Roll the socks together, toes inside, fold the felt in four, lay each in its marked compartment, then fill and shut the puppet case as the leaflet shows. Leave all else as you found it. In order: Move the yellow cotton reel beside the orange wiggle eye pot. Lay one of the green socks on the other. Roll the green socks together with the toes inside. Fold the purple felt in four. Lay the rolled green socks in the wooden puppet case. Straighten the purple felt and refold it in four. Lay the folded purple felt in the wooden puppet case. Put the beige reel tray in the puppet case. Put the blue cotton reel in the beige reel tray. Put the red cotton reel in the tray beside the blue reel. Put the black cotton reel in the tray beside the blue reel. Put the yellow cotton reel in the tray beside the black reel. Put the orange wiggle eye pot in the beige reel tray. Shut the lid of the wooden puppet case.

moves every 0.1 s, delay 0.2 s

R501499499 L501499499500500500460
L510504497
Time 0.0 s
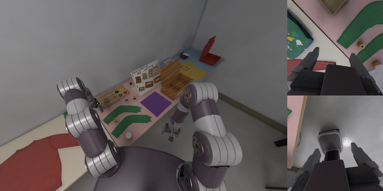C549 R550692319500600500598500483094e551565308 L399684366501600500598499482094e424575325

L525513494
L539521492
R501500499 L550526490
L554528489
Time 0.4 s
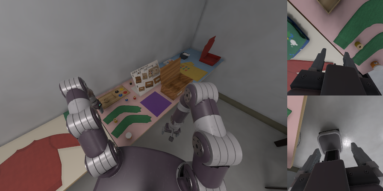C549 R550692319500600500598500483094e552565308 L405687364501600500598499482054e426575326

L554530489
L547529490501500500500
L536525492
L522517494
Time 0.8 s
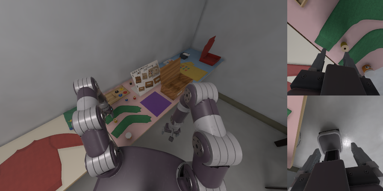C549 R550692319500600500598500483094e551565308 L426700360500600499598500482054e435578330

hold
hold
hold
hold
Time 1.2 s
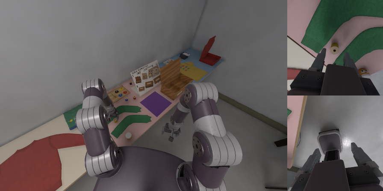C549 R550692319500600500598500483094e551565308 L434706358500600500598500482054e441583334

hold
hold
L501498499
hold
hold
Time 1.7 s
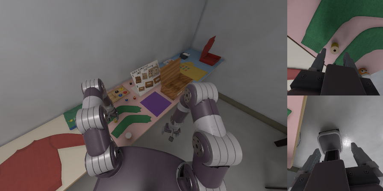C549 R550692319500600500598500483094e551565308 L434706359500600500598500482054e441582334

L501501499
L500512498
L500523497
L500528497
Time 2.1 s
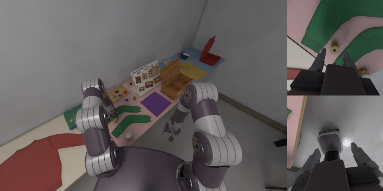C549 R550692319500600500598500483094e551565308 L434706359500600500598500482054e441582334

L500526499
L500516499
hold
hold
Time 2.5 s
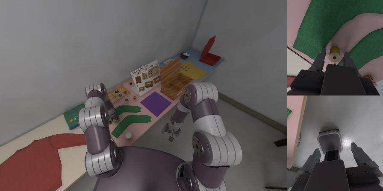C549 R550692319500600500598500483094e551565308 L434717358500600500598500482054e440592336

hold
L501499499500500500473
hold
hold
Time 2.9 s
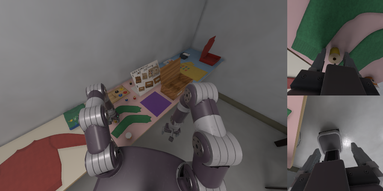C549 R550692319500600500598500483094e551565308 L434718358500600500598500482053e440593337

L500499499500500500494
L501497498
L509487496
L520478493
L535481487
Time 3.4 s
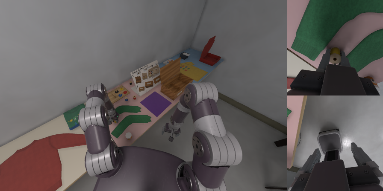C549 R550692319500600500598500483094e551565308 L434718358500600500598500482031e440593337

L547491483
L554498481
L555499481
L555499480
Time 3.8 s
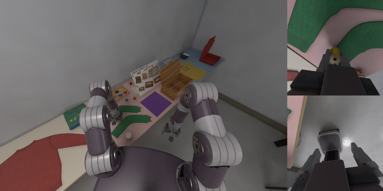C549 R550692319500600500598500483094e551565308 L446711353500600500598500483031e449586336

Re500500499 L555500480e546498500
L555500480e547499496
L554501480e548501490
Re500501500 L547506484e540507486
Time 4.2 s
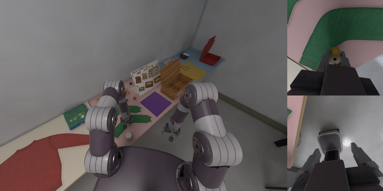C549 R550692319500600500598500483094e551566308 L468711346500600500598500482031e467584335

Re500500502 L537512488e531513486
Re500500503 L523514494e518516490
Re500500503 L511513498e508514494
hold
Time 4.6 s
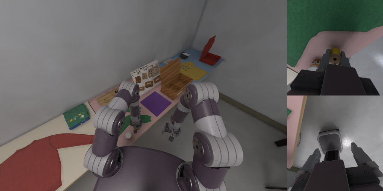C549 R550691319500600500598500483094e551565308 L488714338500600500598500482031e486588331

L501502500
hold
L500500499
hold
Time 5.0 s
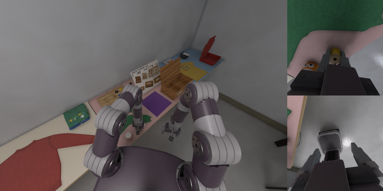C549 R550691319500600500598500483094e551565308 L490717338500600500598500482031e487589330

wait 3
L499500499
Le497502497
L499501500
hold
hold
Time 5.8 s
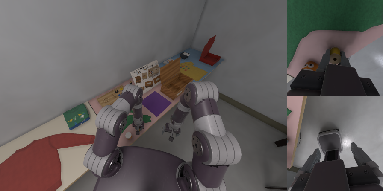C549 R550691319500600500598500483094e551565308 L490717338500600500598500482031e487590331

L500499499
hold
hold
hold
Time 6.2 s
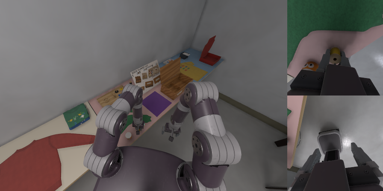C549 R550691319500600500598500483094e551565308 L490717338500600500598500482031e487589331

R504503509500507500460 L499500499500500500511
R508509520500515500460 L499499499
R512515529499522500460 L500492500
R513520532499526500476 L500482500
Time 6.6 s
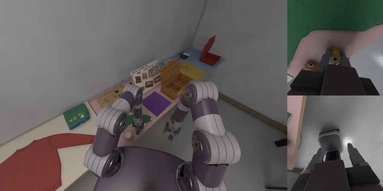C549 R551692322500600500597500476058e551565309 L490717338500600500598500482042e487590332

R513522534500527500500 L499472499
R512521534501527500500 L499466501
R511519532501527500500 L498471514500499500500
R510517530502526499500 L497480530500498500500
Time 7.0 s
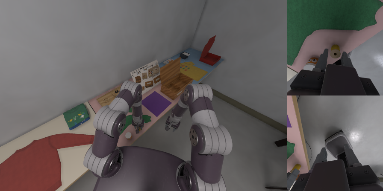C549 R556701335499600498582500443053e556575316 L490709338500600500598500482042e486583330

R508514526502522499500 L495492547500496501500
R506511521501516499500 L494501557500494501500
R504506512501509499500 L493507561500494500500
L493509562501494500500
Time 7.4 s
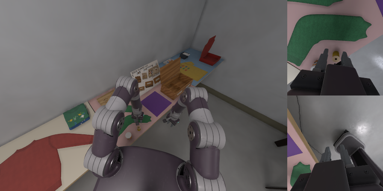C549 R560708347499600499558500419030e559584322 L488702353500600500599500486042e482577331

L494510562501494500500
L494510560501494501500
L495508551501495501500
L496506538
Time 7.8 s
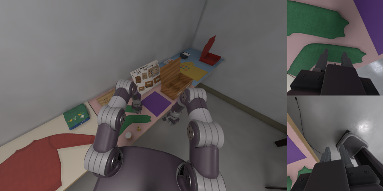C549 R560709349500600500554500416030e559586323 L486706379500600499600500495042e477588339

L498503521502499500500
hold
hold
hold
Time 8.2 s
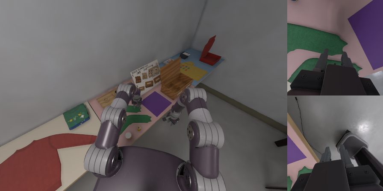C549 R560709349500600500554500416030e559586322 L485709392500600500600500499042e475600344

hold
hold
L500499499 B501499502
B502497509
B505493520
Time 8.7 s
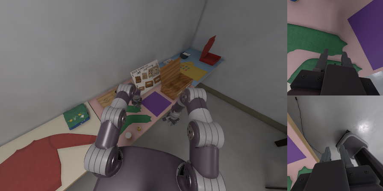C549 R560709349500600500554500416030e559586323 L485709392500600500600500499042e475600344

B507489531
B510485541
B512482550
B515480558
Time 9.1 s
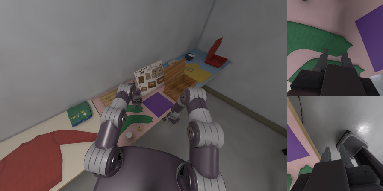C549 R561709349500600500554500416030e560586322 L485709392500600500600500499042e476600345

B517478566
B519475572
B520473577
R500500499 B521473581
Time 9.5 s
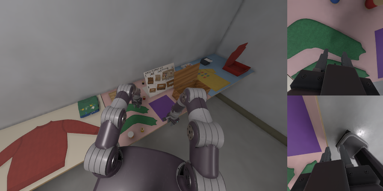C549 R560709349500600500554500416030e560586321 L485709392500600500600500499042e476600345

B521472584
B522472584
B521472583
B521473580
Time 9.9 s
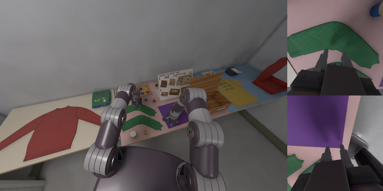C549 R560709349500600500554500416030e559587321 L485709392500600500600500499042e476600344

B520473577
B519475572
B517477567
B515480559
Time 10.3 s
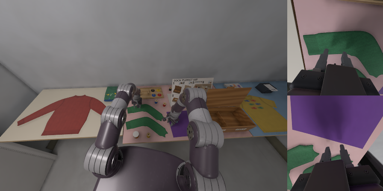C549 R560709349500600500554500416030e559587321 L485709392500600500600500499042e476600344

B512483551
B510486541
B507489531
B505493520
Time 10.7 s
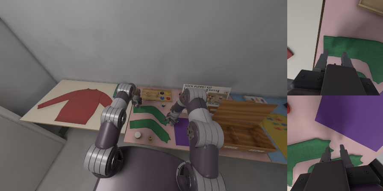C549 R560709349500600500554500416030e559586321 L485709392500600500600500499042e475600344

B502497510
hold
hold
hold
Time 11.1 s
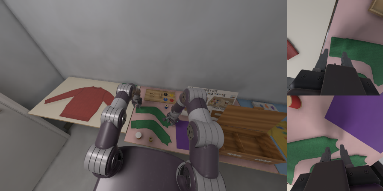C549 R560709349500600500554500416030e559586322 L485709392500600500600500499042e475600344

hold
R496513502500500500503 L499514499500500500490
R492526504500499500500 L498528498
R493528503 L498530498
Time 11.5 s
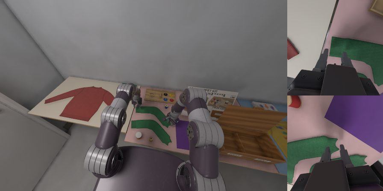C549 R560709349500600500554500416030e559587323 L485709392500600500600500499042e475600344

R497520501 L499520499
R500510498 L499509499
L500502498500499500500
R500504497499500500497
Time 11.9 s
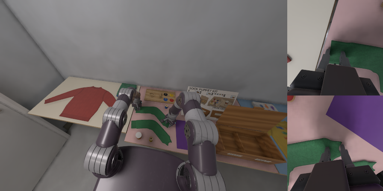C549 R558719351500600500555500417033e557596325 L484720392500600500600500499032e475610345

R500504498499500500508
hold
hold
hold
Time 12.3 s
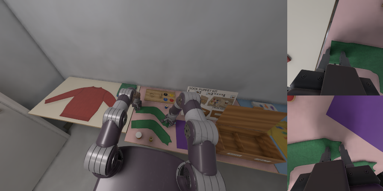C549 R558719351500600501555501417031e558596326 L484720392500600500600500499032e475610346

R500504497499500500490 L500501499500500500490
R500504497499500500490 L500501499500500500490
R500504497499500500490 L500501499500500500490
R501504496498500500490 L500501498500500500490
R501504496498500500490 L500501498500500500494
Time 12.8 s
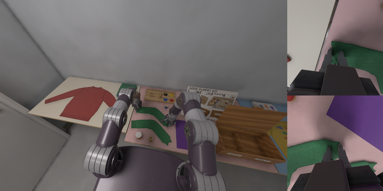C549 R558719351500600502555502417021e558596326 L484720392500600500600500499022e475610346

R501504496499500499494 L500501498500500500494
R501504496499500499495
hold
hold
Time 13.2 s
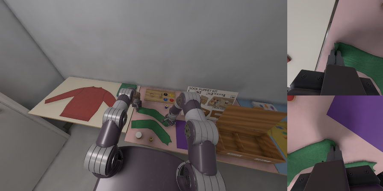C549 R558719351500600501555501417003e558596326 L485720392500600501600500499006e475610346

hold
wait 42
R500489502 L504487502
R501475508 L509472505
R501464513 L512461507500500500490
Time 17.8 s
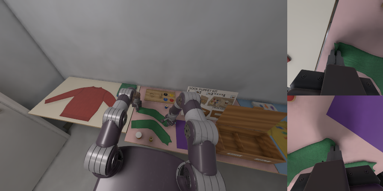C549 R558718351500600500555500417003e558595326 L485718392500600500600500499006e475609345

R501460512 L512459506501500500500
R502456511 L510454507502500500500
R503452511 L508450508502500500500
R504449511 L507447509503500499500
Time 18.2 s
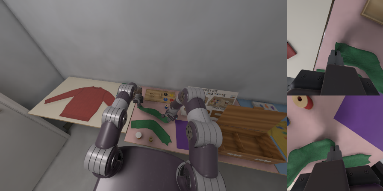C549 R558704356500600500555500417003e557586323 L489704395500600502600500499004e477600344

R506449508 L507448506503500499500
R508454496500499500500 L506456491501499500500
R509463483500498500500 L506467475499498500500
R508484467499497500500 L504487459497497500500
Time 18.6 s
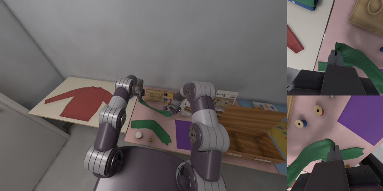C549 R560683360500600501555500417003e558573317 L492683398501600506600499499004e478586340

R506506459499497500500 L502506453496496501500
R502526464 L499525461496497501500
R497535475500499500500 L495536473497499499500
R492536479 L492538477498500497500
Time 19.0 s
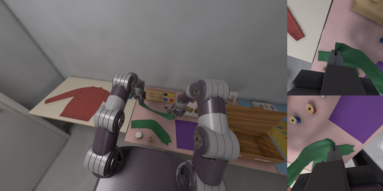C549 R563681346500600500559500419003e560564311 L493681382500600502600500505004e479574334

R488531476 L488533476500500496500
R486526472 L486526472500500496500
R486523470 L486523470501500496500
R487523472 L488523471
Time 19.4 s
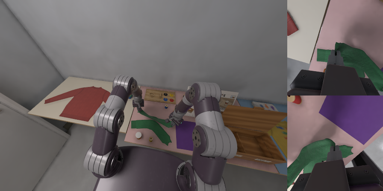C549 R560694337500600500559500419003e559570313 L490695372504600500600496505004e478578334

R488524474 L489524474501500500500
R489524476 L489525476501500503500
R490523477 L489524477501500504500
R490522479 L491522478501500504500
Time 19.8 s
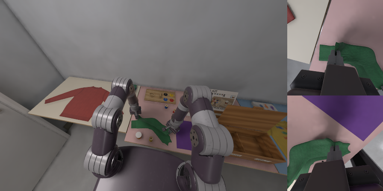C549 R555704327500600500559500419003e556577316 L485705362506600502600494505004e475581335

R491520482 L492521481
R492519484 L493520484
R493517485 L493518485500499501500
R496510491 L495510490
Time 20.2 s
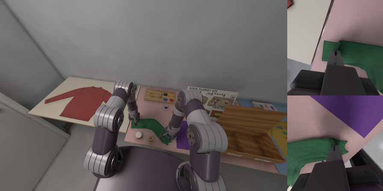C549 R551713319500600500559500419003e552585319 L481714353501600503600499505004e476587337

L498503495
Re501501508 Le500500501
hold
R500500499
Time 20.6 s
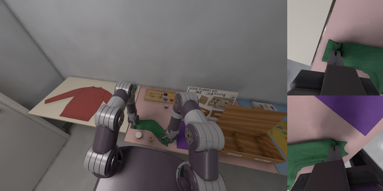C549 R550717316500600500559500419003e550590320 L479718350501600503600499506004e476591338

hold
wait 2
R500499499
hold
hold
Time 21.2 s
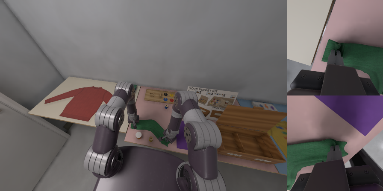C549 R550717316500600500559500419003e550590322 L479718350501600503600499506004e476591338

hold
R500499496500500500523 L495499499500501500522
R500499492 L489498499
R501498489 L484495499499500500500
R503498488 L483491498
R507496486 L489480498499500500500
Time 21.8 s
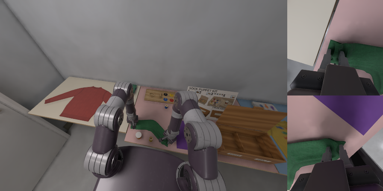C549 R550717314500600500559500419026e550590322 L476718350500600502600499505026e475591338

R509491485 L500471497499501501500
R506480490 L516475494499503502500
R504471498 L531485488499507503500
R513472504500504500500 L544494481498511503500
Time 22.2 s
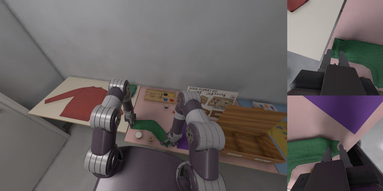C549 R553714308500600500559500419026e553589321 L474709350500600501600500504026e471584336

R526478506499509500500 L551498477498513503500
R540483509499514500500 L555501475498514503500
R549486510500517500500 L556501475498516502500
R553487511500519500500e528492490 L555502473499517502500e547503481
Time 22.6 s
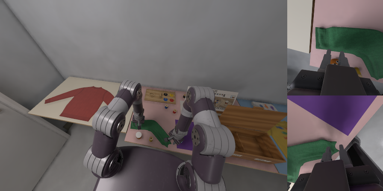C549 R560704310500600500552500415026e559578316 L492707342495600499599505489026e486581329

R553488511500519499500e541490484 L555502473500518501500e529502489
R553488512501519500500e537492482 L554502472500519501500e541506472
R553490511500520500500e533496483 L553502471501521502500e539507469
R552490511500520500500 L553502469502522501500
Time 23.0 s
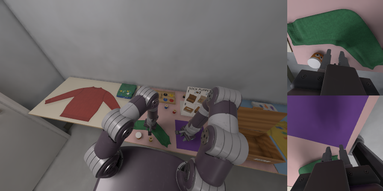C549 R581700316500600500528500404026e577573310 L514708332492600499593507465026e504583320

R554490510500520499500 L552502469502522500500
R554489512500519499500 L551503468502523500500
R552489511500518499500 L549504468503524500500
R544490509500513499500 L540507473503520500500
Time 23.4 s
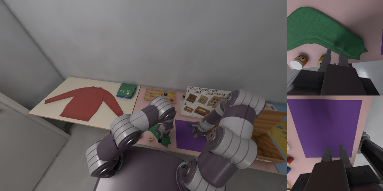C549 R603695321499600500501500400026e589571303 L536709320489599505578512438026e519585306

R533492507500509499500 L529509480502515500500
R517495504 L514506489501508499500
R505497502 L504502495
hold
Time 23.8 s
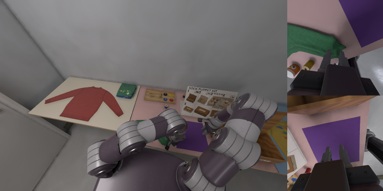C549 R620692325499600500483500401026e597573300 L550712311490599512559515421026e528591294

L499500499500500500500
hold
hold
L495509502497500497516
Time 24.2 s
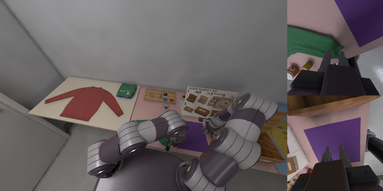C549 R620691325500600500483500401026e597573300 L551712310491599512559515421026e528592293

L491519505494500495500
L491520504
L496514501
L499506499
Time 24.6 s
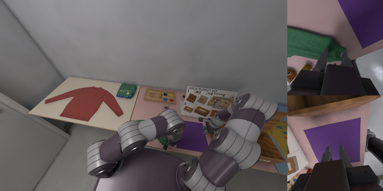C549 R620691325500600500483500401026e597573300 L549717312495600507559509420042e527594297

hold
hold
hold
hold
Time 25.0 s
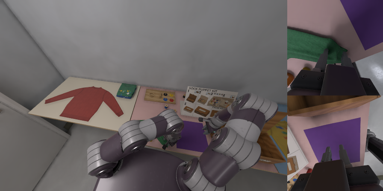C549 R620692325500600500483500401026e598573300 L549719312496600507559508420042e528596298

L498503499499500500500
hold
hold
hold
L498502499501500501460
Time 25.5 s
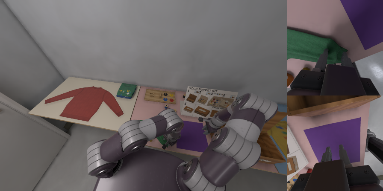C549 R620691325500600500483500401026e598573300 L549719312496600506559507420042e528596299

L498502499501500501460
L498502499500500501463
hold
hold
hold
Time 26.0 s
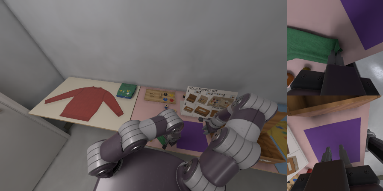C549 R620691325500600500483500401026e598573300 L549719312496600506559508420005e528596298

hold
hold
L497492501497500498500
L495481503493500495500
L491474508490500493500
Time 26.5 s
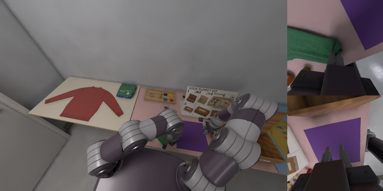C549 R620691325500600500483500401026e598573300 L549719312496600506559507420005e528597298

L487473513489500492500
L484477519488500492500
L481483523487501491500
L480493525486501490500
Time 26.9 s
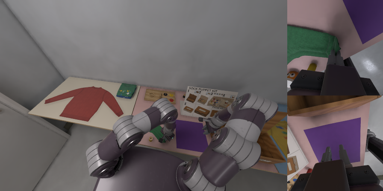C549 R620691325500600500483500401026e597573300 L545709317506600493559491420005e521587306

L481503524487500490500
L484511520488500491500
L488516515490500492500
L491520509491500493500
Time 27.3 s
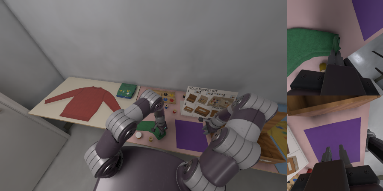C549 R620691325500600500483500401026e598573299 L538708327519595474557468424005e508588319

L494520505492500494500
L496513502495500496500
hold
hold
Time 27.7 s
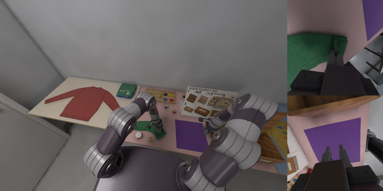C549 R620691325500600500483500401026e598573299 L535716330528588462553453429005e502600328

hold
hold
hold
hold
hold
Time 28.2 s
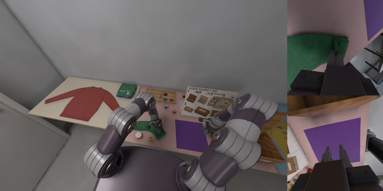C549 R620691325500600500483500401026e598573299 L535716331528588462552452429005e501602329

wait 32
L495499505504500503525
L491498511509500507500
L490495512513500509500
L492490510515500510500
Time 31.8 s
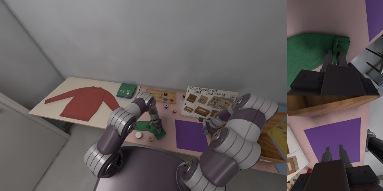C549 R620691325500600500483500401026e598573299 L534716332526590465554457428029e501601329

L498484501516500511500
L505480492516500512500
L512485483516500512500
L516494477516500512500
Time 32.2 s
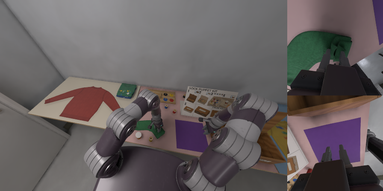C549 R620691325500600500483500401026e598573299 L532710334509599487559484421030e508589321

L519500474515500511500
L518501476514500510500
L511500485510500506500
hold
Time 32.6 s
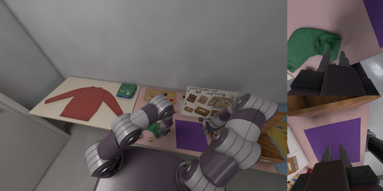C549 R620691325500600500483500401026e597573299 L539709325495600506559508420030e518586310

hold
hold
hold
hold
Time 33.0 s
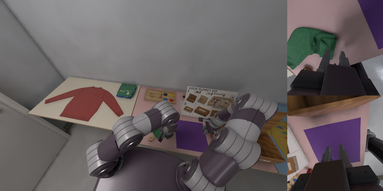C549 R620691325500600500483500401026e598573299 L541709323491599512558515420030e522588303

hold
L498499499
hold
hold
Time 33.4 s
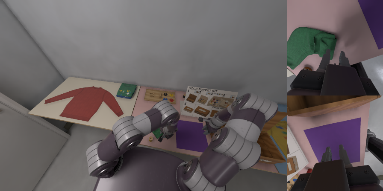C549 R620691325500600500483500401026e597573300 L541709323491599512558515420030e522588303

hold
L495511506503500502500
L491523512505500503500
L492525509
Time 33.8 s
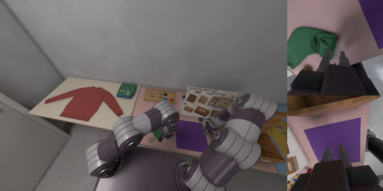C549 R620691325500600500483500401026e597573300 L540710323491599512558515420030e522588303

L496519503
L498510500
hold
hold
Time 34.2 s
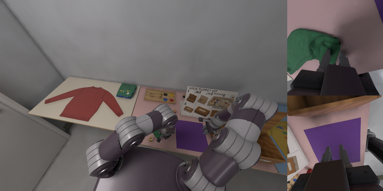C549 R620691325500600500483500401026e597573299 L538719326488598516558520421030e523596304

hold
hold
L498502499500500500470
hold
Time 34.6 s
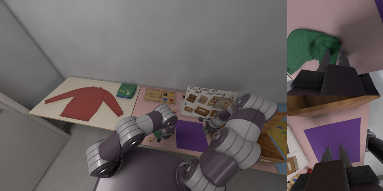C549 R620692325500600500483500401026e598573300 L538719327488598516558520421030e523597305

hold
hold
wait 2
L498503499
hold
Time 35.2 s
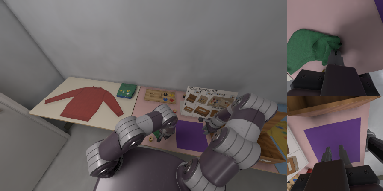C549 R620691325500600500483500401026e598573300 L538718327488598517558521421004e523597304

L497498500496499498500
L494488502492497495500
L491481507489494492500
L488479511488492490500
L485482514489490490500
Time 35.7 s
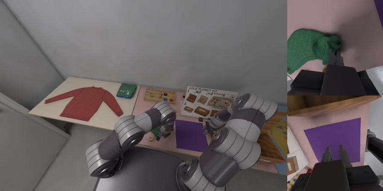C549 R620692325500600500483500401026e597573300 L537715327493599510561512422004e521594307

L483485515490489491500
L482488515491488491500
L481492515491488491500
L481496514492488490500
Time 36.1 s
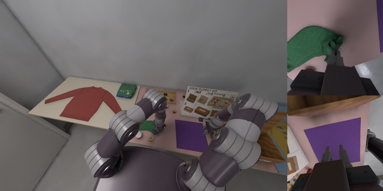C549 R620691325500600500483500401026e598573299 L531709333506600495572492431004e512586318

L480499514493488490500
L480503512493488489500
L481507511493489488500
L483511509493491488500
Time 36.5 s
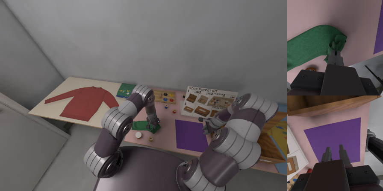C549 R620691325500600500483500401026e598573299 L523708340524596485581472449004e495587328

L487516506492493487500
L491514503494495489500
L495507501
L498501500500499498500
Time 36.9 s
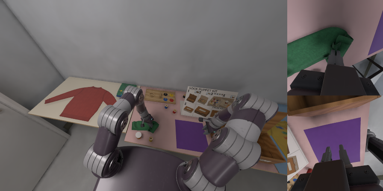C549 R620691325500600500483500401026e598573299 L518713343540589479580455461003e487594333

hold
hold
hold
hold
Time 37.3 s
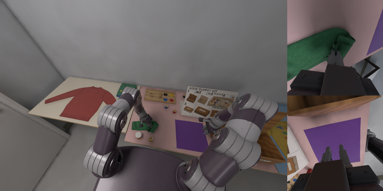C549 R620691325500600500483500401026e598573299 L517714344543588480579452462003e483597334

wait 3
L506490495500504500500
L513481491501508501500
L517478489502510503500
L516481489502510504500
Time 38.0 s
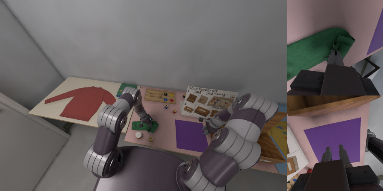C549 R621691325500600500483500401026e598573299 L518713343543588479579452461003e484596333

L509489493
L502496497
hold
hold
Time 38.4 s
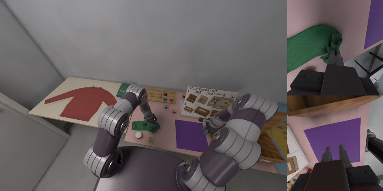C549 R620691325500600500483500401026e598573299 L524706339536590476575457450003e490589330

L499499499500501500500
hold
hold
hold
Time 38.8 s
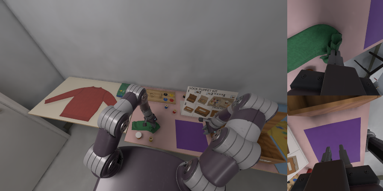C549 R620691325500600500483500401026e598573299 L524705339536590476575457450003e491589330

hold
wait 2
L500499499500500499500
L503500497496502494500
L505501495491504488500
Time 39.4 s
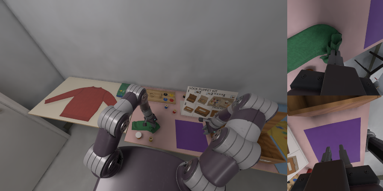C549 R620691325500600500483500401026e598573299 L524705339536590476575456450003e491589330

L507502493488505485500
L507502492488506484500
L507505492489506485500
L505507494491504487500e495531513
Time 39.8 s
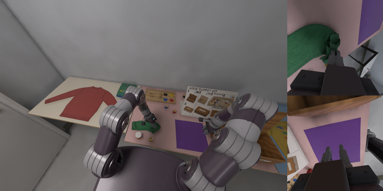C549 R620691325500600500483500401026e598573299 L527706337548580463564439452003e488595333

L499508499494500491500e493522514
Re501500501 L491506506497494495500e489511513
L483502511499490499500
L478500513501487502500
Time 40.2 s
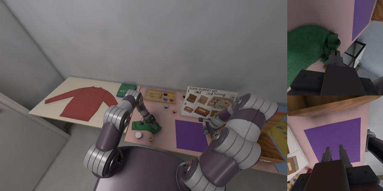C549 R620692325500600500483500401026e598573299 L528710336558566453551425458003e485607338

L478502513504487506500
L480507511506489510500
L485510507508492514500
L490509505508495515500
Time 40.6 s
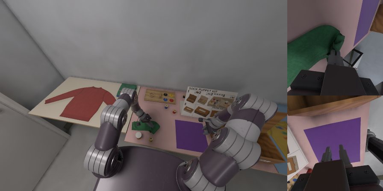C549 R621692325500600500483500401026e598573299 L520711342562570465562429466003e479605341

L494505502506498511500
hold
hold
hold
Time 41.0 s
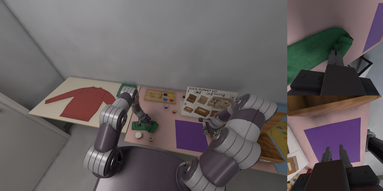C549 R620692325500600500483500401026e598573299 L516715344551583476575444464003e480600339

hold
hold
L495499502503499506527
L490499504506499512500
L487495505508500515500
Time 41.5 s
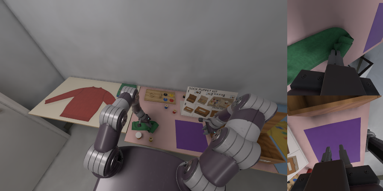C549 R620692325500600500483500401026e598573299 L517715344551583476574444464003e481600339

L488490505508500516500
L496481502508500516500
L505476497508500516500
L514481492507500516500
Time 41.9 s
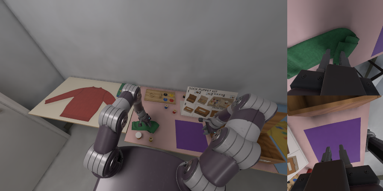C549 R620692325500600500483500401026e598573299 L512713346534593484584463460030e485592336

L520491488507500516500
L522498487507500515500
L523500488507500514500
L523501489507500514500
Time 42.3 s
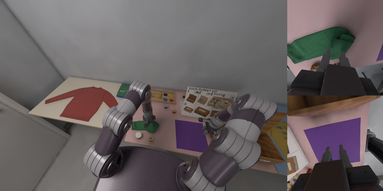C549 R620692325500600500483500401026e598573300 L517706344512599494590487457030e498582329

L523501489508500515500
L516499493507499511500
L507499497
hold
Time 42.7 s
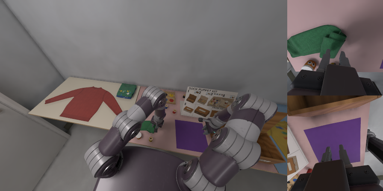C549 R620692325500600500483500401026e598573299 L527706338491600504589510456030e513584319

hold
L498499499500500500500
L499499499
L499500499501502501500
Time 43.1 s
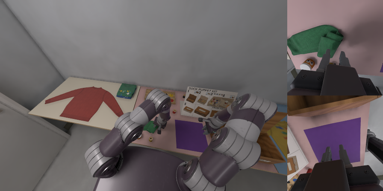C549 R620692325500600500483500401026e598573299 L529706338487599506589515458030e516585316

L498502501503507505500
L497504503505512508500
L497506505506514510500
L498511504506513509500
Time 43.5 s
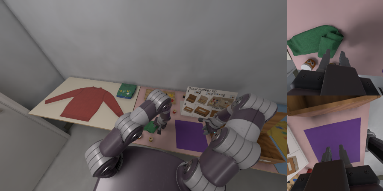C549 R620692325500600500483500401026e598573300 L529707338482598510585520452030e518586315

L499520502504508505500
L499525500502504502500
L498522500
L499516500
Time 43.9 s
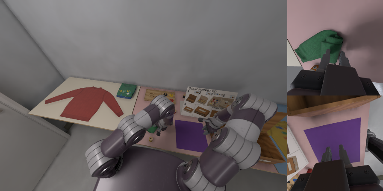C549 R620692325500600500483500401026e598573300 L528712340475595519575531442030e521592314

hold
L499502499
L499502499500500499497
L498502499500500499490
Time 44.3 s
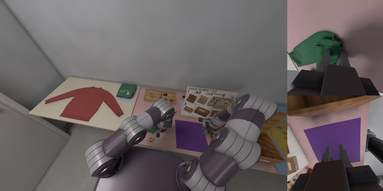C549 R620692325500600500483500401026e598573300 L528719340474595520574532441031e523599314

hold
L499502499500500500509
hold
hold
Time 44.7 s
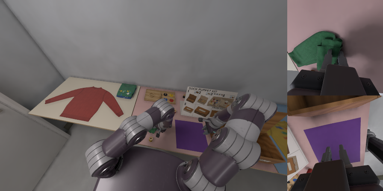C549 R620692325500600500483500401026e598573300 L528719340475595520574533441021e523599314

hold
hold
L499502499500500499470
hold
hold
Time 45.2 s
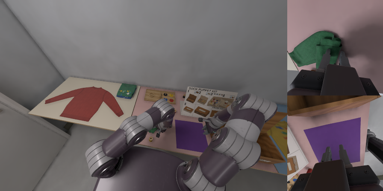C549 R620692325500600500483500401026e598573300 L528719340474594521574533441030e523599314

hold
L498502498499499499500
hold
L498502499
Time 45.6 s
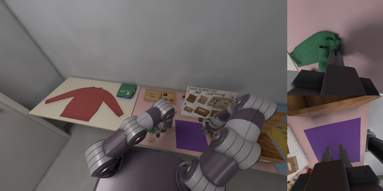C549 R620692325500600500483500401026e598573300 L528719340474594521574533441005e523599314

hold
hold
hold
L495491500496498495500
L491480502492495490500
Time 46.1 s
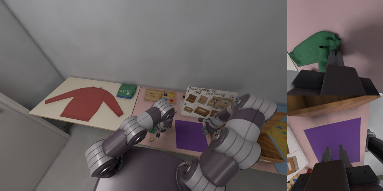C549 R620692325500600500483500401026e598573300 L528719340474594520574533442005e523599314

L486474506490492487500
L482474507491489486500
L478478507492487487500
L476482506492486488500
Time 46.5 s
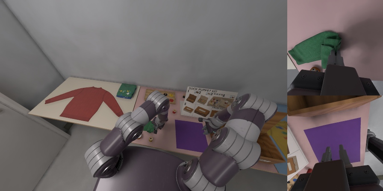C549 R620692325500600500483500401026e598573300 L525711342487599509582516446005e516590319

L475487505493485488500
L475490505495485488500
L474494504496485488500
R499499499 L473496503497484488500
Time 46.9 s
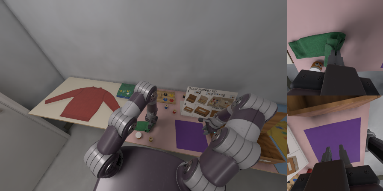C549 R620692325500600500483500401026e598573299 L515705345504600499593496463004e502581327

L473500501497485487500
L474503499498486487500
L475509498498486486500
L477514498498487485500
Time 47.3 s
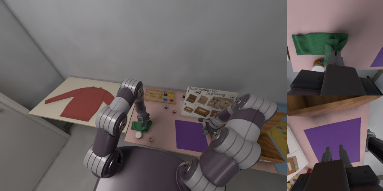C549 R620692325500600500483500401026e598573299 L504704346521598497596478485004e487579331

L482519499499490484500
L487520499500493484500
L492514499501496490500
L497505499501498496500
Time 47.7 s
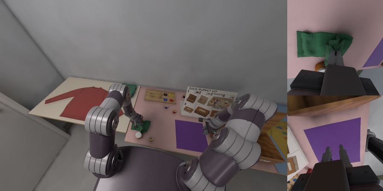C549 R621692325500600500483500401026e598573300 L497710346542591500591458501004e471588331

hold
L500499498
hold
hold
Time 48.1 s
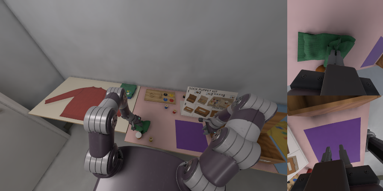C549 R621692325500600500483500401026e598573300 L495713346548588502588452503004e466593331

hold
L493499499499500506526
L487498499499500513500
L486491499499500517500
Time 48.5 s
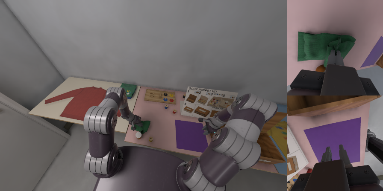C549 R621692325500600500483500401026e598573299 L495713346547588502588453503004e466593331

L490484498500500518500
L499476499500500517500
L508471500499500516500
L513476500499500513500
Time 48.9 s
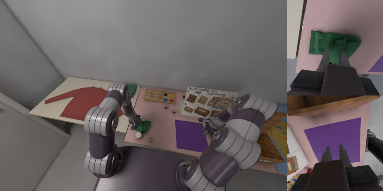C549 R621692325500600500483500401026e598573299 L490708345525597501597475503030e471586330

L514489499500500509500
L514498499500500507500
L514500499500500506500
L514501498500500506500
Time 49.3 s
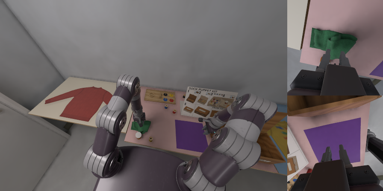C549 R620692325500600500483500401026e598573299 L495701346509600500600491503030e483575332

Re500501500 L514500501500500506500e518504492
L517499502499500508500e520506489
L527499503500499514500
L535496504501499516500
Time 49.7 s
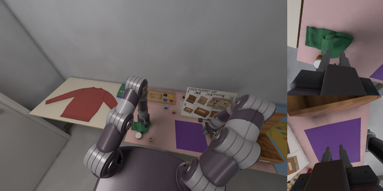C549 R620693325500600500483500401026e598573300 L502703345502600499600498503030e492576332

L525499501501499511500
hold
hold
hold
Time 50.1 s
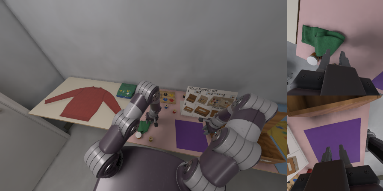C549 R620692325500600500483500401026e597573299 L513701346484599500599516504030e504579325

hold
L500500499500502500504
L499502499501507504500
L498504498501513507500
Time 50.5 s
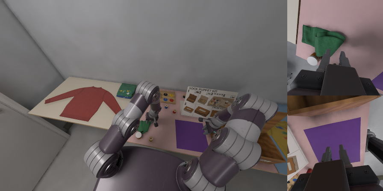C549 R620692325500600500483500401026e598573299 L513701346485599500599515504031e505579325

L498506496501516509500
L498508496502516509500
L498512497502515509500
L498517499501513507500
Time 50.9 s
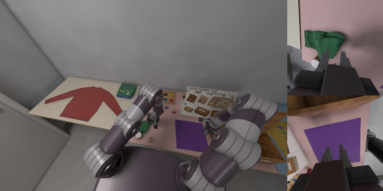C549 R620692325500600500483500401026e598573299 L513703345475597504596525486034e508582324

L499524500501507504500
L499529499
L499526499
L499519499
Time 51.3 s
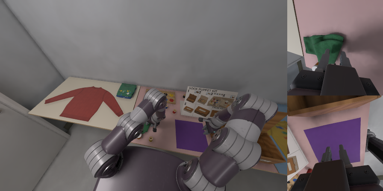C549 R620692325500600500483500401026e597573299 L512712345468594510590534473034e513590323

L499510499
hold
L499502500
hold
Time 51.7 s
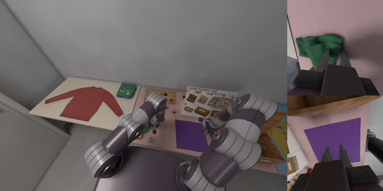C549 R620692325500600500483500401026e598573299 L512718345468594510590533473034e515597324

L499502500500501500466
hold
hold
hold
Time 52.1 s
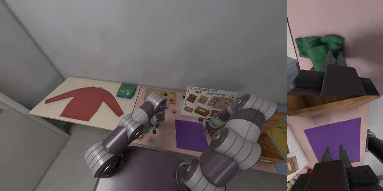C549 R620692325500600500483500401026e598573299 L512718345468594510590533472006e515597324

hold
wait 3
L496490499499499495500
L492479500497498490500
L486472502496497487500
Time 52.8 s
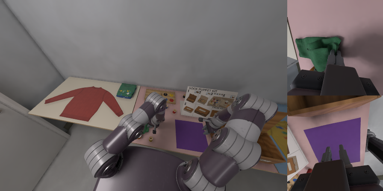C549 R620692325500600500483500401026e597573299 L512718345468594510590534472006e515597324

L481471502495495486500
L475473501495494485500
L472477501496493485500
L475485500497494488500
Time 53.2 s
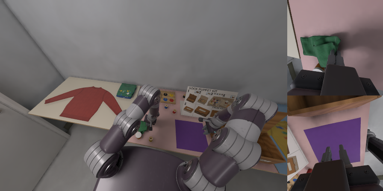C549 R620692325500600500483500401026e597573299 L508709346484599505595517475006e505584328

L480491500498495491500
L483494499498496493500
L484494499499496493500
L481496498499496492500
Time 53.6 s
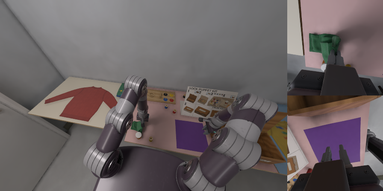C549 R621692325500600500483500401026e598573299 L497701347502600500599498484006e488575333

L476498498499494490500
L472500498499493488500
L470504497499493486500
L470509496499493486500
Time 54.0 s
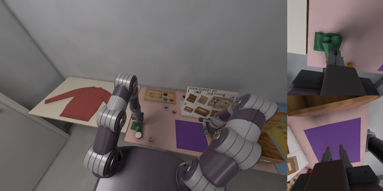C549 R620692325500600500483500401026e598573299 L490700347512599499599488490006e478574333

L474514496500494486500
L480517497500496486500
L485520498500497486500e465529509
L489521498500497487500e469531511
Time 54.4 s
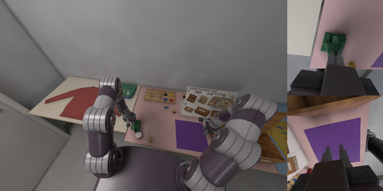C549 R621692325500600500483500401026e598573299 L478705346534594501594466500006e456583334

L494515498500498492500
L498505499
L500499499501500499500
L500499499
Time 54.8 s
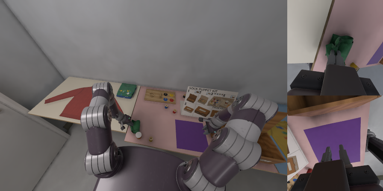C549 R621691325500600500483500401026e598573299 L475711345547588502588453503006e448591336

L500500499500500500500
hold
hold
hold
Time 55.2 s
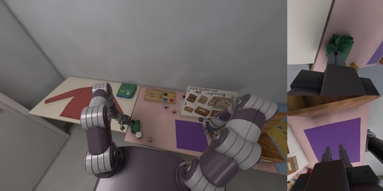C549 R621691325500600500483500401026e598573299 L474711346548588502588452503006e447591337

hold
R485501506500500500510 L494498499500500506526
R468503513 L488497499500500512500
R455504519 L487493500500500516500
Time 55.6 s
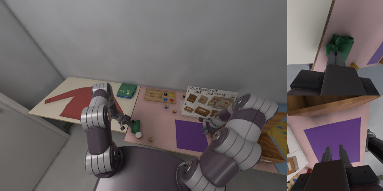C549 R620691325500600500483500401027e598573299 L474711346547588502588453503006e447591337

R449504522 L490487500499500517500
R447505523 L497475500499500517500
R446506523 L504468499500501515500
R446506523 L509476503500508511500
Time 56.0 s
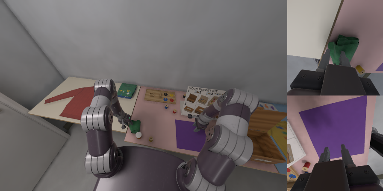C549 R602693333500600500483500401036e589573306 L470707346526597501596474503032e454584335

R446505523 L511491508500516506500
R446505524 L511501510500524503500
R445506525 L510502511500528502500
R445506523 L510500510501529502500
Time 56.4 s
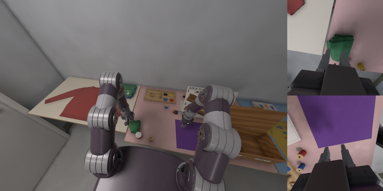C549 R579696343500600500483500401036e574575314 L473700348513599499598487488032e464573335

R446505523 L509500510501530502500
R446505523 L509500510501530502500
R448505523501499501500 L509500510502530502500
R456504520 L509500511502530502500
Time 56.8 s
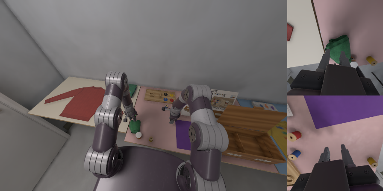C549 R557699352501600500483500401036e558579319 L478700353509599495585490448032e469575338

R466503514 L509500510502530502500
R481501508 L510500510502530502500
L510500510502529501500
R500499500 L511500511502529501500
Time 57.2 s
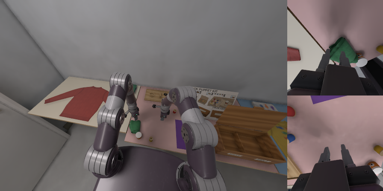C549 R541701359500600500484500401036e546584322 L482701357504600494556493417032e474577338

R501499499500500500500 L511500511503529501500
L512500512503529501500
L512500513503529500500
L511500512503524500500
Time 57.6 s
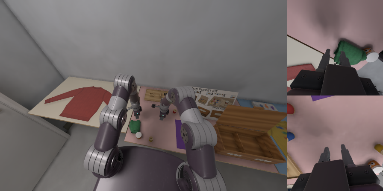C549 R540701360500600500484500401036e545584322 L486701362501600497516497401032e478579338

L509499510502518500500
L506499506501510500500
hold
hold
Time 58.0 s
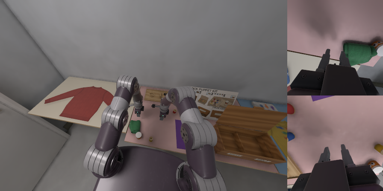C549 R540701360500600500484500401036e545584322 L490701367500600499485499401032e481580338

hold
B500498500
B501491500
B502481501
R502500499 B503469501
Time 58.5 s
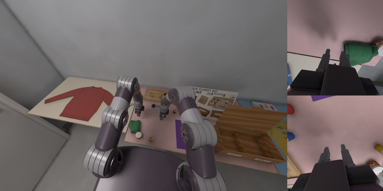C549 R540701359500600500484500401036e545584322 L491702368500600500484500401032e482581338

B503460501
B504451501
B505444501
B506438501
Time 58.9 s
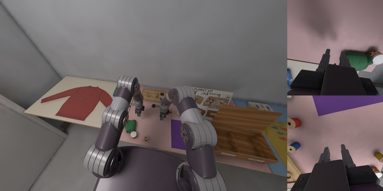C549 R541701359500600500484500401036e544584322 L491702367500600499484499401032e480581338

B506433501
B506430502
B506429502
B506430501
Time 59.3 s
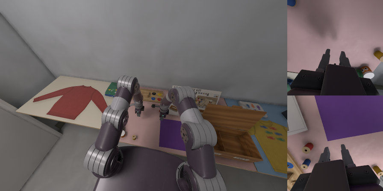C549 R540701359500600500484500401036e542584323 L491702368500600499484499401032e478581338

B506431501
B506435501
B506440501
B505447501
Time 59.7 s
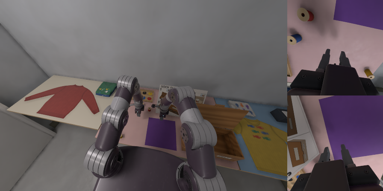C549 R540701360500600500484500401036e545584323 L490701368500600500484500401032e481581338

B504454501
B503464501
B502474501
B501484500
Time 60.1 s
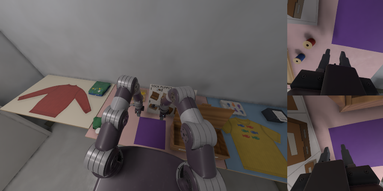C549 R539701360500600500484500401036e542584323 L490701368500600500484499401032e478581338

hold
hold
hold
hold
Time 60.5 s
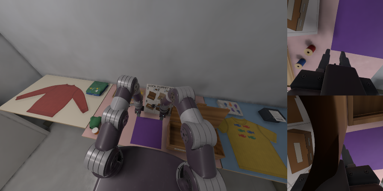C549 R539701360500600500484500401036e544584323 L490701368500600500484500401032e480581338

hold
R499514499 L502514498500500500504
R497528499500501500500 L503528497501501500500
R497536498 L502536498
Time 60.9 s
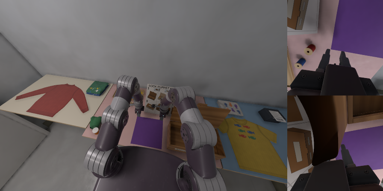C549 R540703360500600500484500401036e545586323 L491703368500600500484500401036e481582339

R498534499 L501534500
R499528499 L500528499
R500519499 L500519498
R500509499 L500509498
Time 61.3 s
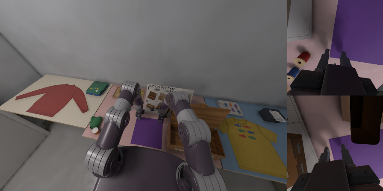C549 R539716359500600499483499401036e544595326 L491716367500600500483500401036e483592341

hold
R500502499
hold
R500502499500500500464 L499502499500500500465
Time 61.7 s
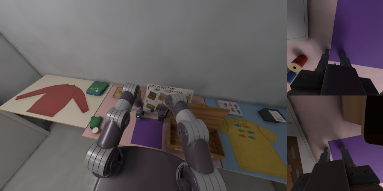C549 R539719360500600500483500401036e544600327 L491720368500600500483500401035e484597343

hold
hold
R501502499
hold
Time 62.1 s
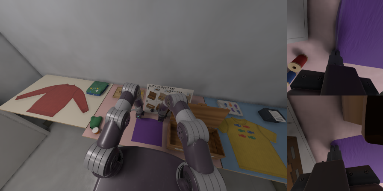C549 R539719360500600500483500401002e544600327 L491720368500600500483500401002e483597343

hold
R499490492 L499490492
R498478484 L497477483
R496466475 L496465474
R494462467500500500500 L495461466
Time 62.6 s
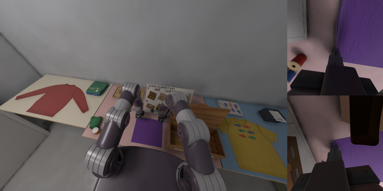C549 R539716357500600500483500401002e544599326 L491717365500600500483500401002e483595342

R493460464 L494460463
R494463463 L493463462
R493475460 L493476460
R492491457 L494492456
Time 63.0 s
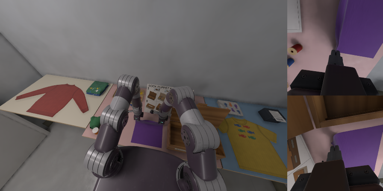C549 R536701345500600501483501401002e542582320 L489702353500600501483501401002e483578336

R493510459 L494511458499500500500
R494524463 L494525463
R494532467 L494533466
R494533468e484529515 L495533468e507521508
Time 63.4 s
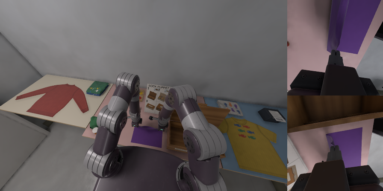C549 R533702328500600500483500401002e537576314 L486703335500600500483500401002e485575333

R495530469e489517511 L495530469e511537510
R495525473e487526506 L496526473
R497515484e493516503 L498515483
Re498507502
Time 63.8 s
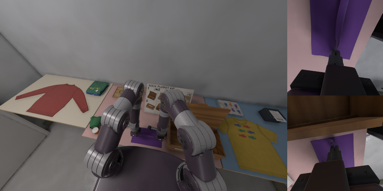C549 R532713316500600500483500401002e533585317 L484714323499600500483500401002e489586335

hold
L500499499
hold
R500497501 L500498501
R502487509 L502487510
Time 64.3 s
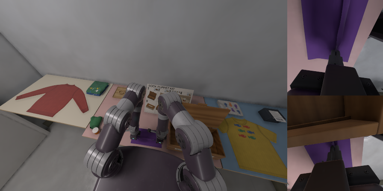C549 R531716314500600500483500401002e530589318 L483717320499600500483500401002e491592337

R504475519 L503474519
R505465527 L504465526
R506461530 L505461530
R506462533 L505461533
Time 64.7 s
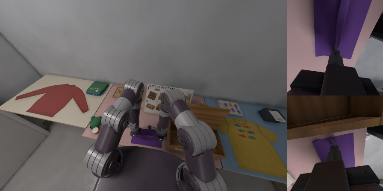C549 R532709319500600500483500401002e533584317 L484710326500600500483500401002e489585335

R506466533 L505464531
R504478519 L503476517
R500491500 L501491499
R497507484 L498508484
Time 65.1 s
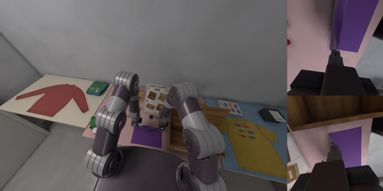C549 R534695333500600500483500401002e539571314 L486695339500600500483500401002e483569330

R496519475 L496520476
R495528471 L495529471
R494532469 L495533469
R494533469 L495533468
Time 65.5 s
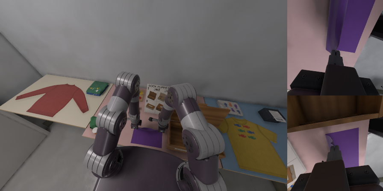C549 R533699326500600500483500401002e538572314 L485700332500600500483500401002e484570330

R495530471 L496530470500500499500
R496524475 L496525475
R497517481 L497517482
R498510489 L498510489
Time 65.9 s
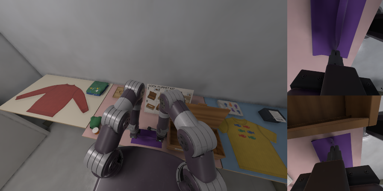C549 R531712314500600500483500401002e531584316 L483713320500600500483500401002e490586335

R499504495 L500504495
hold
hold
hold
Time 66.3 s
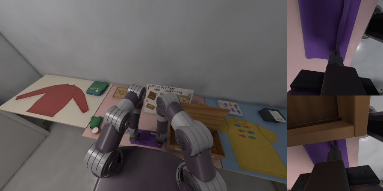C549 R530716310500600500483500401002e529589317 L482717316500600500483500401002e492593336

hold
hold
Le498497491
L501499499
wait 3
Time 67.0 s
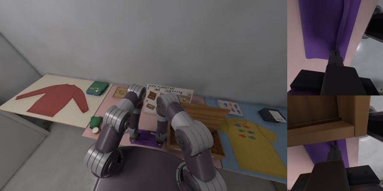C549 R530716310500600500483500401002e529589317 L483717316500600500483500401002e492593335

R500499496500500500520 L499500496500500500520
R499499492 L499499492
R498496487e497500500 L498496487e501498491
R498491487e494493494 L498491487e499497493
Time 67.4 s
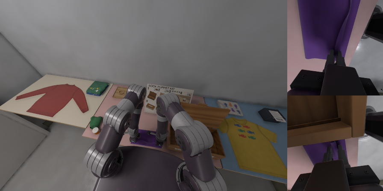C549 R530716309500600500483500401022e528589316 L482717316500600500483500401022e492593335

R499482493 L499482493e498482492
R498476502500499500500 L498475502500499500500
R488484507500492500500 L487476509500492500500
R476495509500483500500 L471480513500485500500
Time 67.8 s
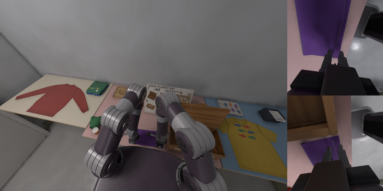C549 R530711306500600500483500401022e527586314 L482712313500600500483500401022e492590333

R467500511500476500500 L456484518500478500500
R466501511500472500500 L447487522500473501500
R468501510500470500500 L443489523500470501500
R471501510500470500500 L442490524500470501500
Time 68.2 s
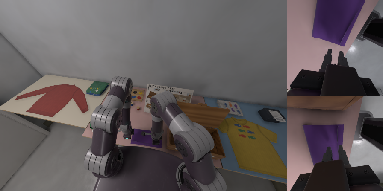C549 R520709310500600500509500400022e521581311 L469704319501600500507500400022e475579334

R472500510500470501500e488504490 L442491524500470501500e463492496
R474501509500471501500e491505488 L444492523500470502500e474494497
R477500507500474501500e492505491 L450493520500473500500e478496497
R480500506500478501500e491504496 L456493517501477499500e464495488
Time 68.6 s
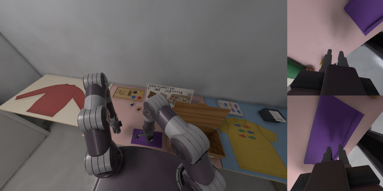C549 R507709314500600500551500414022e515582307 L446700329499600500548500412022e448573333

R482500506500480500500e491504497 L461494515501480499500e470497491
R485500505500484500500 L470496512501484500500
R489500503500488500500 L477498509501487500500
R490500503500490501500 L480498507500489501500
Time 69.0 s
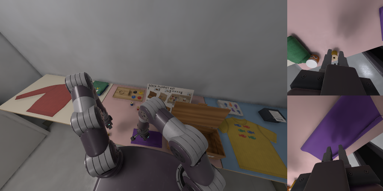C549 R499710317500600500575499434022e511585305 L428698336500600500573500431022e434571328

R490500502500489501500 L480497507500489501500
R490500503500489500500 L480497507500489501500
R486500504500486500500 L473496510500486501500
R477500508500479500500 L459495516500479500500
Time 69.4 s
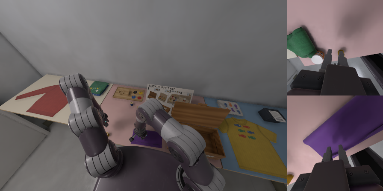C549 R494710319500600499585500447022e509586304 L420697340500600500583500444022e428571326

R471500510501475501500 L448494521500473500500
R471501509501478501500 L443495523500470501500
R478500506500485500500 L448496521500472501500
R489499503500493500500 L459498517500478501500
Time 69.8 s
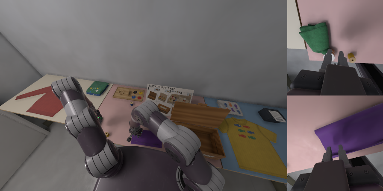C549 R484711322500600500597500474022e505588303 L402696347501600500596499473022e421573324

L473499511500485501500
L487500504
L497499500501498501500
L501499499
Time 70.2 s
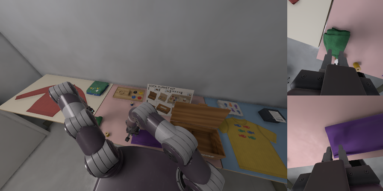C549 R480711323500600500599500483022e503591302 L387696354501600499600500502022e413581323

hold
R503502497500499500520
R509508492500497500500
R513511486500496500500
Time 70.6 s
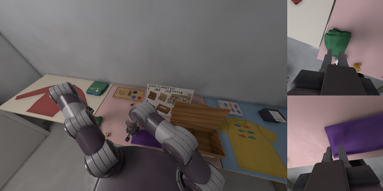C549 R480711323500600500599500483022e503591302 L387696354500600500600500502022e413581323

R511510481
R507507479
R503504480
R501503483
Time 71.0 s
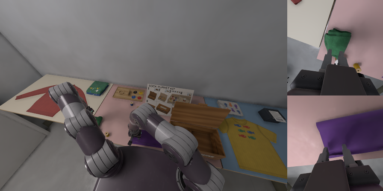C549 R484715317500600500599500487042e502592301 L387696354500600500600500502022e413580323

R500503485
R499499490
R498490499
R496484509
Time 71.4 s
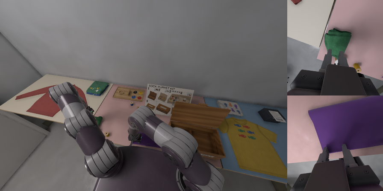C549 R485717311500600500599500487042e501592299 L387696354500600500600500502022e413581323

R493484519
R492489525
R493495525
R495499519
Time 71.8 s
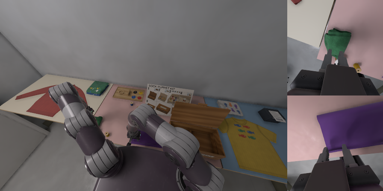C549 R482711316500600500599500487042e502589299 L387696354500600500600500502022e413581323

hold
R500499502
hold
R501499499
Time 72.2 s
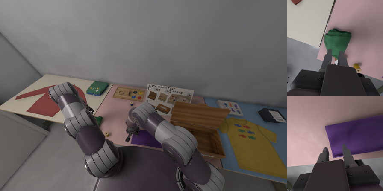C549 R480711323500600499599500487042e503591302 L387696354500600500600500502022e413580323

hold
hold
R501499498
hold
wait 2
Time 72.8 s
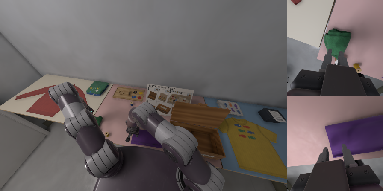C549 R480711323500600500599500487042e503590302 L387696354500600500600500502022e413580323

R501512501500500498500 L501499499500500500540
R501522503500500496500 L501499499500500500540
R501522502 L501499499500500500540
R500514500500500499500 L500499499500500500539
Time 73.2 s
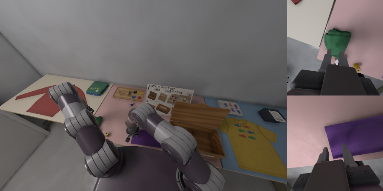C549 R480714323502600499599498487042e502592303 L387696354500600500600500502040e413581323

R501507499
L501498499
hold
hold
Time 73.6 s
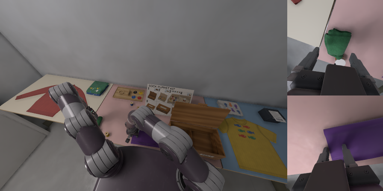C549 R480719324504600499599496487042e501599304 L386696354500600500600500502094e413581323

R501502499500500500460
R501502499500500500460
R502502498500500499463
hold
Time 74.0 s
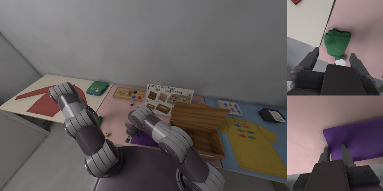C549 R480719324504600500599496487021e501599304 L387696354500600500600500502094e413581324

hold
hold
R505495498500500503500
R510486497500500505500
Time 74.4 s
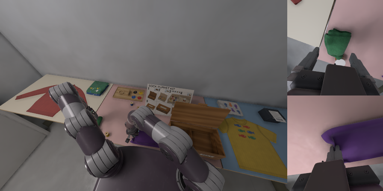C549 R480719324504600500599496487004e501599303 L387696354500600500600500502094e413581323

R519474496
R528467495
R532463494
R534463494
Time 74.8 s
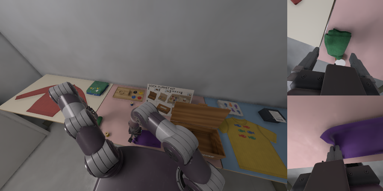C549 R487710323499600500599501487004e506588303 L387696354500600500600500502094e413581323

R533465494
R531470494
R526481495
R523495495
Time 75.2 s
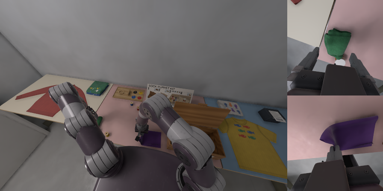C549 R499697321499600500599501487004e514576302 L387696354500600500600500502094e413581323

R527513495
R532526495
R535533494
R534534494e512528522
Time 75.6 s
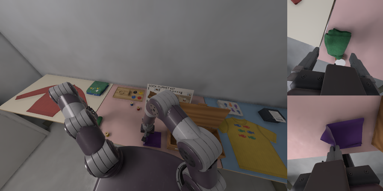C549 R509698320500600500599500487004e520573303 L386696354500600500600500502094e413581323

R530530494e510526524 Le499500500
R525525495e511523521
R518518496e509517514 Le500501499
R512511497
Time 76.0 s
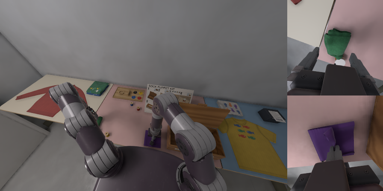C549 R522712318500600499599500487004e525584312 L386697354500600500600500502094e413581323

R507505498
hold
hold
hold
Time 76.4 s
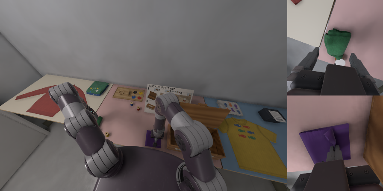C549 R527716317500600500599500487004e528589316 L386696354500600500600500502094e413581323

hold
R505499495500500500516
R509499491
R511497486
R510493485
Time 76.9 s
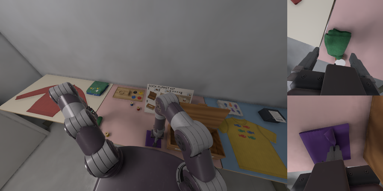C549 R527716317500600500599500487004e528589316 L386696354500600500600500502094e413581323

R499481492
R486472501
R472476509
R465488514
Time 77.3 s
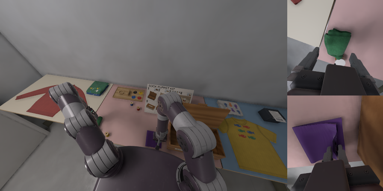C549 R530712312500600500599500487020e529585314 L386696354500600500600500502094e413581323

R465500514e480503490 Le500501501
R470505511e483509493
R482504506e489507496
Re495503499
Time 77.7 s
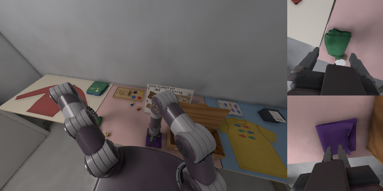C549 R517707317500600500599500487020e522580310 L386696354500600500600500502094e413581323

hold
hold
R501507501500500497536 L504513500500499500500
R502513503499500495500 L506526502500498500500
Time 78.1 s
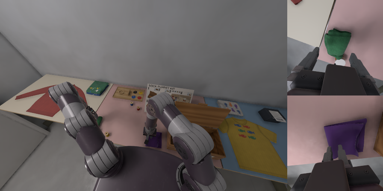C549 R512707319500600500599500487020e519581308 L386695354500600500600500502094e413580323

R502517503500500495500 L505534501
R502517501 L502533501
R501515499 L501532499
R501511498 L501530499
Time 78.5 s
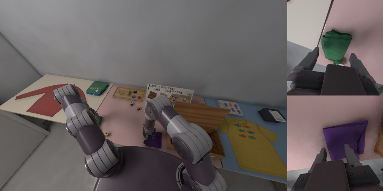C549 R512712320506600499599494487056e518586308 L388704354500600499600500504094e412587326

R500508499 L501525499
R501507499 L501517499
R501504499 L501508499
hold
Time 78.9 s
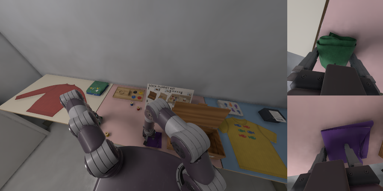C549 R512718320506600499599494487056e517592309 L388718354500600499600500504094e410600328

hold
hold
R501501499499500499460 L501503498500500499460
R501501499499500499460 L501503498500500498490
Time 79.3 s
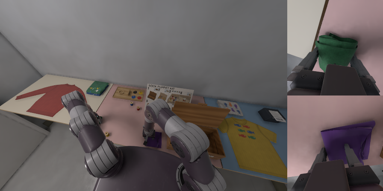C549 R512718320505600500599495487056e517593310 L387719355499600500600501504094e410600329

R501501499500500500460 L502503498500500498490
R500502499500500500491 L502503498499500498490
R501502499500500500495 L502503498499500498490
R501502499500500500495 L503503498499500498490
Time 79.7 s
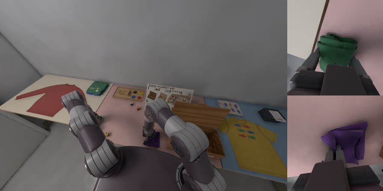C549 R512718320506600499599494487011e517592310 L387719355498600500600502504084e410600329

R501502499500500500495 L503503498500500498490
L503504498500500498490
L502504498499500499490
L503504497499500499490
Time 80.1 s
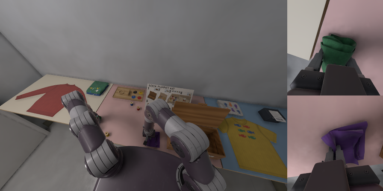C549 R512718320506600499599494487010e517593310 L387719355499600500600501504064e410600329

L503504497499500498490
L503504497499500498490
L503504497499500498490
L503504498500500498490
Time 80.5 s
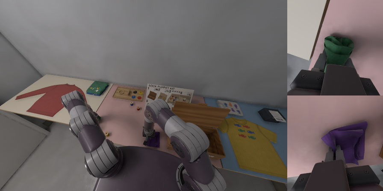C549 R512718320506600499599494487010e517593309 L387719355498600500600502504037e410600329

L503504498500500498490
L503504498499500499490
L503504498499500499490
L503504498499500499490
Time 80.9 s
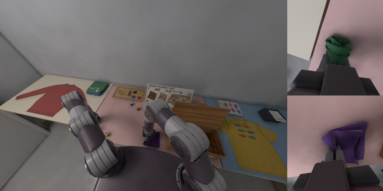C549 R512718320506600499599494487010e517593310 L387719355499600501600501504030e410600329

L503504497499500499490
hold
hold
hold
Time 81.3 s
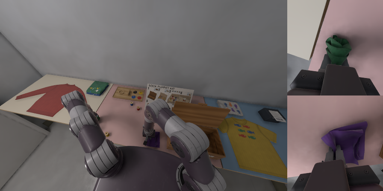C549 R512718320506600499599494487010e517593310 L387719355498600500600501504024e410600329

hold
R506483498500501503500 L502483498
R512464497500501504500 L503462497
R516451498501501504500e516449505 L504447498500501499500e503475496
R517446498501502503500 L510445496500502499500
R518442498500503502500 L524449493500503500500
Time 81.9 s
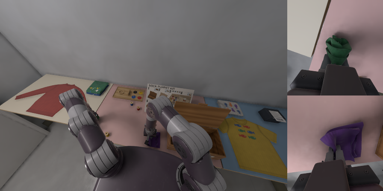C549 R515711319503600499599497487010e521585309 L388712354499600500600501504024e412593327

R519439500499503501500 L539456490500503500500
R526441501499503500500 L554467488500504499500
R535445501 L563475486500505499500
R546453499499502500500 L568480485499506499500
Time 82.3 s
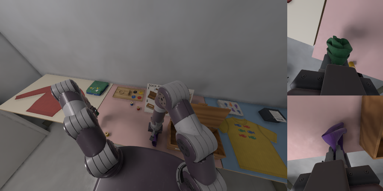C549 R522687320500600500599500483010e529562306 L397692353499600500600501501024e420574323

R555461498 L569482485499506499500
R561471497500501499500e524486484 L568483485500506499500e538473503
R564479494e536486481 L568483485500506498500
R566488491e536493484 L568484485500505498500
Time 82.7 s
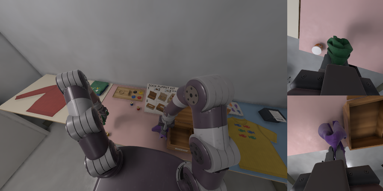C549 R542666321499600500598501481010e549545291 L426682347499600500600501493024e440559321

R568495488 L569485484499504498500
R569498487 L569485484499504498500
R568500487 L569488485500504497500
R567501487 L568491485500504497500
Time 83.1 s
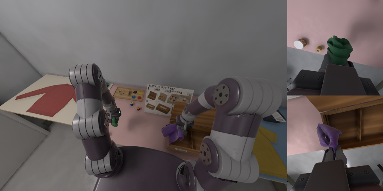C549 R568663318499600500598501480010e564544286 L453676342499600500599501487023e458552317

R566502488 L568493485499503497500
R564505488 L568495485499503497500
R562508488 L568497486500503497500
R560511488 L568499486500503497500
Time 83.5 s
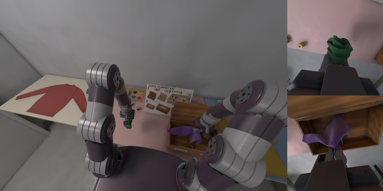C549 R595664314499600500598501480010e578547285 L481673336501600499599499483023e475550312

R557514489 L567500486499502497500
R555516489 L567500486499501496500
R552516489500500499500 L567500486499501496500
R534510492 L567500486499501496500
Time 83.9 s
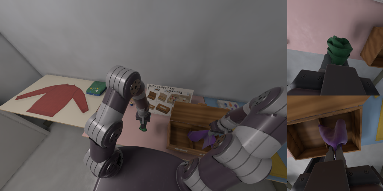C549 R616668310499600500598501480010e590552285 L504673332503600499598497481023e487551309

R514503496 L567500486499501496500
L565501486
L562503487500500497500
L559507488500500497500
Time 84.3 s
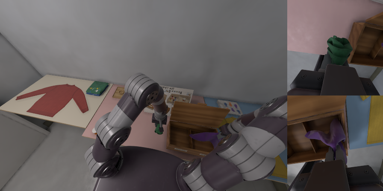C549 R631673308500600500598500480010e598558284 L535674326506600498598493481023e504558303

L554511489
L549514490
L543515491500501498500
L528511494
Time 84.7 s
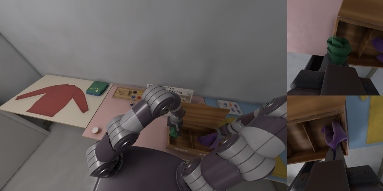C549 R631673308500600500598500480010e599558284 L559678321508600498598492481023e516568300

hold
hold
hold
hold
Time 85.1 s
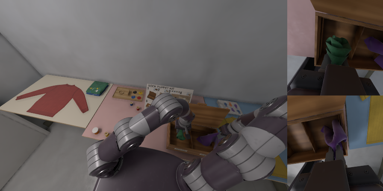C549 R631673308500600500598500480010e598558284 L568682320509600498598491481023e520573300

L500499499
R499499500
R498499500
hold
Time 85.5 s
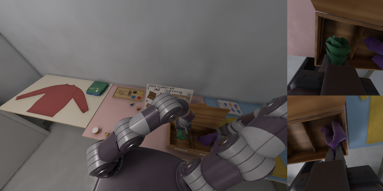C549 R631673308500600500598500480010e599558284 L568682320509600498598491481023e520573300

hold
hold
hold
hold
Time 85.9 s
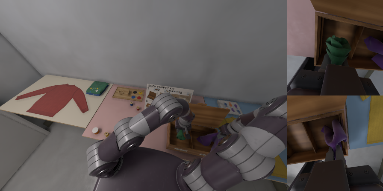C549 R631673308500600500598500480010e598558284 L568682320509600498598491481023e520573300

hold
hold
hold
hold
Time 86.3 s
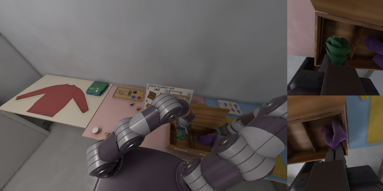C549 R631673308500600500598500480010e598558284 L568682320509600498598491481023e520573300

hold
hold
hold
hold
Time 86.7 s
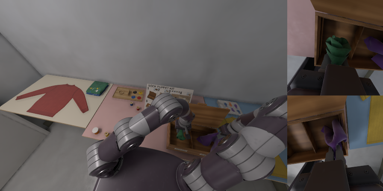C549 R631673308500600500598500480010e598558284 L568682320509600498598491481023e520573300

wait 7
L500517500500501501500
L501534501501501502500
L502543501501501502500
L504540500501501502500
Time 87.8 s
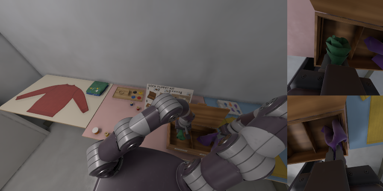C549 R631673308500600500598500480010e599558284 L569684320508600498598491480023e521575300

L506535499501500502500
R498498499 L508529498501500502500
L510525497501501501500
L510523497501501501500
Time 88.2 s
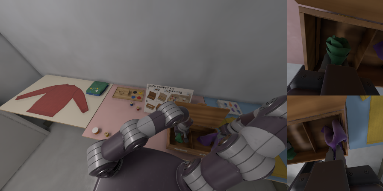C549 R631673308500600500598500480010e598558284 L570701320504600498598496480023e527589302

L510522497501500501500
L510520497501500501500
L506512498501501501500
L502504499
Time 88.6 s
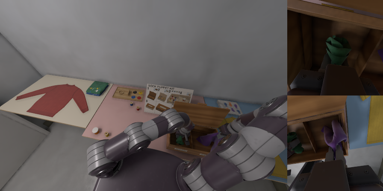C549 R631673308500600500598500480010e598558284 L575712319501600499598499480023e531602301

hold
hold
hold
hold
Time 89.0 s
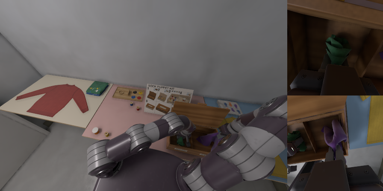C549 R630673308500600500598500480010e598558284 L577715319500600500598500480023e532606300

hold
L498499500
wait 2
L499499499
hold
L499499499500500500540
L499499499500500500540
L499499499500500500539
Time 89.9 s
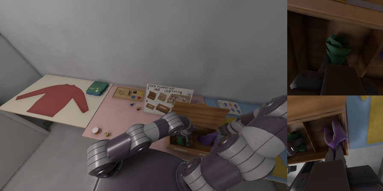C549 R631673308500600500598500480010e598558284 L576715319500600500598500480023e532606300

hold
hold
hold
L498490499
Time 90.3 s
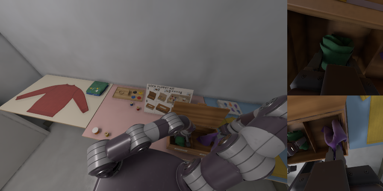C549 R630673308500600500598500480010e598558284 L576715319500600500598500480066e532606300

L498474499
L496459500500500499500
L493452501499500497500
R496489500 L486449502499500496500
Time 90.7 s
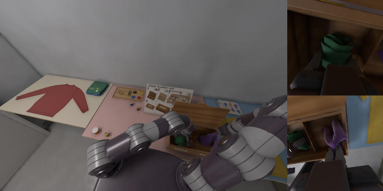C549 R630673308500600500598500480010e598558284 L576711319500600500598500480066e531602300

R493470501 L478448503499500496500
R489456501 L465455504499500497500
R484452501 L451469506499500498500
R476456504 L440481508499500500500
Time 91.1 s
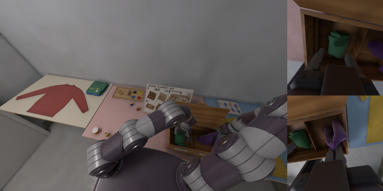C549 R629668308500600500598500480010e595555283 L571691320506600499598494480066e524581300

R466461507 L436488509500500503500
R458467509 L435491509500500504500
R453472509 L434492509500500504500
R449477510 L434493509500500504500
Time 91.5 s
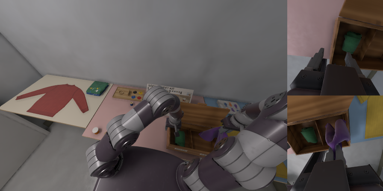C549 R621650310501600500598499480010e582544277 L550681324507600499598493480066e512566303

R446481510 L434494509
R444486511 L435497510501500503500
R441491512 L436500511501500503500
R440496512 L437503512
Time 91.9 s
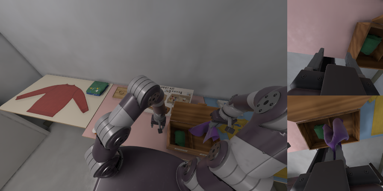C549 R601641314501600500598499480010e568538272 L524678328504600499598496480066e499558307

R440498512 L438506513500499502500
R440499512 L438508513
R439499512e491501501 L438508513e465503523
R439499512e486501505 L438507514
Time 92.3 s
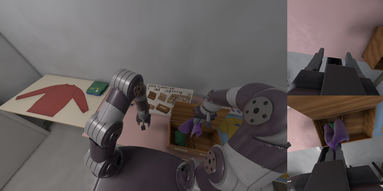C549 R577638319501600500598499480010e559536269 L498679333502600500598498480066e485556313

R440499512e486502508 L438508513
R442503512e485503513 L438508513
R445507512e484506518 L438508513
R449512512500499501500e482508523 L438508513
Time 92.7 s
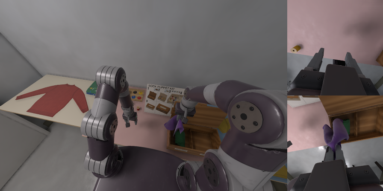C549 R553638324501600500598499480010e553537270 L474683339502600499598498481066e469557321

R453518512e480510525 L438508513500499502500
R457522511e480513527 L451506510
R461525511e479515527 L474503504
R465526511e477517526
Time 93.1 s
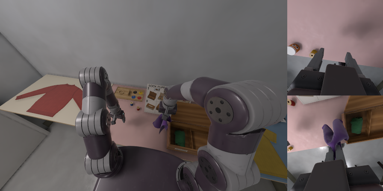C549 R532643329501600499598499481010e546540279 L449686344502600499598498481066e451561325

R466527510e476519525
R466527510501499501500e475520523
R465527511e476522523
R472522508e481519518
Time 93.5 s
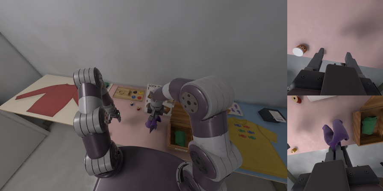C549 R517654333501600499598499481010e536546290 L443687345500600499598499482066e447562325

R485512503e489510508
Re497503502
hold
hold
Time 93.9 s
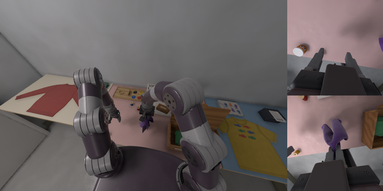C549 R506662336501600500598499482010e529553296 L443687345500600499598500482066e448562325

hold
hold
L501499500
R501499499 L502499499
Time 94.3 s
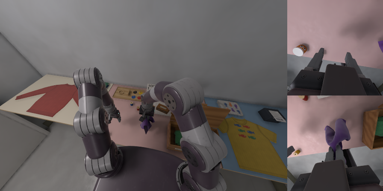C549 R505662336500600500598500482010e529553296 L443687345500600500598500482066e447562326

hold
hold
hold
hold
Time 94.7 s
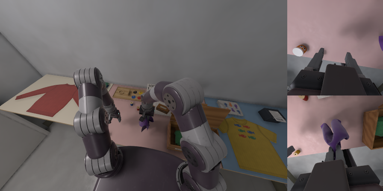C549 R505662337500600500598500482010e529553296 L443687345500600500598500482066e447562326

hold
hold
hold
hold
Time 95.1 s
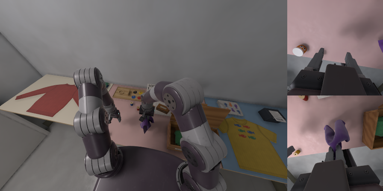C549 R505662337500600500598500482010e529553296 L443687345500600500598500482066e447562326

hold
hold
hold
hold
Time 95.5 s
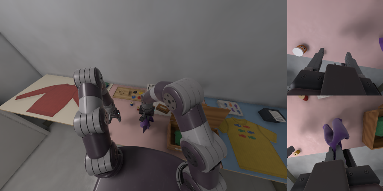C549 R505662337500600500598500482010e529553296 L443687345500600500598500482066e447562326

hold
hold
hold
hold
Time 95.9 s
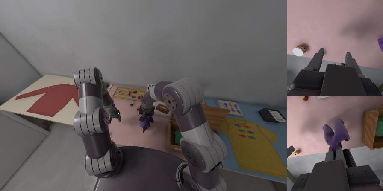C549 R505662337500600500598500482010e529553296 L443687345500600500598500482066e447562326

hold
hold
hold
hold
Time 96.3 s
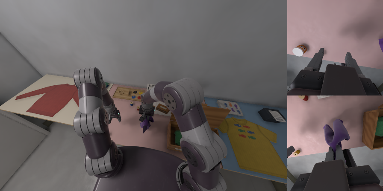C549 R505662337500600500598500482010e529553296 L443687345500600500598500482066e447562326

hold
hold
hold
hold
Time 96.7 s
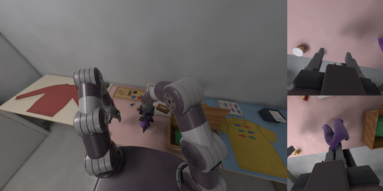C549 R505662337500600500598500482010e529553296 L443687345500600500598500482066e447562326

hold
hold
hold
hold
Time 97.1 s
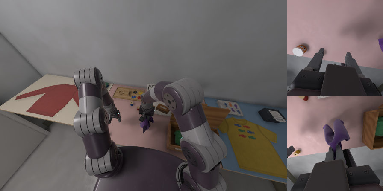C549 R505662337500600500598500482010e529553296 L443687345500600500598500482066e447562326

hold
hold
hold
hold
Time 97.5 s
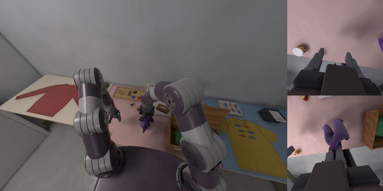C549 R505662337500600500598500482010e529553296 L443687345500600500598500482066e447562326

hold
hold
hold
hold
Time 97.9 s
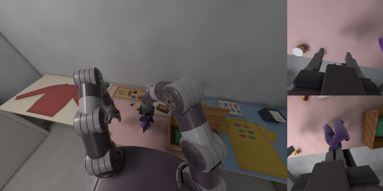C549 R505662337500600500598500482010e529553296 L443687345500600500598500482066e447562326

hold
hold
R488501502
R475505504
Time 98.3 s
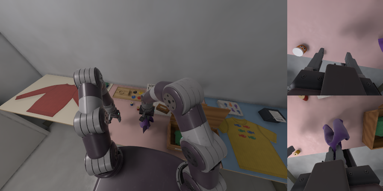C549 R505662337500600500598500482010e529553296 L443687345500600500598500482066e447562326

R470511505
R475517504
R491523501
R509527497
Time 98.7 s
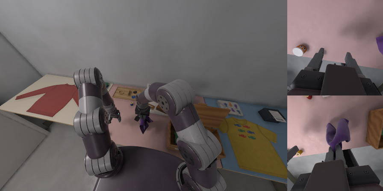C549 R497665338501600500598499482010e524557298 L443687345500600500598500482066e447562326

R524530494
R531532493
R535533492
R536534492
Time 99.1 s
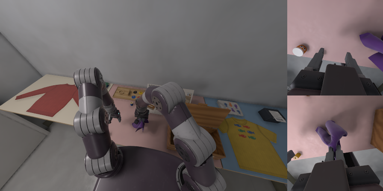C549 R499676338500600500598500482010e522563303 L443687345500600500598500482066e448562325

R536533492
R536532492
R535532492
R533531492
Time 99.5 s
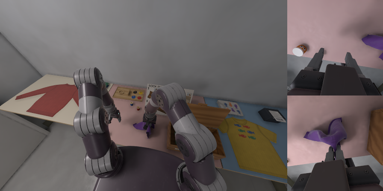C549 R515692335500600499598500482010e528571311 L443687345500600500598500482066e447562325

R532528492
R529524493
R524519495
R519513495
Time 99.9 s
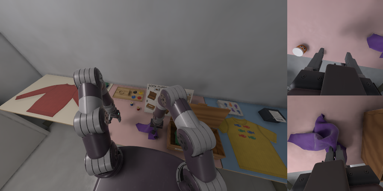C549 R527704332500600500598500482010e533578317 L443687345500600500598500482066e447562325

R511506497
hold
hold
hold
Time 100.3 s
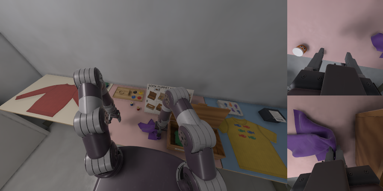C549 R534710331500600500598500482010e538583320 L443687345500600500598500482066e447562325

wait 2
R501500499
hold
R501499499
hold
R501499499
R501499499500500500526 L502499499500502500461
L509503500500509500500
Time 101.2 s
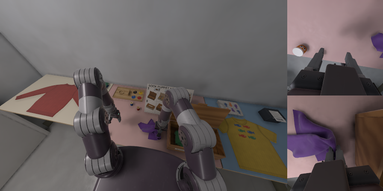C549 R535710331500600500598500482010e538583320 L443687345500600500598500482066e447562325

R500498499 L518507502500518500500
R499489498 L524509502500526500500
R495480496 L525508501500530500500
R483483491 L525507500500532500500
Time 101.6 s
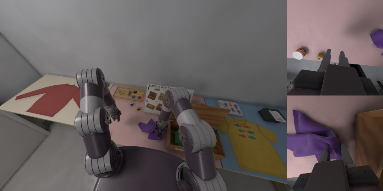C549 R535709331500600500598500482036e538582319 L448689346500600499594500465027e452564328

R470492486 L523506500500533499500
R464499483e468499493 L522506500500533499500e508504502
R464501483 L521506501501532500500e517507504
R470508486 L522506501501532500500
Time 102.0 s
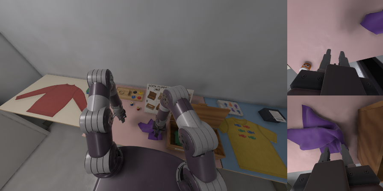C549 R528704328500600500598500482036e532578316 L456692347500600499572499431027e457566330

R479514490 L523507500500532500500
R489511494 L523507501500532500500
L523506501500533500500
R500500499 L523506500500533500500
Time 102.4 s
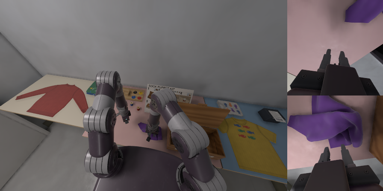C549 R516707323500600500598500482036e521581314 L465696347500600499533499406027e464570332

L522507500500532500500
L522508500500532499500
L523508501501532499500
L523508501501532499500
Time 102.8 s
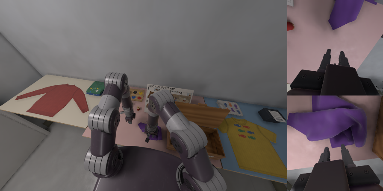C549 R514709322500600500598500482036e520582313 L474699348499600499486499401027e472573333

L523509500500532500500
L523511500500532500500
L523512500500532500500
L520513500500526499500
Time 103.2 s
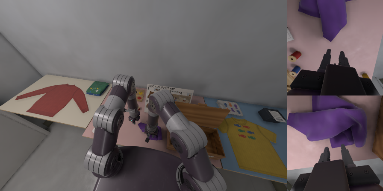C549 R514709322500600500598500482036e520582313 L483703349499600499443499418027e479577334

L515513500500519499500
L508509500501510499500
L502503499501504500500
L500499499
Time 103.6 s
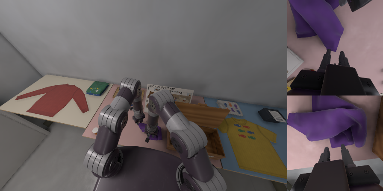C549 R514709322500600500598500482036e520582313 L491709349499600499417499445027e486583335

hold
hold
R500514499 L499513499
R500527499 L499527499
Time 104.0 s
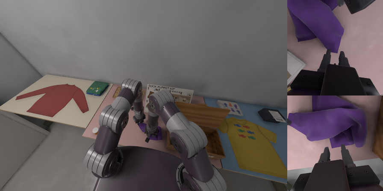C549 R514709322500600500598500482036e520582313 L492710349500600500415500448027e486583335

R500528499 L499528500
R500519499 L500519500
R500509499 L500509499
hold
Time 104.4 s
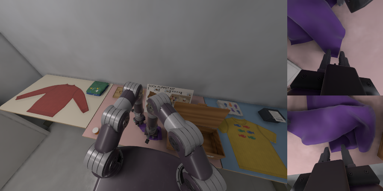C549 R514717322500600499598500482036e518590316 L491718349499600500415499448027e487591337

L500502499
hold
hold
R501501499
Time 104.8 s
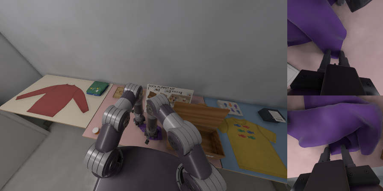C549 R514719322500600500598500482036e518592317 L491720350500600500415500448027e487593338

R501502499
hold
hold
R501502499500500500464 L500502499499500500490
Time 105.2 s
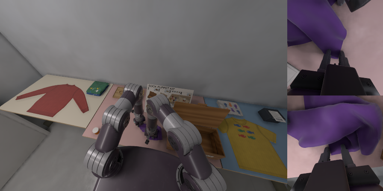C549 R514719322500600500598500482036e518592317 L491720350500600501415500448027e487593338

L500502499499500500490
L500502499499500500490
R500502500 L499502499500500501491
L499502499500500501491
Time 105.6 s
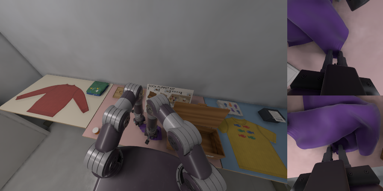C549 R514719322500600500598500482007e518592317 L492720350500600500415500448017e487593339

L499502498500500501495
hold
hold
L500502498499500500500
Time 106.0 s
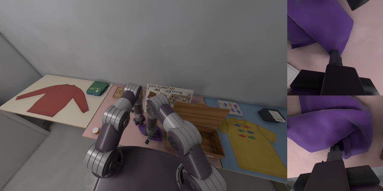C549 R514719322500600500598500482002e518592317 L491720350500600501415500448000e487593338

hold
hold
hold
hold
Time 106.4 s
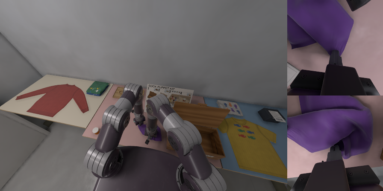C549 R514719322500600500598500482002e518592317 L492720350500600500415500448000e487593338

R500502500
hold
hold
hold
hold
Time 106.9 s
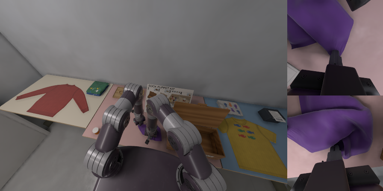C549 R514719322500600500598500482002e518592317 L492720350500600500415500448000e487593338

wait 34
L499496498500500500533
L499490498
L500490500
hold
L501503500
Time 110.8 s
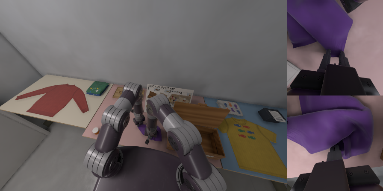C549 R514719322500600500598500482002e518592317 L491717349500600500415500448033e487591338

L501508500
L500509499
L500507499
hold
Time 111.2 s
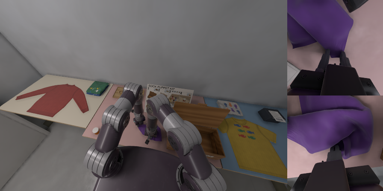C549 R514719322500600500598500482002e518592317 L491719349500600500415500448033e487592338

hold
L500503499499500501500
hold
hold
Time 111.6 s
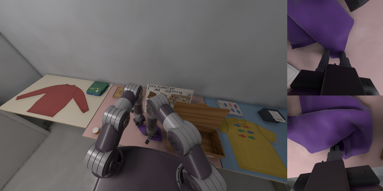C549 R514719322500600500598500482002e518592317 L491720350500600500415500448033e487593339

L500503499500500500490
L500503499500500500490
L499503499499500501490
L499503499499500501490
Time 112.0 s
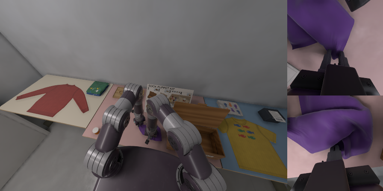C549 R514719322500600500598500482002e518592317 L492720350500600501415501448023e487593339

L499503498500500501492
L499503498500500500493
hold
hold
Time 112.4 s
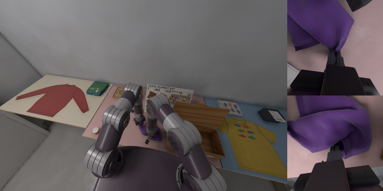C549 R514719322500600500598500482002e518592317 L491720350500600500415500448004e487593338

hold
hold
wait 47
R501488499500496500500 L498494498499498500500
R502474499500491500500e508476487 L497484497499497500500e498495500
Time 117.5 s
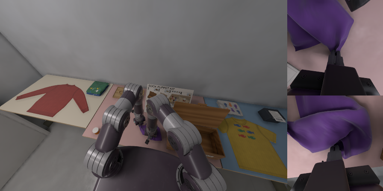C549 R514719322500600500598500482002e518592317 L491720350500600500415500448004e487593338

R502465498500486500500 L497476497500496500495e496478494
R502463495500483500500e511467481 L496473494501495500500e497486496
R502462494500482500500e506480489 L495472493500494500500e494475491
R503464493499481500500e509469483 L494472492500493501500e495486494
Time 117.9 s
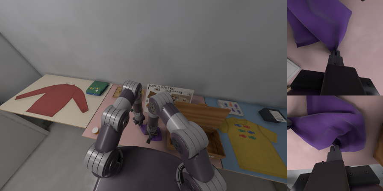C549 R515710321500600500600500493002e520583312 L491714348500600500417500445002e486587336

R503468493499481500500 L491471490500492501500e492473489
R502472494500481500500 L489471487500491500500e489472486
R502474494500481500500 L488470485499490500500
R502474493500481499500 L487470484499489500500
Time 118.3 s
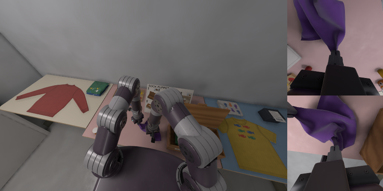C549 R516696320500600500598500520002e524571305 L488703346500600500423500437002e483577333

R502475493499481499500 L487470485500489500500
R502476494499481500500 L487471485500488500500
R502476494500481500500 L487471484499488501500
R503476493500481500500 L487471484499488501500
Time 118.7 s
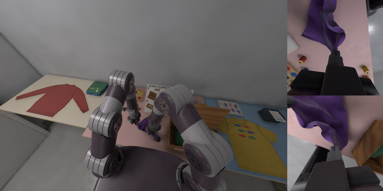C549 R517684317500600500587500549002e528559297 L482689339500600501434501424002e477561323

R502476492500482500500 L487472484500489500500
R501476492500482500500 L487473483500489500500
R501477491500481500500 L486474482499489500500
R501477491500481500500 L486475482499489501500
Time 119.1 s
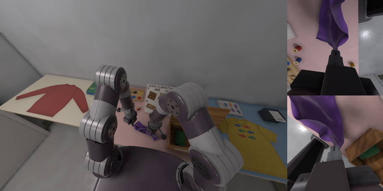C549 R517675315500600500574500568002e531554292 L477678334500600500446500416002e472553316

R502477491500481500500 L487475482500489501500e488481468
R502477490499481499500e506492489 L487475482500489501500e487485461
R501477490499482500500e502491494 L487476481499488500500e487488458
R501478490500482500500 L487476481499488500500e489489459
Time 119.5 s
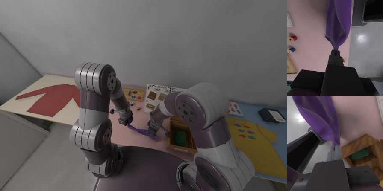C549 R518666312500600500552500585002e535547283 L472668327500600500460500408002e467544303

R501478491501481500500e513491474 L487476482500489500500e494493479
R501479492500482500500e510498481 L488478482500490501500e493490465
R502487494499489500500e505495491 L493486488499493501500e495498471
Le498502487
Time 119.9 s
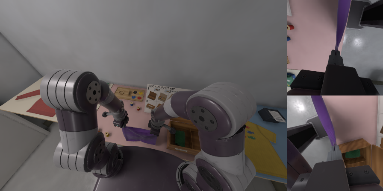C549 R518657308500600500528500596002e539541276 L466658320501600500476500403002e463538288

hold
R500500501
hold
hold
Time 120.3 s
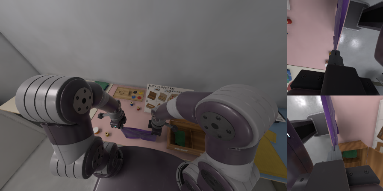C549 R518653307500600499518501598002e540539273 L464654317500600499482499402002e461537281

L500499499
hold
hold
hold
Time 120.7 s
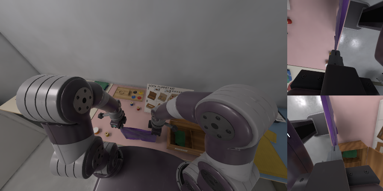C549 R518653307500600499519501598002e540539273 L464654317500600499482499402002e461537281

hold
hold
hold
hold
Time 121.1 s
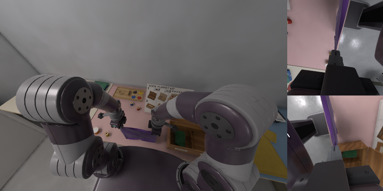C549 R518653307500600499519501598002e540539273 L464654317500600499482499402002e461537280

hold
hold
hold
hold
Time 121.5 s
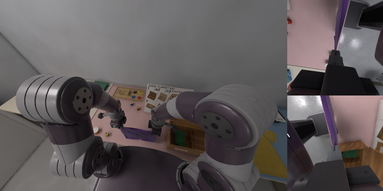C549 R518653307500600499519501598002e540539273 L464654317500600499482499402002e461537281

R505501519 L504500520
R509502539 L507502540
R511503551 L509503551
R511504552 L510503552501500500500
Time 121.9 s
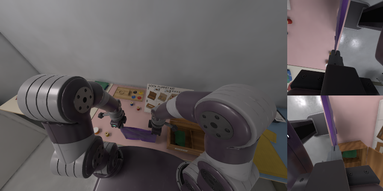C549 R519653310500600500519501598002e540539276 L465654320500600499482499402002e462538284

R511503550 L510502550
R510503548 L509502548
R510505545 L508505545
R509509540 L507509540
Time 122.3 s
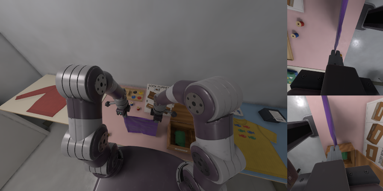C549 R523655330500600498519502598002e540545288 L469656340500600499481499402002e464542298

R506515525 L505515525
R502521507 L502520508
R499523487 L498523488
R496523474 L495523474
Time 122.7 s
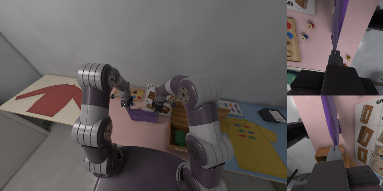C549 R525659346500600499519501598002e540552299 L471660356500600499481499402002e466549311

R494525468501499500500 L494525468
R494529467 L495528468
R495532467 L495531468
R495532467 L495532468
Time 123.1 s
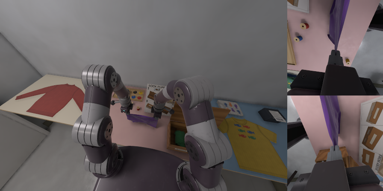C549 R524669339500600500518500598002e537554301 L470670348500600500482500402002e466552314

R494531466 L495532467
R494531466 L495531467500500499500
R494531465 L495530467
R495530468 L495528469e499525519
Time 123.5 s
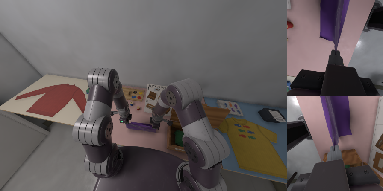C549 R522682325500600500518500598002e532559303 L468684335499600500482499402002e466558318

R497519479 L497518480e500517513
Le500507506
R500500497
hold
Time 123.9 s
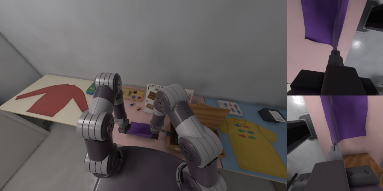C549 R520694314500600500518500598002e525567305 L466695324500600500481500402002e466567325

hold
hold
R503504514 L503505514
R506511528 L505512528
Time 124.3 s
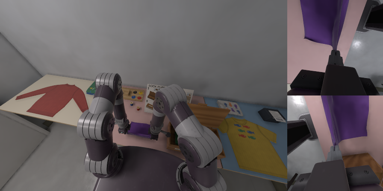C549 R520694314500600500518500598002e525567305 L466695324500600500481500402002e466567325

R508521535 L507522534
R508529534 L507529533
R507533532 L506532532
R507533530 L506531530
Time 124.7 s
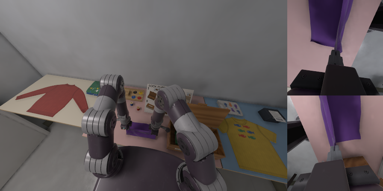C549 R522700325500600499518501598002e527573311 L468702334500600499481499402002e467573330

R507530528 L506528528
R506525525 L505523524
R504514515 L503513515
R502505505 L501504505501500500500
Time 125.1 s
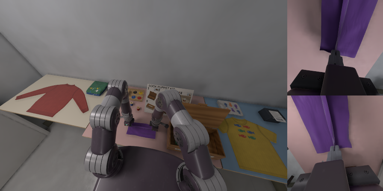C549 R524715338500600499518501598002e531590321 L470716348500600499481499402002e469589338

hold
hold
hold
hold
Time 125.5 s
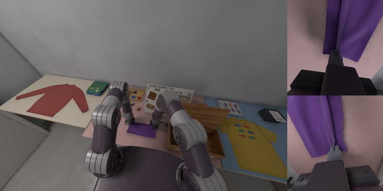C549 R525716340500600500518500598002e531592322 L470717349500600500481500402002e469590339

R501499503500500500520 L501500503500500500520
R502499506 L502499507
R503496510 L502495510
R503491512 L502490511
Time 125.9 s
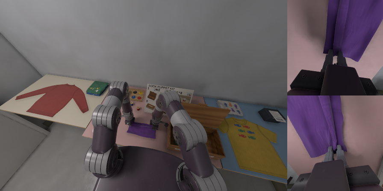C549 R525716341500600500518500598022e531592322 L470717350500600500481500402022e469590339

R501482505 L501482505
R497476497500501500500 L498475498
R485482495500508500500 L489471498
R473493497500517500500 L478472504
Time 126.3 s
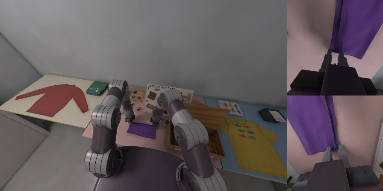C549 R525711344500600500518500598022e533589322 L471712353500600500481500402022e469587338

R465500500500524499500 L465475511
R464501501500528500500 L455476515
R465501500500530500500 L451477516500500501500
R468501499500530500500 L450478515
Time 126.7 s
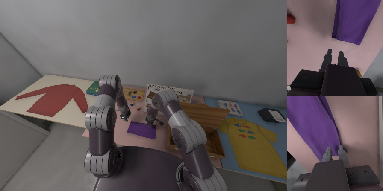C549 R514708344501600500543500590022e526586319 L460701356501600500481500402022e462578335

R469500499500530501500 L450479515
R470500500501530501500 L449480516
R470500500501530501500 L449480516
R469501500500530500500 L450480516
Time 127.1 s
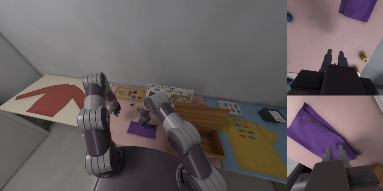C549 R499709344500600500580500560022e516590316 L437692364501600500481500402022e445572332

R468500500500531500500 L459483513
R468501499500531501500 L470487509
R467500499500530501500 L484491505
R466500500500529501500 L494496501
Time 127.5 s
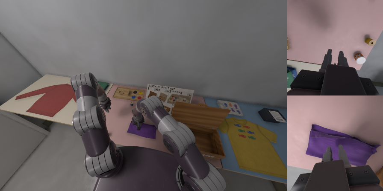C549 R486710343501600500598499520022e509594313 L420685370501600500481500402022e436572329

R467500500501524500500 L500499499500500501500
R472501499501518500500
R483500499500510501500
R495499499500504501500
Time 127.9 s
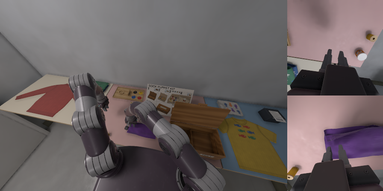C549 R472710344501600500599499485022e502600310 L419684370500600500481500402022e435572329

hold
hold
hold
hold
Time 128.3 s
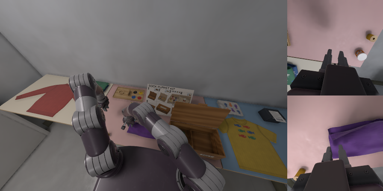C549 R470710344500600500598500482022e502600310 L419685370500600500481500402022e436572329

hold
L501498498
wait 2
L501499499
hold
R500506499500500499520
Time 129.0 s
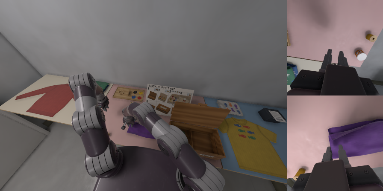C549 R470710344500600500598500482022e502600310 L419684370500600500481500402022e436572329

R500519499499500497500
R501524499499500496500
R501520499
R501511499
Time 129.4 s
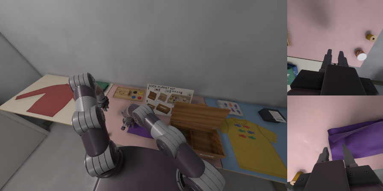C549 R470715344503600499598497482042e501604310 L419684370500600500481500402022e435572329

R501504499
hold
hold
R501502499500500500460
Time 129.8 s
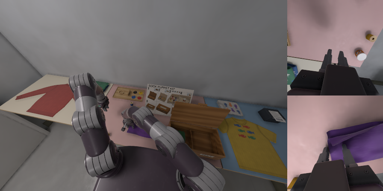C549 R470719344504600499598496482042e500610311 L419684370500600500481500402022e435572330

R501502499500500500460
R502502498500500499463
hold
hold
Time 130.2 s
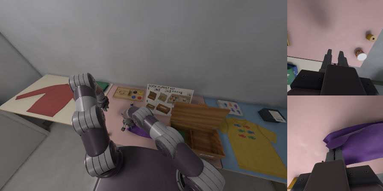C549 R470719344504600499598496482002e500610310 L419684370500600500481500402022e435572330

hold
hold
R506494497500500502500
R512484496500500504500
R517475496
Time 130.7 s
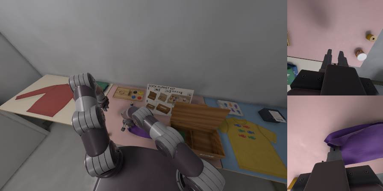C549 R470719344504600500598496482002e500610310 L419684370500600500481500402022e435572329

R522471494500500502500
R525470494
R524472494
R516482496
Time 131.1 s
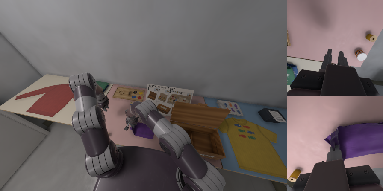C549 R478709342499600500598501482002e504597311 L419684370500600500481500402022e436572329

hold
hold
hold
R501499499
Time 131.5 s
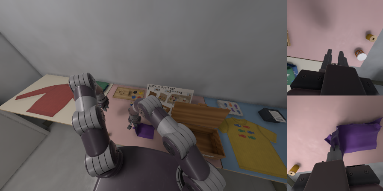C549 R483703341500600500598500482002e508589310 L419684370500600500481500402022e435572329

R504496498
R514484495
R525476493
R533481491
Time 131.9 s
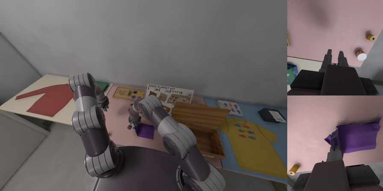C549 R484702341500600500598500482002e509588310 L419684370500600500481500402022e436572329

R537495489
R536513489
R533527490
R531533491
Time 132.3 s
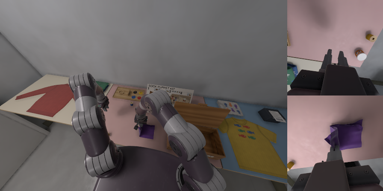C549 R497697338499600500598501482002e515579310 L419684370500600500481500402022e435572329

R530533491
R529529491
R525523492
R515513495
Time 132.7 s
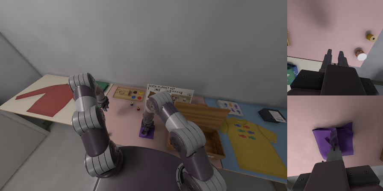C549 R509711335500600499598500482002e520586315 L419684370500600500481500402022e435572329

hold
hold
hold
hold
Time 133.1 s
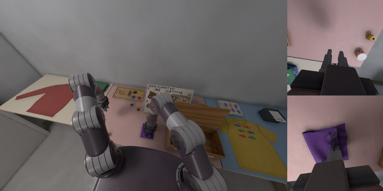C549 R514716333500600500598500482002e523591317 L418684370500600500481500402022e435572329

R506499497500500500521
R512498495500499500500
R512490494500495500500
R508482493500490500500
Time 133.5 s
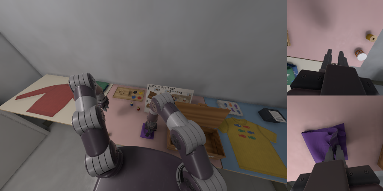C549 R516716333500600500598500482023e523591317 L419684370500600500481500402022e435572329

R502482494500482500500
R498487496500475500500
R495490496500472500500
R493492496500471500500
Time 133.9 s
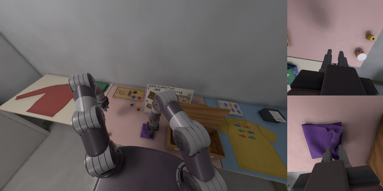C549 R518710331500600500600500501023e526585316 L418684370500600500481500402022e435572329

R492495494500470500500
R491497494500470500500
R491498494500471500500
R492499495500471500500
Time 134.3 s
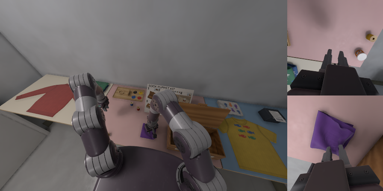C549 R515707329500600500591500542023e524582314 L418684370500600500481500402022e435572329

R494500495500471500500
R494500495500471500500
R494499496500471500500
R494499496500471500500
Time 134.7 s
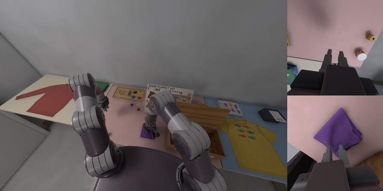C549 R511707327500600500561500579023e520582312 L418684370500600500481500402022e435572329

R494500495500471500500
R495500495500472500500
R497500497500482501500
hold
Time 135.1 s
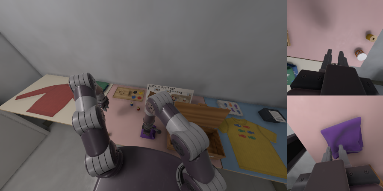C549 R509707326501600500529500596023e519582311 L419684370500600500481500402022e435572329

hold
hold
R502508498503500499532
R503518497506500498500
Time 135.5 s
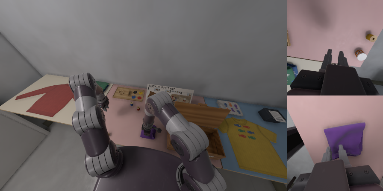C549 R508707326500600500518500598023e518582311 L419684370500600500481500402022e435572329

R502523497505500499500
R501521498
R501517499
R501512499
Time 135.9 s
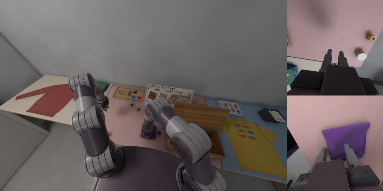C549 R509715325501600505518495598055e518588309 L419684370500600500481500402022e435572329

hold
hold
R501503499
hold
R501504499
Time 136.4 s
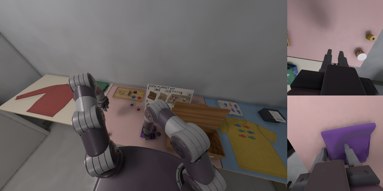C549 R509719325501600505518495598055e517593309 L418684370500600500481500402022e435572329

hold
hold
R501504499501500499494
hold
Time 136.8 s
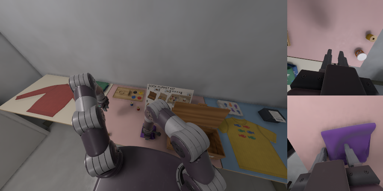C549 R509719325501600505518495598055e517593309 L418684370500600500481500402022e435572330

R501504501501501500494
hold
R501503502500500499494
hold
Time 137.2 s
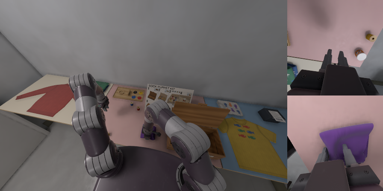C549 R509719325501600505518494598045e518594309 L419684371500600500481500402022e436572330

R501504501500500500494
hold
R501504498500500500494
hold
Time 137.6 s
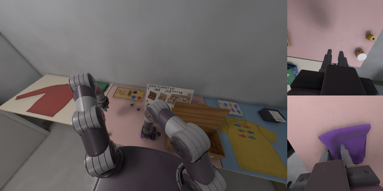C549 R509719325501600506518494598033e518594308 L419684370500600500481500402022e435572330

R501504497499500500494
hold
R502504497499500500494
hold
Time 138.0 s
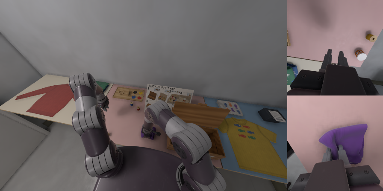C549 R508719326501600507518493598022e518594308 L418684370500600500481500402022e435572330

R502504496499500500494
hold
R502504496499500500495
hold
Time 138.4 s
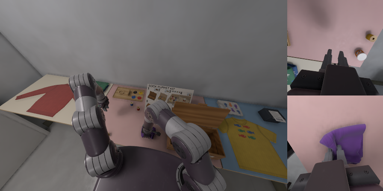C549 R508719326501600506518493598015e518594308 L419684370500600500481500402022e435572330

R502504497499500500495
hold
hold
R502494499498500500500
R503483502497500500500
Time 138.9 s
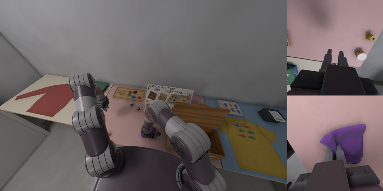C549 R508719326501600506518494598013e518594308 L419684370500600500481500402022e435572330

R504473508497500500497
R505468511497500500500
R506467512497500501497
R505468512497500501497
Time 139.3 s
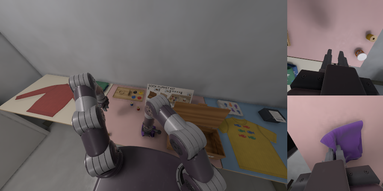C549 R509712327501600503518497598011e517587312 L419684370500600500481500402022e435572329

R503479508499500501497
R502492503500500500497
R501499500500500500497
R500499499500500500497
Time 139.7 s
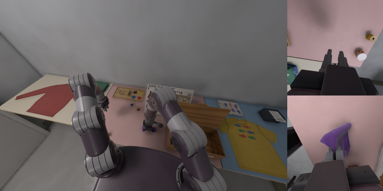C549 R511701332500600500518500598010e522577313 L418684370500600500481500402022e435572329

R501499499500500500497
R501499499
R501499499500500500497
R501496499500501500500
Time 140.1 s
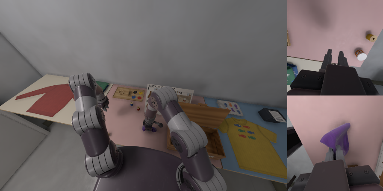C549 R511701332500600500518500598010e522577313 L419684370500600500481500402022e435572329

R506480498500508500497
R512462496500515500500
R519452494500521500500
R525452492500524500500
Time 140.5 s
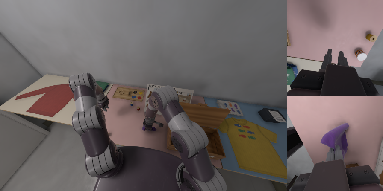C549 R512698332500600500522500597006e523574312 L419684370500600500481500402022e435572329

R534457489500526499500
R541462487500527499504
R546467486499527499500
R549470484499527500500
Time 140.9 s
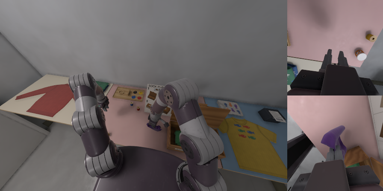C549 R521679330500600500552500585005e533558303 L418684370500600500481500402022e435572329

R553474484499527500500
R557479484499527499500
R560486485499527499500
R562492485500526498500
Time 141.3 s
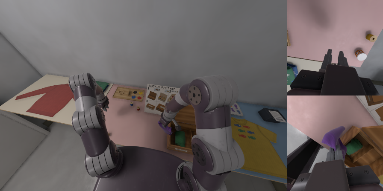C549 R544665324499600500583501556006e551545291 L418684370500600500481500402022e435572329

R563497486500525498500
R563500486499524499500
R564501487499523499500
R564501487500522499500
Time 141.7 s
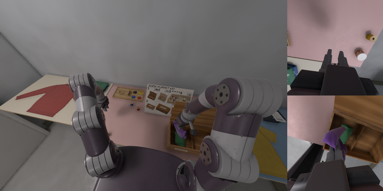C549 R565663320499600500596501527006e560544287 L418684370500600500481500402022e435572330

R563502487500518498500
R561504487499514498500
R558507488499511499500
R555510489500510499500
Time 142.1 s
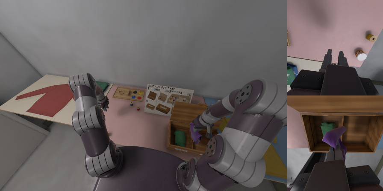C549 R591663315499600500600501497005e574545285 L418684370500600500481500402022e435572329

R553512489500508499500
R551514490500506499500
R550515490
R546515491
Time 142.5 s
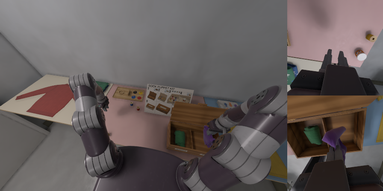C549 R614667311499600500599501483005e588551285 L418684370500600500481500402022e435572329

R530509493
R512503496
hold
R499499499500501499500
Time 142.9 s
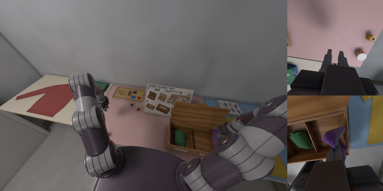C549 R631673309499600500598501481005e599558284 L418684370500600500481500402022e434572329

hold
hold
hold
hold
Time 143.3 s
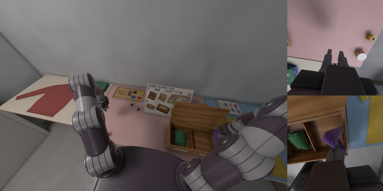C549 R632673308500600500598500480005e599558284 L418684370500600500481500402022e435572329

hold
hold
hold
hold
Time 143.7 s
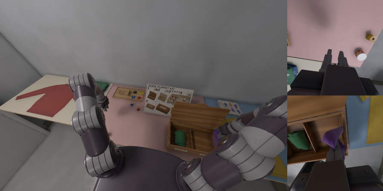C549 R631673308500600500598500480005e599559284 L418684370500600500481500402022e435572330

hold
hold
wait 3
R495515500
R491531500
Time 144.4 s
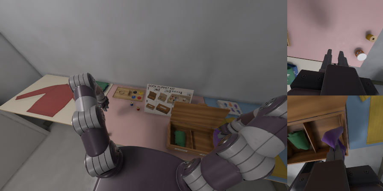C549 R631673308500600500598500480005e599559284 L418684370500600500481500402022e435572330

R490540500
R493541499
R493541499
R492540500
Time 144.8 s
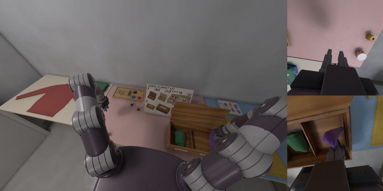C549 R629683309500600500598500480005e603565288 L418684370500600500481500402022e435572330

R488537501
R484534502
R480529503
R478524504
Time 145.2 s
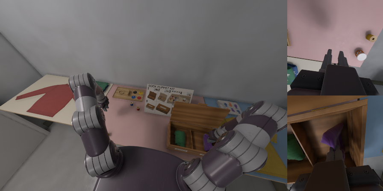C549 R625700309500600499598500480005e607577294 L418684370500600500481500402022e434572329

R477520504
R478518504
R486511502
R494503500
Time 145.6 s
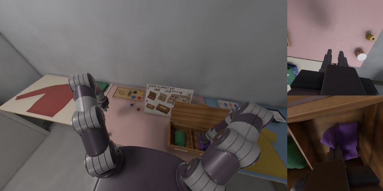C549 R617711311500600500598500480005e606586300 L418684370500600500481500402022e435572329

R499499499
hold
R500499499500500500523
R497499500
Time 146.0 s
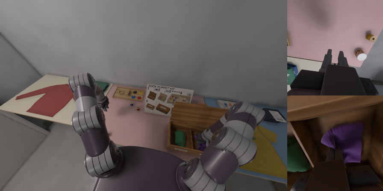C549 R613714311500600500598500480005e605588302 L418684370500600500481500402022e435572329

R493498501e499498506 Le500501500
R489495502
R488489502
R493477501
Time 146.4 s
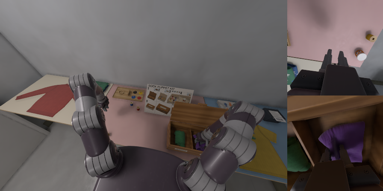C549 R612714312500600500598500480028e605588303 L418685370500600500481500402022e435572329

R499466498
R506459497
R511456497
R514455496
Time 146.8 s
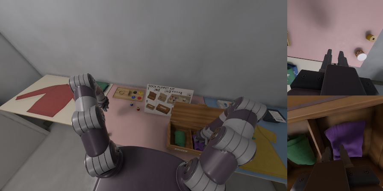C549 R609706312500600500598500480028e601580302 L418685370500600500481500402022e435573329

R515457496
R510472497
hold
R501498499
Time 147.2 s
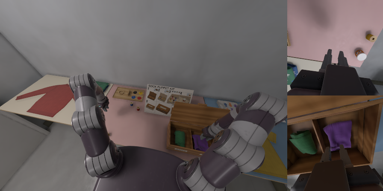C549 R614688311500600500598500480028e598565294 L418685370500600500481500402022e435573329

hold
L499499499500498500522
L493500499500490501500
L487501499500482501500
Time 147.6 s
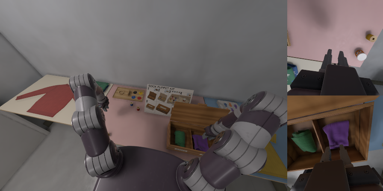C549 R615686311500600500598500480028e597563292 L418685370500600500482500402022e434573329

L484502498500474501500
L483502498500469501500
L484502499500467501500
L486502499500467501500
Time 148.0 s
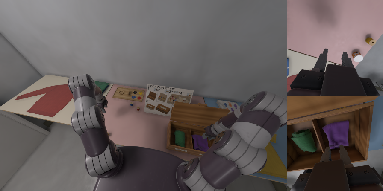C549 R615686311500600500598500480028e597563293 L414686370499600499505499400044e432574329

L487502498500467502500
L487501498500467502500
L488501498500467501500
L488501498500467500500
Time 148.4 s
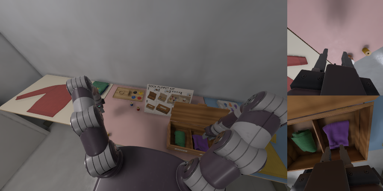C549 R615686311500600500598500480028e597563293 L408687370498600498550499413044e429576330

L488501499500467501500
L489501498499467501500
L489502498499467501500
L489501499500467500500
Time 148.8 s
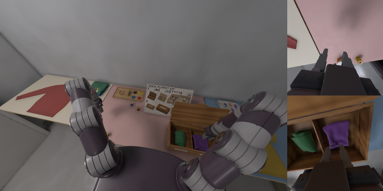C549 R615686311500600500598500480028e597563293 L403688370498600496584499446044e426579330

L490501499500467500500
L490501498500467500500
L490501498499467500500
L490501499500467500500
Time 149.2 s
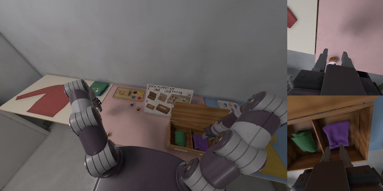C549 R615686311500600500598500480028e597563293 L398689369501600495600499497044e423582329

L490501499500467500500
L490501498500467500500
L491501498499467500500
L490501499500467500500
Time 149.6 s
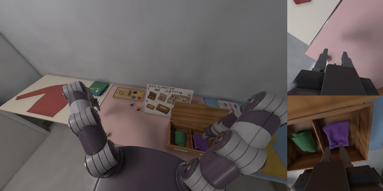C549 R615686311500600500598500480028e597563293 L394689369503600494593499538044e420584329

L490502499500467500500
L491501499500467500500
L491501499500467499500
L490501499500467499500
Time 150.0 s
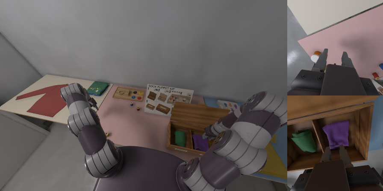C549 R615686311500600500598500480028e597563293 L390690369506600496565499576044e417587328

L490501500500467500500
L490501499500467500500
L490501499501467500500
L490501499501467499500
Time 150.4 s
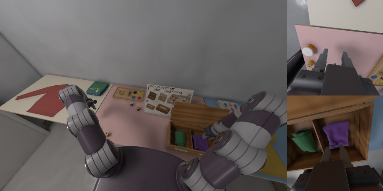C549 R615686311500600500598500480028e597563293 L386691369509600498522500598044e414589327

L490501500501467499500
L490501500501467500500
L490501500501467500500
L489501499501467499500
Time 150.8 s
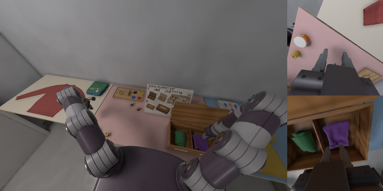C549 R615686311500600500598500480028e597563293 L382692369510599503474500597044e411591326

L489501499501467499500
L489501499501467500500
L488501500501467500500
L488501500501467500500
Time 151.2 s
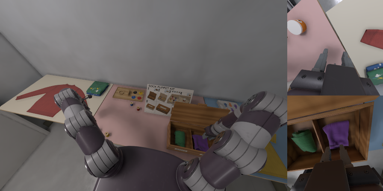C549 R615686311500600500598500480028e597563293 L377693369508599508433500574044e409592324

L487501500501467500500
L487501499501467500500
L486501499501467500500
L485501499502467501500
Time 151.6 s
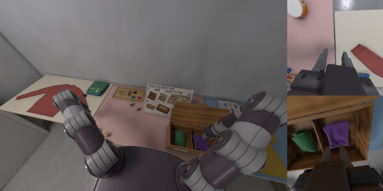C549 R615686311500600500598500480028e597563293 L372694370504599511406500535044e407594323

L484501499502467501500
L484501498502468501500
L485501499501473501500
L488501499501480501500
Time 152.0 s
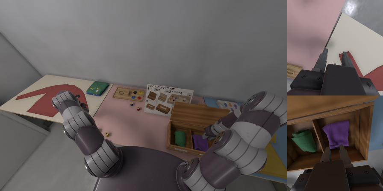C549 R615686311500600500598500480028e597563293 L366695370498599514401500488044e406595322

L493500499501489500500
hold
L500499499
L500499499500500501500
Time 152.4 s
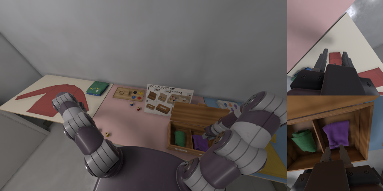C549 R615686311500600500598500480028e597563293 L361696369494599513409500459044e405598322

hold
hold
B500500499
B501501493
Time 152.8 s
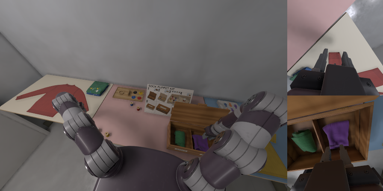C549 R615686311500600500598500480028e597563293 L360696370493599513409499458044e404598322

B504502481
B507504467
B509505454
B511506442
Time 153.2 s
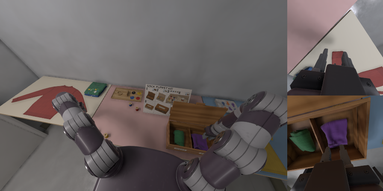C549 R615685311500600500598500480028e597563294 L360696370493599514409500458044e404598321

B513507433
B514508427
B515508423
B515508422
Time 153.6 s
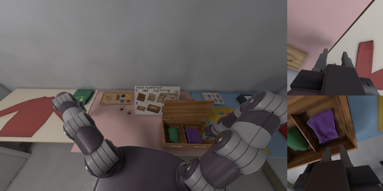C549 R615686311500600500598500480028e597563293 L360696370493599513409499458044e405598322

B515508423
B514508428
B512507435
B510506445
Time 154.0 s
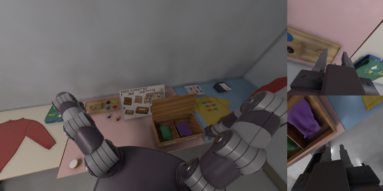C549 R615686311500600500598500480028e596563294 L360696370493599513409499458044e403598319

L501498498 B508504457
B506503470
B503502484
hold
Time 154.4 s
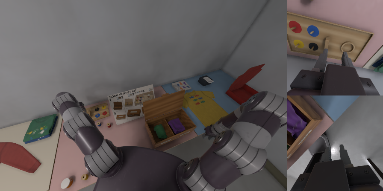C549 R615685311500600500598500480028e597563293 L360696369493599513409499458044e404598320

hold
hold
hold
hold
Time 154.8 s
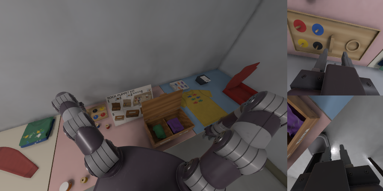C549 R615685311500600500598500480028e597563293 L360696369493599513409499458044e405597322

R496490509500496500500
R491479519500492500500
R487469526500487500500
R486464529500484500500
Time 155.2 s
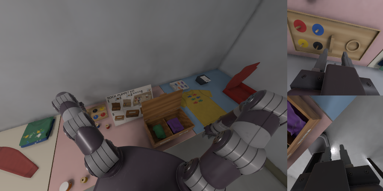C549 R614683314500600500599500484028e596563293 L360696370493599513409499458044e404598322

R486462531500482501500
R486463532500481501500
R485464533501481501500
R485467533501482501500
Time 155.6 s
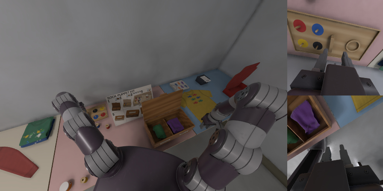C549 R608668326500600499600500506028e586555293 L360696369493599513409499458044e405598322

R487479528500484501500
R491491521500488501500
R496498512500493500500
R499500504501498500500
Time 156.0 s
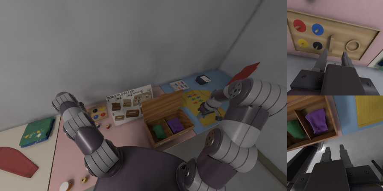C549 R602657339500600499595500530028e579551294 L360696369493599513409499458044e405598322

hold
hold
hold
hold
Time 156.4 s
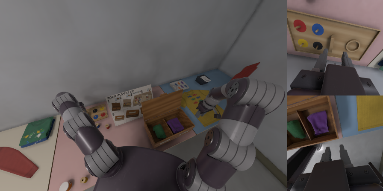C549 R601657341500600500594500534028e578552296 L360696369493599513409499458044e405597322

R502500499
R502500498
hold
hold
hold
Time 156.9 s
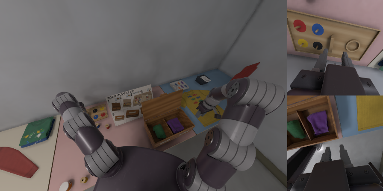C549 R601658341500600500594500534028e578552296 L360696369493599513409499458044e405598322

L504514505500501500500
L507529510
L506536511500501500500
L502533508
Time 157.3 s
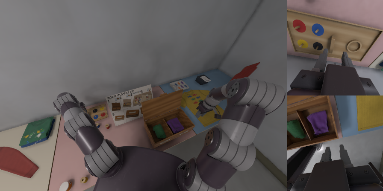C549 R601658341500600500594500534028e578552296 L361700371494599513409500459044e405599323

L500532505501501500500
L499529504
L499517502
L500506500
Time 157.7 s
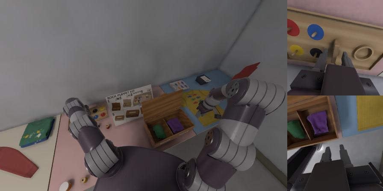C549 R601658341500600500594500534028e578552296 L362714374494599513408500460044e405615325

hold
hold
L501498499500500500460
L501499499500500500460
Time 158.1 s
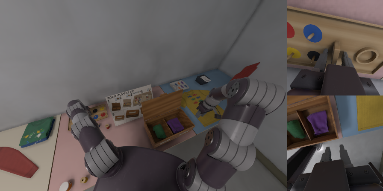C549 R601658341500600500594500534028e578552296 L362717375494599514408500460044e405621325

L500499499500500500464
L500496498
L501481496501501500500
L502463492501504501500
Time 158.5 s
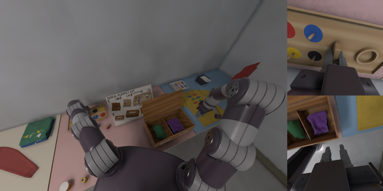C549 R601658341500600500594500534028e578552296 L362717375494599514408500460018e405621325

L505450481503510501500
L509446469504516501500
L514449460504523500500
L520457456504529500500
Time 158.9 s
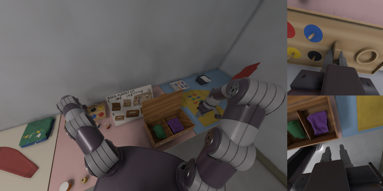C549 R601658340500600500594500534028e578552295 L363703369494598517405500469018e405605323

L524467456504532499500
L527473458504532499500
L529478460504532498500
L531480462503533498500
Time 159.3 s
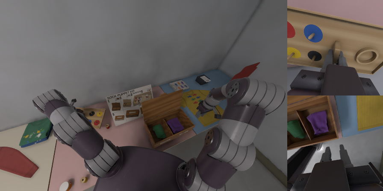C549 R601658341500600500594500534028e578552296 L371687353502597525400499510018e406580311

L533483464502533497500
L534485465502533497500
L536487466502533497500
L537489467502533498500
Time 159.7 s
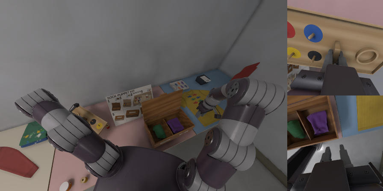C549 R601658341500600500594500534028e578552296 L385679337518595525419500559018e410568300

L539490469501533498500
L540490470500533497500
L541491471500533497500
L542492472500533497500
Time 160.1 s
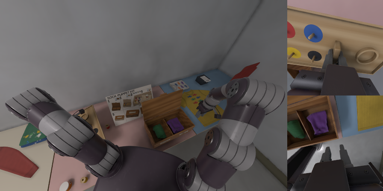C549 R601658341500600500594500534028e578552296 L398676326528594517450499586018e413563296

L544493474500533498500
L545494475499533498500
L547495476499533498500
L549495478500534498500
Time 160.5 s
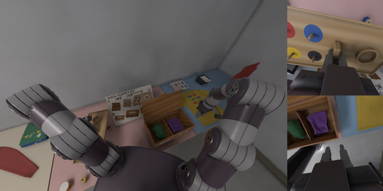C549 R601658341500600500594500534028e578552296 L415673315535594502495499600018e421558295

L551495480500534499500
L553496482500533499500
L557497485500533499500
L560497488500532499500
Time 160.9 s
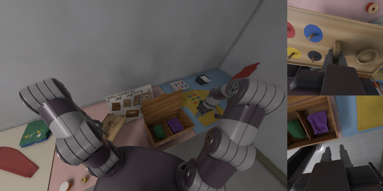C549 R601658341500600500594500534028e578552296 L436672307533593485542500591018e432554296

L561498491500531500500
L562499494501529500500
L563499497502527499500
L563499501502524498500
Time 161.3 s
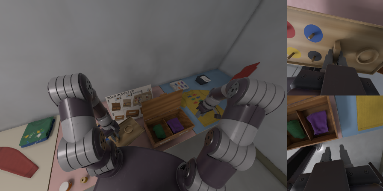C549 R601658341500600500594500534028e578552296 L460672303521594472578502563018e449551300

L563499505502521499500
L563500509502518499500
L562501513503515499500
L562502516503513499500
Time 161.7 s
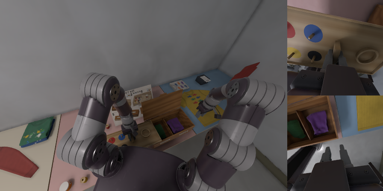C549 R601658341500600500594500534028e577552296 L485672304509595469594502534018e470551301

L561502519504509499500
L561502522504506499500
L560503525504503499500
L559504528505500499500
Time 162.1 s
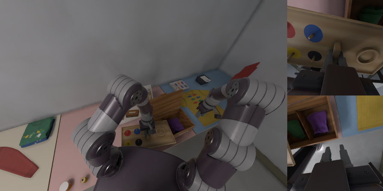C549 R601658341500600500594500534028e577552296 L510674311504596472598501518018e486555303

L557505531505496499500
L556506534506493500500
L554509536506490500500
L550512537506487500500
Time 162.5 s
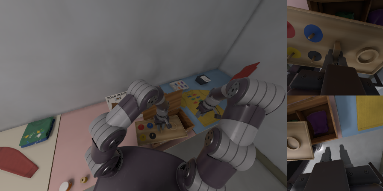C549 R601658341500600500594500534028e577552296 L534676323503597478598501520018e499563307

L538515531505487499500
L525516523504489499500
L512511512
L504503504
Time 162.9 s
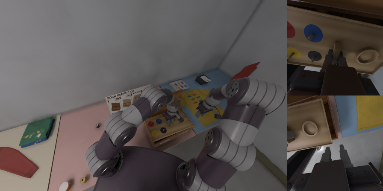C549 R601658341500600500594500534028e577552296 L552683337505599485593501536018e510576312

hold
hold
hold
hold
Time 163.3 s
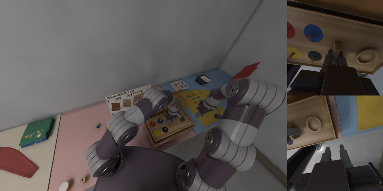C549 R601658341500600500594500534028e577552296 L555685339506599486592500539018e512580314

hold
L498498500
hold
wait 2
L499504497495500501500
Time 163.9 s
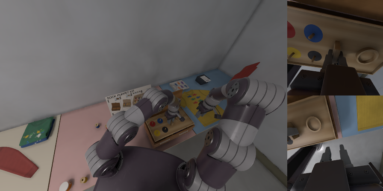C549 R601658341500600500594500534028e577552296 L554685339506599486592500539018e512580314

L499508495491500501500
L499509499492500500500
L500505504
L500506503502499500500
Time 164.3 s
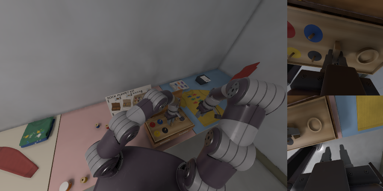C549 R601658341500600500594500534028e577552296 L555687338505597478592504539018e512583316

L500508501506500500500
L500514499507499499500
L500519499506500499500
L499523498
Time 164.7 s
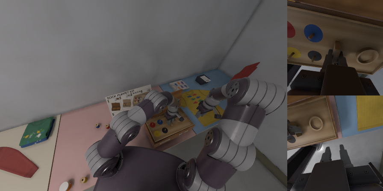C549 R601658341500600500594500534028e577552296 L555691340505598482592502539018e513586317

L498523499
L499518499501500500500
L499512499
hold
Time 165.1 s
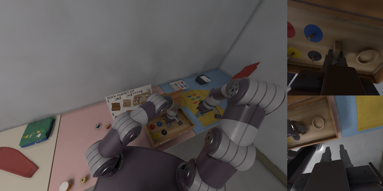C549 R601658341500600500594500534028e577552296 L555702339506599486592500539018e515593316

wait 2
L499499499
hold
L499500499500500500526
hold
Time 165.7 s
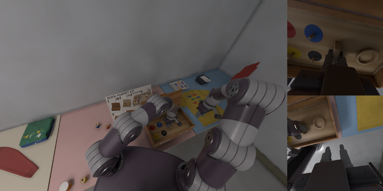C549 R601658341500600500594500534028e577552296 L555703339506599486592500539018e516594317

hold
hold
L498496499
L498488499
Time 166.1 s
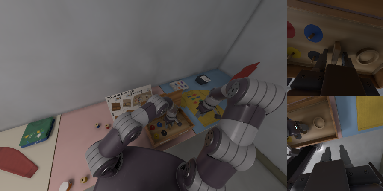C549 R601658341500600500594500534028e577552296 L555703339506599486592500539044e516594317

L499479499
L499470499
L495465498
L484468494501500500500
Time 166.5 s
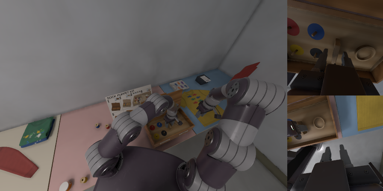C549 R601658341500600500594500534028e577552296 L555698339506599486592500539044e515591316

L469476490501500501500
L454484485501500501500
L444491484501500501500
L440496484501500501500
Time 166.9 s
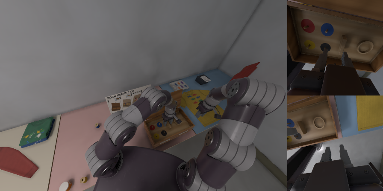C549 R601658341500600500594500534028e577552296 L544685336506599488592499539044e507574312

L438499486501500501500
L438501488501500501500
L438502490501500502500
L437503492
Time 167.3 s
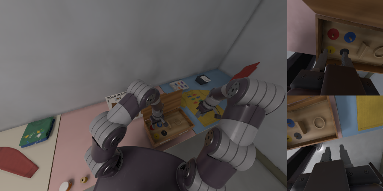C549 R601658341500600500594500534028e577552296 L523684331506599490592499539044e498567311

L437505494501500501500
L437506497501500501500
L436506499501500502500
L436506501501500502500
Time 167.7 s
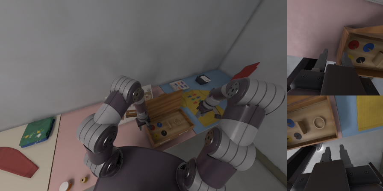C549 R601658341500600500594500534028e577552296 L498686328505600491592499539044e485563312

L437507504502500502500
L438508506
L437508507501500502500
L437508508501500502500
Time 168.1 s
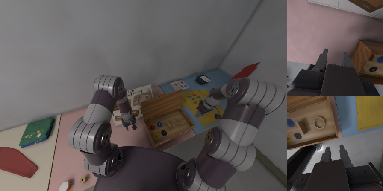C549 R601658341500600500594500534028e577552296 L469689330504600493592499539044e465564316

L438509510502500502500
L438509511
L438509512501499502500
L438509512501499503500
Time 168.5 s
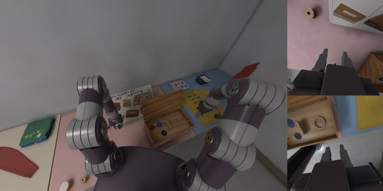C549 R601658341500600500594500534028e578552296 L445692334504600495592498539044e447567319

L438510512
L439511512502500502500
L439511512502500502500
L439513510502500502500
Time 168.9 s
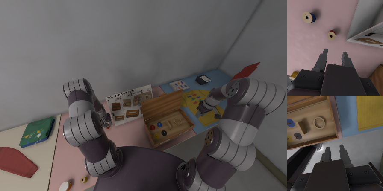C549 R601658341500600500594500534028e578552296 L423696339503600496592499540044e435572319

L442514509
L453515506502500502500
L468514504
L484508501501499502500
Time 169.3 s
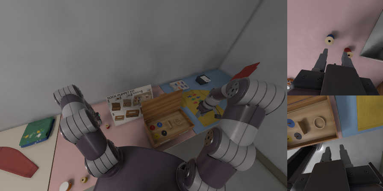C549 R601658341500600500594500534028e578552296 L400702343502600498592499540044e420581319

hold
hold
hold
L500500499
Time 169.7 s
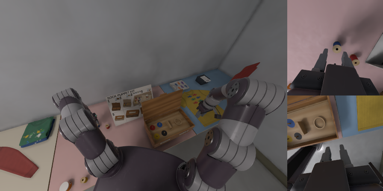C549 R601658341500600500594500534028e578552296 L394705344501600499591500541044e416585319

L500500499501500500510
L502509501
L503521504
L503529504
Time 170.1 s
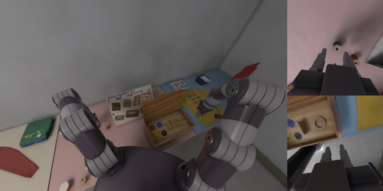C549 R601658341500600500594500534028e578552296 L394705344500600500591500541054e416586319

L502529502
L501520500
L501508499
hold
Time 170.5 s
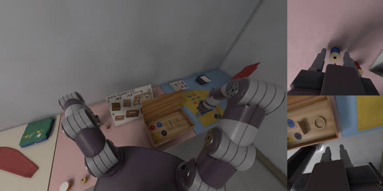C549 R601658341500600500594500534028e578552296 L395717345501600500591499541054e414595321

hold
L500499500
hold
L500499499500500500472
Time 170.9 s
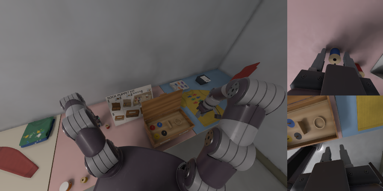C549 R601658341500600500594500534028e578552296 L395718345500600500591500541054e414597322

hold
L503493498
L510480497499500500500
L521469494499500499500
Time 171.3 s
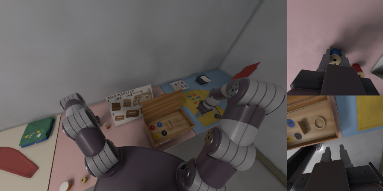C549 R601658341500600500594500534028e578552296 L395718345501600500591500541030e414597322

L536465489498500499495
L548468485497500498500
L555472483496500498500
L558476483496500498500
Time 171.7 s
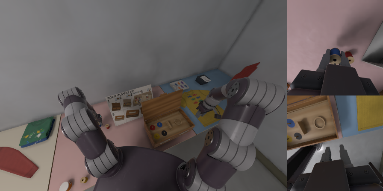C549 R601658341500600500594500534028e578552296 L405706343501600498591500541030e420586321

L559479483497500498500
L559482483497500497500
L560483483497500497500
L561484484
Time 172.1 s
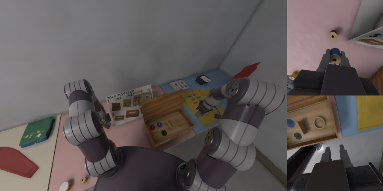C549 R601658341500600500594500534028e578552296 L428696336502600494591501541030e434573320

L561485485498500498500
L561486487498500498500
L561488489
L562489492499500498500
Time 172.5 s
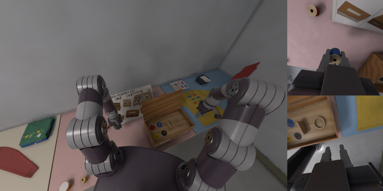C549 R601658341500600500594500534028e577552296 L453690331503600491591501541030e451566318

L562489495
L562490497
L562492501501500499500
L562495504502500499500
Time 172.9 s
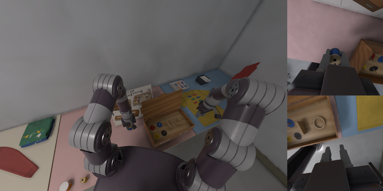C549 R601658341500600500594500534028e577552296 L478686328503599490591501541030e469562315

L562497508502500499500
L562499512502500500500
L561502516503500500500
L559506519504500500500
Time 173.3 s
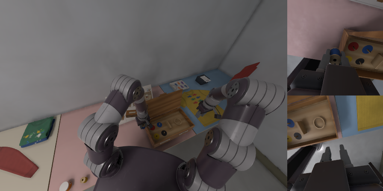C549 R601658341500600500594500534028e577552296 L503684331503600492591501541030e485562313

L556511521505500501500
L551515522505500501500
L538520518
L523520512502500499500
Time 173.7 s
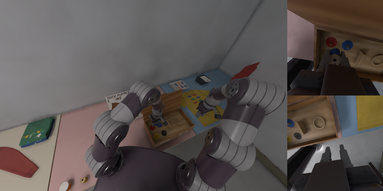C549 R601658341500600500594500534028e577552296 L527688339500600497591501541030e500569313

L510512505502500499500
hold
hold
hold
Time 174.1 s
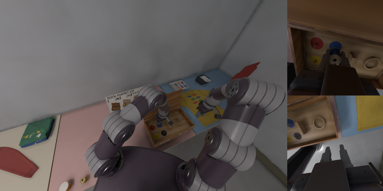C549 R601658341500600500594500534028e577552296 L536695343500600500591500541030e507579315

L499500500
L499501501
L499502501
L499504500
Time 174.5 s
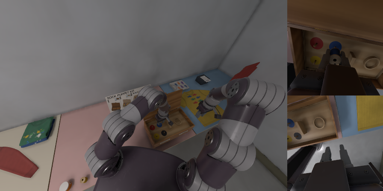C549 R601658341500600500594500534028e577552296 L536695343500600500591500541030e507579315

L499504499
L499504499
L499504499
L499505499
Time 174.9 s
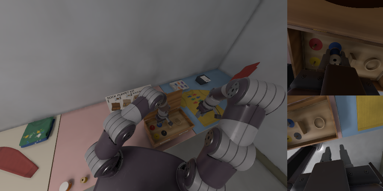C549 R601658341500600500594500534028e577552296 L536697343500600500591500541030e508580316

L499505499
L499505500
L499504500
L499504499
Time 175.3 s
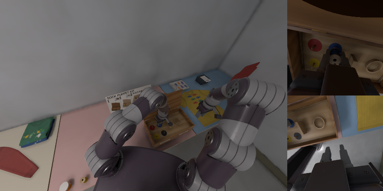C549 R601658341500600500594500534028e577552296 L536699343500600500591500541030e508582316

L499504499
L499505499
L499505499
L499504499
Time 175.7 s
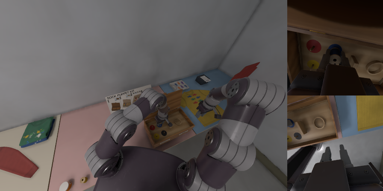C549 R601658341500600500594500534028e577552296 L536701343500600500591500541030e509584317

L499504500
L499504500
L499504499
L499499499
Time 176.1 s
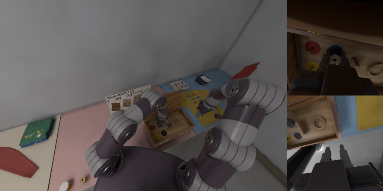C549 R601658341500600500594500534028e577552296 L536703344500600500591500541030e509586318

hold
hold
hold
hold
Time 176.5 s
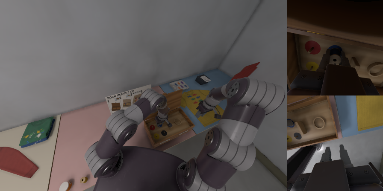C549 R601658341500600500594500534028e577552296 L536703343500600500591500541030e509585317

hold
L499499500500500500512
hold
hold
hold
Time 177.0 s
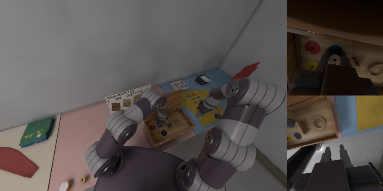C549 R601658341500600500594500534028e577552296 L536703343500600500591500541042e509586318

L499494499
L499486499
L499476499
L498468499
L492466495
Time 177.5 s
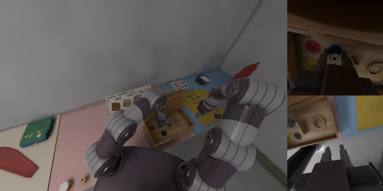C549 R601658341500600500594500534028e577552296 L536701343500600500591500541042e509584317

L481472488499498500500
L467481482499495500500
L455489478498492500500
L447495476498490499500
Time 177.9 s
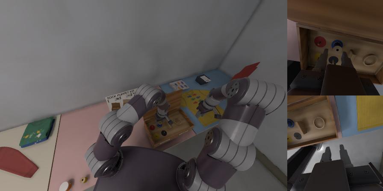C549 R601658341500600500594500534028e577552296 L533688341501600500591500542042e504573313

L442499477498489499500
L440500481498488500500
L440501486498487500500
L439502492498486500500
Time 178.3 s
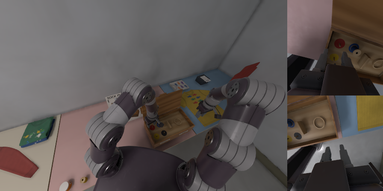C549 R601658341500600500594500534028e577552296 L510685332502600498584499555042e490563311

L438503497499484500500
L438503502499483500500
L439504506500482501500
L439505510500481501500
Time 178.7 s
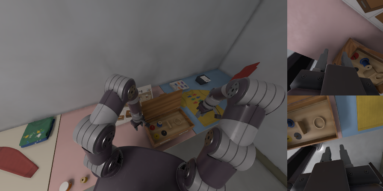C549 R601658341500600500594500534028e577552296 L488686330504600497573499569042e478561313

L440506514500480502500
L440508516501479502500
L441509517501478503500
L441511517501477503500
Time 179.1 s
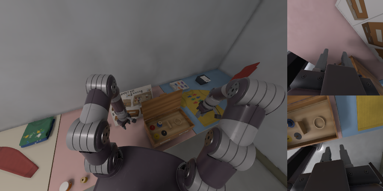C549 R601658341500600500594500534028e577552296 L464687334505600497552500586042e461562316

L441514516500477503500
L441519513500477503500
L443523510501478503500
L452526506501481503500
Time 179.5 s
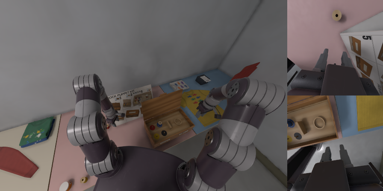C549 R601658341500600500594500534028e577552296 L438693342504600499518500598042e440570322

L465527502500487503500
L480521501500493502500
L492510500501497502500
hold
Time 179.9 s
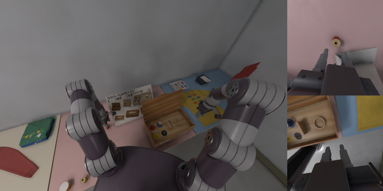C549 R601658341500600500594500534028e578552296 L421704344501600499495501600042e430580325

L500499499
L500499499500500500500
hold
hold
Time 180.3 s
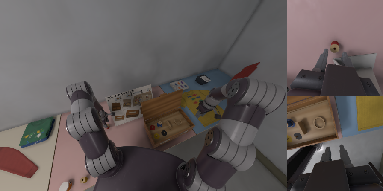C549 R601658341500600500594500534028e578552296 L420705344500600500494500600042e429580325

hold
L498512499500500500512
L496525498
L496532498
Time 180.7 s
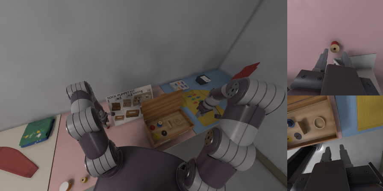C549 R601658341500600500594500534028e578552296 L420705344500600500494500600042e429580325

L498528499
L500517499
hold
hold
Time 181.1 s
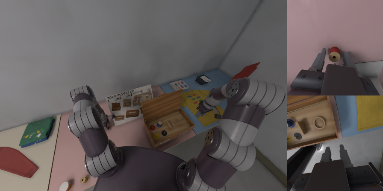C549 R601658341500600500594500534028e578552296 L419716344500600499494501600054e427591328

hold
L500499499
hold
L500499499500500500472
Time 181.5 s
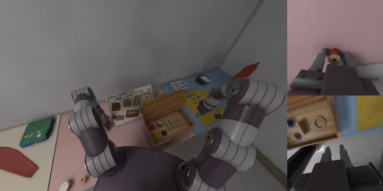C549 R601658341500600500594500534028e578552296 L418718344500600500494500600054e426592329

L499499499
L503490499
L509475500
L521464501500500499500
L537461501500499498494
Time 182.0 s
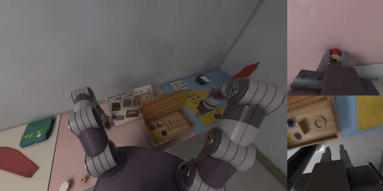C549 R601658341500600500594500534028e578552296 L419717344500600500494500600031e427591328

L551465499500499497500
L558470496500498497500
L560475493500498496500
L560477490500497496500
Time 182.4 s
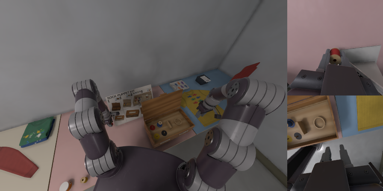C549 R601658341500600500594500534028e578552296 L432702344502600500493500600031e438577327

L560479487500497497500
L560479485500497497500
L560479485500496497500
L560480484500496498500
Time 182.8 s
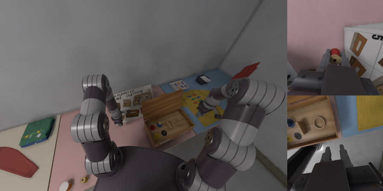C549 R601658341500600500594500534028e578552296 L456693341504600500489500599031e455567323

L560482484500496499500
L560484487499496500500
L561489492499496501500
L563495497499496501500
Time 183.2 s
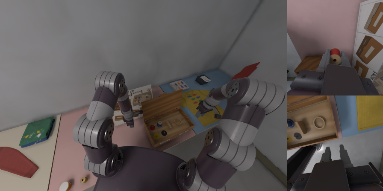C549 R601658341500600500594500534028e577552296 L480685335505600502484499599031e473560317

L562504503499496502500
L559514508500497502500
L547523509500498501500
L530528507500499500500
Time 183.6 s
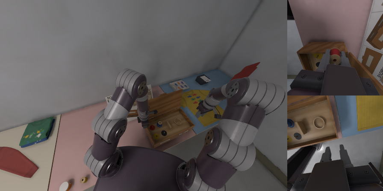C549 R601658341500600500594500534028e577552296 L505683333502600500478500598031e492559315

L515523505
L505512502
hold
hold
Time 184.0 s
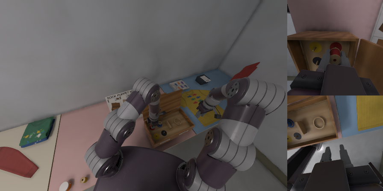C549 R601658341500600500594500534028e577552296 L519694336500600500477500597031e503571318

hold
L500500500
L499502501
L499503501
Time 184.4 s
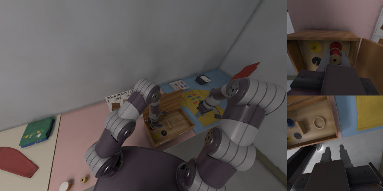C549 R601658341500600500594500534028e577552296 L520694336500600500477500597031e503571319

L499504500
L499504499
L499504499
L499504499
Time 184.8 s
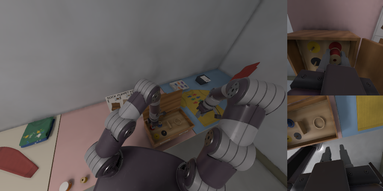C549 R601658341500600500594500534028e577552296 L520696337500600500477500597031e504572319

L499505500
L499505500
L499505499
L499504499
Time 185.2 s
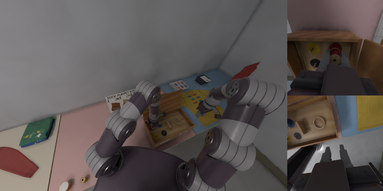C549 R601658341500600500594500534028e577552296 L520698337500600500477500597031e504574320

L499504499
L499505499
L499505499
L499505499
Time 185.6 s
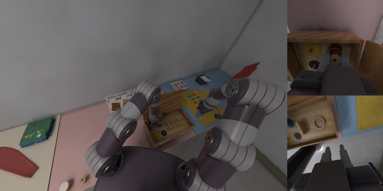C549 R601658341500600500594500534028e577552296 L520700337500600500477500597031e505576321

L499504500
L499504500
L499504499
L499499499
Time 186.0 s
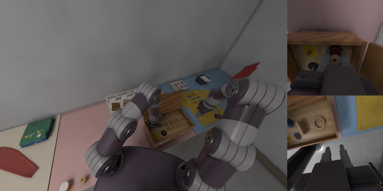C549 R601658341500600500594500534028e577552296 L520703337500600500477500597031e506578321

hold
hold
hold
hold
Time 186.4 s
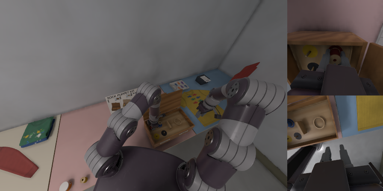C549 R601658341500600500594500534028e577552296 L520703337500600500477500597031e506578322

hold
L499499499500500500511
hold
hold
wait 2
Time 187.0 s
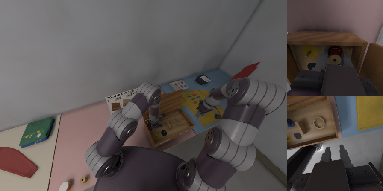C549 R601658341500600500594500534028e577552296 L520703337500600500477500597042e506578322

L499494499
L499485499
L499475499
L498467499
L493465497500500499500
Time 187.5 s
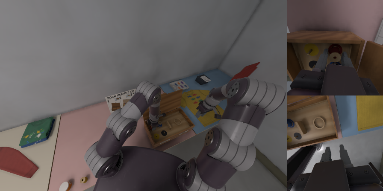C549 R601658341500600500594500534028e577552296 L520699337500600500477500597042e505576320

L485468494501499496500
L475473492501499493500
L463476492502498490500
Re500499501 L454480496502498490500e448484483
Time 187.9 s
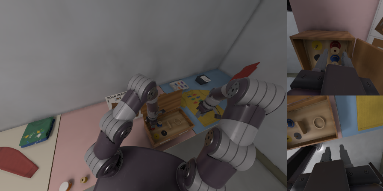C549 R601658341500600500594500534028e577552296 L516686335504600501476500597042e499564316

L448484501503497491500
L447486505502497493500
L447486511501497496500
L448487517499497501500
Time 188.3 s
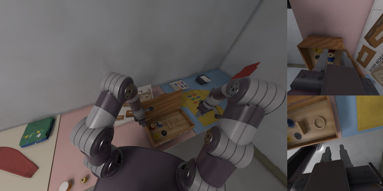C549 R601657341500600500594500534028e578552296 L498677335518598506473500596042e479556309

L448488521498497506500
L448489522497497510500
L446489521496497514500
L448492517496497515500
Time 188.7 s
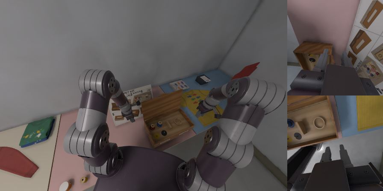C549 R601658341500600500594500534028e578552296 L477672343517598505469500595042e465552308

L456495511497497511500
L471498506498498507500
L486499502
hold
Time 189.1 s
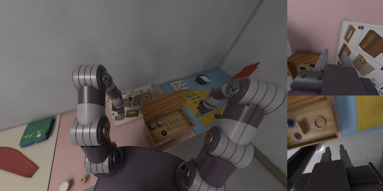C549 R601658341500600500594500534028e578552296 L459669349502600500465501594042e459551313

hold
hold
hold
B501500500
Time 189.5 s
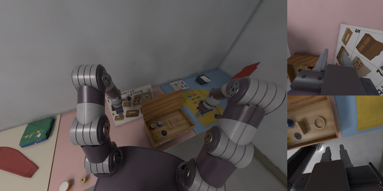C549 R601658341500600500594500534028e577552296 L457669349500600500465500594042e458551313

B509502498
B523504495
B534507493
B536507493
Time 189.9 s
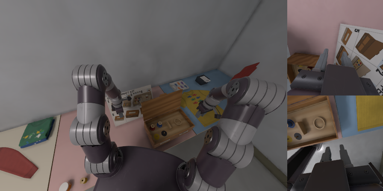C548 R601657342500600501594500534028e578552299 L457668350500600500465500594042e458551316

B528505495
B514502498
hold
hold
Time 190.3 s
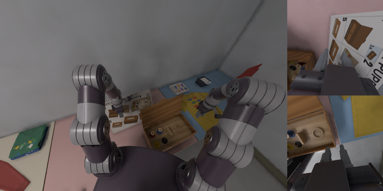C549 R601658339500600499594500534028e578552292 L457670348500600499465501594042e458551309

hold
L500501504
hold
hold
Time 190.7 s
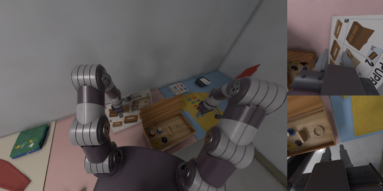C548 R601657341500600501594500534028e578551298 L457668350500600500465500594042e458551315

hold
hold
hold
L498498500500500500512
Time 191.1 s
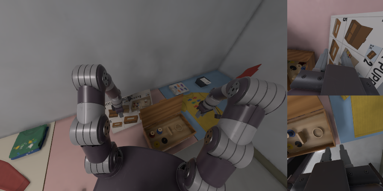C549 R601658340500600500594500534028e577552296 L457669349500600500465500594042e458551313

L487488504
L473478506
L457473502500499500500
L445474497
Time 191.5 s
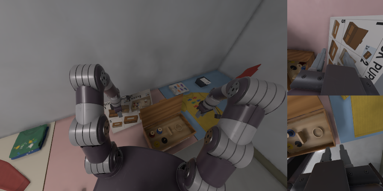C549 R601658341500600500594500534028e577552296 L451665350500600500465500594054e455549311

L438480494500499500500
L436486495500499500500
L436494498500499500500
L435499501
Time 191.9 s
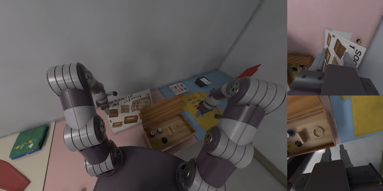C549 R601657341500600500594500534028e578552296 L431657350501600500464500593054e448547307

L436507506500499501500
L440514513500498501500
L450524524500498501500
L462532533500498501500
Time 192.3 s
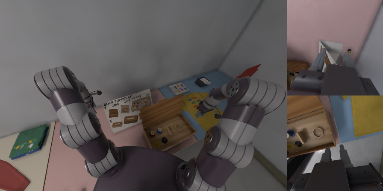C549 R601657341500600500594500534028e578552296 L405658352502600501463500593054e434551308

L480538541
L498541545500499502500
L515540545501499502500
L526539544501498502500
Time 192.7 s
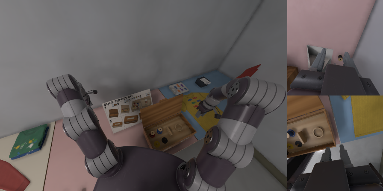C549 R601657341500600500594500534028e578552296 L393672366503600500460501592054e423567320

L534537542
L538536539
L541536536
L541536532502499501500
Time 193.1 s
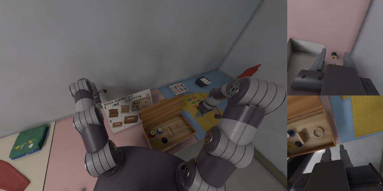C549 R601657341500600500594500534028e578552296 L403688384501600499459501591054e426585333

L533533524
L524528516
L513517507
hold
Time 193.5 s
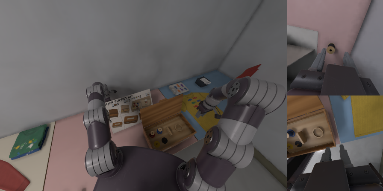C549 R601658340500600500594500534028e578552295 L418703396500600499458500591054e435603343

hold
L501499499500500500500
hold
hold
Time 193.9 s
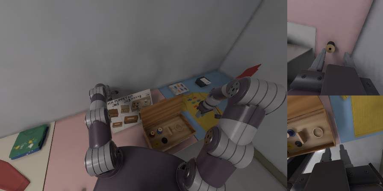C549 R601657340500600500594500534028e578552296 L419705396500600500458500591054e436605343

hold
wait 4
L504504491
L506511485
L505518488
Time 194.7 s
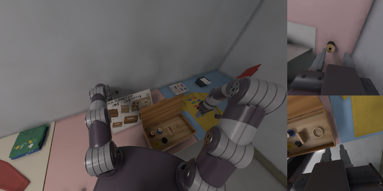C549 R601657340500600500594500534028e578552296 L420705397500600500458500591054e436605343

L502521495
L501523499
L500521500
L500513499
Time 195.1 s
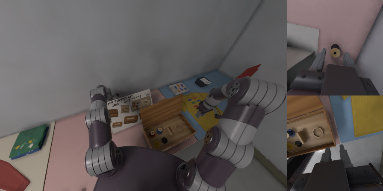C549 R601657341500600500594500534028e578552296 L421712393500600500458500591054e436607343

L500504499
L500499499
hold
L500499499500500500473
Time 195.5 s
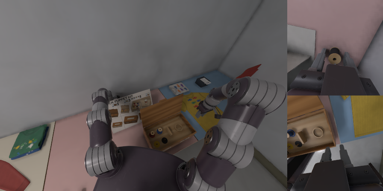C549 R601657340500600500594500534028e578552296 L421718393500600500458500591054e436613343

hold
L500496499
L498481498
L494464496500501501500
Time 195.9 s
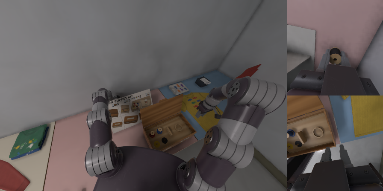C549 R601657340500600500594500534028e578552296 L421718393500600500458500591031e436613343

L488449493499502502493
L482442489498502503504
L478440486498503503500
L476441483498504504500
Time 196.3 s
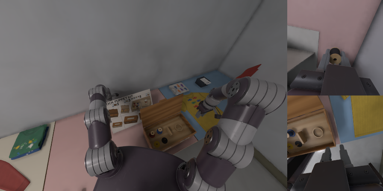C549 R601657340500600500594500534028e578552296 L418703391498600500459500591031e435596341

L476442480497504505500
L478442476497505506500
L482442472497505506500
L488443468497506506500
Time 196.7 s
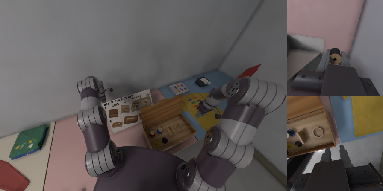C549 R601657340500600500594500534028e578552296 L409682386493600498464499593031e434582335

L499446464497506506500
L509450461497506506500
L523458459497506505500
L534467459498505504500
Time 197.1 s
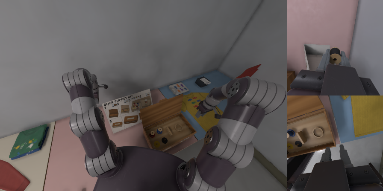C549 R601657341500600500594500534028e578552296 L405659374484599497472499596031e436562323

L544476461498504503500
L550484464499504501500
L554491466499504500500
L556497468499503499500
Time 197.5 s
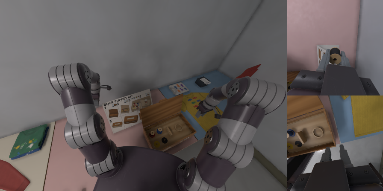C549 R601657341500600500594500534028e578552296 L417645358477597496479499598031e447547307

L557502471499502498500
L558505473500502497500
L559508474500502497500e518494487
L560510475500502497500e518496491
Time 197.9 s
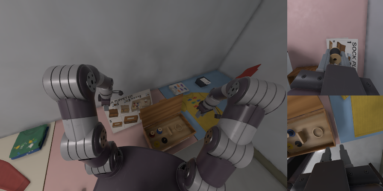C549 R601657341500600500594500534028e578552296 L442644344477597497484499599031e460540293

L560512476500501496500e518500496
L560515478500501495500e519503499
L559516479500501495500e521505503
L559518479500501495500e524507505
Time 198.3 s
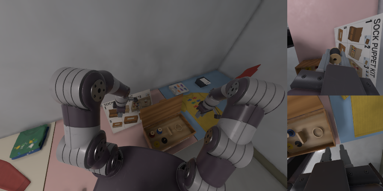C549 R601658341500600500594500534028e578552297 L464648335478598498486499599031e465540291

L559520479500501495500e528509507
L559522480500502494500e531511508
L559524481500502494500e534514508
L558526482500501494500e535516507
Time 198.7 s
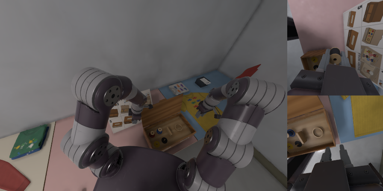C549 R601658341500600500594500534028e578552296 L491656326483599499488499599031e479544293

L557528482500501494500e538519507
L556529483500501493500
L554532484500501493500
L552536484500501493500
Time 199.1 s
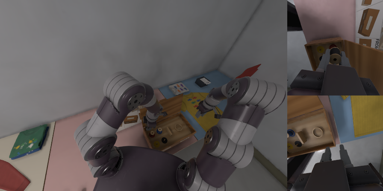C549 R601658341500600500594500534028e577552296 L511665320488599499490499599031e490549296

L549540485500501494500
L544542487500501494500
L532540491500501495500
L518534494500500496500
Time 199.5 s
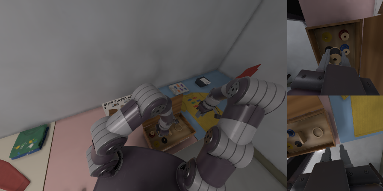C549 R601658341500600500594500534028e577552296 L535683313496600500491500600031e510565297

L507520497
L502507498
hold
hold
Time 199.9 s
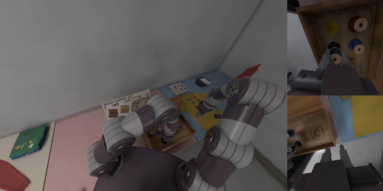C549 R601658341500600500594500534028e577552296 L541694312499600500491500600031e515573298

hold
hold
hold
L498500500
hold
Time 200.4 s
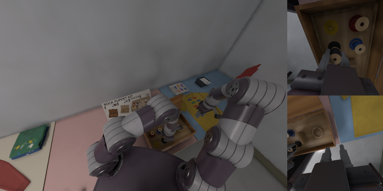C549 R601658341500600500594500534028e577552296 L542694312500600500491500600031e516573298

hold
hold
L500499498
L501501496
L501502496
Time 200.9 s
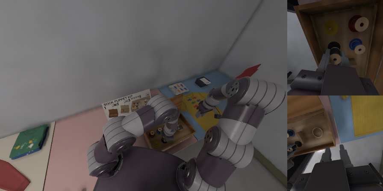C549 R601658341500600500594500534028e577552296 L542695312500600500491500600031e516573298

L500503497
L499504499
L499505499
L499505499
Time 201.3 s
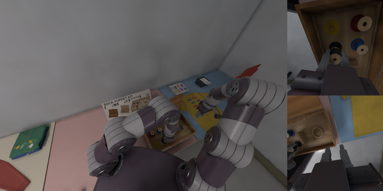C549 R601658341500600500594500534028e577552296 L542696311500600500491500600031e517574298

L499505499
L499505499
L499504499
L499504500
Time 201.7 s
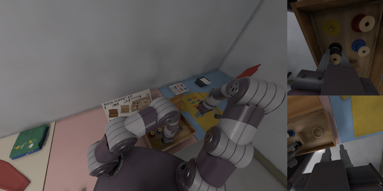C549 R601658341500600500594500534028e577552296 L542698311500600500491500600031e518576298

L499505500
L499505499
L499505499
L499504499
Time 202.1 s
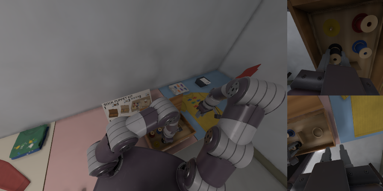C549 R601658341500600500594500534028e577552296 L542701311500600500491500600031e518578299

L499504500
L499504499
L499505499
L499504499
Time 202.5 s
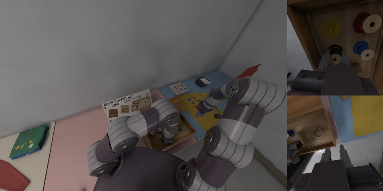C549 R601658341500600500594500534028e577552296 L542703311500600500491500600031e519580299

L499499499
hold
L499499500
hold
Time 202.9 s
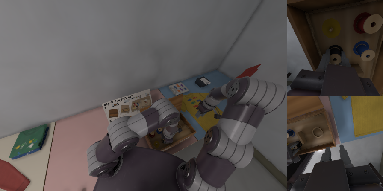C549 R601658341500600500594500534028e577552297 L542703311500600500491500600031e520580299

hold
hold
L499499499500500500511
hold
hold
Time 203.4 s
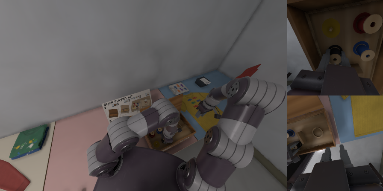C549 R601658341500600500594500534028e577552296 L542703311500600500491500600031e519580299

hold
L499494499
L499486499
L499476500
L499468500
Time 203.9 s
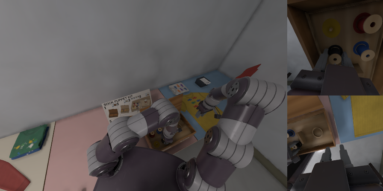C549 R601658341500600500594500534028e577552296 L542702311500600500491500600042e519579299

L492465500
L481469499500501500500
L466475499
L453480500500502500500
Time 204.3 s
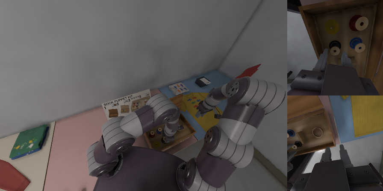C549 R601658341500600500594500534028e577552296 L540689311500600500491500600042e512567296

L444484500500503500500
L441488500500503501500
L440490500500502501500
L440491500500502501500
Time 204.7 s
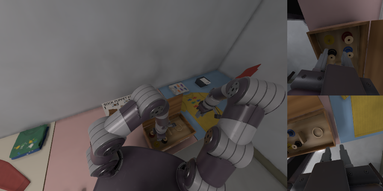C549 R601658341500600500594500534028e577552296 L524682311501600500494500600042e502559297

L446491499500502501500
L456492499500502501500
L471494499
L486497499
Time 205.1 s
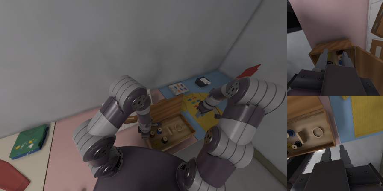C549 R601658341500600500594500534028e577552296 L502678311501600500497500600042e488552298

hold
hold
hold
B497498497
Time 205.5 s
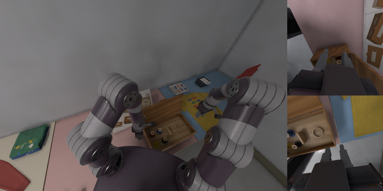C549 R601658341500600500594500534028e578552296 L494676311501600500498500600042e483550298

B489490487
B477480473
B466471461
B458465452
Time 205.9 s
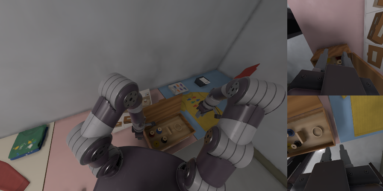C549 R601658340500600500594500534028e579552294 L495676310501600500498500600042e485550296

B454462447
B455463448
B459466453
B468473462
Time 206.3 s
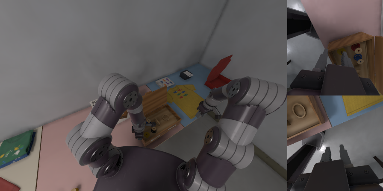C549 R601658340500600500594500534028e577551296 L494676311500600500498500600042e483550298

B478482474
B491492488
hold
hold
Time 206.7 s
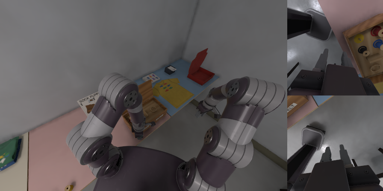C548 R600658342500600501594500534028e576552298 L493676312500600501498499600042e482551300

hold
hold
hold
hold
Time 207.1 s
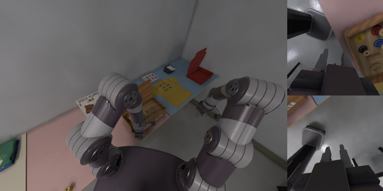C549 R601658341500600500594500534028e578552295 L494676311500600500498500600042e484551297

hold
hold
hold
hold
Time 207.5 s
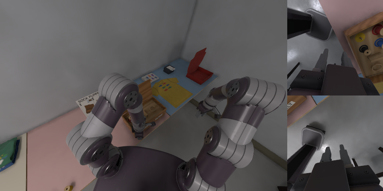C549 R601658341500600500594500534028e577552297 L494676311500600500498500600042e483551298

L483499494500500499512
L465499491500500498500
L450499495500500497500
Re501500500 L443499502500500496500e450505479
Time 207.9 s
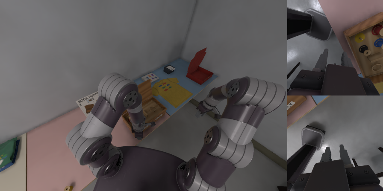C549 R601658341500600500594500534028e577552296 L492676311501600500498500600053e482550298

Re501500500 L439500506500500495500e455506485
L439501507500500495500e462503498
L439502503500500496500e464503507
L439503498500500497500e462502511
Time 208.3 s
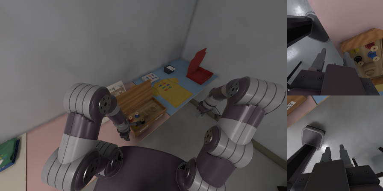C549 R601658341500600500594500534028e578552297 L468675312509600500498500600054e460552290

Re500500501 L439504491500500498500e457501513
Re500500500 L440505484500501498500e452501511
L442507476e454504500
L444508470e458506490
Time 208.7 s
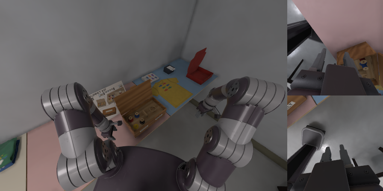C549 R601658341500600500594500534028e578552297 L443677310516599501498500600054e442553293

L449509464e462508483
L452510460
L455511457
L457512455499500503500
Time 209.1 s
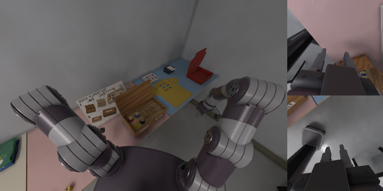C549 R601658341500600500594500534028e578552297 L422680298517598501499499600054e426557286

L460513452498500504500
L463514450498500504500
L466515449498500505500
L468516448499501505500
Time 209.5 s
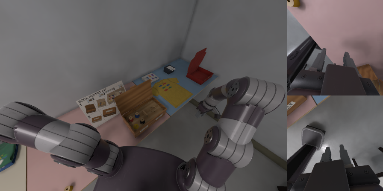C549 R601658341500600500594500534028e578552297 L406685283515599502499499600054e417561277

L470518447499501505500
L472520446499500505500
L475522446498500506500
L477524448498500506500
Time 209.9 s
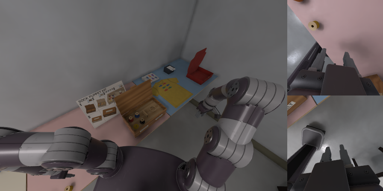C549 R601658341500600500594500534028e578552297 L393692262510600502500498600054e409568263

L483524458499500506500
L489521471499500504500
L495513484
hold
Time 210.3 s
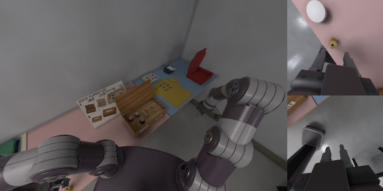C549 R601658341500600500594500534028e578552297 L384703241502600502499498600054e403580247

L500500499499500501500
hold
hold
hold
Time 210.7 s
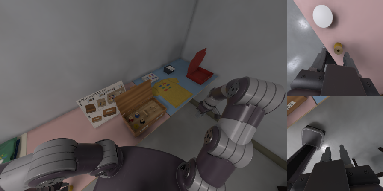C549 R601658341500600500594500534028e578552297 L383705238501600500500500600054e403581246

hold
L501499500
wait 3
L501513505
L500526510
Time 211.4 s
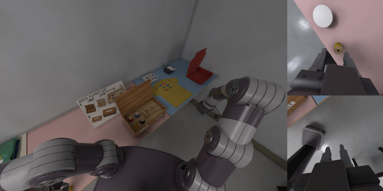C549 R601658341500600500594500534028e578552297 L383705238500600500500500600054e403581246

L500532509
L499528503
L500517500
L501506500
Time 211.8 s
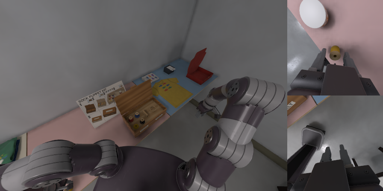C549 R601658341500600500594500534028e578552297 L383715241501600500500500600054e400588247

hold
hold
hold
hold
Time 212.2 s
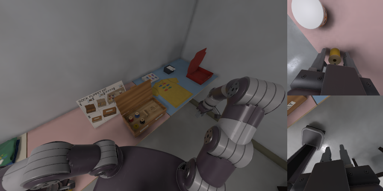C549 R601658341500600500594500534028e578552297 L383718241500600500500500600054e398593247

L500499499500500500473
L501496500
L503482504500500499500
L506468511500500497500
L513462526500500494500
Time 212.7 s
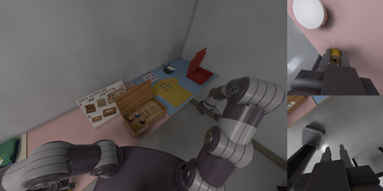C549 R601658341500600500594500534028e578552297 L383717242500600500500500600031e399592247

L522466541500500491494
L530474550500500490500
L535482553501500489500
L538486553501500490500
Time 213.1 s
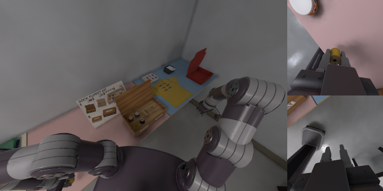C549 R601658341500600500594500534028e578552297 L389703254509600499499501600031e402579256

L540488551502500492500
L543488550502500493500
L545487548502500494500
L546486546501500495500
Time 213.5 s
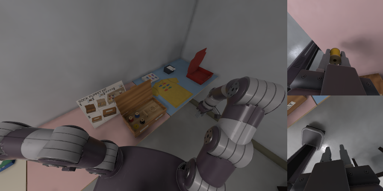C549 R601658341500600500594500534028e578552297 L405697275521598499500501600031e405573272

L547485544501500496500
L547485543
L548484542
L549484540502500499500
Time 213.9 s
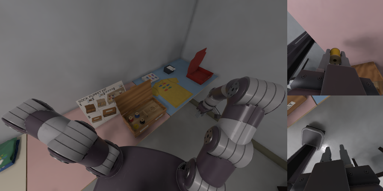C549 R601658341500600500594500534028e578552297 L423692294526597499500501600031e415568288

L550484538502500500500
L551485537502500502500
L551486537502500503500
L552488536501500504500
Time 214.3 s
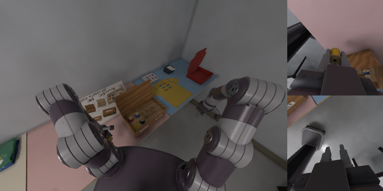C549 R601658341500600500594500534028e578552297 L442686310524597499500501600031e433562300

L552490535501499505500
L552495535501499506500
L550499533501500507500
L538503525501500506500
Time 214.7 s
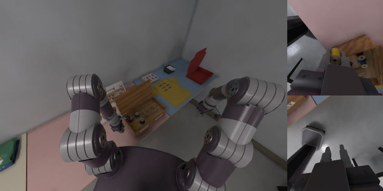C549 R601658341500600500594500534028e578552297 L463682325515599499499501600031e453557308

L525506516501500504500
L516507511501500503500
L514507509501500503500
L514508510501500503500
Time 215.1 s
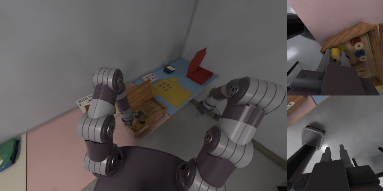C549 R601658341500600500594500534028e577552296 L477684334506600500499500600031e469558319

L514510510500500503500
L512517508500500503500
L510524506
L506518504
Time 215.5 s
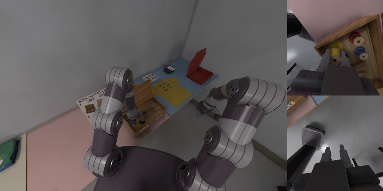C549 R601658341500600500594500534028e577552296 L482689338502600500499500600031e477561326

hold
L499499500501500500500
hold
hold
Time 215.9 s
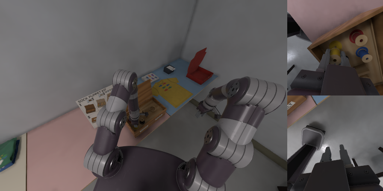C549 R601658341500600500594500534028e577552296 L485695339500600500499500600031e481568330

hold
hold
L499500498
hold
hold
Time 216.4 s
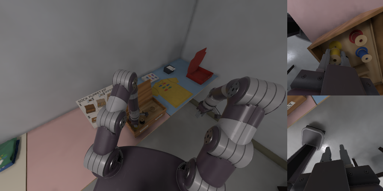C549 R601658341500600500594500534028e577552296 L485695339500600500499500600031e481567330

hold
L498500499
L496502500
L496503500
L497504499
L499505498
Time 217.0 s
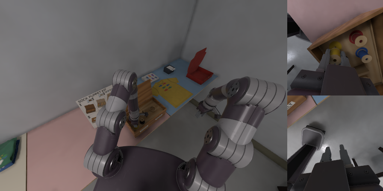C549 R601658341500600500594500534028e577552296 L484695340500600500499500600031e480568330

L500505499
L499504499
L499504499
L499504499
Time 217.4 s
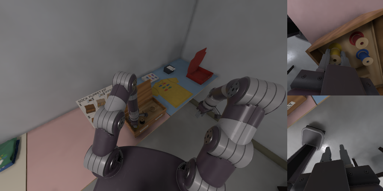C549 R601658341500600500594500534028e577552296 L484698340500600500499500600031e480571330

L499505498
L499505499
L500505499
L499505499
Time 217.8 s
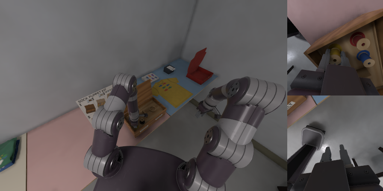C549 R601658341500600500594500534028e577552296 L483699339500600500499500600031e480572330

L499504499
L499504499
L500504499
L500505499
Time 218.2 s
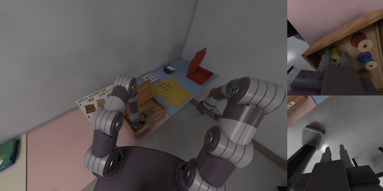C549 R601658341500600500594500534028e577552296 L483702339500600500499500600031e480574330

L499505499
L499499499
hold
hold
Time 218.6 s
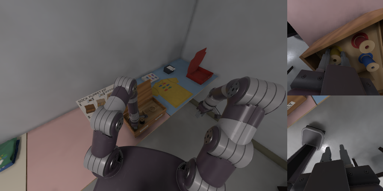C549 R601658341500600500594500534028e577552296 L484703340500600500499500600031e480576330

hold
hold
hold
hold
hold
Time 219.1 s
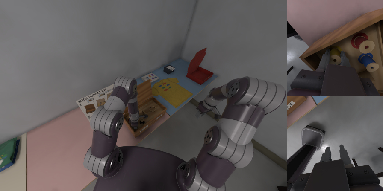C549 R601658341500600500594500534028e577552296 L484703340500600500499500600031e480576330

L499500499
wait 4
L499499499500500500511
hold
hold
hold
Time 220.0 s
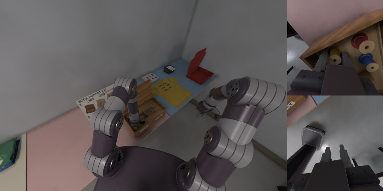C549 R601658341500600500594500534028e577552296 L483703340500600500499500600042e480576330

L499496499
L499488499e498490495
L499478499e497481490
L499469498
L494465496500500500500
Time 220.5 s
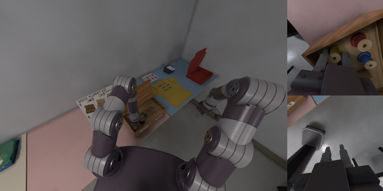C549 R601658341500600500594500534028e577552296 L484699339501600500499500600042e479572328

L485467491500500497500
L472472483499500494500
L459479474499500491500
L452487467500501489500
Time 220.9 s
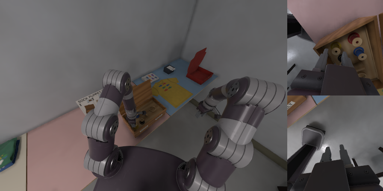C549 R601658341500600500594500534028e577552296 L480687337503600501499499600042e475562322

L450494464500500489500
L450498462499500491500
L451501461499500492500e459503479
L452503460499500493500e459503484
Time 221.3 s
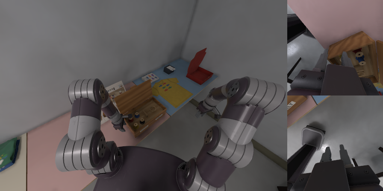C549 R601658341500600500594500534028e578552297 L458681323520598501499499600042e452559301

L453505459499500495500e458505484
L453507457499501496500
L454508456499501497500
L454509455
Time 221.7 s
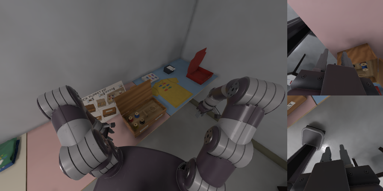C549 R601658341500600500594500534028e578552296 L441682309529596501499499600042e439560295

L455510454
L455511453
L456511453498500502500
L456511453498500504500
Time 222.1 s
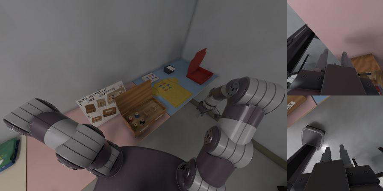C549 R601658341500600500594500534028e578552297 L423686291532595502500498600042e423563285

L456510452498500505500
L457510452498501506500
L456510452499501506500
L456510452499501507500
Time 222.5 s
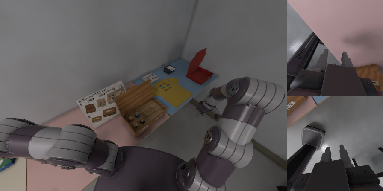C549 R601658341500600500594500534028e578552297 L405690272528596501499499600042e412568272

L456510452499500508500
L456510452498500509500
L456509452498500509500
L456509452499501509500
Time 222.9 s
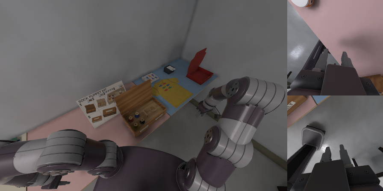C549 R601658341500600500594500534028e578552297 L385695251518598501500499600042e405576256

L455510452499501510500
L459511457499500510500
L467512467499500508500
L478510478499500506500
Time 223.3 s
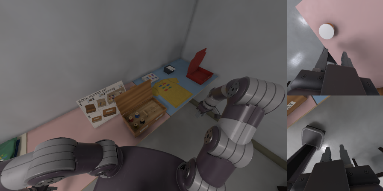C549 R601658341500600500594500534028e578552297 L370699234507600500500500600042e402582248

L490505490
L497501497
L500500500
hold
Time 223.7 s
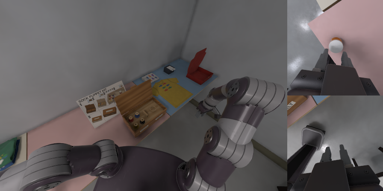C549 R601658341500600500594500534028e578552297 L362702226501600500500500600042e400588243

hold
hold
L501499501
L502499501
hold
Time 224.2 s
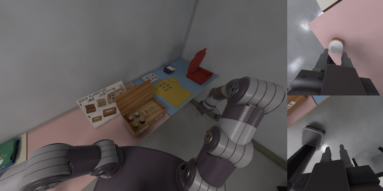C549 R601658341500600500594500534028e578552297 L362702226500600500500500600042e400588243

hold
hold
L500499500500500500532
hold
hold
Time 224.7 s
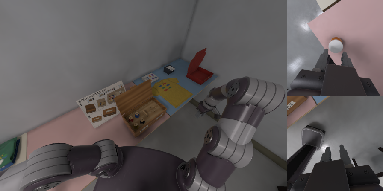C549 R601658341500600500594500534028e578552297 L362702226500600500500500600042e400588243

hold
L499506500
L496518501
L495528501
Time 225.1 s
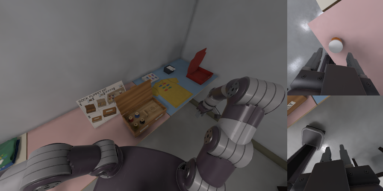C549 R601658341500600500594500534028e578552297 L362702226500600500500500600074e400588243

L496531501
L498525500
L500513500
hold
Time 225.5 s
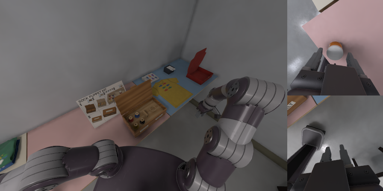C549 R601658341500600500594500534028e578552297 L360712227501600500500500600074e397597242

hold
hold
hold
L501499500500500500473
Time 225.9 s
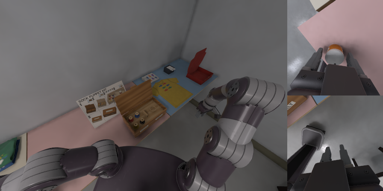C549 R601658341500600500594500534028e578552297 L360716227500600499500501600074e396600242

L502497501
L508487509500501499500
L516476520500501497500
L527472532500500495500
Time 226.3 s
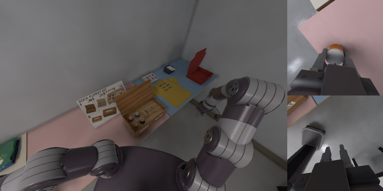C549 R601658341500600500594500534028e578552297 L361715227500600499500501600050e396600242

L536474541500500493496
L540478546500500493500
L541481548501500493500
L542483548501500493500
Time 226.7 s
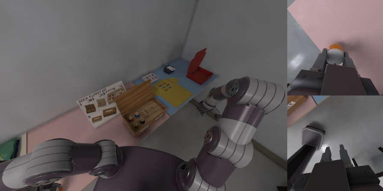C549 R601658341500600500594500534028e578552297 L372705241507600499501501600050e399587249

L542484547501500493500
L543485547501500494500
L543486548501500494500
L544486547501500495500e520484531
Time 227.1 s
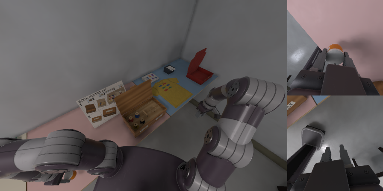C549 R601658341500600500594500534028e578552297 L391697263517599499501501600050e406575265

L544486547501499495500e523486531
L544487546502499496500
L544488546502500496500
L545488545501500496500
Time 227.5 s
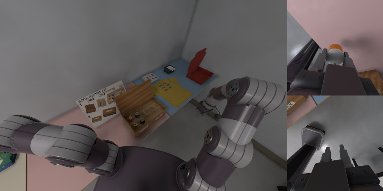C549 R601658341500600500594500534028e578552297 L406692280522598498501502600050e412570275

L545488545501500496500
L545489545
L546489545
L547489544502499498500
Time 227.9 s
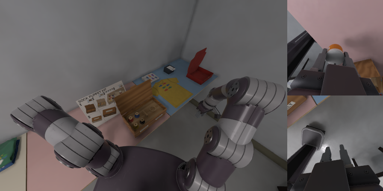C549 R601658341500600500594500534028e578552296 L424688298525597498501502600050e423565288

L546490544
L546491543
L546491543502500499500
L547491543502500500500
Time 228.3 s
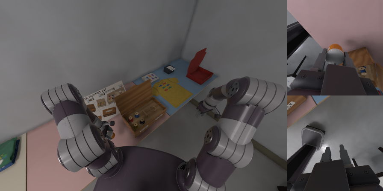C549 R601658341500600500594500534028e578552296 L445684319525597498500502600050e440561302

L547492542501500500500
L547493542501500501500
L547494542501500501500
L548494541501500502500
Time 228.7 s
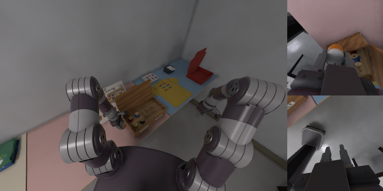C549 R601658341500600500594500534028e578552296 L461681334524597499501501600050e450560309

L548495541501500503500
L548497541501500503500
L549499541501499504500
L549501540501499505500
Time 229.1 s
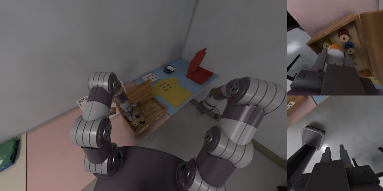C549 R601658341500600500594500534028e578552296 L481680351519598499501501600050e464561318

L549503540502500505500
L548506539502500505500
L548509538501500506500
L547514537501500507500
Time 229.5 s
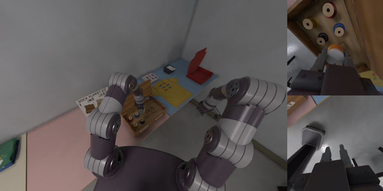C549 R601658341500600500594500534028e577552296 L501681367511599499501501600050e478568326

L544519535502500506500
L533523526502500505500
L521524516
L509515507501499501500
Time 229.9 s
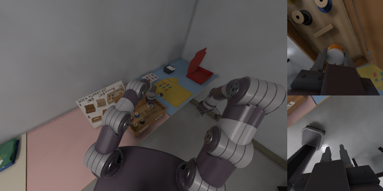C549 R601658340500600500594500534028e577552296 L519688381502600499501501600050e491584333

L503505502
L500499500501500500500
hold
hold
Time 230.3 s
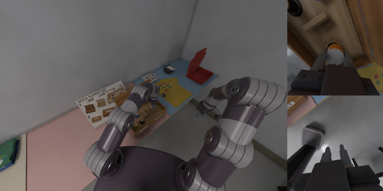C549 R601658340500600500594500534028e577552296 L523694384500600499500501600050e496595335

L500501498
L502502497
L502503497
L500503498
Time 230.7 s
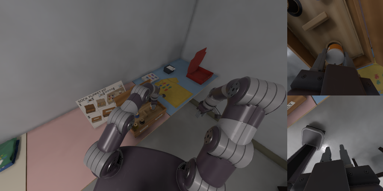C549 R601658340500600500594500534028e577552296 L524695384500600500500500600050e496595335

L499504499
L499504499
L499504499
L499504499
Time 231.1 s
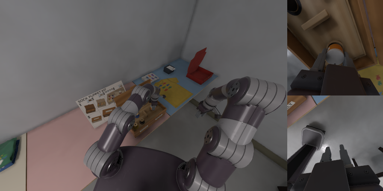C549 R601658340500600500594500534028e577552296 L524696384500600500500500600050e497596335

L499504499
L499504500
L499504500
L499504499
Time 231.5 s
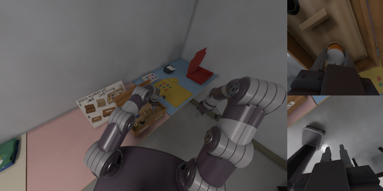C549 R601658340500600500594500534028e577552296 L524699384500600500500500600050e497598335

L499504499
L499504499
L499503499
hold
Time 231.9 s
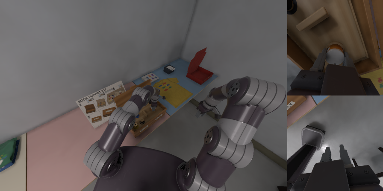C549 R601658340500600500594500534028e577552296 L524701384500600500500500600050e497600336

L499499499
hold
hold
hold
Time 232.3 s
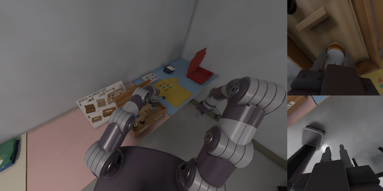C549 R601658340500600500594500534028e577552296 L524701384500600500500500600050e497600336

hold
hold
R499499499500500500506 L499499499500500500512
hold
hold
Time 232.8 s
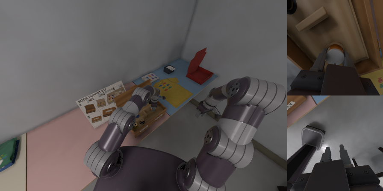C549 R601658340500600500594500534028e577552296 L524701384500600500500500600062e497600336

hold
L499494499
L499486499
R490497503500502501500 L499476499
R475494510500505502500 L498467499
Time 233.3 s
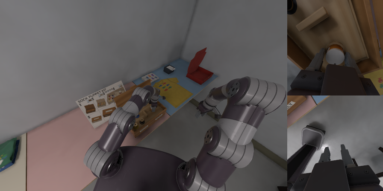C549 R601658340500600500594500534034e577552296 L524699384500600500500500600062e497598335

R459491517500508504500 L494463494500502499500
R448490522500512505500 L487464485500505499500
R443489524500515506500 L478466475500508500500
R442488525501516507500 L471466465499512501500
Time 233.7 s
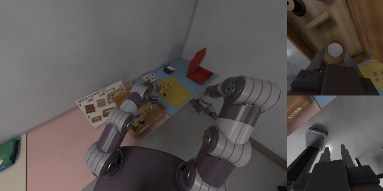C549 R592656344497600500596503528034e573551297 L523688383500600500501500600062e495589333

R442488525502517507500 L466466459499515501500
R442488525502519507500 L464467456499516500500
R441488526502520507500 L463468455499516500500
R441488527502520507500 L462469455499516501500
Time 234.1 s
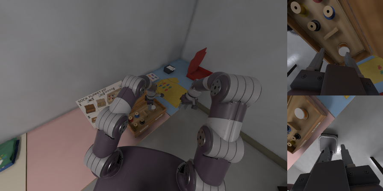C549 R569652354489599502599511506034e564551300 L513674371500600501517499599062e489569324

R442489527503520506500 L463470455499517501500
R443489527503520506500 L463471455498517501500
R443488527504520506500 L463471455499517501500
R443488527505520506500 L462471455499517501500
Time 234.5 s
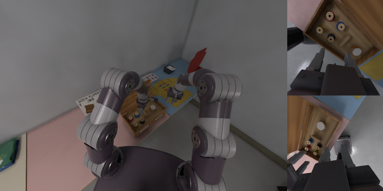C549 R545647365482598508596519478034e555552303 L498661353501600501539499592062e478552309

R444487527505520506500 L463471454499516501500
R444488527505520506500e486506504 L463471454498515501500e476479449
R444488528506519505500e486506504 L467473459498513501500e481481454
R444488528506518505500e472516509 L474478467499509501500
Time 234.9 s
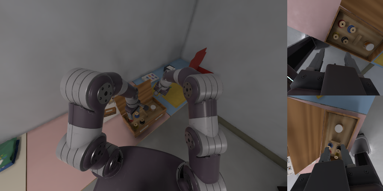C549 R522643376479596519584527453034e545555305 L484649335501600501560498580062e467541289

R445488529506516504500 L483485478499505501500e492495472
R445489528506515504500 L492493490
R450488525506513504500
R460492520505509503500 L501500499499500501500
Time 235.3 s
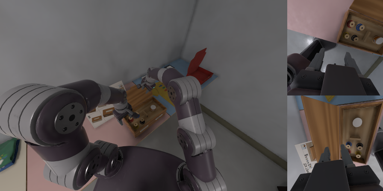C549 R499639388479593530568536436034e534561310 L473641322501600501570498571062e461536271

R474493513504505502500 L501499499
R489496505 L501499498
R498497501502501501500
R501498500
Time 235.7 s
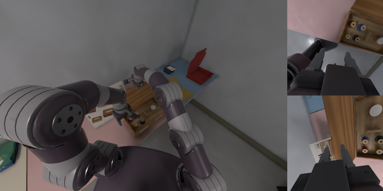C549 R482636396481590538557542430034e524571313 L472641321501600500571500571062e461536271

hold
hold
hold
hold
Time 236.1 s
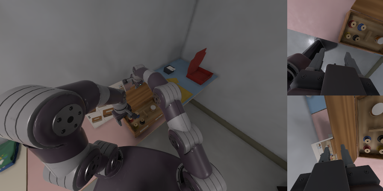C549 R481636397481590540556543430034e523571313 L472641321500600500571500571062e461536271

R501498498 L501498498
hold
R501498499 L501499498
hold
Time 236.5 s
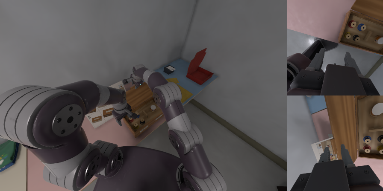C549 R481636396481590540556543430034e524571313 L472641321500600500571500571062e461536271

hold
R497504501500500500495
R494509504
R492515506
R493516507
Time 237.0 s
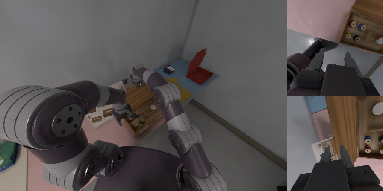C549 R480637397481590540556543430029e523572313 L472641321500600500571500571062e461536271

R494515506
R497510503500499501500
R507502491
R518495477502500501500
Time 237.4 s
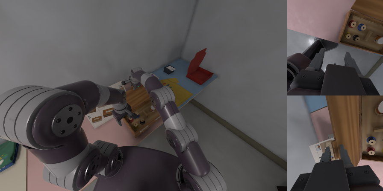C549 R477644400481590539557543430029e521580316 L472641321500600500571500571062e461536270

R527493465503501501500
R532496459504501501500
R533503457504501501500
R532508458504501501500
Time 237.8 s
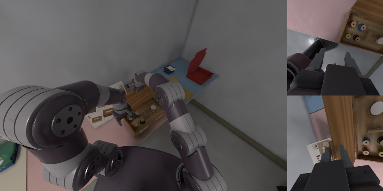C549 R485642391479588542556546431030e525567311 L472641321501600500571500571062e461536271

R532514460504501501500
R531517462505502501500
R529522463506502502500
R527526465507502502500
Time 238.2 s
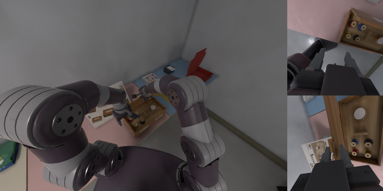C549 R498646375478584549554553434029e532553299 L472641321501600500571500571062e461536271

R526531468508502502500
R524535472508502502500
R520538475508502503500
R518541478508503503500
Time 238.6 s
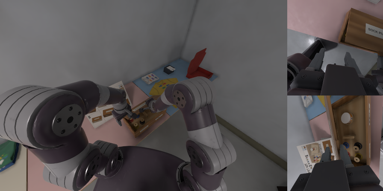C549 R509658361477577559550562439030e535551296 L472641321500600500571500571062e461536271

R515543482509503504500
R512544485509503504500
R509538489508502504500
R506529494506501503500
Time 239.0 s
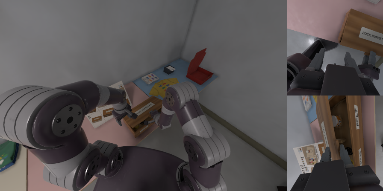C549 R516676353475569568544571445030e534564306 L472641321500600500571500571062e461536271

R503520496505501502500
R501513497503501501500
R500508498502501501500
R500506499
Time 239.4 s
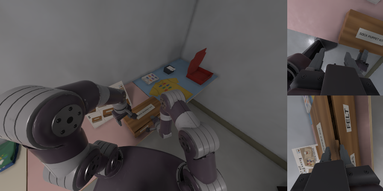C549 R519687350474562574541577450030e532582315 L472641321500600500571500571062e461536271

R500504499501500501500
R500503499
R500502500
R500501500501500500500
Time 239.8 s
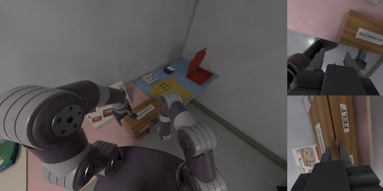C549 R519690350474561575539578451030e531587316 L472641321500600500571500571062e461536271

R500501500
R500501499
R500502499
R501502499501500501500
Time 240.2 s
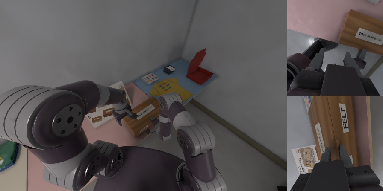C549 R519691350474560576539578452030e531589317 L472641321500600500571500571062e461536271

R501502499
R501501499
R500501499
R500501499
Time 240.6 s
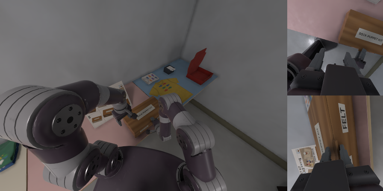C549 R519692350473559576539579452029e531590317 L472641321500600500571500571062e461536271

R500501499
hold
hold
hold
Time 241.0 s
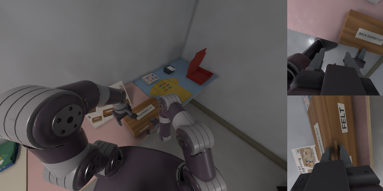C549 R519693350473559576538579453030e531591317 L472641321500600500571500571062e461536271

hold
hold
R500500499
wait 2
R503494491500500500530
R505488484
R506484481
R506484481
R505478484
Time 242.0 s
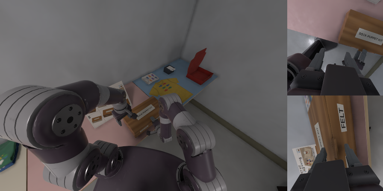C549 R520690346473559576538579452060e531588316 L472641321500600500571500571062e461536271

R503472490
R501464496
R499462500
R499474501
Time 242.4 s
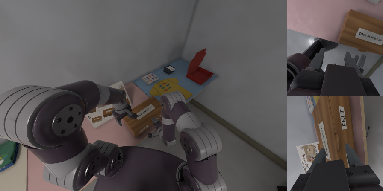C549 R522682341473559576539579452060e532581313 L472641321500600500571500571062e461536271

hold
hold
hold
hold
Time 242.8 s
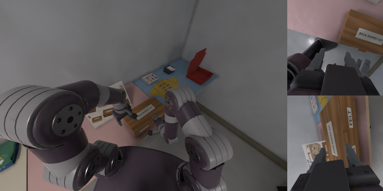C549 R521671341473559576539579452060e534569307 L472641321500600500571500571062e461536271

hold
hold
hold
hold
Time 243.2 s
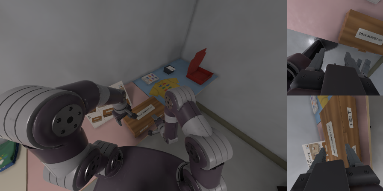C549 R521672341473559576538579452060e534570307 L472641321500600500571500571062e461536271

hold
hold
hold
hold
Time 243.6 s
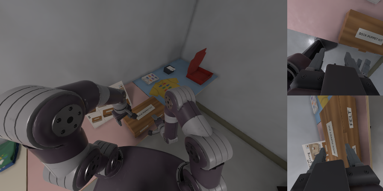C549 R521672341473559576538579452060e534570307 L472641321500600500571500571062e461536271

hold
hold
hold
hold
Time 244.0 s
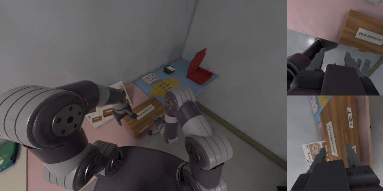C549 R521672341473559576538579452060e534570307 L472641321500600500571500571062e461536271

done
